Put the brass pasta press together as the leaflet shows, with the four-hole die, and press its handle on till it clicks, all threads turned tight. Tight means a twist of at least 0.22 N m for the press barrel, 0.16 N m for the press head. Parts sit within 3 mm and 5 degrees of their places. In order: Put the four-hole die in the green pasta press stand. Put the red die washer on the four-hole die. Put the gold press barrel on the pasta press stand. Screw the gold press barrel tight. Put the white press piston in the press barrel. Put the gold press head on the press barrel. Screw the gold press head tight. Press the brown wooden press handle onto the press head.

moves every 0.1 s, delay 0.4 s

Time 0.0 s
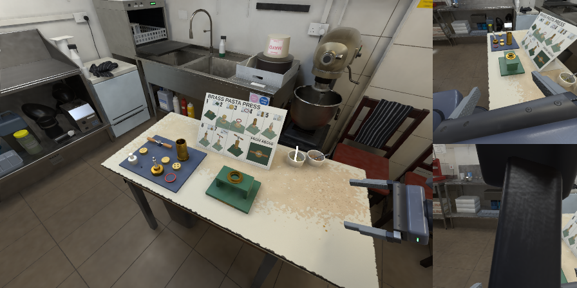C541 R582609311429548552547477585110e563535245

hold
B500502500
B500509500
B500518500
B499528500
B499536500
B499543499
B499550499
R499500500 B498557500
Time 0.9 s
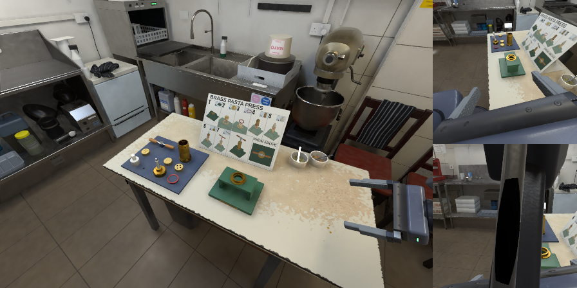C541 R582605314429548552547477585110e564531248

B498561500
B498565499
B499567499
B499569500
B498568500
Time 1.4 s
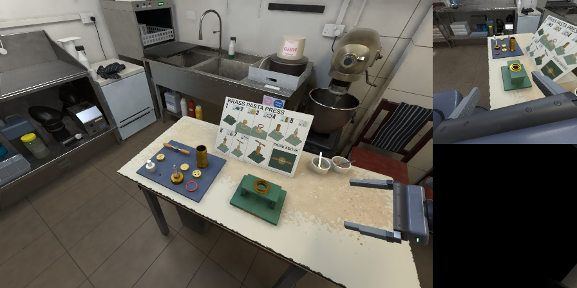C541 R580604315429548552547477585110e564530248

B498568500
B498567499
B499562499
B499558500
B499552500
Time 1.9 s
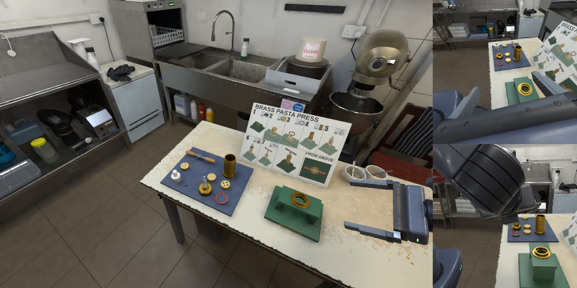C541 R580604318429548552547477585110e564530251

B498546500
B499538500
B499529500
B500520499
B500512499
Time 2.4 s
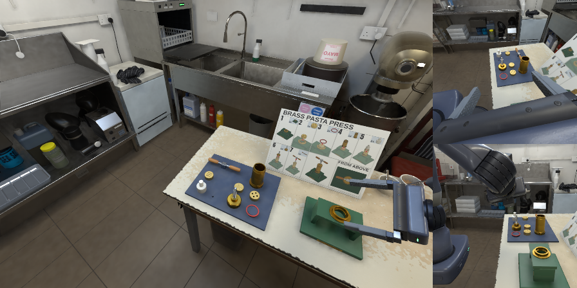C542 R585608314429548551545477586110e570534247

hold
hold
hold
hold
hold
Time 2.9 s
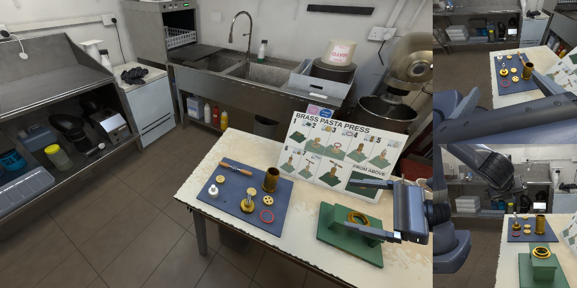C541 R581603312429548552547477585110e562529246

R495506506499501500460
R490514513497503499460
R485522520494507499460
R481528524491511498461
R480532527490513498500
R480532527490514498500
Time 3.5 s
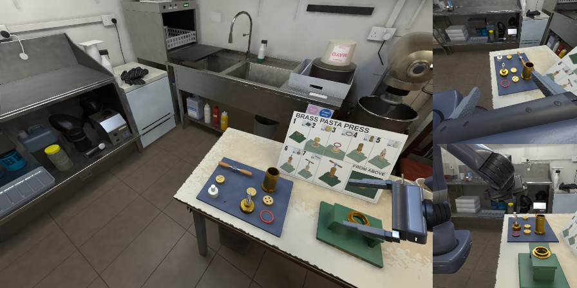C541 R578606313430548552548478585106e559531247

R480532528491514498500
R481532527492515498500
R481532527492515498500
R481532526492515498500
R481533527493516498500
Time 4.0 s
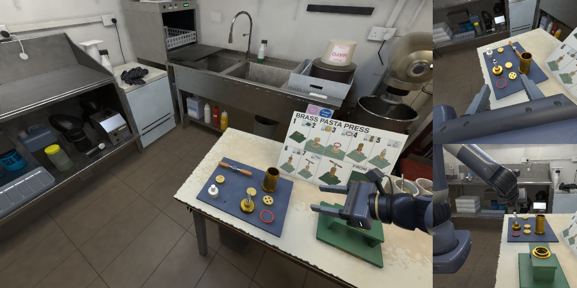C541 R568622326442559556563489577061e557532250

R481533526495516499500
R482533525496516499500
R484532523496515499500
R488527516497511499500
R493520509499506500500
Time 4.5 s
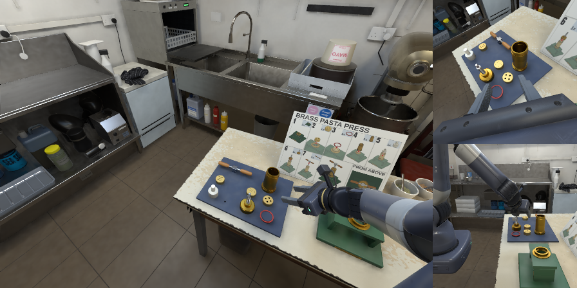C541 R557640341460569560582498557058e556534261

R497510504
R499502501500501500500
R500499500
hold
R501501500
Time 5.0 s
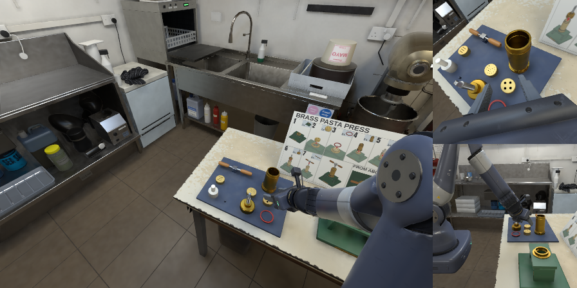C541 R552654352474573563592500538058e557537276

R500506501
R498512503
R497519505
R498523505
R499520503
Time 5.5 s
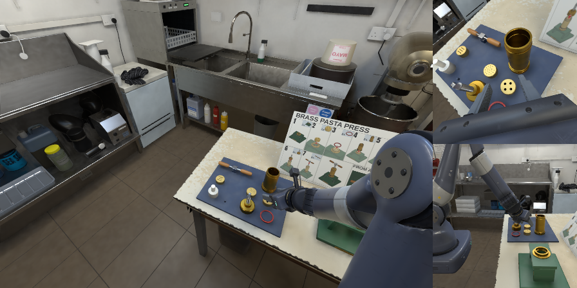C541 R552655353475573563593500538058e557538277

R499514501
R499508500
R500503499
hold
hold
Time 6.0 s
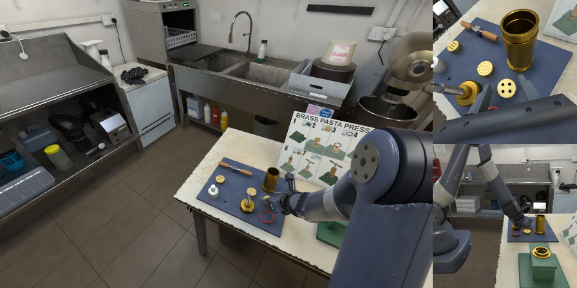C541 R551664355475574563593500537058e558544287

R500500499500500500493
hold
R500499500500500500493
hold
R501499499501500500493
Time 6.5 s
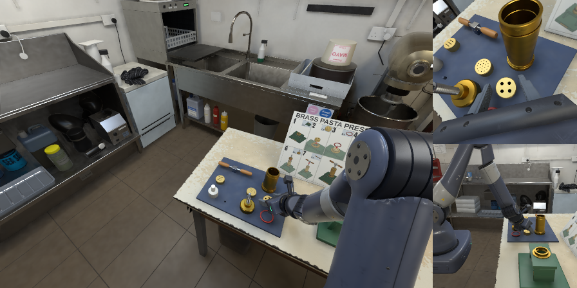C541 R551667355475573563593500538058e559545289

hold
R500500499500500500493
hold
hold
R500500499500500500504
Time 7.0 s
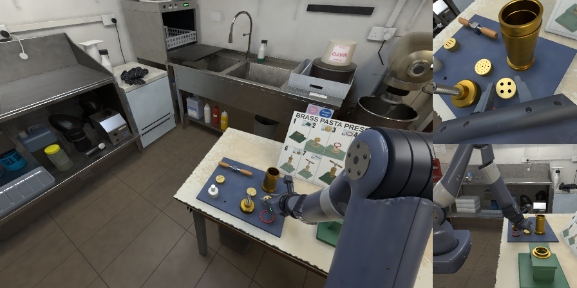C541 R551667355475573563593500538041e559545289

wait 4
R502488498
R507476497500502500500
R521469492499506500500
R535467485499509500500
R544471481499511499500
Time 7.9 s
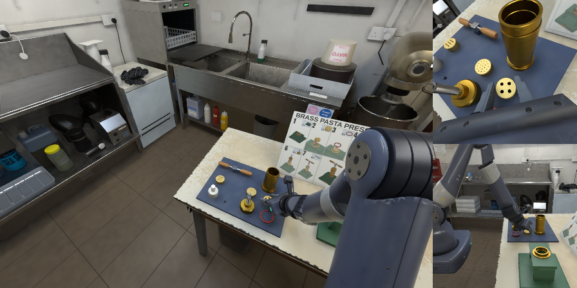C541 R551667355475573563593500538041e559545289

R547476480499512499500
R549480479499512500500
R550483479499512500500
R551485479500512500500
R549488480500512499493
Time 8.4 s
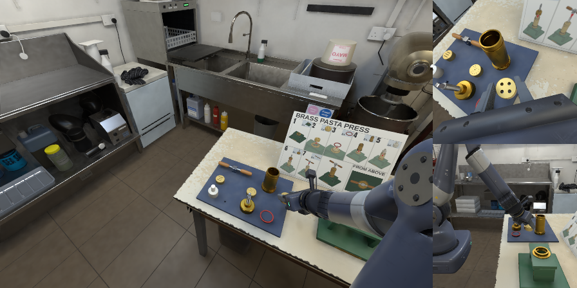C541 R567651348484575565597500524041e560536273

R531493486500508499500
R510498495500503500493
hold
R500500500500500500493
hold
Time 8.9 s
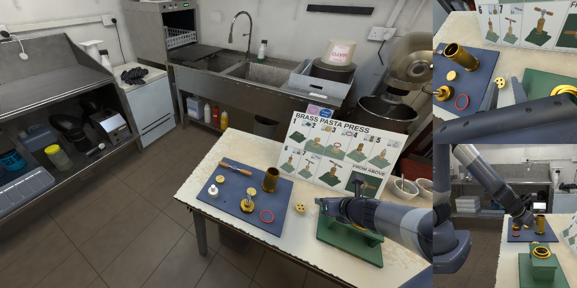C541 R590645337499575566600500502028e560534259

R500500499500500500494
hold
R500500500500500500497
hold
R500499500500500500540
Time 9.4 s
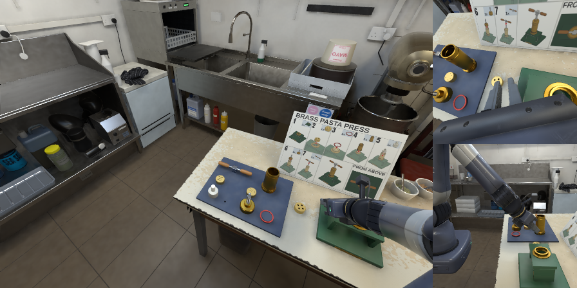C541 R591645337499575566600500501011e561534258

R496503503500501500540
R489510508501502500540
R483518513501503500540
R481523515501504500534
R481526515501504500500
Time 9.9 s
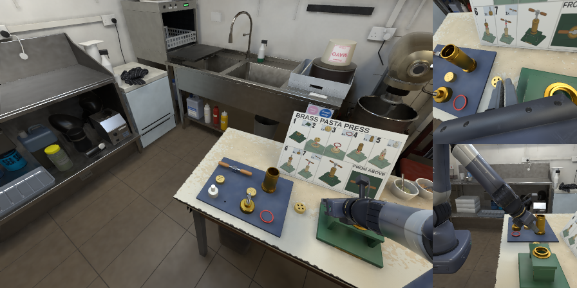C541 R591645337499575566600500501011e561534258

R486524510501503500500
R491520505501502500500
R497510502
hold
R500499499
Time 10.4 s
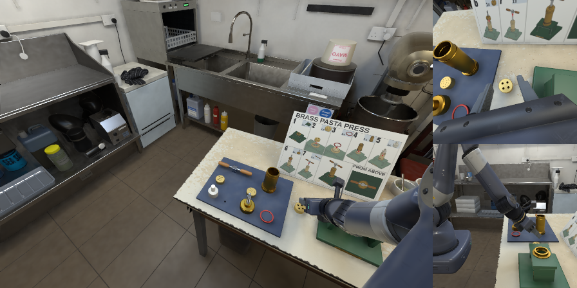C541 R584655345503574567600500495056e564536270

hold
hold
hold
hold
hold
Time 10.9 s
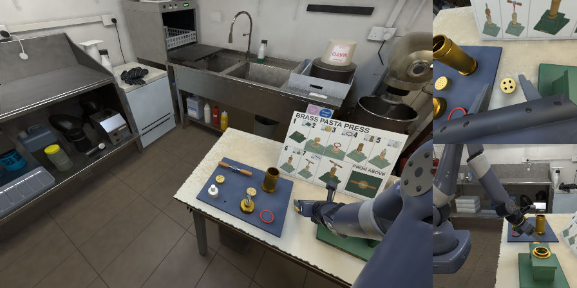C541 R583659345504573568600500494059e565539276

R501499499
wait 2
R500501500
R500510504
R501520508
R501524508
R500521504
R500513501
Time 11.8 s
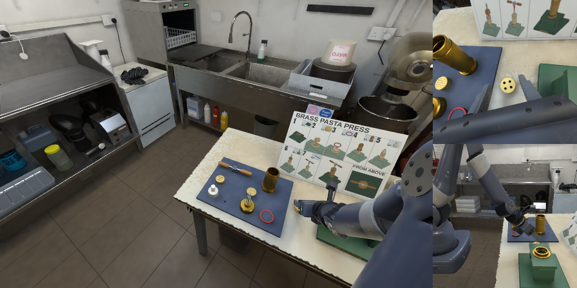C541 R583659345504573568600500494059e566539276

R500505500
hold
R500500499
R500500499500501500493
hold
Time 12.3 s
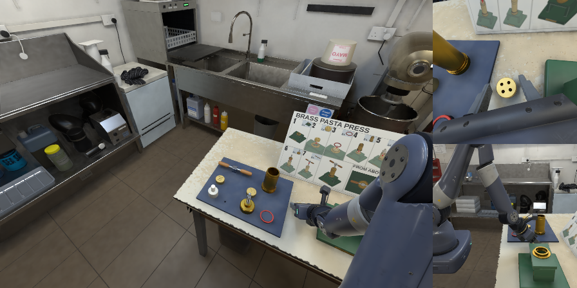C541 R583669349504574568600500494059e570546286

R500499499500500500493
hold
R500499499500500500493
hold
R500500499500500500493
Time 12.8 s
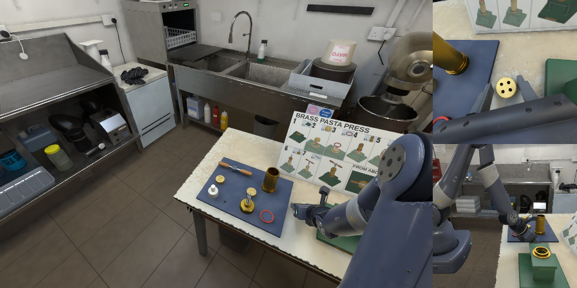C541 R583669349505573568600500493052e570546287

hold
hold
hold
R501488499
R503474498
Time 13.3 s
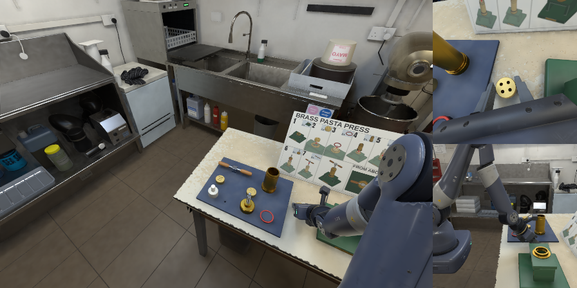C541 R583669349505573568600500493042e570546287

R511462493501502500500
R520456487501503500500
R529458482500503500500
R536464478500504500500
R541471475500504500500
R543477473500504500500
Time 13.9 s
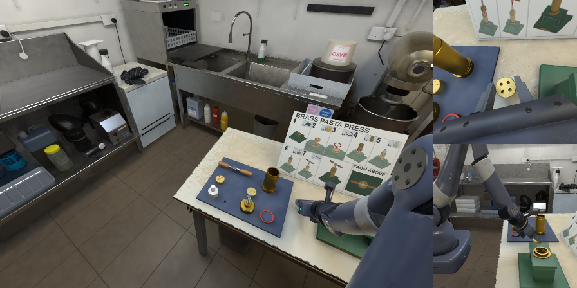C541 R585660347505573568600500492041e567540277

R544483471500504500500
R543487472500503499500
R534494478500502499500
R523500485500502500500
R511502493
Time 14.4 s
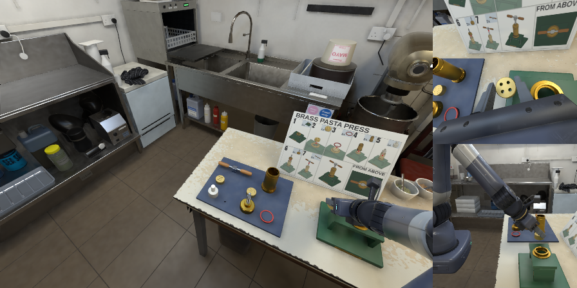C541 R602644335510573567599501485041e563534258

hold
hold
hold
R500499499
R500500499
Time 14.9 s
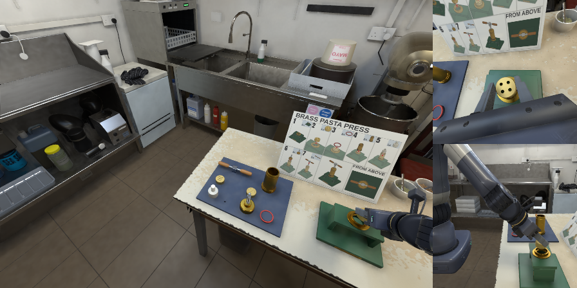C541 R618641325513573567598500481041e567534254

R500506501
R499512503
R499511502
R500507500
R500506499
R499505499
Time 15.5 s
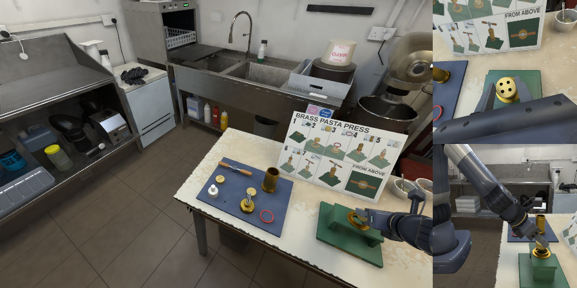C541 R618643325513573567598500481041e568535255

R499504500
R500504500
R500504499
R500502499
hold
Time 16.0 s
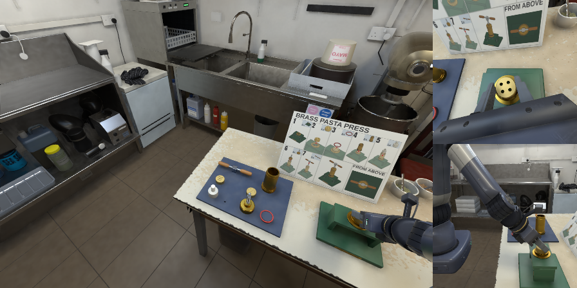C541 R618647326513573567598500481041e571536257

hold
R500502499500500500513
hold
hold
hold
R498496499
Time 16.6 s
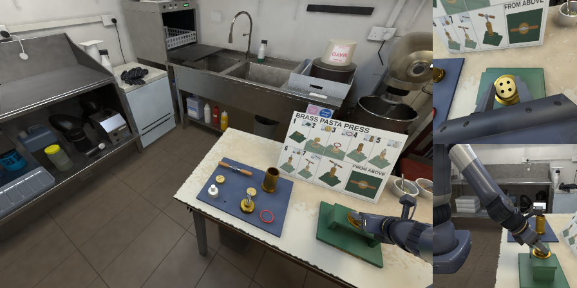C541 R618649326513573567598500481041e572537258

R499488496
R499482494
R499481494
R499486496
R500493498
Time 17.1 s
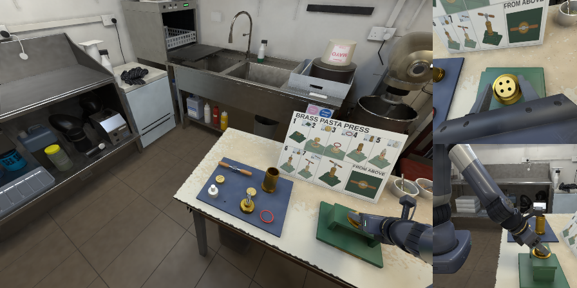C541 R618649326513573567598500481054e572537258

hold
hold
hold
R489501501500498500514
R477502504499496500500
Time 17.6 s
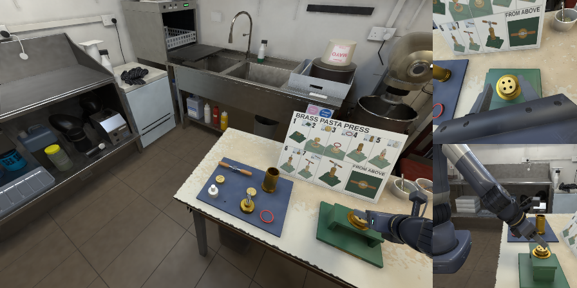C541 R617641323513573567598500481054e566534253

R464504506498492500500
R455506507497488500500
R450506508497486500500
R449507509498486500500
R449508508498486500500
R449508508499485500500
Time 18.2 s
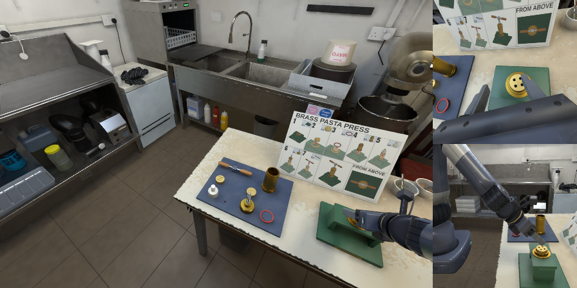C541 R608643325508574566599500488068e563533253

R449509508499485501500
R450511508500485501500
R450513508501485501500
R451514508501485501500
R453517507501486501500
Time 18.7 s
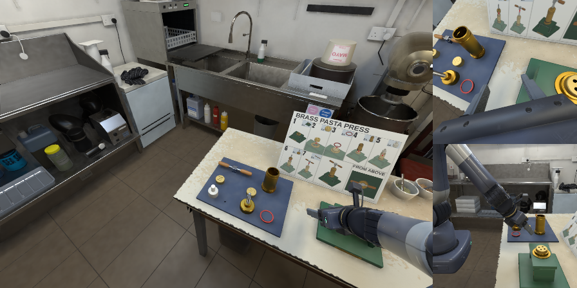C541 R580647330492577563599499514068e557532255

R458520506502487502500
R471521504502490502500
R485518502501495501500
R494510501
R499503500
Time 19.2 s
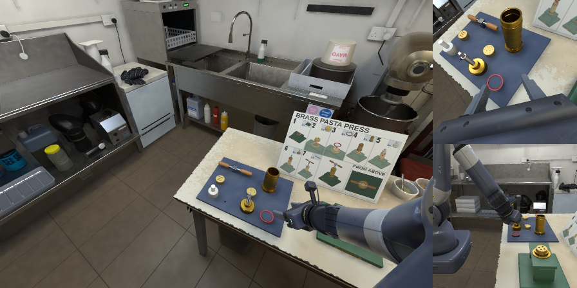C541 R556652334474577559591499541068e557533265

hold
hold
R498508503
R497515506
R497518506
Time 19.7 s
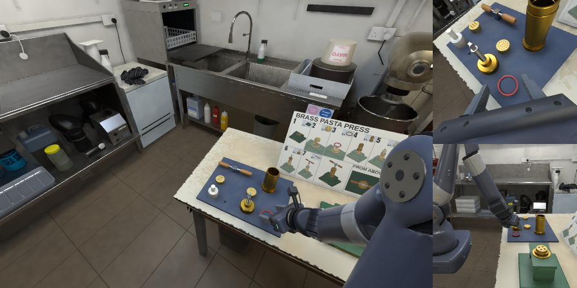C541 R547660336468576557587500549068e558537275

R499516503
R500510501
R500504500
hold
R500500499
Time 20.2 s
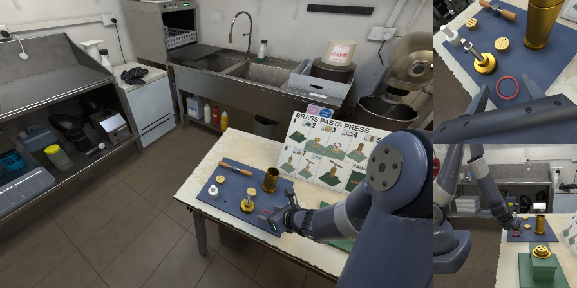C541 R546665338468576557587500549068e559540282

R500500499500500500494
hold
hold
hold
hold
R500499499500500500494
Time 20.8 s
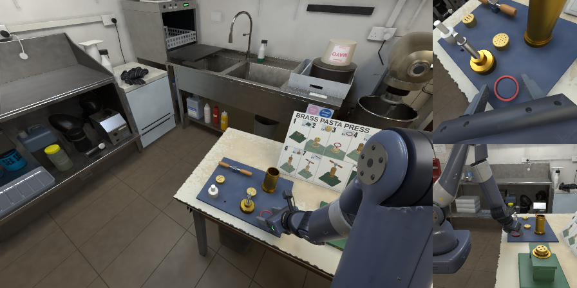C541 R546668338468576557587500549068e559543285

hold
R500500500500500500494
R501500500
R500500499500499500494
hold
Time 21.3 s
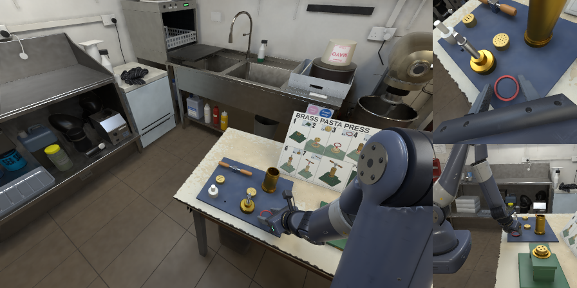C541 R546668338468576557587500549056e559542285

hold
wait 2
R502488499500501500504
R507476499500503500500
R522470496499507500500
R537470494498511499500
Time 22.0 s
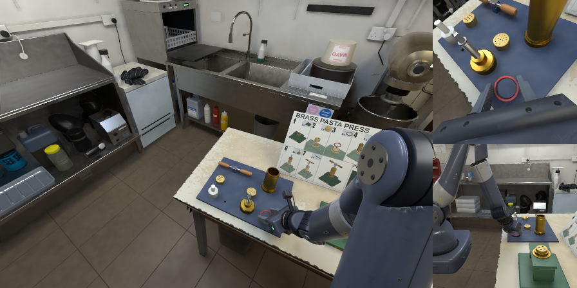C541 R546668338468576557587500550050e559543285

R547473492498513499500
R551478492498514499500
R553482492499515499500
R554484492499515499500
R554486491500515499500
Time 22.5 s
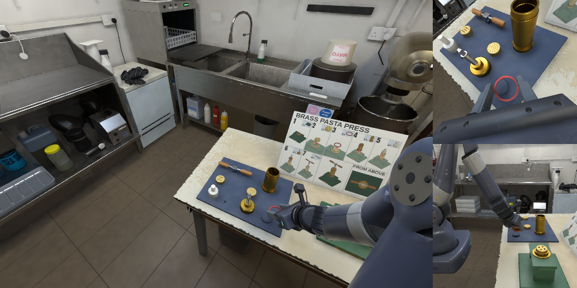C541 R555657337474577559591500541050e559535271

R554488491500515499500
R555489492501515500500
R555490492502515500500
R554492491502515499500
R552494491502514499500
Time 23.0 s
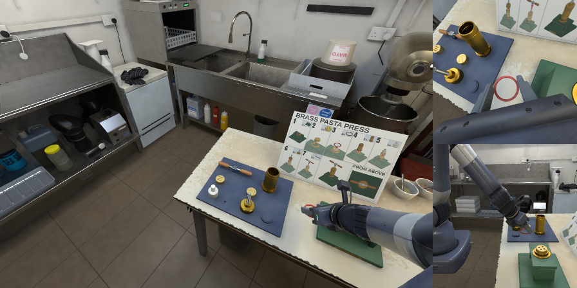C541 R581649332491578562599500514050e559533258

R541498493502510500500
R528501495501505500500
R514501498
R505500500500501499500
R500500500
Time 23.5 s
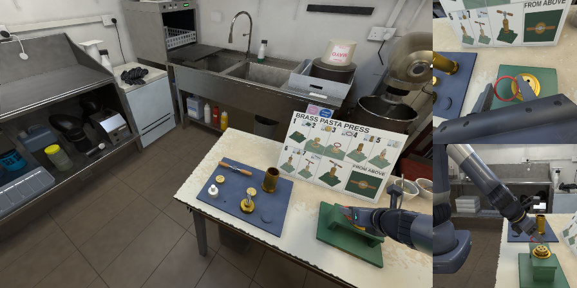C541 R610644327508576564599500487050e565534255

hold
hold
R500503500
R499507500
R499507500
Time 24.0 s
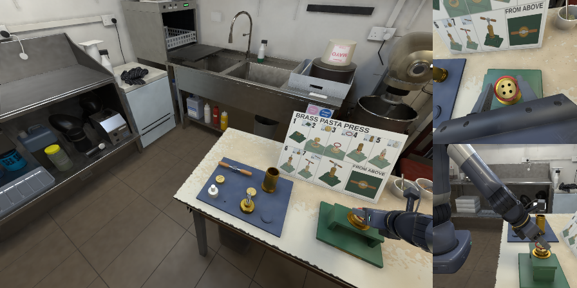C541 R618644326512575564598500482050e568535256

R500504499
R500503499
R500504499
R500504500
R500505500
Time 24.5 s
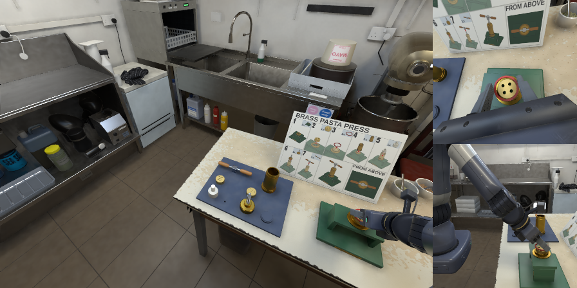C541 R618646326512575565598500482050e570536257

R500504500
R499503499
hold
R500501500
R500501500500500501500
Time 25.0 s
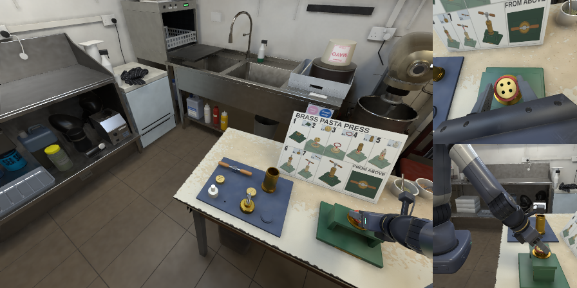C541 R618649326512575565598500482050e571537258

hold
hold
R500501500500500500514
hold
hold
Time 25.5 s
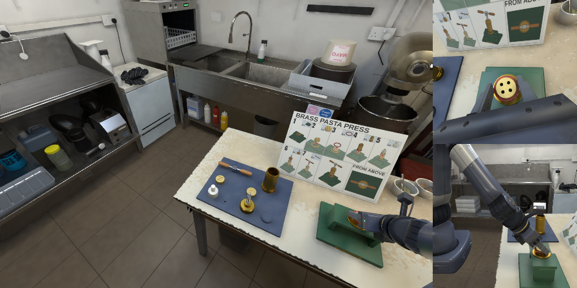C541 R618649326512575565598500482050e572537259

hold
R500498499
R499491497
R499484495
R499481493
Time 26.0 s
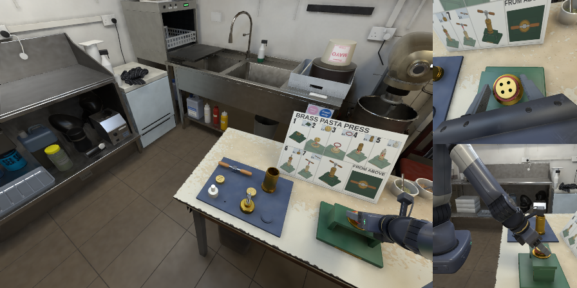C541 R618650326512575565598500482064e572537259

R499483494
R499490497
hold
hold
hold
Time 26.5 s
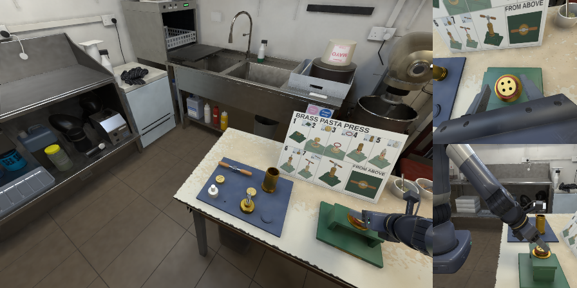C541 R617644324512575565598500482064e568535255

R492498507498499499510
R482497514496497499500
R473497521492494497500
R468498525489492496500
R464497528488490495500
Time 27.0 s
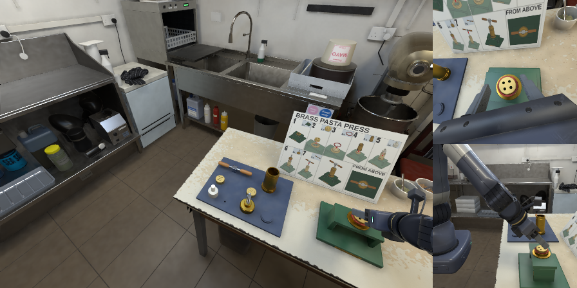C541 R617642324512576564598500482064e566534253

R464497527487489496500
R464497527486489497500
R464498527486489497500
R465498526487489497500
R464498527487488498500
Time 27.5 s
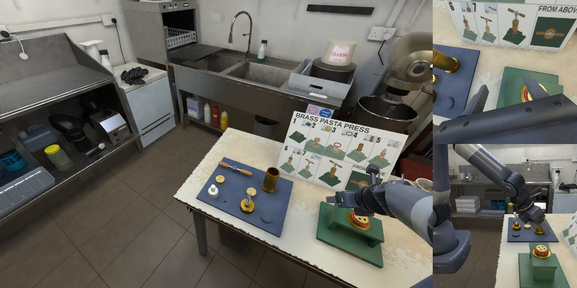C541 R600640337509585551600491497074e559533257

R464498527487488499500
R464499526488488499500
R464499526488488500500
R464499526487488501500
R464501526488488501500
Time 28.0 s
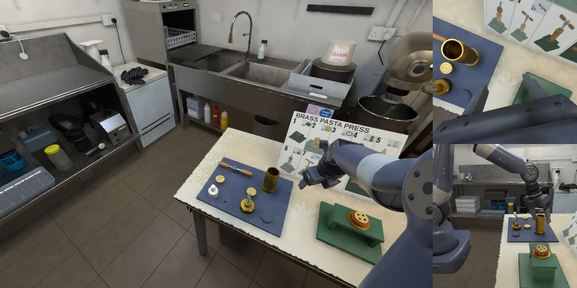C541 R583637352505596529597488522074e558534268

R466503525489489501500
R474505520493492501500
R483506513496496501500
R492504505498498501500
R498501501
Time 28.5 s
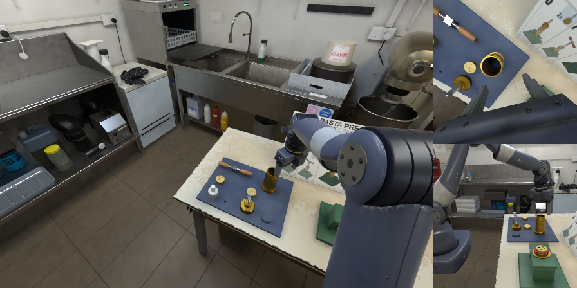C541 R563637367502600506589496545074e553542286

R500499499
hold
hold
hold
hold
R501498498
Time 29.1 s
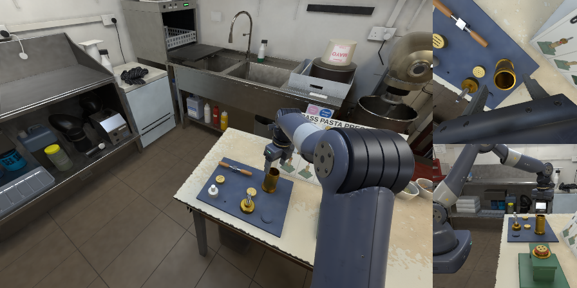C541 R556640372500600499586500551074e550549295

hold
R501499499
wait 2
R500507498501500501500
R500516497
R500524498
R500528499
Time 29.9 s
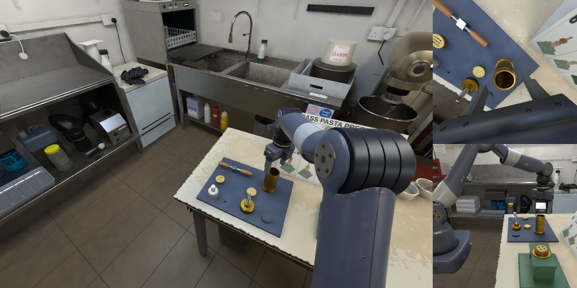C541 R557639372500600500586500551074e551549295

R500524498
R500517499
R500509499
R501503499
R501500499
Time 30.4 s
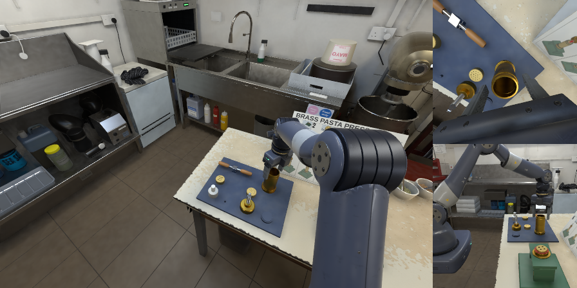C541 R556649372499600500586500551074e551551298

R500499499500500500460
R500499499500500500460
R500499499500500500460
R501499498500500500460
R501499498500500500460
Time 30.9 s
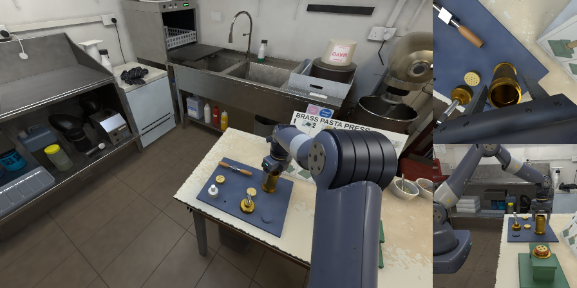C541 R557655372499600500586500551074e551553300

R501499499500500500490
R500499499500500500490
R500499499500500500490
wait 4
R502488498500499500500
R505477495500497500500
R516468488501493500500
R527464479501489500500
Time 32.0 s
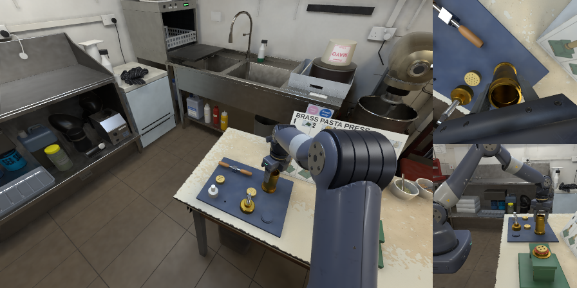C541 R556655372499600500586500551053e551553300

R535467474500485500500
R537474472500483500500
R539479470500482500500
R539480470500483500500
R540481470500483500500
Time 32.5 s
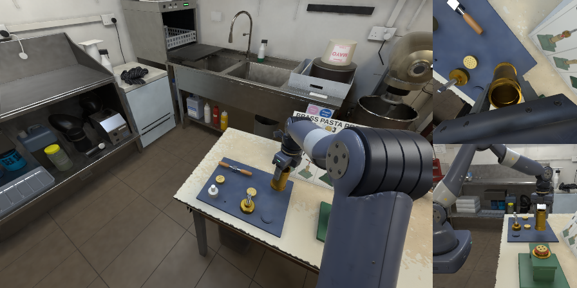C541 R565642365499600501579500562053e553547292

R540483470500483500500
R540485469500483500500
R541486468500482500500
R541486468500482499500
R540487469500483499500
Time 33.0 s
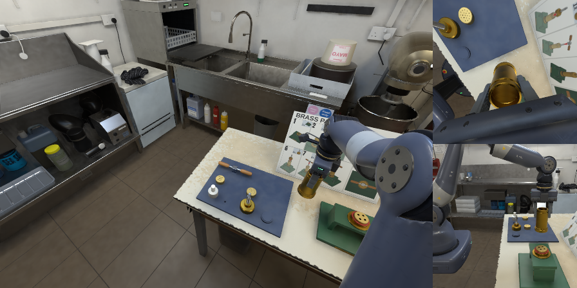C541 R586632350499600501554500584053e560539279

R540489469500484500500
R539491470500485500500
R530495477500489500500
R520498484500494499500
R510498492
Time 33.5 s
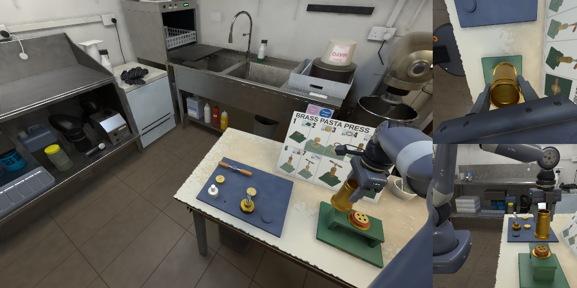C541 R608626333499600501523500597053e566536269

hold
R499497500
hold
hold
hold
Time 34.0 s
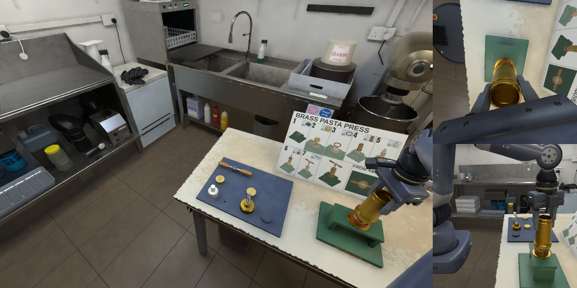C541 R618628324500600500510500600053e567537265

hold
R499497500
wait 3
R499503498
R498507498
R498508498
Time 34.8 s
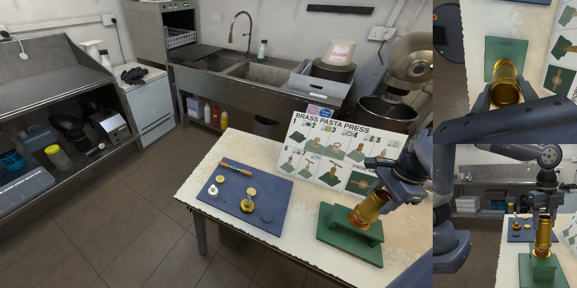C541 R617628324500600500510500600053e567537265

R498506499
R499505499
R500503499
R500502499
R500501499
hold
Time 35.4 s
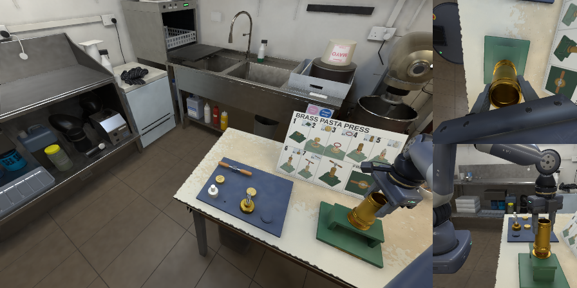C541 R617632324500600501510499599053e568538265

hold
R499499499500511501500
R499499499500525501500
R499499499500538500500
R499499499500546500500
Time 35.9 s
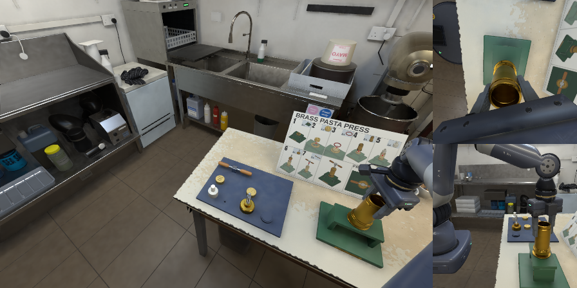C541 R617634324500600500510500599053e568538266

R499499499500550500500
R499499499500551500500
R499499499500551500500
R499499499500551500500
R499499499500551500500
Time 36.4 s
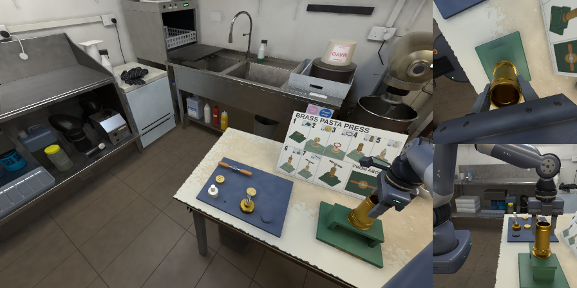C541 R617634324499600501559500581053e568538266

R499499499500549500500
R499499499500541500500
R499499499500531501500
R499499499500517501500
hold
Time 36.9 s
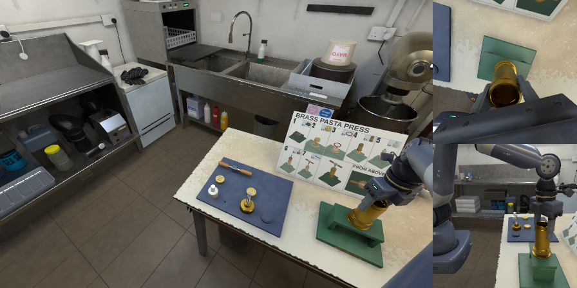C541 R617634324500600501600500496053e569538266

hold
R498501499500500501511
hold
hold
hold
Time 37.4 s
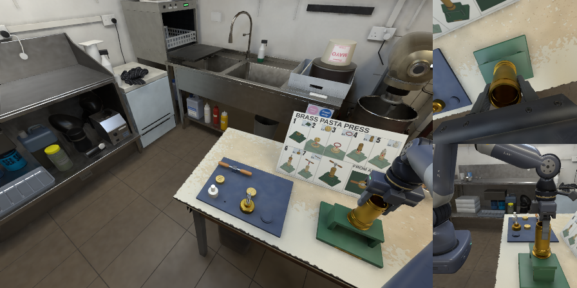C541 R617634324500600501587500451053e569538266

R500499499500498500500
R501499499500487500500
R500499499500474500500
R500500499500461500500
R500499499501452500500
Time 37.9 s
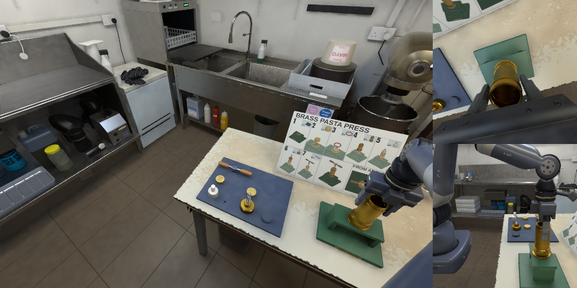C541 R617635324499600501587501451064e569538267

R500499499501447500500
R500499499501446499500
R500499500500446499500
R500499499500446500500
R500499499500446500500
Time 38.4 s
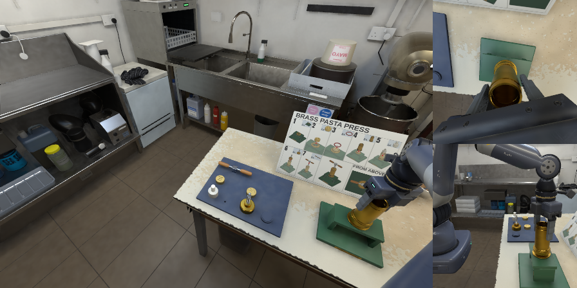C541 R617635324499600501600501504064e569538267

R500499499500447500500
R500499500500447500500
R500500499500446500500
R500500499500446500500
R500500499500446500500
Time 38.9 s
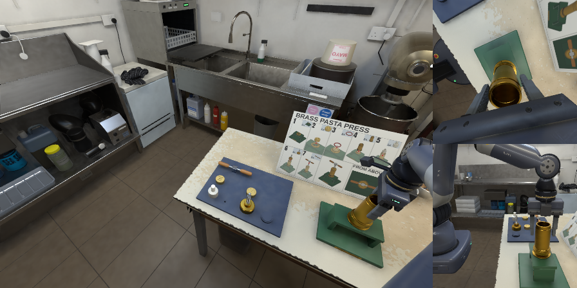C541 R617634324500600501548499588064e569538266

R500499500500447500500
R500499500501447500500
R500500499501446500500
R500500499500446500500
R500499499500447499500
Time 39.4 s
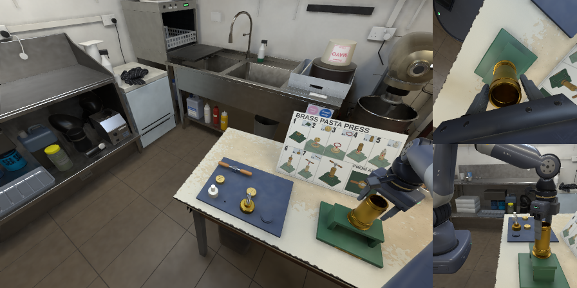C541 R617634324499600500450499586064e569538266

R500499499500447499500
R500499499500446500500
R500500500500446500500
R500500500500447500500
R499499499500447500500
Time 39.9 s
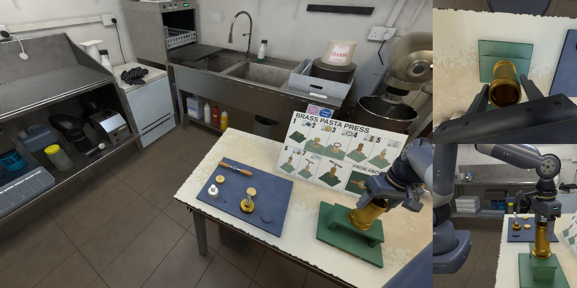C541 R617634324499600501400499503064e569538266

R500499499501446500500
R500500499501447500500
R500500499500447500500
R500499499500448499500
R500499500501457499500
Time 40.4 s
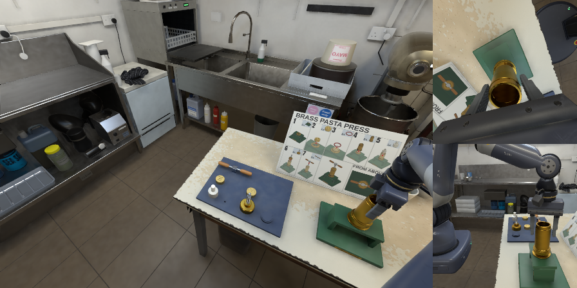C541 R617634324499600500446500416064e569538267

R499500500500467500500
R500500499500482500500
hold
R500499499
R499499499500500500460
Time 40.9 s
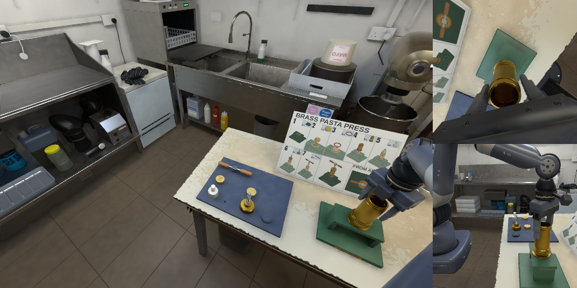C541 R617634324500600501536501407064e569538266

R499499499500500500460
R500500500500500500460
R500500500500500500490
R500500500500502500490
R500500500500513500490
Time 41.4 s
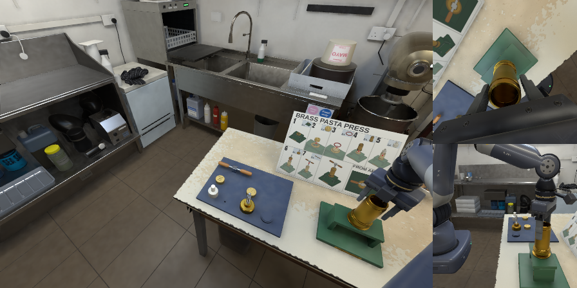C541 R617634324500600501551501414059e569538266

R500500500500526501500
R500500500500539501500
R500500499500548500500
R500500499500552500500
R500500499500554500500
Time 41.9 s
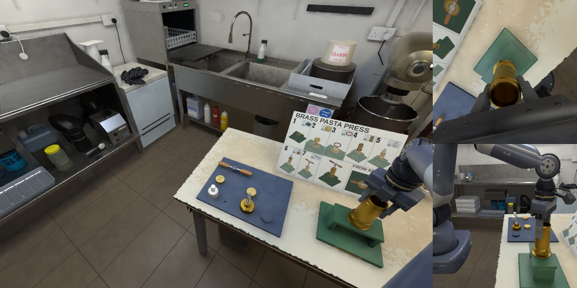C541 R617634324500600501544501410053e569538266

R500500499500554500500
R500500499500554500500
R500500499500553500500
R500500499500554500500
R500500499500554500500
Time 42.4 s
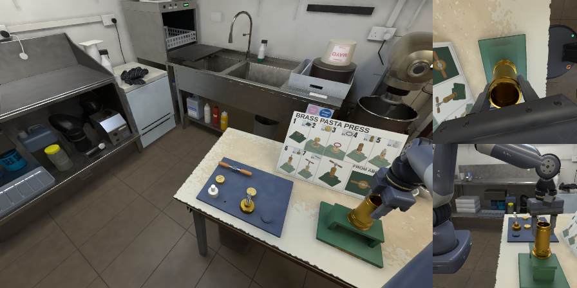C541 R617634324500600501458500409053e569538266

R500500499500553501500
R500500499500554501500
R500500499500554501500
R499500499500554501500
R499500499500553501500
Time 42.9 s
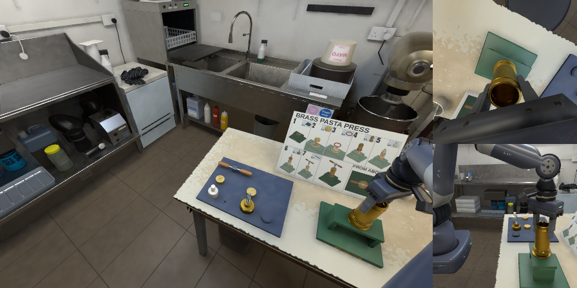C541 R617634324500600501401500488053e569538266

R499500499500553501500
R499500499500554501500
R499500499500554501500
R499500499500554501500
R499500499500554500500
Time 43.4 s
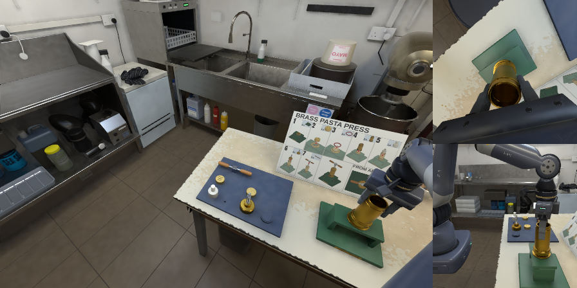C541 R617635324500600501438500579053e569538267

R499500499500553500500
R499500499500553500500
R499500500500554500500
R499500500500554500500
R499500500500554500500
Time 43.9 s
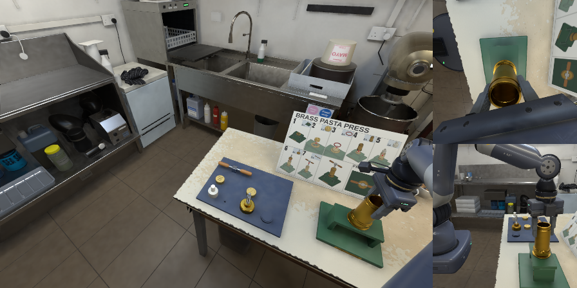C541 R617635324500600500536500593053e569538267

R500500500500553500500
R500500500500552501500
R500500500500543501500
R500500500500532501500
R500500500500518501500
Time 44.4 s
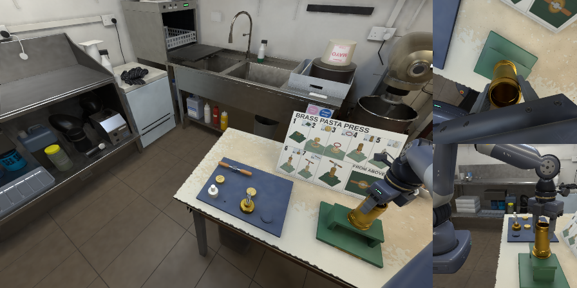C541 R617635324500600501598500519053e569538267

hold
hold
R500500500500500501512
hold
hold
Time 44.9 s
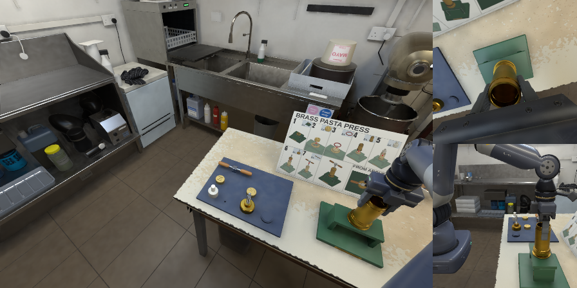C541 R617635324500600501587500451053e569538267

hold
R500499499500498500500
R500499499500487500500
R499500499500474500500
R499500499501461500500
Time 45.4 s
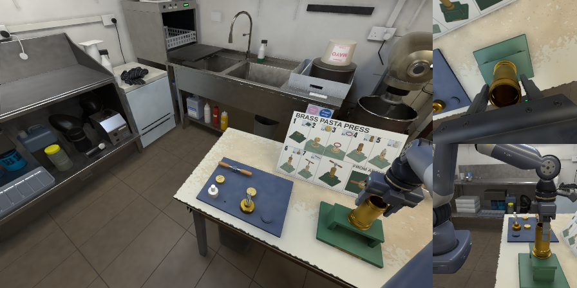C541 R617635324499600501587501450065e569539267

R500500499501452500500
R500499499500447499500
R500499500500446499500
R500499500500446500500
R500500499500446500500
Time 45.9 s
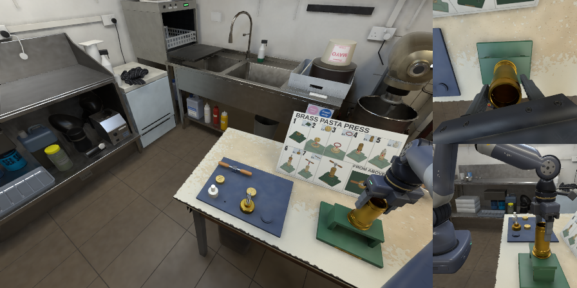C541 R617635324499600501599501485065e569539267

R500500499500446500500
R500499499500446500500
R500499499500447500500
R500500499501446500500
R500500500500447500500
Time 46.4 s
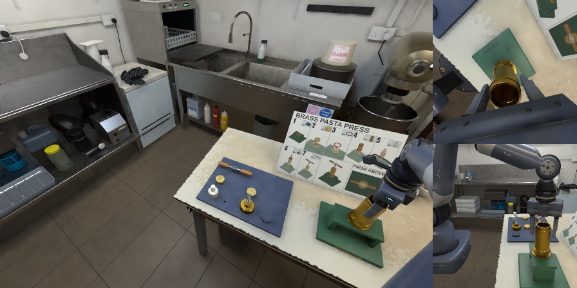C541 R617635324500600500565500576065e569538267

R500499500500446500500
R500499500500447500500
R500500499500446500500
R500500499500446500500
R499500499500447500500
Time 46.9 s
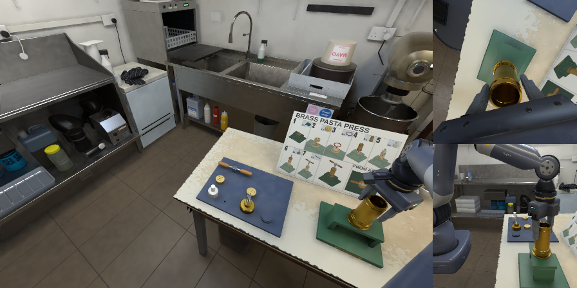C541 R617635324500600501469499595065e569538267

R500499499500447500500
R500499499500446500500
R500500499501446500500
R500500499501447500500
R500499499500447499500
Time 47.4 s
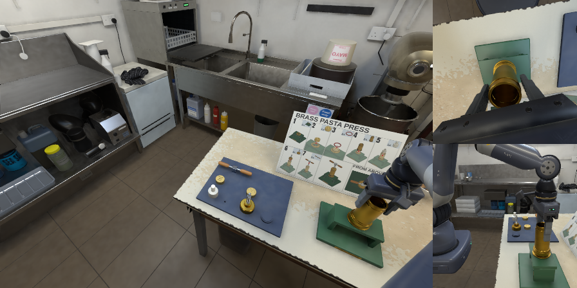C541 R617635324499600501403499524065e569539267

R500499500500446499500
R499499500500446500500
R500500499500447500500
R500500499500446500500
R500500499500448500500
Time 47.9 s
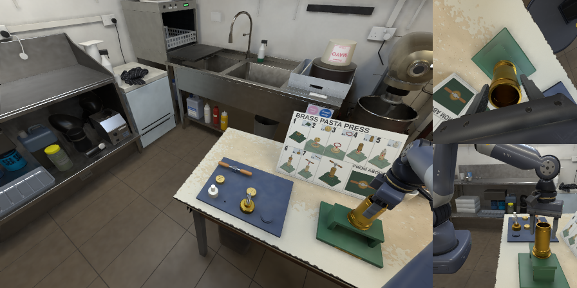C541 R617635324499600501429500430065e569538267

R500499500501457500500
R500499500501468500500
R500499499500482500500
hold
hold
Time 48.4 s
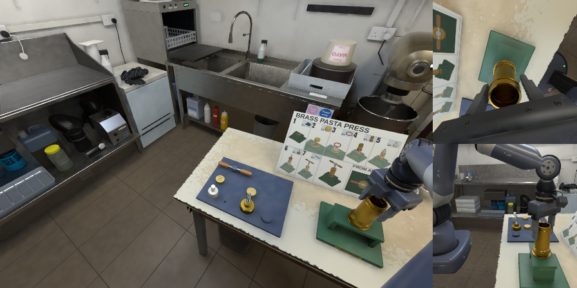C541 R617635324499600500522500402065e569539267

R500500499500500500460
R500500499500500500460
R500500499500500500460
R500499499500500500460
R500499499500502500490
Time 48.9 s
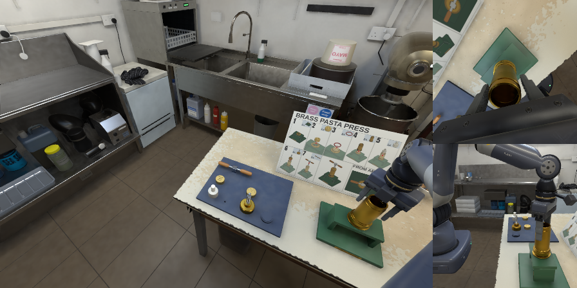C541 R617635324499600500551501414065e569539267

R500499499500513500490
R500500499500526500490
R500500499500539500500
R500500499500548500500
R500500499500552500500
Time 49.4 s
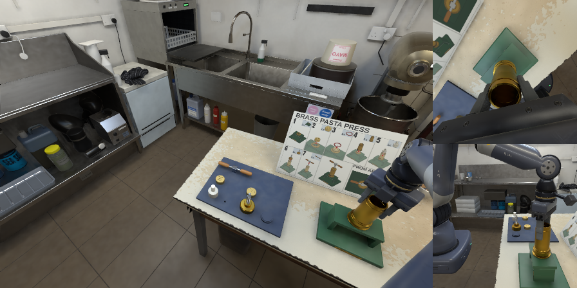C541 R617635324499600500550501413053e569539267

R500500499500553500500
R500500499500553500500
R500500499500554500500
R500500499500553500500
R500500499500554500500
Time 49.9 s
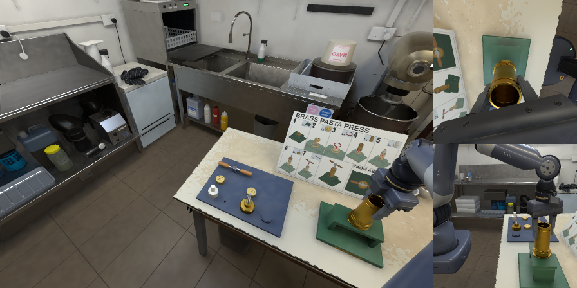C541 R617635324499600501476501403053e569539267

R500500499500554501500
R500500499500554501500
R500500499500554501500
R500500499500554501500
R500500499500553501500
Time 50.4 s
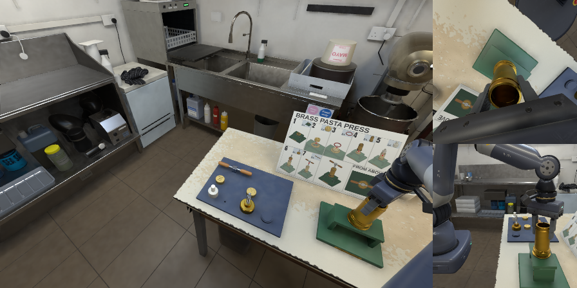C541 R617635324500600501405500469053e569538267

R500500499500553501500
R500500499500554501500
R500500499500554501500
R500500499500554501500
R500500499500554501500
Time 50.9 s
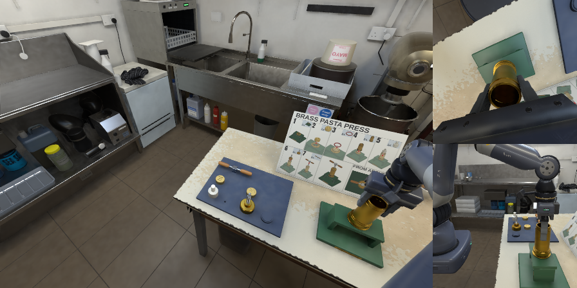C541 R620634324500600501424500564053e571537267

R500500499500554501500
R500500499501554501500
R500500499501553501500
R500500499501554501500
R500500499501554501500
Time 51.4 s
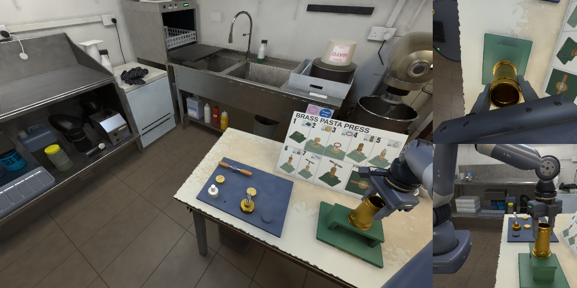C541 R620634324500600500515500599053e571537267

R500500499501554501500
R500500499501553501500
R500500499501552500500
R500500499500544500500
R500500499500532500500
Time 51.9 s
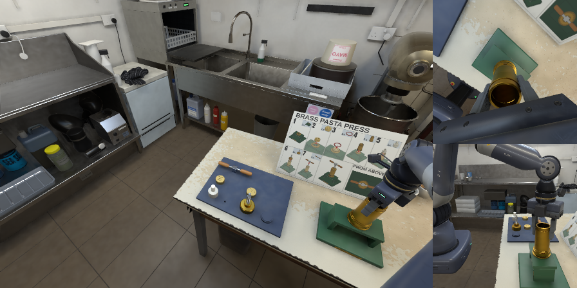C541 R620634324500600500592500538053e572537267

R500500499501518500500
hold
hold
R500499499500499500512
hold
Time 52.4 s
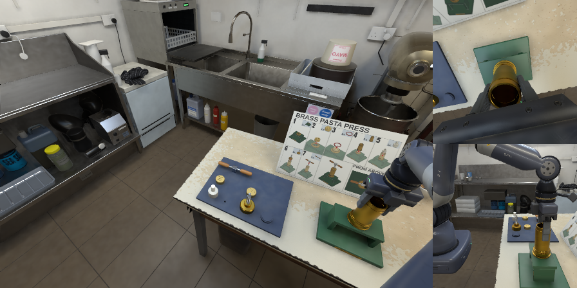C541 R617636324500600500589500455053e569539267

hold
R499500500501500500500
R499500500501498500500
R500499499500488500500
R500499499500475500500
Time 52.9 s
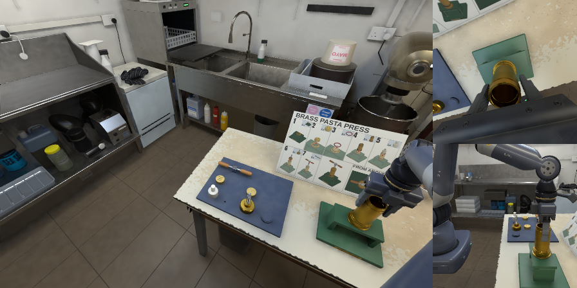C541 R617636324500600500587500450065e569539267

R500500500500461500500
R500500500500451500500
R500499499500447500500
R500499499501447500500
R500500499501446500500
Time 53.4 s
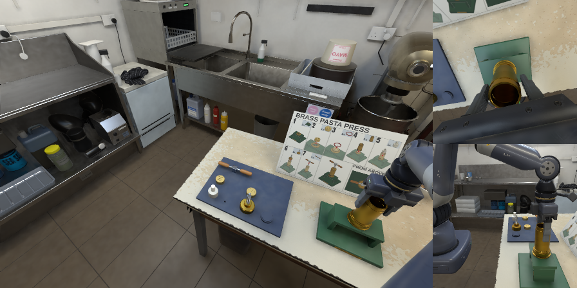C541 R617636324500600501595501468065e569539267

R500500499500446500500
R500499499500446500500
R500499500500446500500
R500499500500447500500
R500500499500446500500
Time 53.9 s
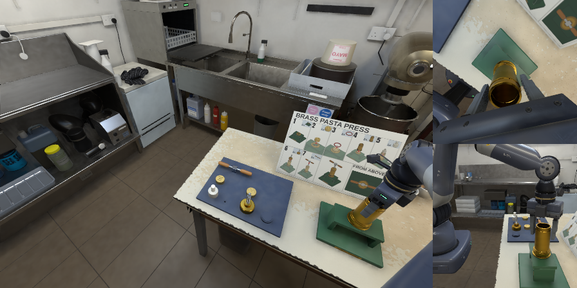C541 R617636324499600501579500561065e569539267

R500500499501446500500
R500500499501446500500
R499499499500446500500
R500499499500446499500
R500500500500446499500
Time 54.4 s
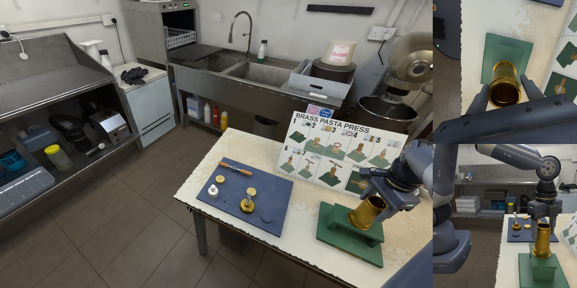C541 R617636324499600500490499599065e569539267

R500500500500446500500
R500499500500446500500
R500499499500447500500
R499500499500446500500
R500500499500446500500
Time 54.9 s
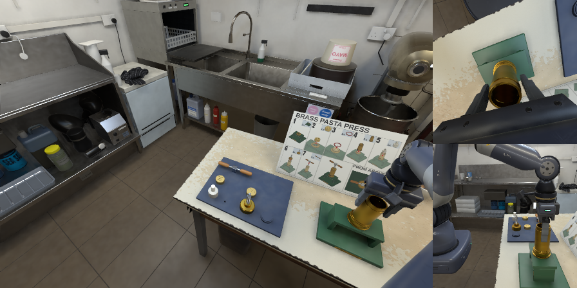C541 R617636324500600501410499543065e569539267

R500500499501447500500
R500499499501447500500
R500499499500447500500
R500499500500446499500
R500500500501446499500
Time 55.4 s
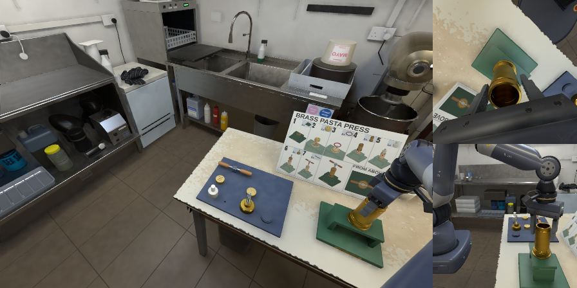C541 R617636324499600500417500445065e569539267

R499500499500448500500
R500499499500457500500
R500499499500468500500
R500499499500482500500
hold
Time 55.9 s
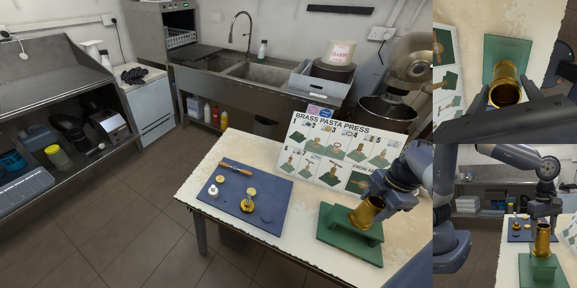C541 R617636324500600501503501400065e569539267

hold
R500500499501501500495
hold
R500500499500500500500
R500499500500500500495
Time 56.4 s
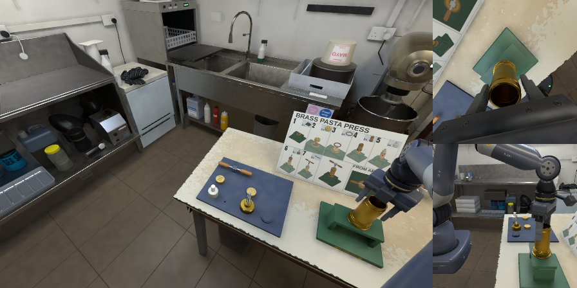C541 R617636324499600500551501414065e569539267

hold
R500499499500500500495
R500500499
R500500499500500500495
R500500499500502500500
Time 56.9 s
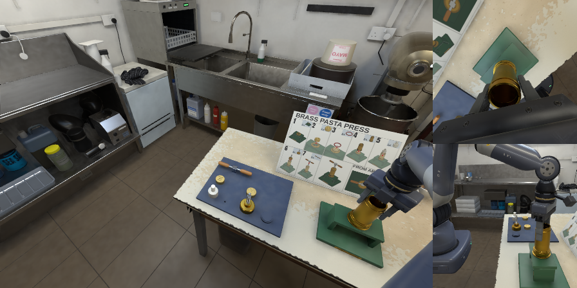C541 R617636324499600501551501414055e569539267

R500500499500512500500
R500500499500525500500
R500500499500539500500
R500500499500549500500
R500500499500553500500
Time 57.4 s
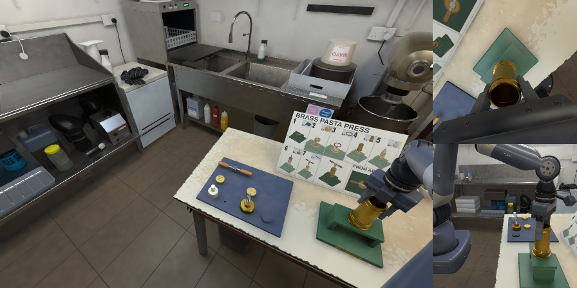C541 R617636324500600500550501413053e569539267

R500500499500553500500
R500500499500553500500
R500500499500554500500
R500500499500553500500
R500500499500554501500
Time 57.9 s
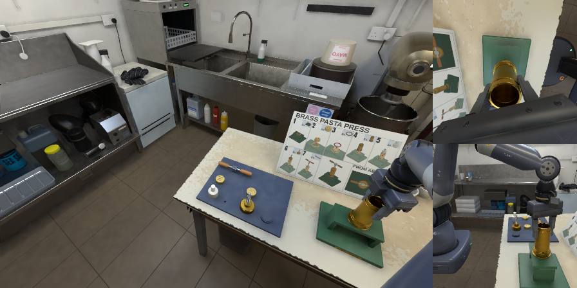C541 R617636324500600500477500403053e569539267

R500500499500554501500
R500500499500554500500
R500500499500554500500
R500500499500553501500
R500500499500553501500
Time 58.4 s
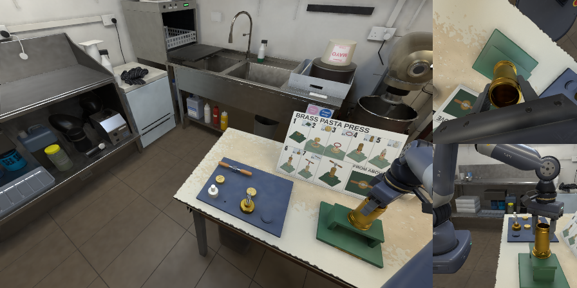C541 R617636324500600501405500468053e569539267

R500500499500553501500
R500500499500554501500
R500500499500554501500
R500500499500553501500
R500500499500554501500
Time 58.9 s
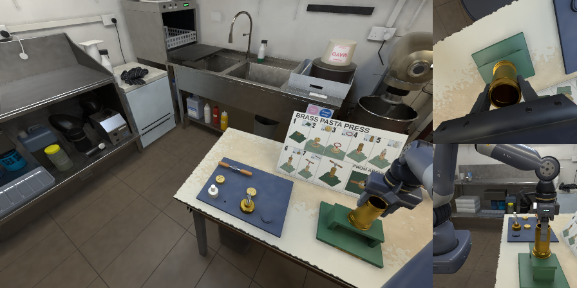C541 R620634324500600501423499564053e572537267

R500500499500554501500
R500500499500554500500
R500500499500554500500
R500500499500553500500
R500500499500553500500
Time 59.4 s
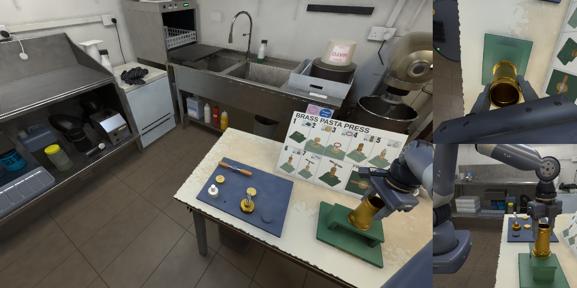C541 R620634324500600500515500599053e572537267

R500500499500554500500
R500500499500554500500
R500500499500552500500
R500500499500543501500
R500500499500532501500
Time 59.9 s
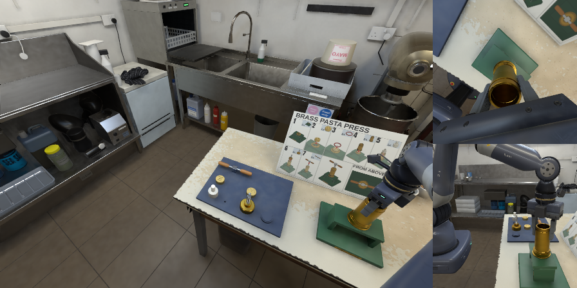C541 R617636324500600501592500539053e569539267

R499500499500520500500
hold
hold
R500499499500502501505
hold
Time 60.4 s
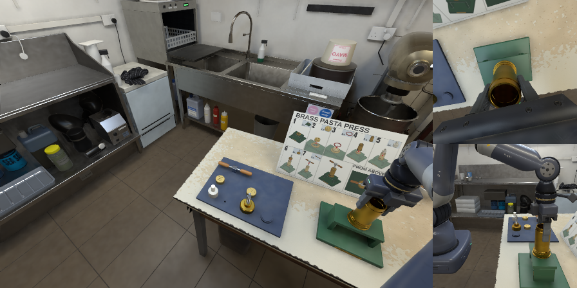C541 R617636324500600501590500457054e569539267

hold
R500499499500501500520
hold
hold
hold
hold
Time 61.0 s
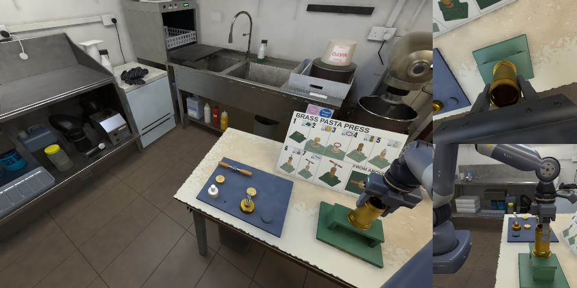C541 R617636324500600500587500451054e569539267

R499493499
R499485499
R500477500
R500474500
R500478499
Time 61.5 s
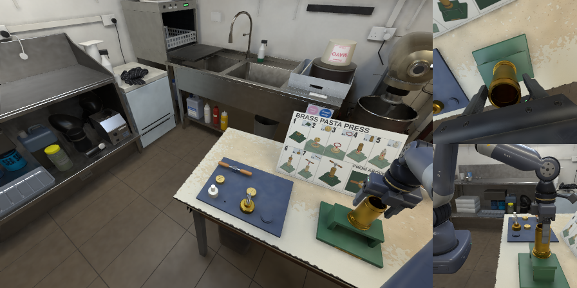C541 R617636324500600500587500451074e569539267

R500484499
R500492499
hold
hold
R492493502500498501495
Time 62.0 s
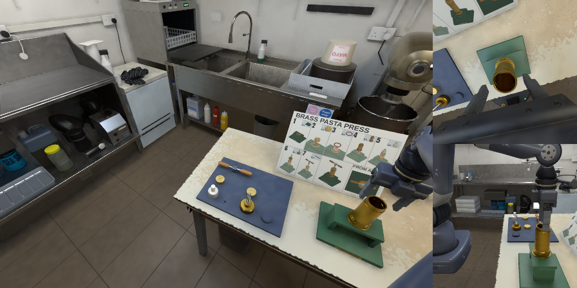C541 R617625324500600501587500451074e566537264

R481488506500496500500
R467491510500493500500
R456497513500490500500
R451502515500487500500
R450505515501486500500
R451508515501485501495
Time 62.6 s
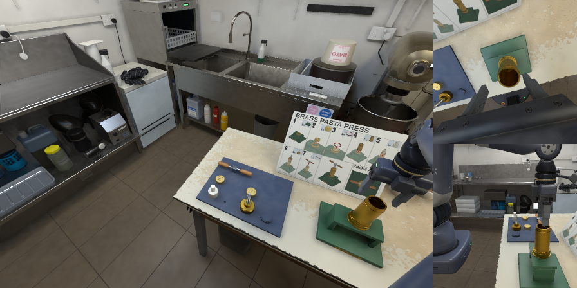C541 R613621325500600500588501453074e564536263

R450509515500485501500
R451510515500486501495
R451511516500485501500
R451511515500485501495
R451512515500485500500
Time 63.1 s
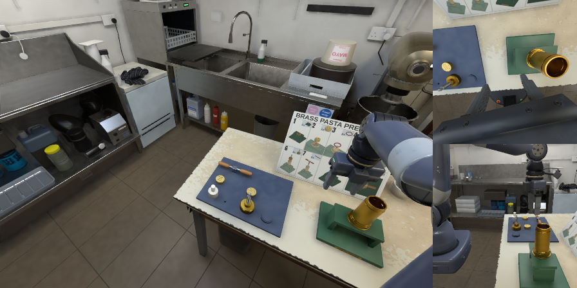C541 R590621333500600501597500476064e557532262

R452512515501486500495
R452513515501486501500
R452513514500485501495
R452514514500485501500
R452514515501485501495
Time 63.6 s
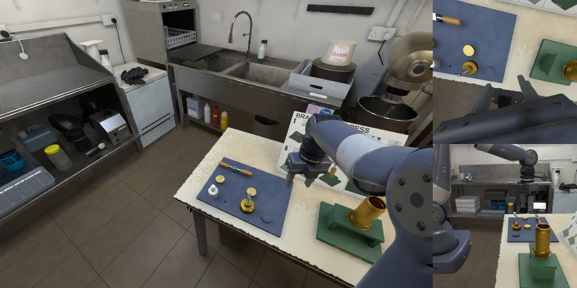C541 R563627342500600500600500504054e551533267

R453514515501486501500
R453514514500486501500
R453515514500485500500
R454516514500485500500
R453517514500486501500
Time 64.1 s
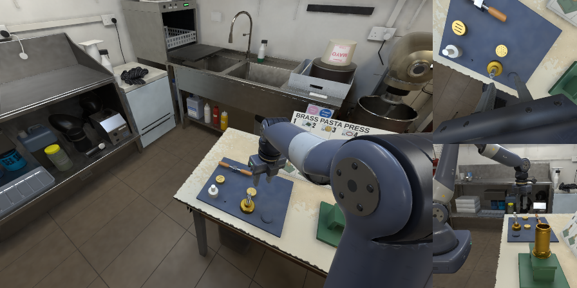C541 R536634350500600500595500532040e543537277

R454518513501487501500
R457518512501489501500
R468516510500492501500
R479513506500496501500
R490507502
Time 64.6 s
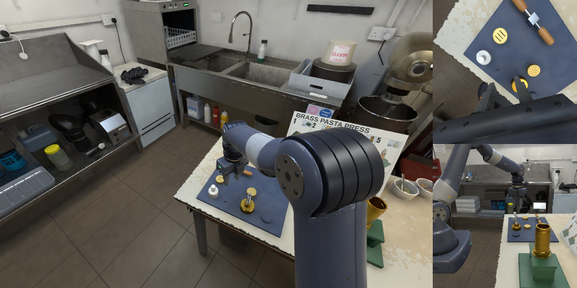C541 R510643359500600499582501557040e531545288

R498501500501499500500
hold
R501499499
hold
hold
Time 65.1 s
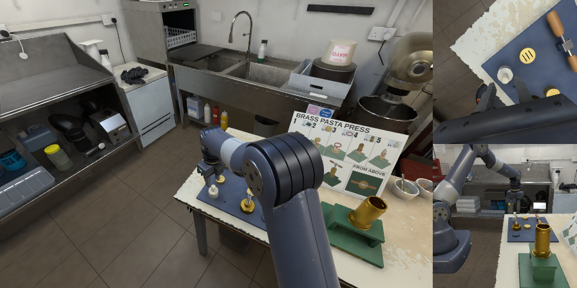C541 R494651363499600499575501567040e523553295

R501499499
R502499499
hold
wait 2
R501505498
R501511497
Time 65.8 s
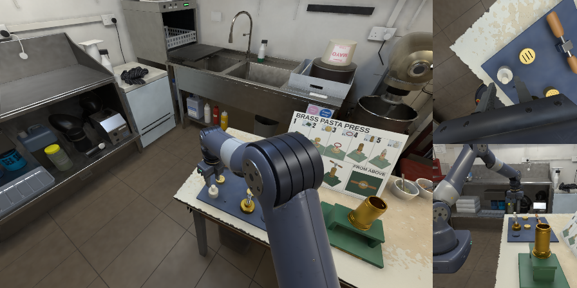C541 R495651363499600500574500567040e523553295

R501514497
R500512498
R500508498
R500503499
hold
R501499499500500500494
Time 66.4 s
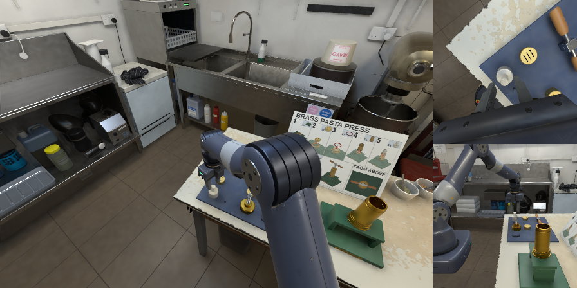C541 R495655363499600500574500567040e522554296

R501499499
hold
R501499499500500500494
hold
R500499499500500500494
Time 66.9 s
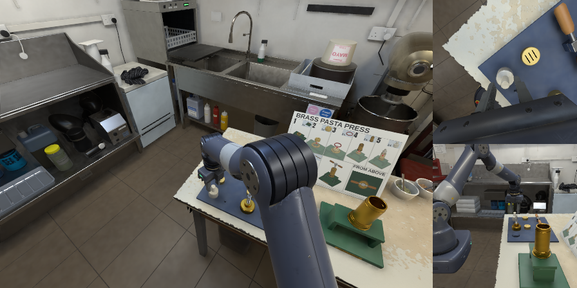C541 R495658363499600500574501567038e522554297

hold
R500500499500500501494
hold
R501499499500500500494
hold
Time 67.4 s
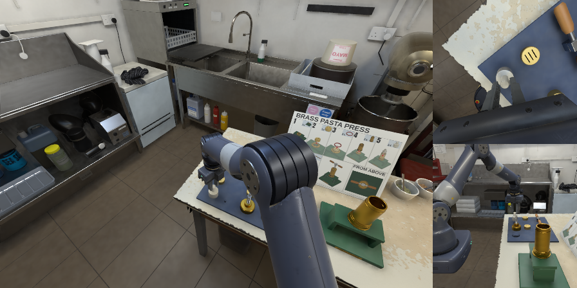C541 R495658363500600500574501567021e522554297

hold
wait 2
R501488499
R504475499
R513464496
R523459492500501500500
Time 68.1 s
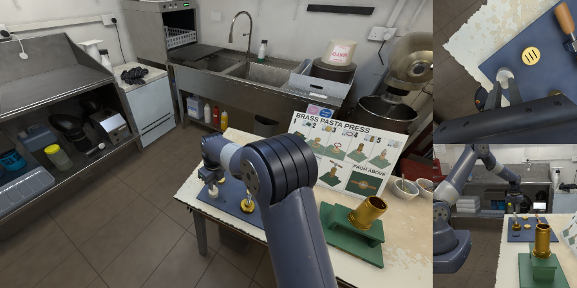C541 R495658363499600500574501567017e522554297

R532459489
R538464488
R542469487
R544472486
R545475485500501499500
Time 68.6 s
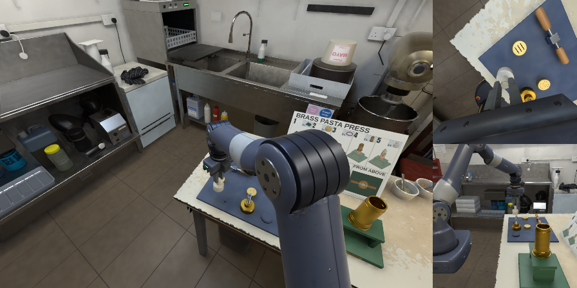C541 R502642360499600500575501567017e527548290

R547476485
R547478485
R547480484
R548481485500501500500
R549482485
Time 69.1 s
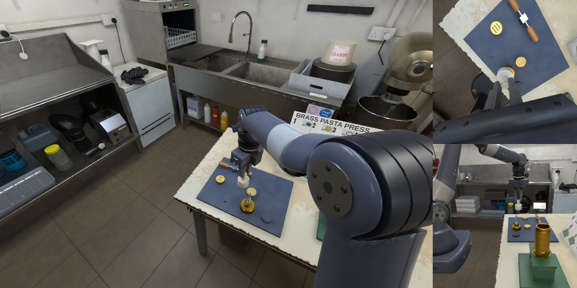C541 R525626353499600500575501566017e538537277

R549483484
R549485484
R549485484
R550486484500501499500
R550487484
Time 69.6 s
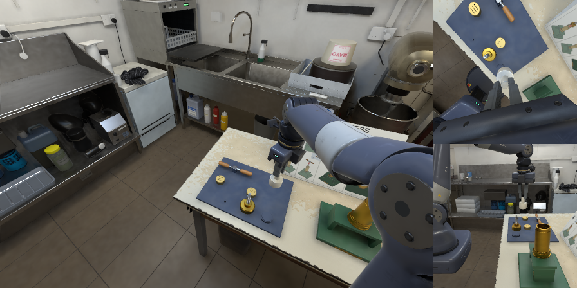C541 R552616345499600500576501565017e547532266

R550488484
R550489484
R550490484500501500500
R550492484
R551493484
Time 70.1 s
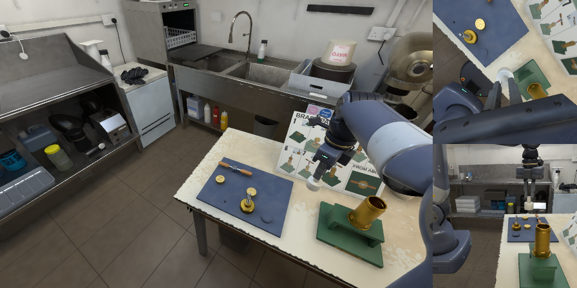C541 R578608337499600501576500565017e553531259

R550496484
R548499484
R536504488
R522507492
R511506496
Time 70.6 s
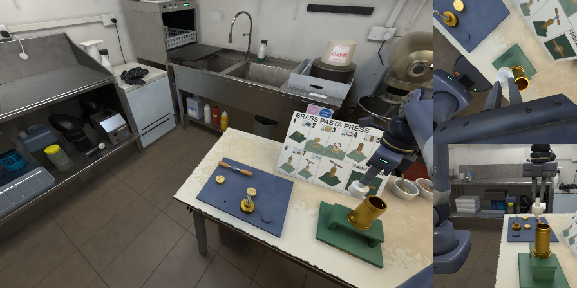C541 R604606328499600501577501564017e557533259

hold
hold
hold
hold
hold
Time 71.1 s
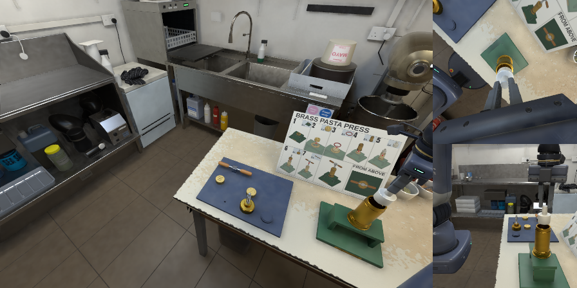C541 R618608323499600501577500564017e564535261

R499499500
R498499500
hold
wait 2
R500503499
R499507499
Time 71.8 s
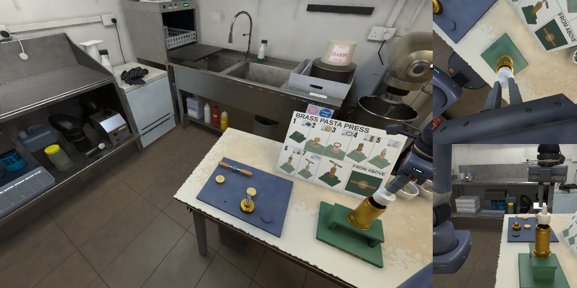C541 R617608324499600501577500564017e564535261

R499508499
R499507500
R500507500
R500506499
R500504499
hold
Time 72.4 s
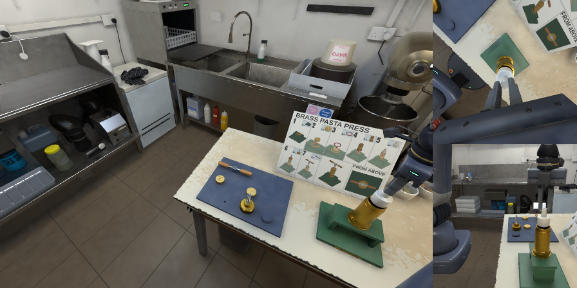C541 R617611324499600501577500564017e564535261

hold
hold
R500506499
R500513499
R500519499
R499523499
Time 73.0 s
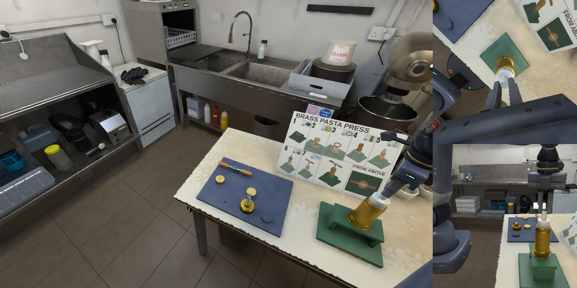C541 R617613324499600501577500564017e564536262

R499524499
R499522500
R500519500
R500516499
R499511499
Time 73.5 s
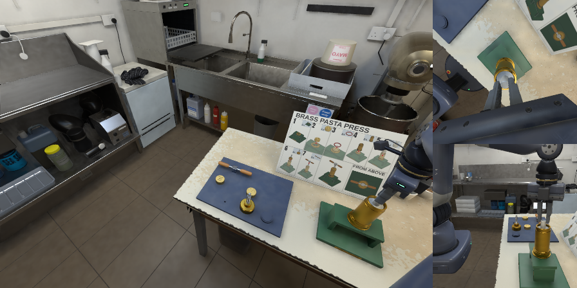C541 R617623324499600501577500564017e566536263

R499507499
hold
R499501499
hold
hold
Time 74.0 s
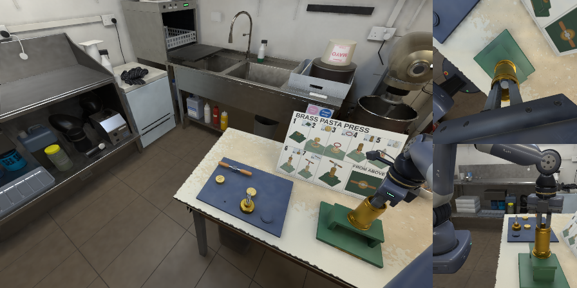C541 R617632324499600501577500564017e568538266

R500499499500500500510
R500499499500500500503
R499498499
R499493499
R499485499
R499474499
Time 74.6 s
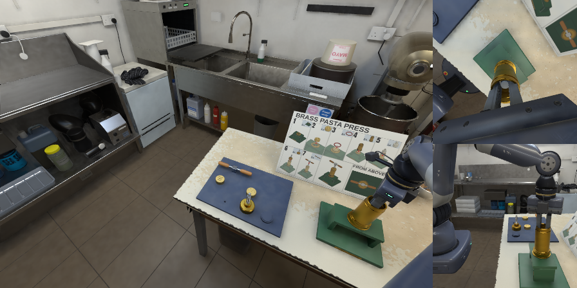C541 R617633324499600501577500564019e568538266

R499469500
R499474500
R499479500
R500491499
R500497499
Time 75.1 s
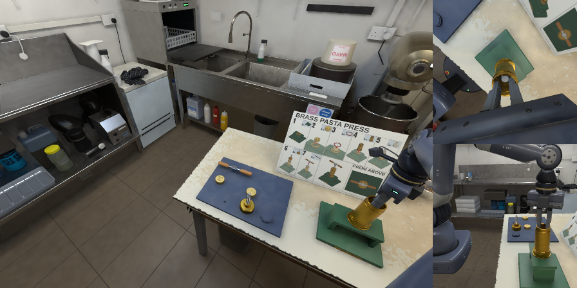C541 R617627323499600500577500564019e567537264

hold
hold
R489502502500498500530
R476505506500495500500
R464507509500490500500
R457508511500485500500
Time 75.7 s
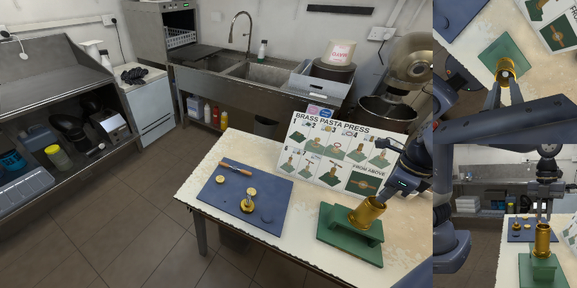C541 R617620324499600501577500564020e565536263

R454509511500482500500
R453510511501481500500
R454509511501481500500
R455509512500481501500
R455510512500482501500
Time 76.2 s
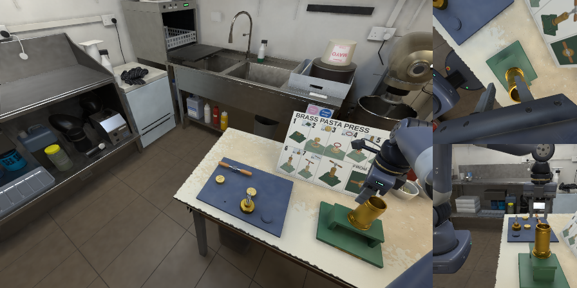C541 R603623328500600500567500574047e560535262

R454511511500482501500
R454510511500481500500
R455510511500481500500
R455511511500482501500
R455511512501482501500
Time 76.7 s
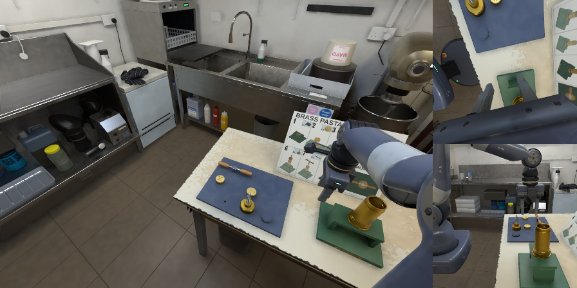C541 R580627335500600500536500593050e555532263

R456511512501482501500
R455512511500481501500
R455514511500482501500
R458515510500484501500
R467514508500488500500
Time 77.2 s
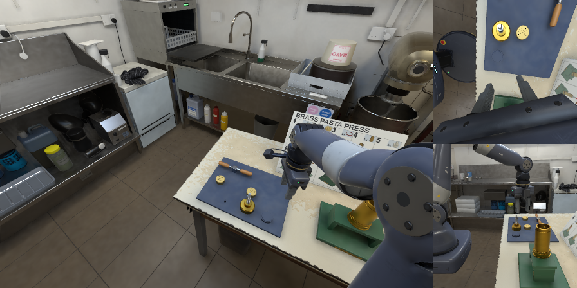C541 R555633341500600500501500600050e549533268

R478512505501493500500
R490507502
R498502500
R500499499500500501500
hold
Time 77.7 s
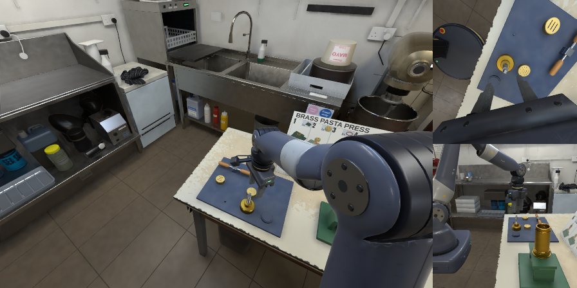C541 R532641347500600500471500596050e541537277

R501501499
R501510497
R501522496
R501534497
R501542498
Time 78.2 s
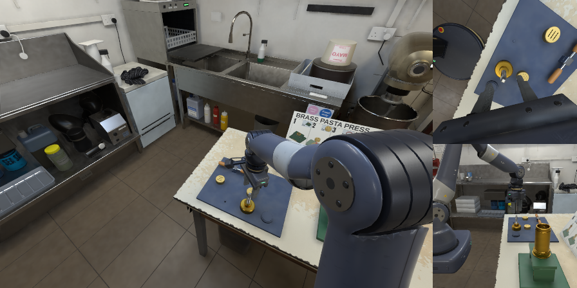C541 R529643348499600500468500595050e540538278

R501537499
R500525499
R500514499
R500505499
R501500499
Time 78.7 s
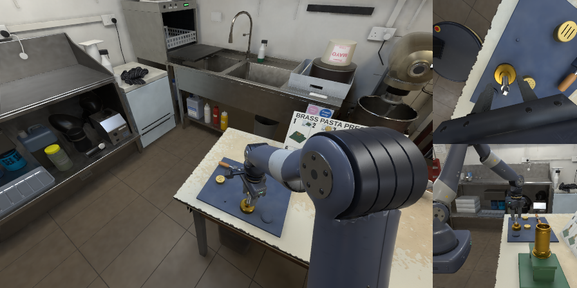C541 R529657347499600500468500595050e539542286

hold
R501499499500500500460
R500499499500500500460
R500499499500500500460
R501499499500500500464
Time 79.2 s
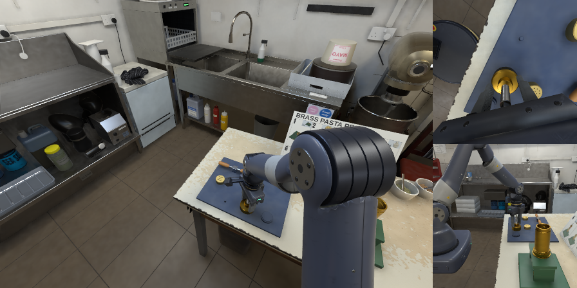C541 R529665347499600500468500595050e538545290

R501500499
hold
hold
hold
R502489499500499500500
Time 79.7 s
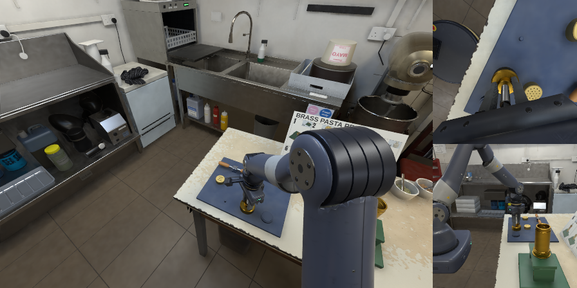C541 R529665347499600500468500595029e538545290

R506477498500497500500
R516467496501492500500
R525464493500487500500
R531467492500485500500
R533471492500483500500
R533474491500482500500
R534475491500482500500
R535476490500483500500
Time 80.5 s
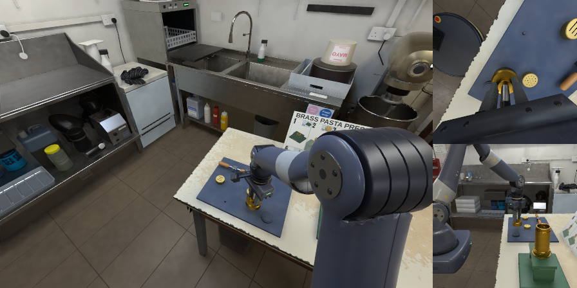C541 R535653345499600500457500591029e542540282

R535476491500483499500
R535477491500482499500
R536478490500482500500
R536479490501482500500
R536479490501482499500
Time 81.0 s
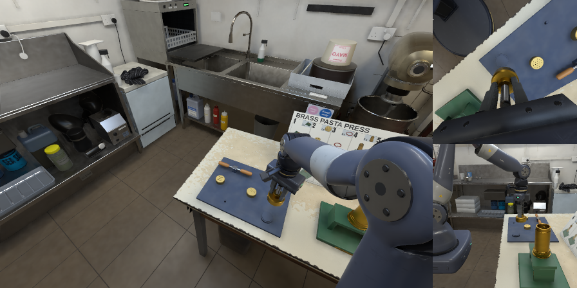C541 R553639341498600500430499572029e549534271

R536480490500482499500
R537480491500482500500
R537480491500482500500
R537481490500482499500
R537482489500483499500
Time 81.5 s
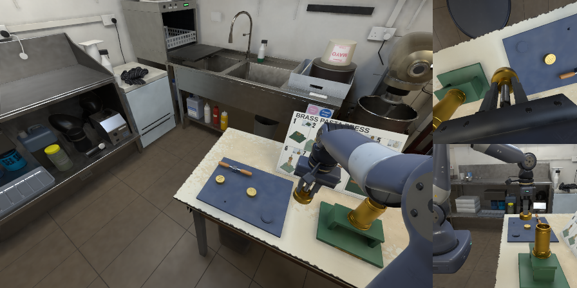C541 R573628336499600501410499544029e553532263

R538482489500482500500
R538484490500482500500
R538485490500483499500
R539487490500483499500
R539490490500485500500
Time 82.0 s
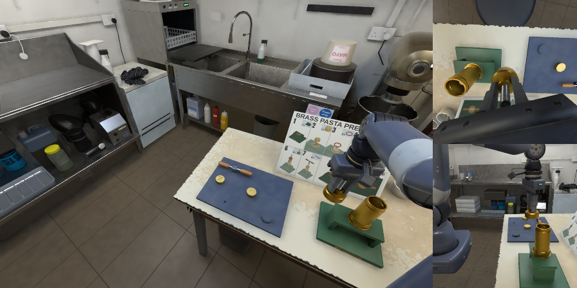C541 R593618330499600501401499512029e558531260

R532496491500489500500
R522502493500493500500
R510503497
hold
hold
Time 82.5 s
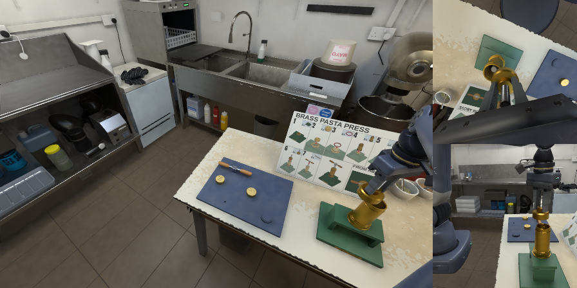C541 R612613325499600500402499480029e562535261

hold
R499503498
R498507497
R499507498
R500504499
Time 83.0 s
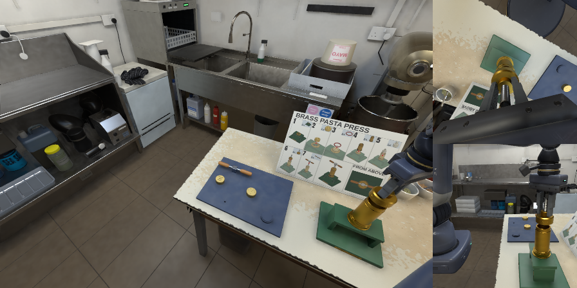C541 R617615323499600500404499474029e565536262

R500503499
R499502499
R499502499
R500502500
hold
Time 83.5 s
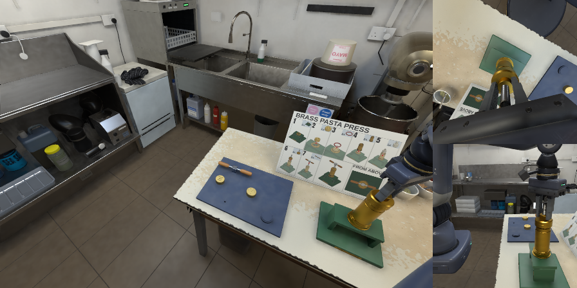C541 R617618323499600500403499474029e565536262

hold
R501501500
R502500500
R501500501501500500500
R499499501
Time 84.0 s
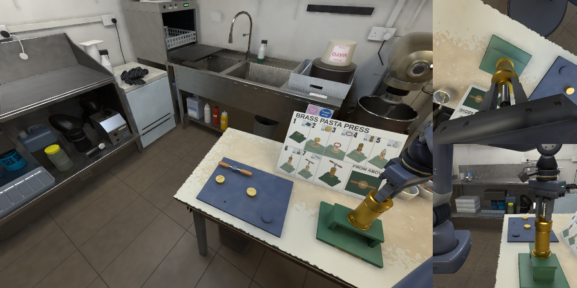C541 R617619323500600500403500474029e565536262

R499497501
R498497501
R497497500
R497497499
R498497498
R499497497
R500497497
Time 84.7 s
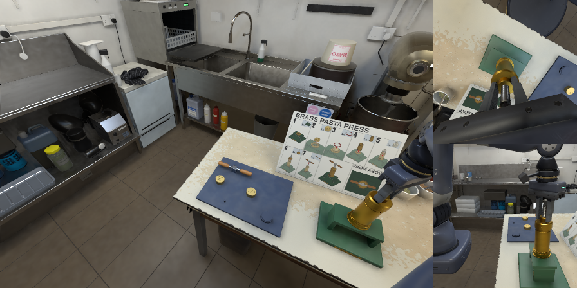C541 R617620323499600500403499474029e565536263

R500497498
R500498499
R499499499
hold
hold
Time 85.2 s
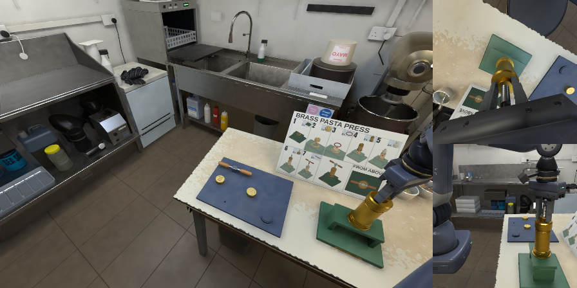C541 R617620323499600501403499474029e565536262

R499499499500511500500
R499499499500525500500
R498499499500538500500
R498499499500546500500
R498499499500550500500
R498499499500551500500
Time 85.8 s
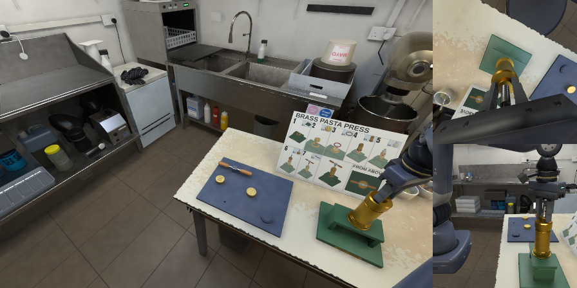C541 R617620323499600501402499480029e565536262

R498499499500551500500
R498499499500551501500
R498500500500552501500
R498500500500551501500
R498500500500551501500
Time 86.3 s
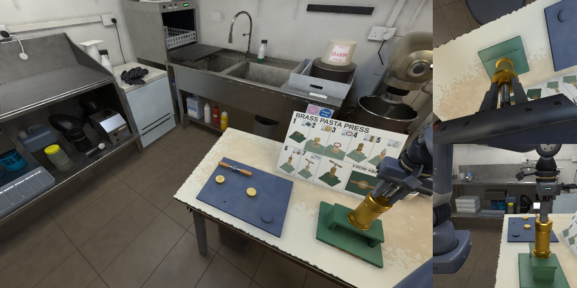C541 R617620323500600501421499561029e565536262

R499500500500551501500
R499500500500551501500
R499500500500551501500
R499500500500552501500
R499500500500552501500
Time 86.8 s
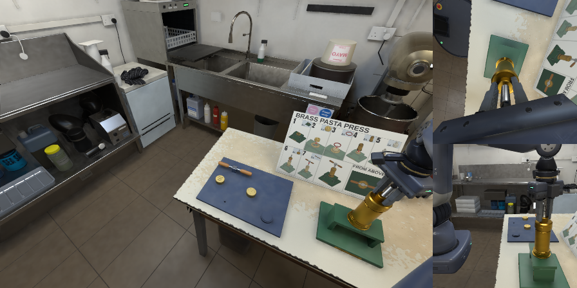C541 R616620324500600501505499600029e565536262

R499500500500551501500
R499500500500551501500
R499500499501552501500
R499500499501550501500
R499500499500541501500
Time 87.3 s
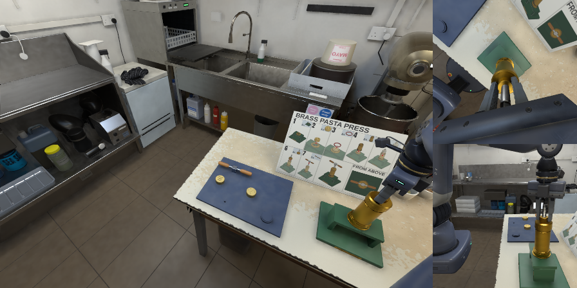C541 R617620324500600500586500551029e565536263

R499500499500530501500
R499499499500517501500
hold
hold
R498501500500500501511
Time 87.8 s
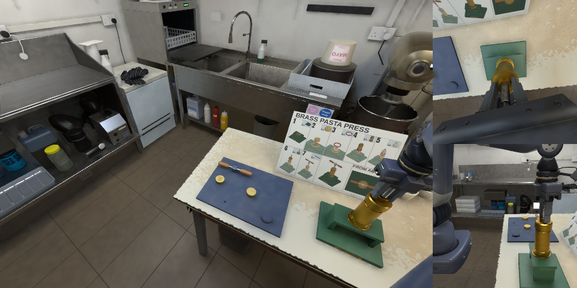C541 R617620324500600501593500464029e565536263

hold
hold
hold
R500499499500497500500
R500499499500487500500
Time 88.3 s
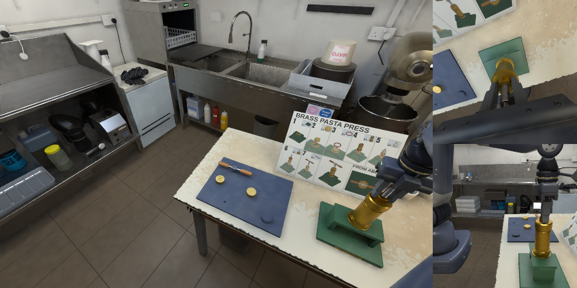C541 R617620324500600501586500450032e565536263

R500499498500476500500
R500500498500463500500
R500500499500453500500
R500500499501450500500
R500500499501449500500
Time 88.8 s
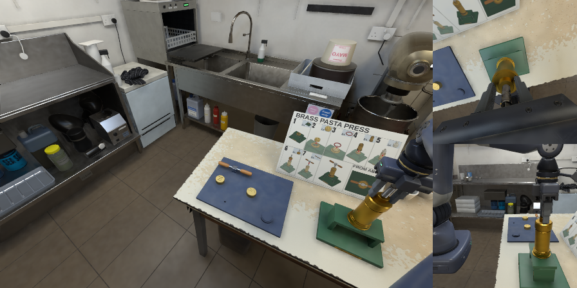C541 R617620324500600500590501457040e566536263

R500499499500449500500
R499499499500449500500
R499500499500448500500
R500500498500448500500
R500500499500449500500
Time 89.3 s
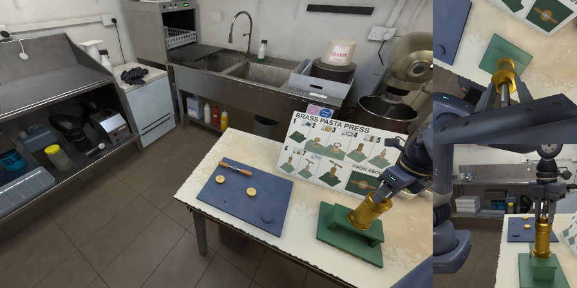C541 R617621324499600501592500539040e566536263

R500499499500449500500
R500499499501448500500
R500499499501448500500
R500500499500449500500
R500500500500449500500
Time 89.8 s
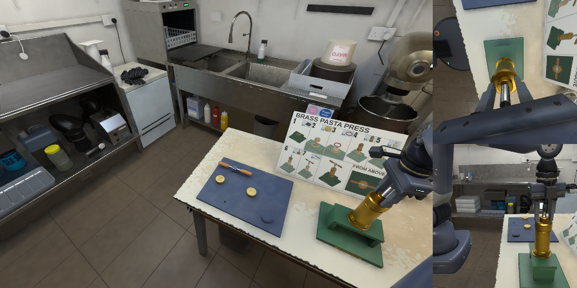C541 R617621324499600500519500598040e566536263

R500500500500449500500
R500499499500449499500
R500499499500448499500
R499499499500448500500
R500500500500449500500
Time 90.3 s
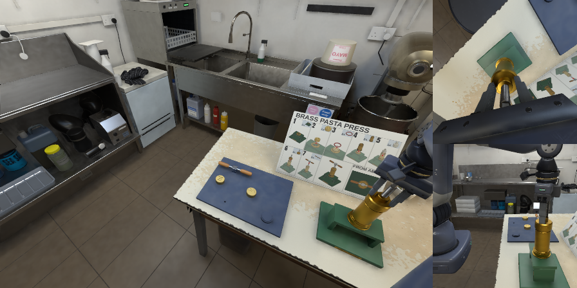C541 R617621324499600501429499570040e566536263

R500500500500449500500
R500500499500449500500
R500499499501448500500
R500499499501448500500
R500500499500450500500
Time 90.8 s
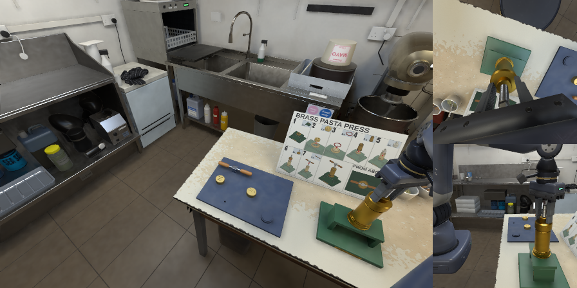C541 R617620324500600500402500480040e565536263

R500500499500458500500
R500499500500469500500
R500499499500483500500
hold
hold
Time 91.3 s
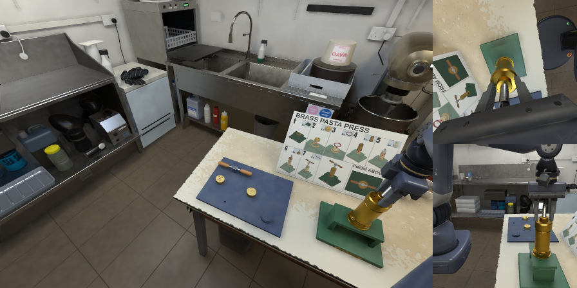C541 R617621324499600501460500408040e566536263

R500500500500500500460
hold
R499499499
hold
R499499499500502500500
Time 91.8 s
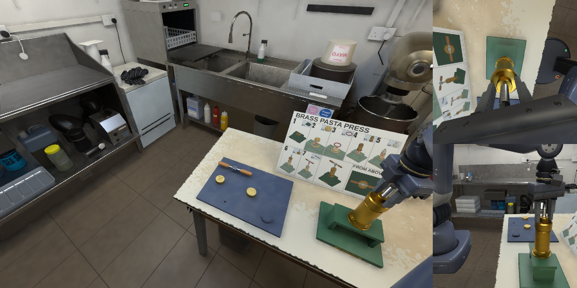C541 R617620323499600500489500401040e566536263

R499499499500512500500
R499499499500525500500
R499499499500538500500
R499499499500547500500
R499499499500551500500
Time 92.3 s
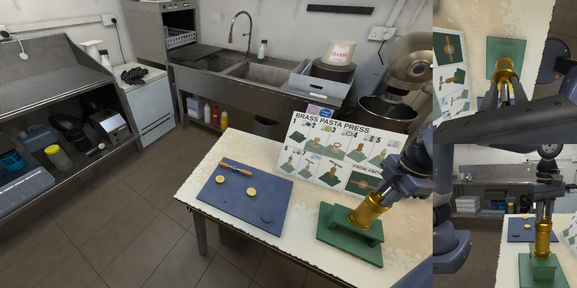C541 R617621324499600500488500401030e566536263

R499499499500552500500
R499499499500552500500
R499499499500552500500
R499499499499551500500
R499499499499552500500
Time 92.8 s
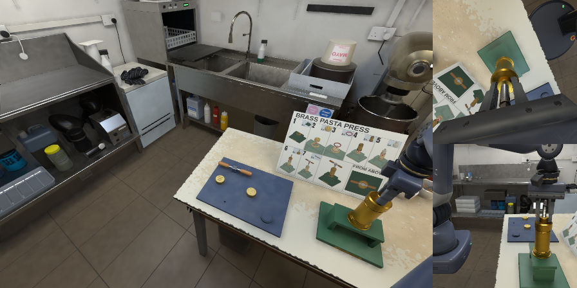C541 R617621324499600501426500433029e566536263

R499499499500552500500
R499499499500552500500
R499499499500552501500
R498499499500552501500
R498499499500552501500
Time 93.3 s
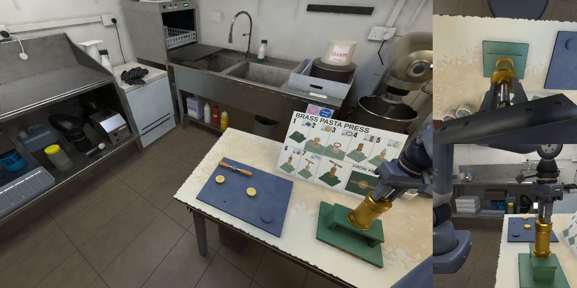C541 R617621324500600501403499524029e565536263

R498499499500551501500
R498499499500552501500
R498499499500552501500
R498499499500551501500
R498499499500551501500
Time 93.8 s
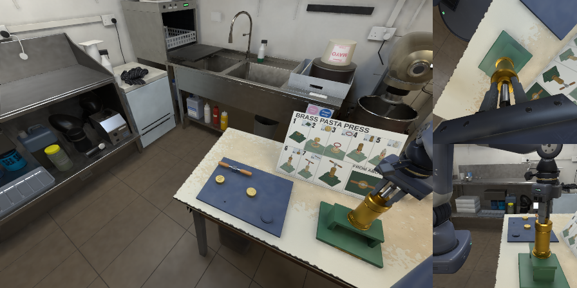C541 R617621324500600501465499594029e565536263

R498499499500552501500
R498499499500552501500
R498499500500552501500
R498499500501552501500
R499499500501552501500
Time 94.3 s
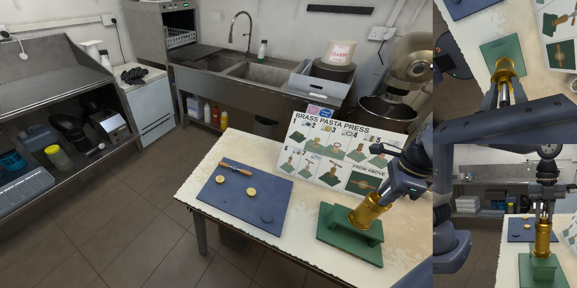C541 R617621323500600500558500581029e565536263

R499499500500550501500
R499499500500542501500
R499499500500531501500
R499499500500517500500
R499499500500506500500
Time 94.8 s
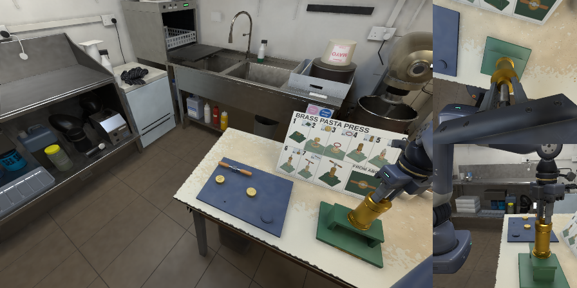C541 R617621323500600500600500497029e565536263

hold
hold
R499499500500499500511
hold
hold
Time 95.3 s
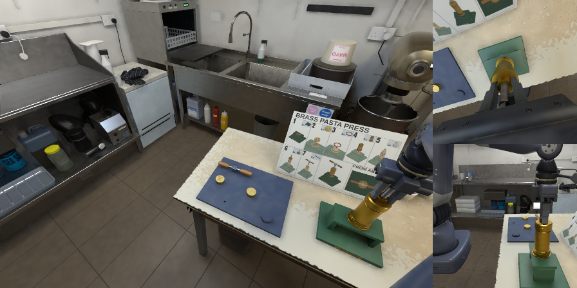C541 R617621324500600500587500451029e565536263

hold
R500500499501498500500
R500500499501488500500
R500499499500476500500
R500499499500463500500
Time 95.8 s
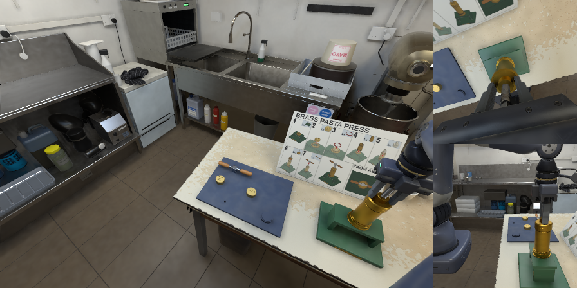C541 R617621324500600500587500451040e566536263

R500500499500454500500
R500500499500450500500
R500500500500448500500
R500499500500448500500
R500499499500449500500
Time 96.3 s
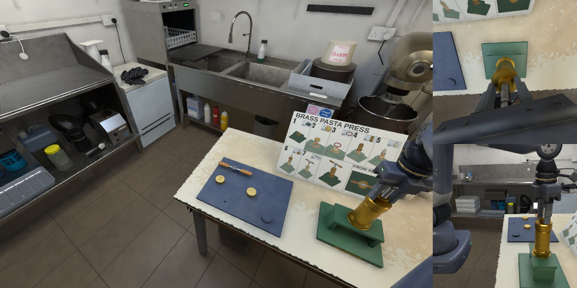C541 R617621324500600501599500484040e565536263

R500499499500449500500
R500500499500449500500
R500500499500449500500
R500500499500449500500
R500499499501449500500
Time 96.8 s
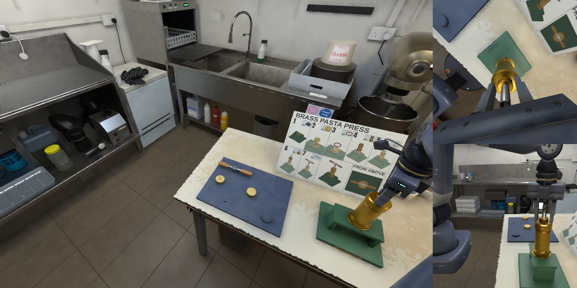C541 R617621324500600501569500572040e566536263

R500499499501448500500
R500499499500449500500
R500500500500449500500
R500500500500448500500
R500500499500449500500
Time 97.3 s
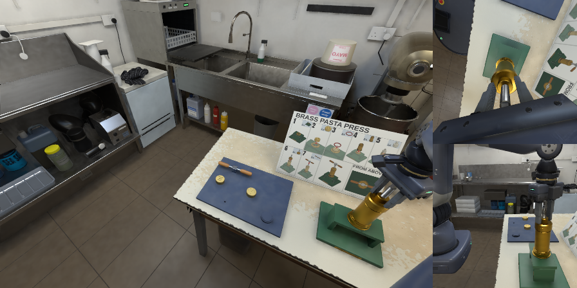C541 R617621324500600501479499598040e566536263

R499499499500449500500
R499499499500449500500
R500499499500448499500
R500500500501449499500
R500500500501449500500
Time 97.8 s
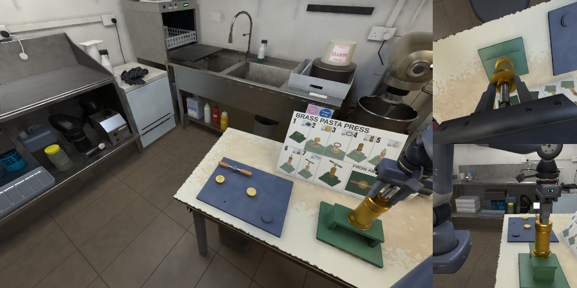C541 R617621324499600501407499537040e566536263

R500499499500449500500
R500499499500448500500
R500500499500451500500
R500500499500458500500
R500500499500469500500
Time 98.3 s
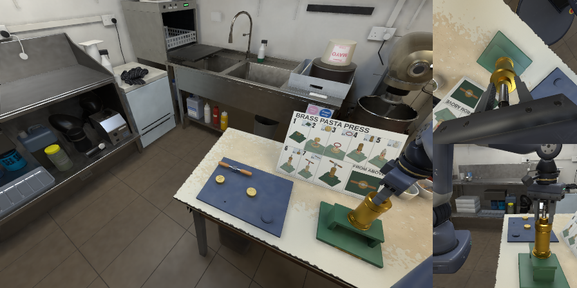C541 R617621324499600501417500445040e566536263

R500499500500483500500
hold
hold
R500500499501500500460
hold
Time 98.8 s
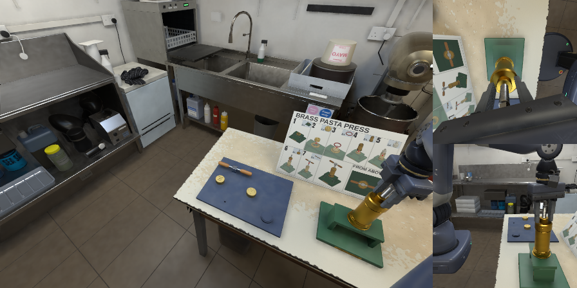C541 R617621323499600500484500401040e566536263

hold
hold
R500499499500502500500
R500499499500512500500
R500499499499524500500
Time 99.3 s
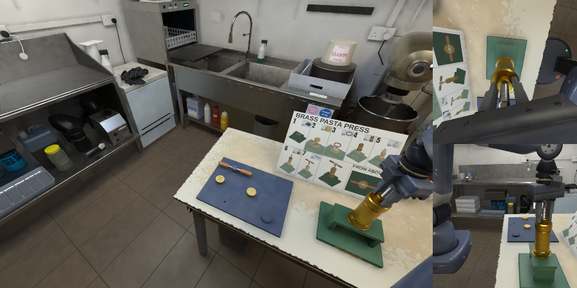C541 R617621324499600501489501401030e566536263

R500499499499537500500
R500500499499547500500
R500500499499551500500
R499500499499551500500
R499500498499551501500
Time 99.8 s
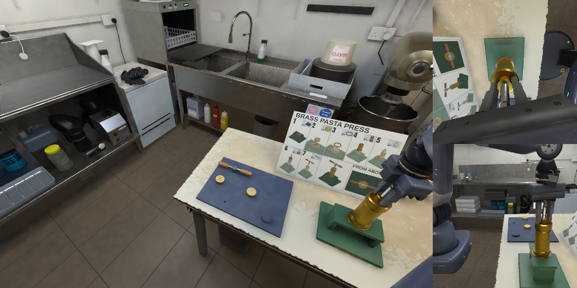C541 R617621324499600501471501404029e566536263

R499500498499552501500
R499500498500552501500
R499500498500551501500
R499500498500551501500
R499500498500552501500
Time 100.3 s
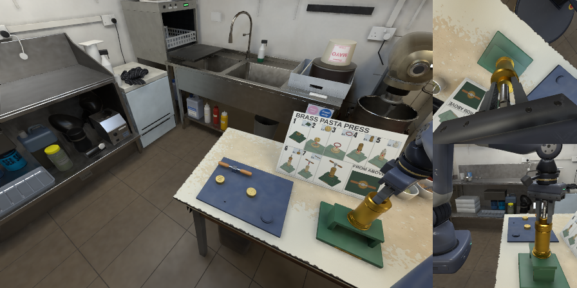C541 R617621324500600501406500466029e565536263

R498500498500552501500
R498500499500551501500
R498500499500551501500
R498500499501551501500
R498500499501552501500
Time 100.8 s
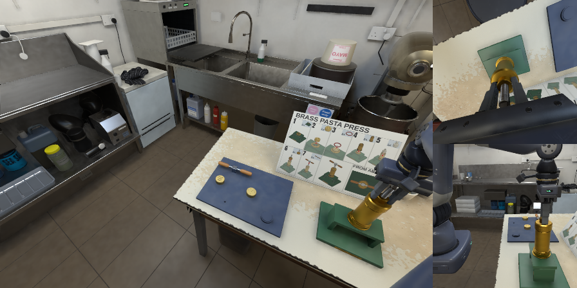C541 R617621324501600501420500560029e565536263

R498500499501551501500
R498500499501551501500
R498500499501551501500
R498500499501552501500
R498500500501552501500
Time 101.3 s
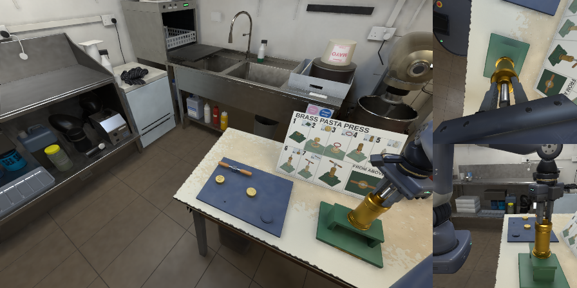C541 R617622324500600500504500600029e565536263

R498500500501551500500
R498500500501551500500
R498500500501551500500
R499500500501550500500
R499500500500542500500
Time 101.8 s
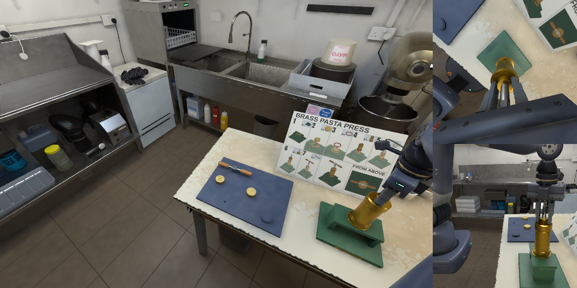C541 R617622323500600500585500553029e566536263

R499500500500531500500
R499500500500517500500
hold
R499499500500501500500
hold
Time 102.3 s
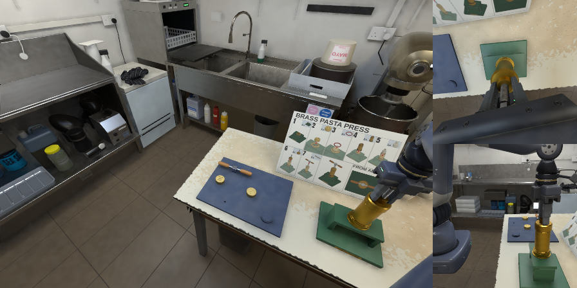C541 R617622323499600500594501465029e566536263

hold
R499499500500499500511
hold
hold
hold
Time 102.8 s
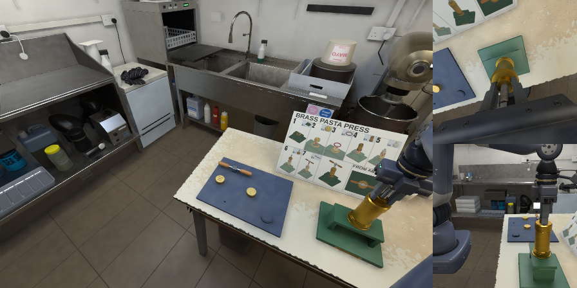C541 R617622323499600500587501450029e566536263

R500500499500498500500
R500500499501488500500
R500500499501475500500
R500499499500461500500
R500499500500451500500
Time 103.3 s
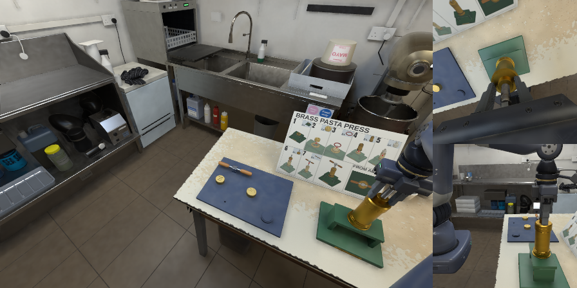C541 R617622324499600500587501451040e566536263

R500500500500447500500
R500500499500446500500
R500500499500446500500
R500499499501446500500
R500499499501446500500
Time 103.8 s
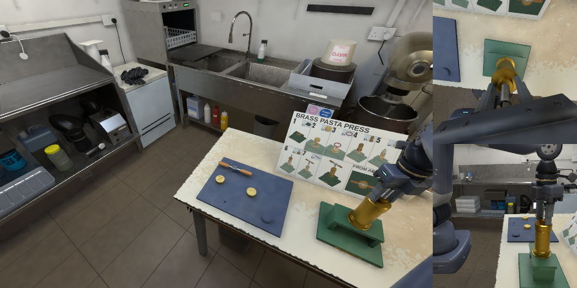C541 R617622324499600501600501504040e566536263

R500499499500447500500
R500500500500446500500
R500500500500446500500
R500500499500446500500
R500499499501446500500
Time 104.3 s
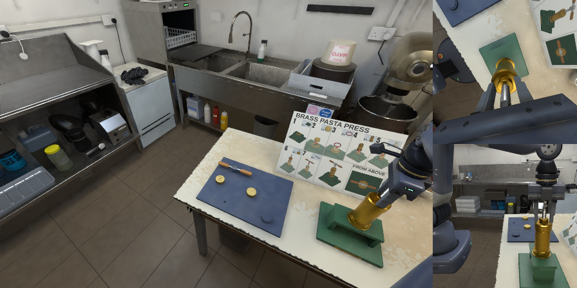C541 R617622323499600501548500588040e566536263

R500499499501447500500
R500500499500447499500
R500500499500447499500
R499499500500447500500
R500499500500446500500
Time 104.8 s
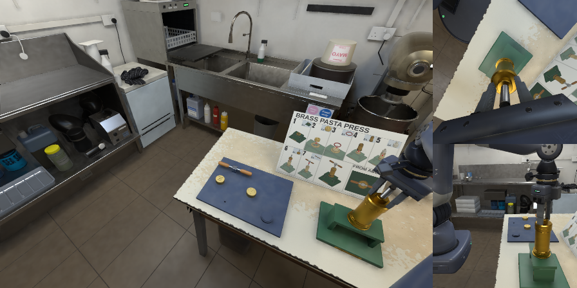C541 R617622324499600501450499587040e566536263

R500500500500446500500
R500500499500447500500
R500499499500446500500
R500499499500447500500
R500500499501446500500
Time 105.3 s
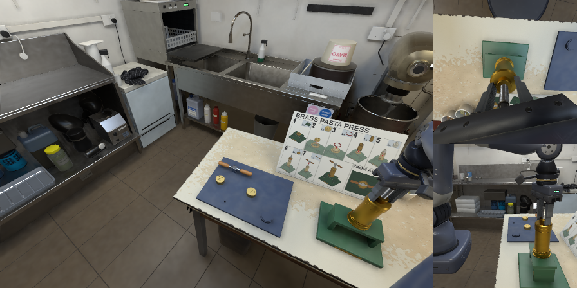C541 R617622324499600501400499503040e566536263

R500500499501446500500
R500499499500449499500
R500499500500457499500
R499500500500468500500
R500500499500482500500
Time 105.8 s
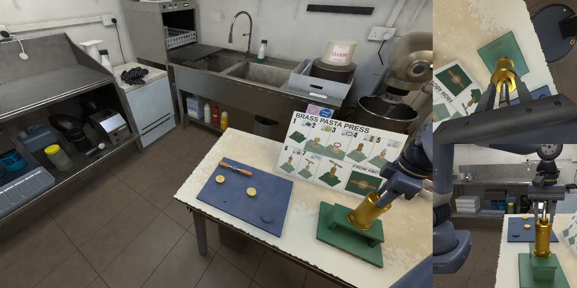C541 R617622324499600501445500416040e566536263

hold
hold
R500499499500501500492
hold
hold
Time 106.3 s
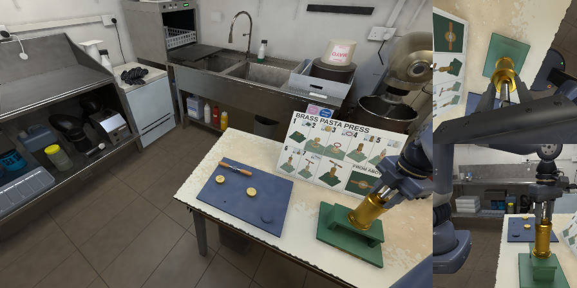C541 R617622324500600500512500401040e566536263

R500500500500500500492
hold
R500500499500500500492
R500500499500502500500
R500500499500512500500
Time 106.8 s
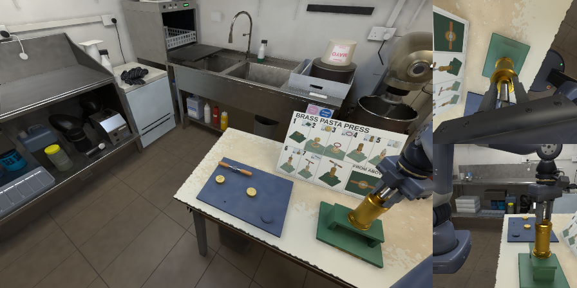C541 R617622323500600500512500401032e566536263

R500500499500524500500
R500500499500537500500
R500500499500546500500
R500500499500551500500
R500500499500551500500
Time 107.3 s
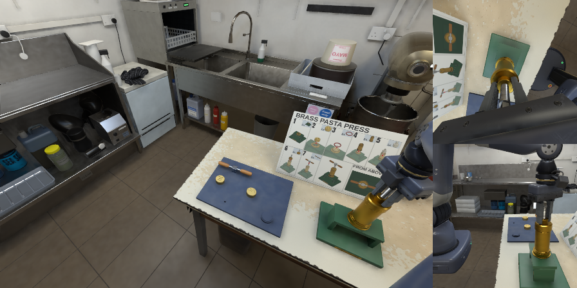C541 R617622324500600500504500400029e566536263

R499500499500551500500
R499500499500552500500
R499500498500551500500
R499500498500551500500
R499500498500551500500
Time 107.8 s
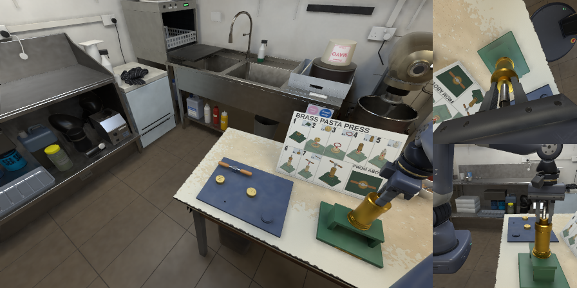C541 R617622324500600500428500431029e566536263

R499500498500552500500
R499500498500552500500
R498500498500551501500
R498500498500551501500
R498500499500551501500
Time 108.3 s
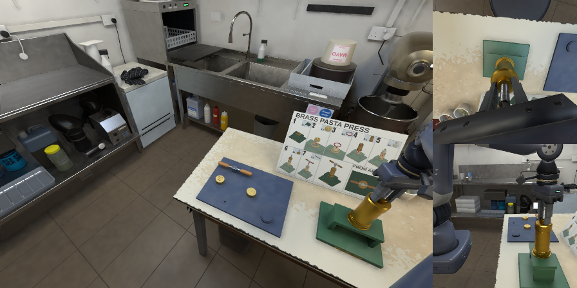C541 R617622324500600501402500520029e566536263

R498500499500552501500
R498500499500552501500
R498500499500552501500
R498500499500552501500
R498500499500551501500
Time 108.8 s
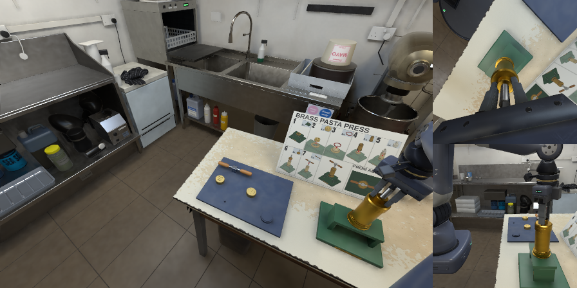C541 R617622324500600501462499592029e566536263

R498500499500551500500
R498500500500551500500
R498500500500551501500
R498500500500551501500
R499500500500550500500
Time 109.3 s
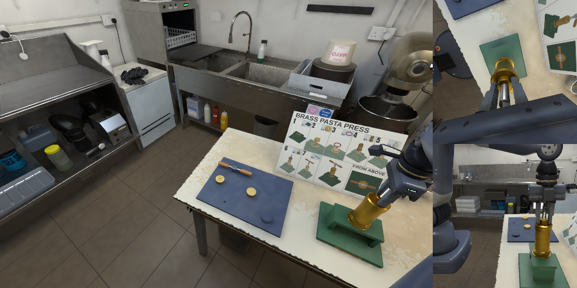C541 R617622324500600501556500583029e566536263

R499500499500543500500
R499500499500532500500
R499500499500519500500
hold
hold
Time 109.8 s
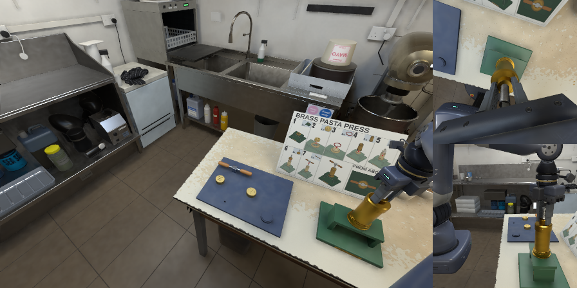C541 R617622324500600500600500502030e566536263

R499500500500500501521
hold
hold
hold
R500499499
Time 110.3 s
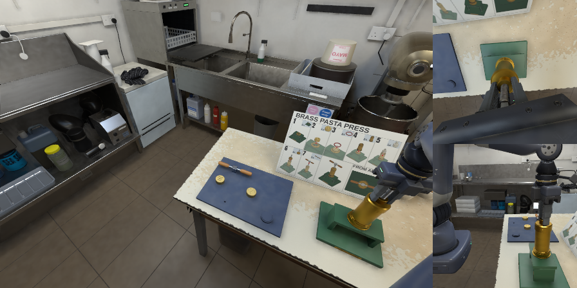C541 R617622324500600501596500472029e566536263

hold
R500498499
R500492499
R500484499
R500475499
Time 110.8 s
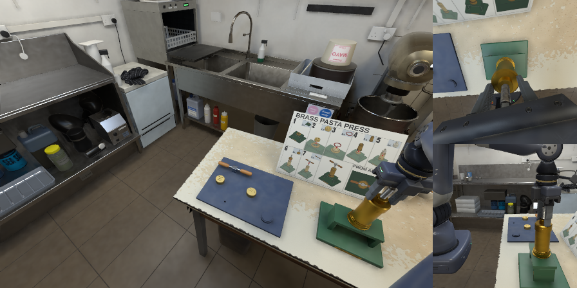C541 R617622324499600500596501472050e566536263

R500469500
R500474500
R500482499
R500490499
hold
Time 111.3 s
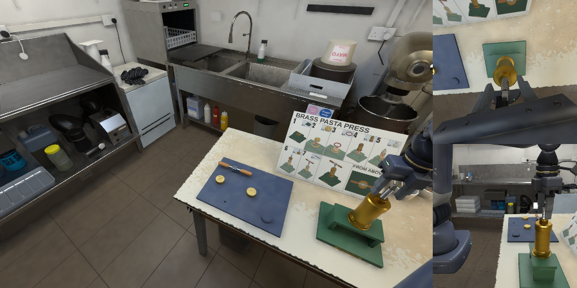C541 R617614324499600501596501473050e565536262

hold
hold
R498489501500499500494
R494479504500497499500
R481477513500493499500
R469482522500490500500
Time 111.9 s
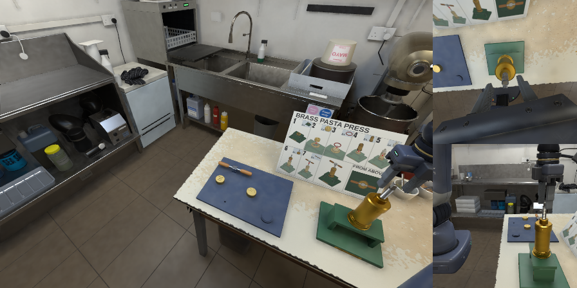C541 R617607324499600501596501473050e564535261

R462494527500488501500
R460505529500486501500
R459512530500485500500
R461516528501485500500
R461518527501485500500
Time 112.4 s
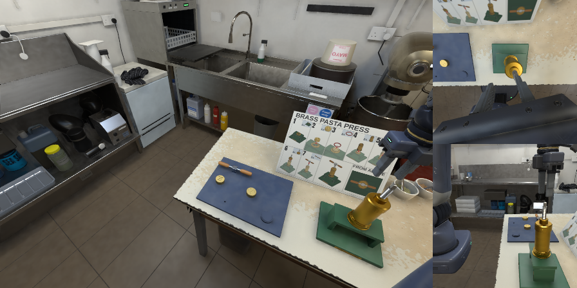C541 R609599329500600500598500482044e561535261

R461520527500485501500
R462522527500485501500
R463523527501485500500
R463523527501485500500
R464524526500485501500
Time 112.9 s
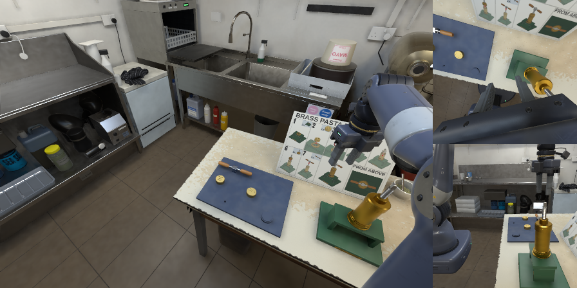C541 R590603346500600500599500510044e559534268

R464525525500485501500
R464525525501485500500
R464526526501485500500
R465526525501485501500
R466527525501485501500
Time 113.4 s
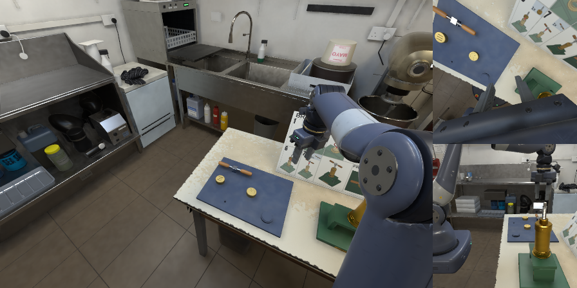C541 R569616361499600500592501538044e554539281

R466528524500485500500
R466528524500485500500
R466528524501485500500
R466529523501485501500
R467530523501486501500
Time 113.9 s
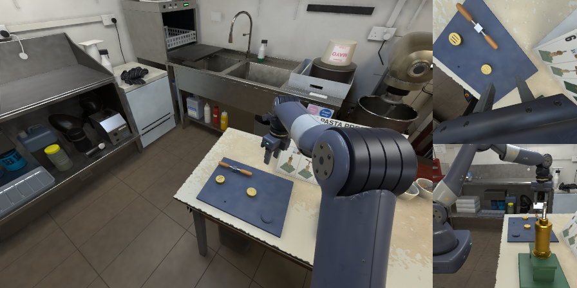C541 R550631375499600500578501563044e548548295

R468530523501487500500
R471529521500489500500
R478524515500493500500
R486518509501496501500
R493508504
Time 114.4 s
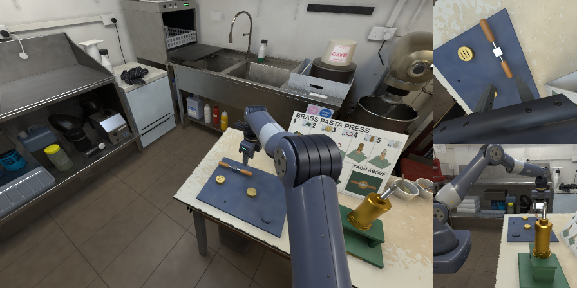C541 R531647389499600500557501582044e539564309

R499502500
hold
hold
hold
hold
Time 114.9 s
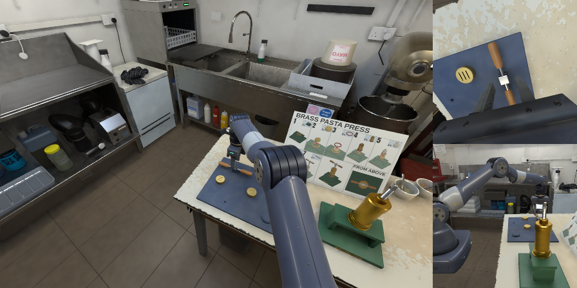C541 R520659397499600500546501589044e534577317

hold
R501498499
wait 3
R500509496500499500500
R500519494
R500522496
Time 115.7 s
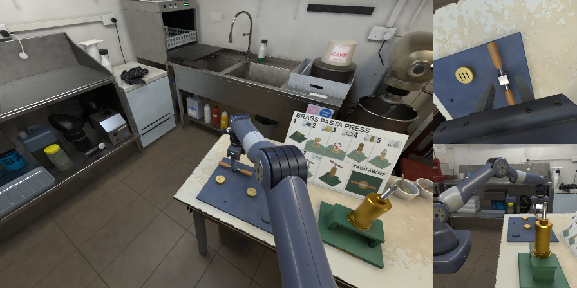C541 R520659397499600500546500589044e534577317

R500519498
R501512498
R501505499
hold
hold
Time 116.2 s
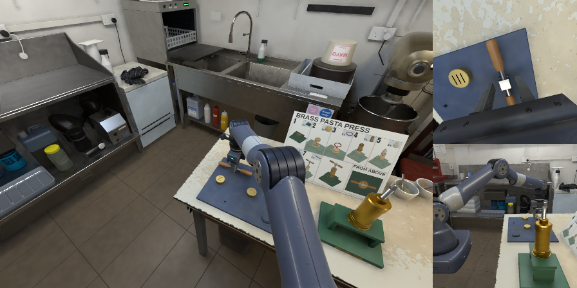C541 R520667396499600500545501589044e533579317

R500498499500500500460
R500499499500500500460
R500499499500500500461
hold
hold
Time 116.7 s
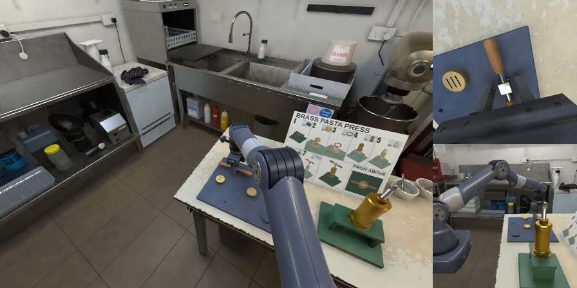C541 R520669396499600500546501589044e533580318

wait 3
R503488497
R507476493
R517466486
R527462479
R532462475
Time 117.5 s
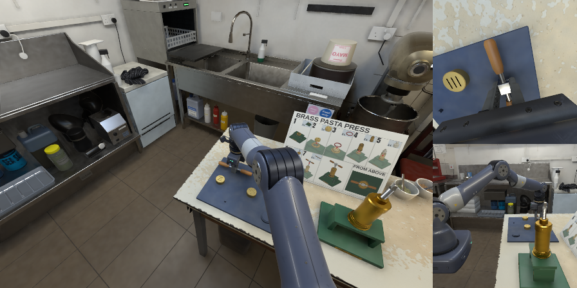C541 R520669396499600500546501589022e533580318

R533463473
R533464473
R534465473
R535465472
R535466472
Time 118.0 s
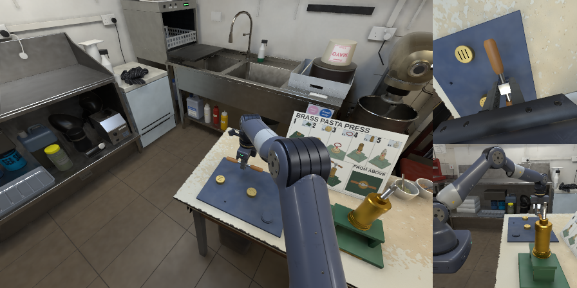C541 R531653387499600500546500589022e539564309

R535466473500501499500
R535466472
R535467472
R536468472
R536469471
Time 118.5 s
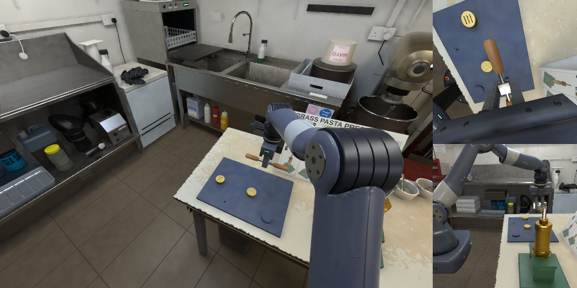C541 R549634373499600500546500589022e548548294

R536469471
R537469471
R537470471
R537471471
R537472470
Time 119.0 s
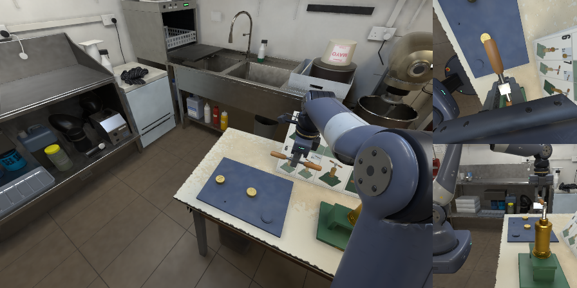C541 R568617358499600501546500589022e554538278

R538473469500501500500
R539475470
R540477469
R540481468
R540489468
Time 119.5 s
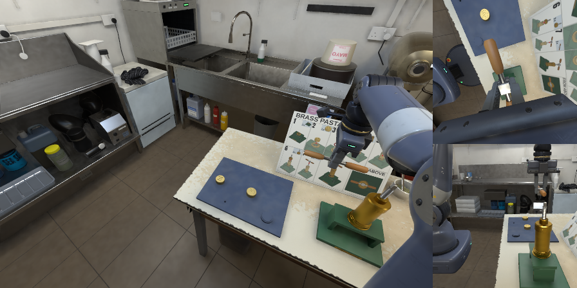C541 R589601342499600501546500589022e557533265

R538498469
R527510479
R513517489
R504513496
hold
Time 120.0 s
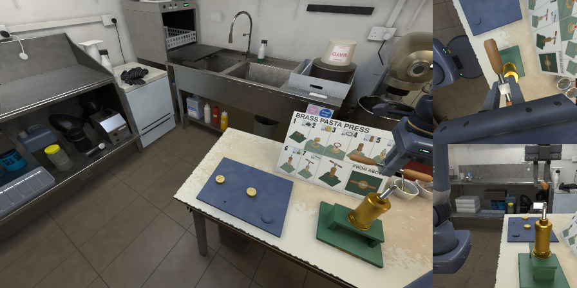C541 R608593325499600501547499588022e558533257

hold
hold
hold
hold
R499500500
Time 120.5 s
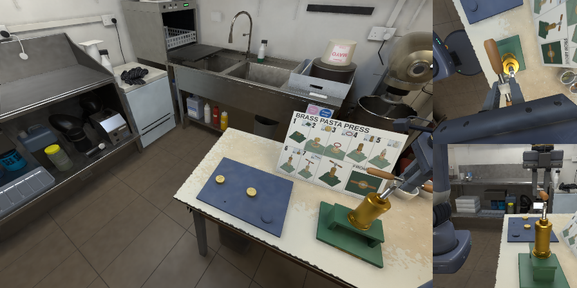C541 R615598319499600501547500588022e560533256

hold
R500499500
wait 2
R503501506
R505502511
R505503510
R503503505
R501504502
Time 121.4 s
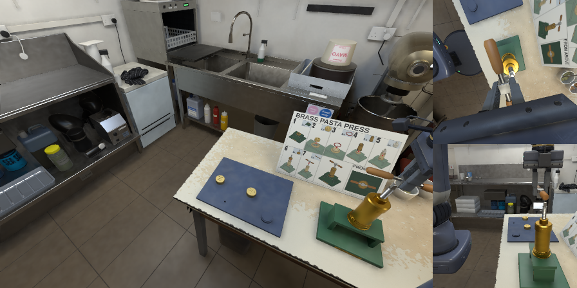C541 R615598320499600501547500588022e560533256

R500505500
R499506499
R499505499
R500504499
R500504499
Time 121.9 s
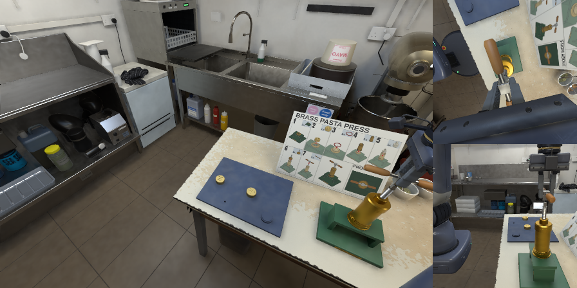C541 R617600324499600501547500588022e563535260

R500503499
hold
hold
hold
R500502499
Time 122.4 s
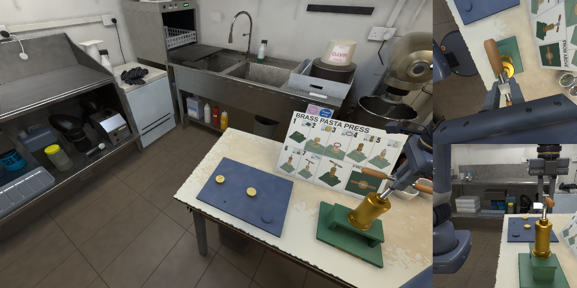C541 R617603324499600501547500588022e563535260

R500506499
R500508500
R499508500
R499508499
R499510499
R499512499
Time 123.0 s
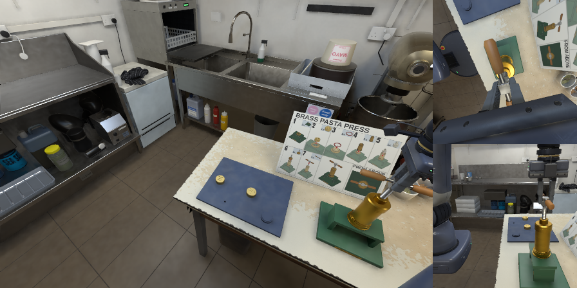C541 R617605324499600501547500588022e563535260

R499512499
R499513499
hold
hold
R499506499
R499501499
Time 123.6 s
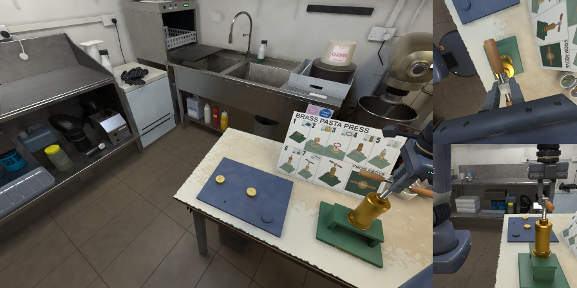C541 R617606324500600501547499588022e564535261

R499498499
R499497499
R499496499
hold
hold
R499497499500500500512
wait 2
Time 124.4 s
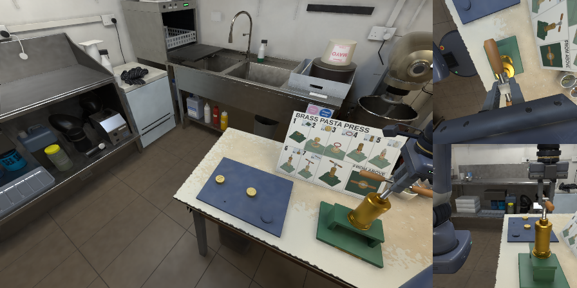C541 R617606323500600501547499588022e563535260

hold
R500495499500500500540
R500486499500500500540
R499474498500500500538
R496464494
R489462486
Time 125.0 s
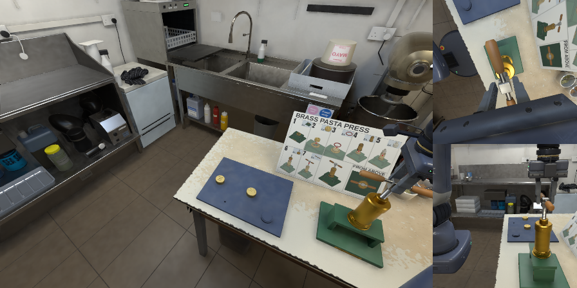C541 R617605324500600501547499588034e563535260

R481469477
R479479475
R484487480
R490493488
R496497495
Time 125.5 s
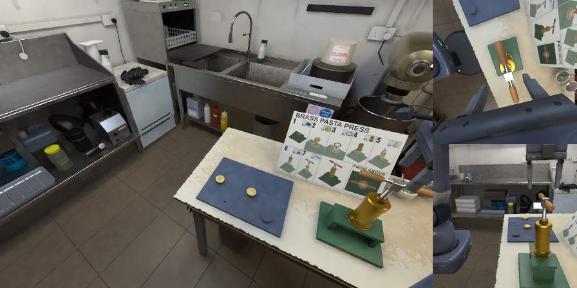C541 R614591321500600501547499588079e560533256

hold
hold
hold
hold
hold
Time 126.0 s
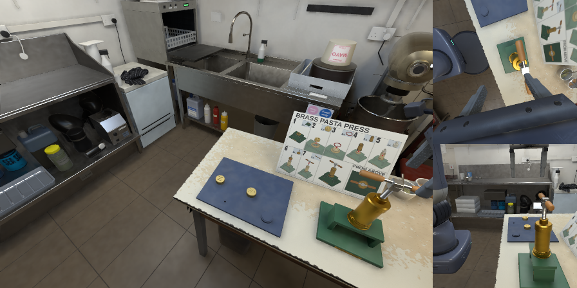C541 R607584312500600501547499588081e553531248

hold
hold
hold
hold
hold
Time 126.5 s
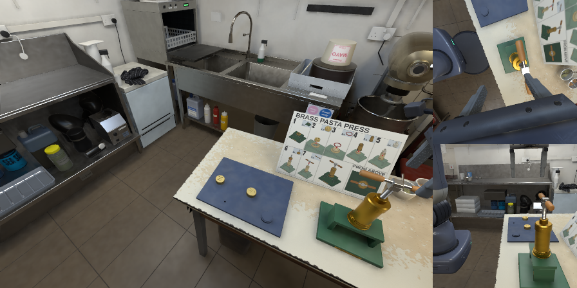C541 R607584312500600501547499588081e553531248

hold
hold
hold
hold
hold
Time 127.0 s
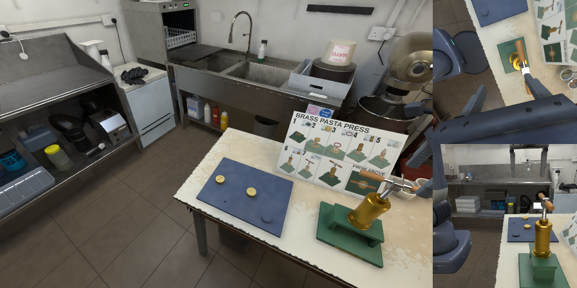C541 R607584312500600501547499588081e553531248

done
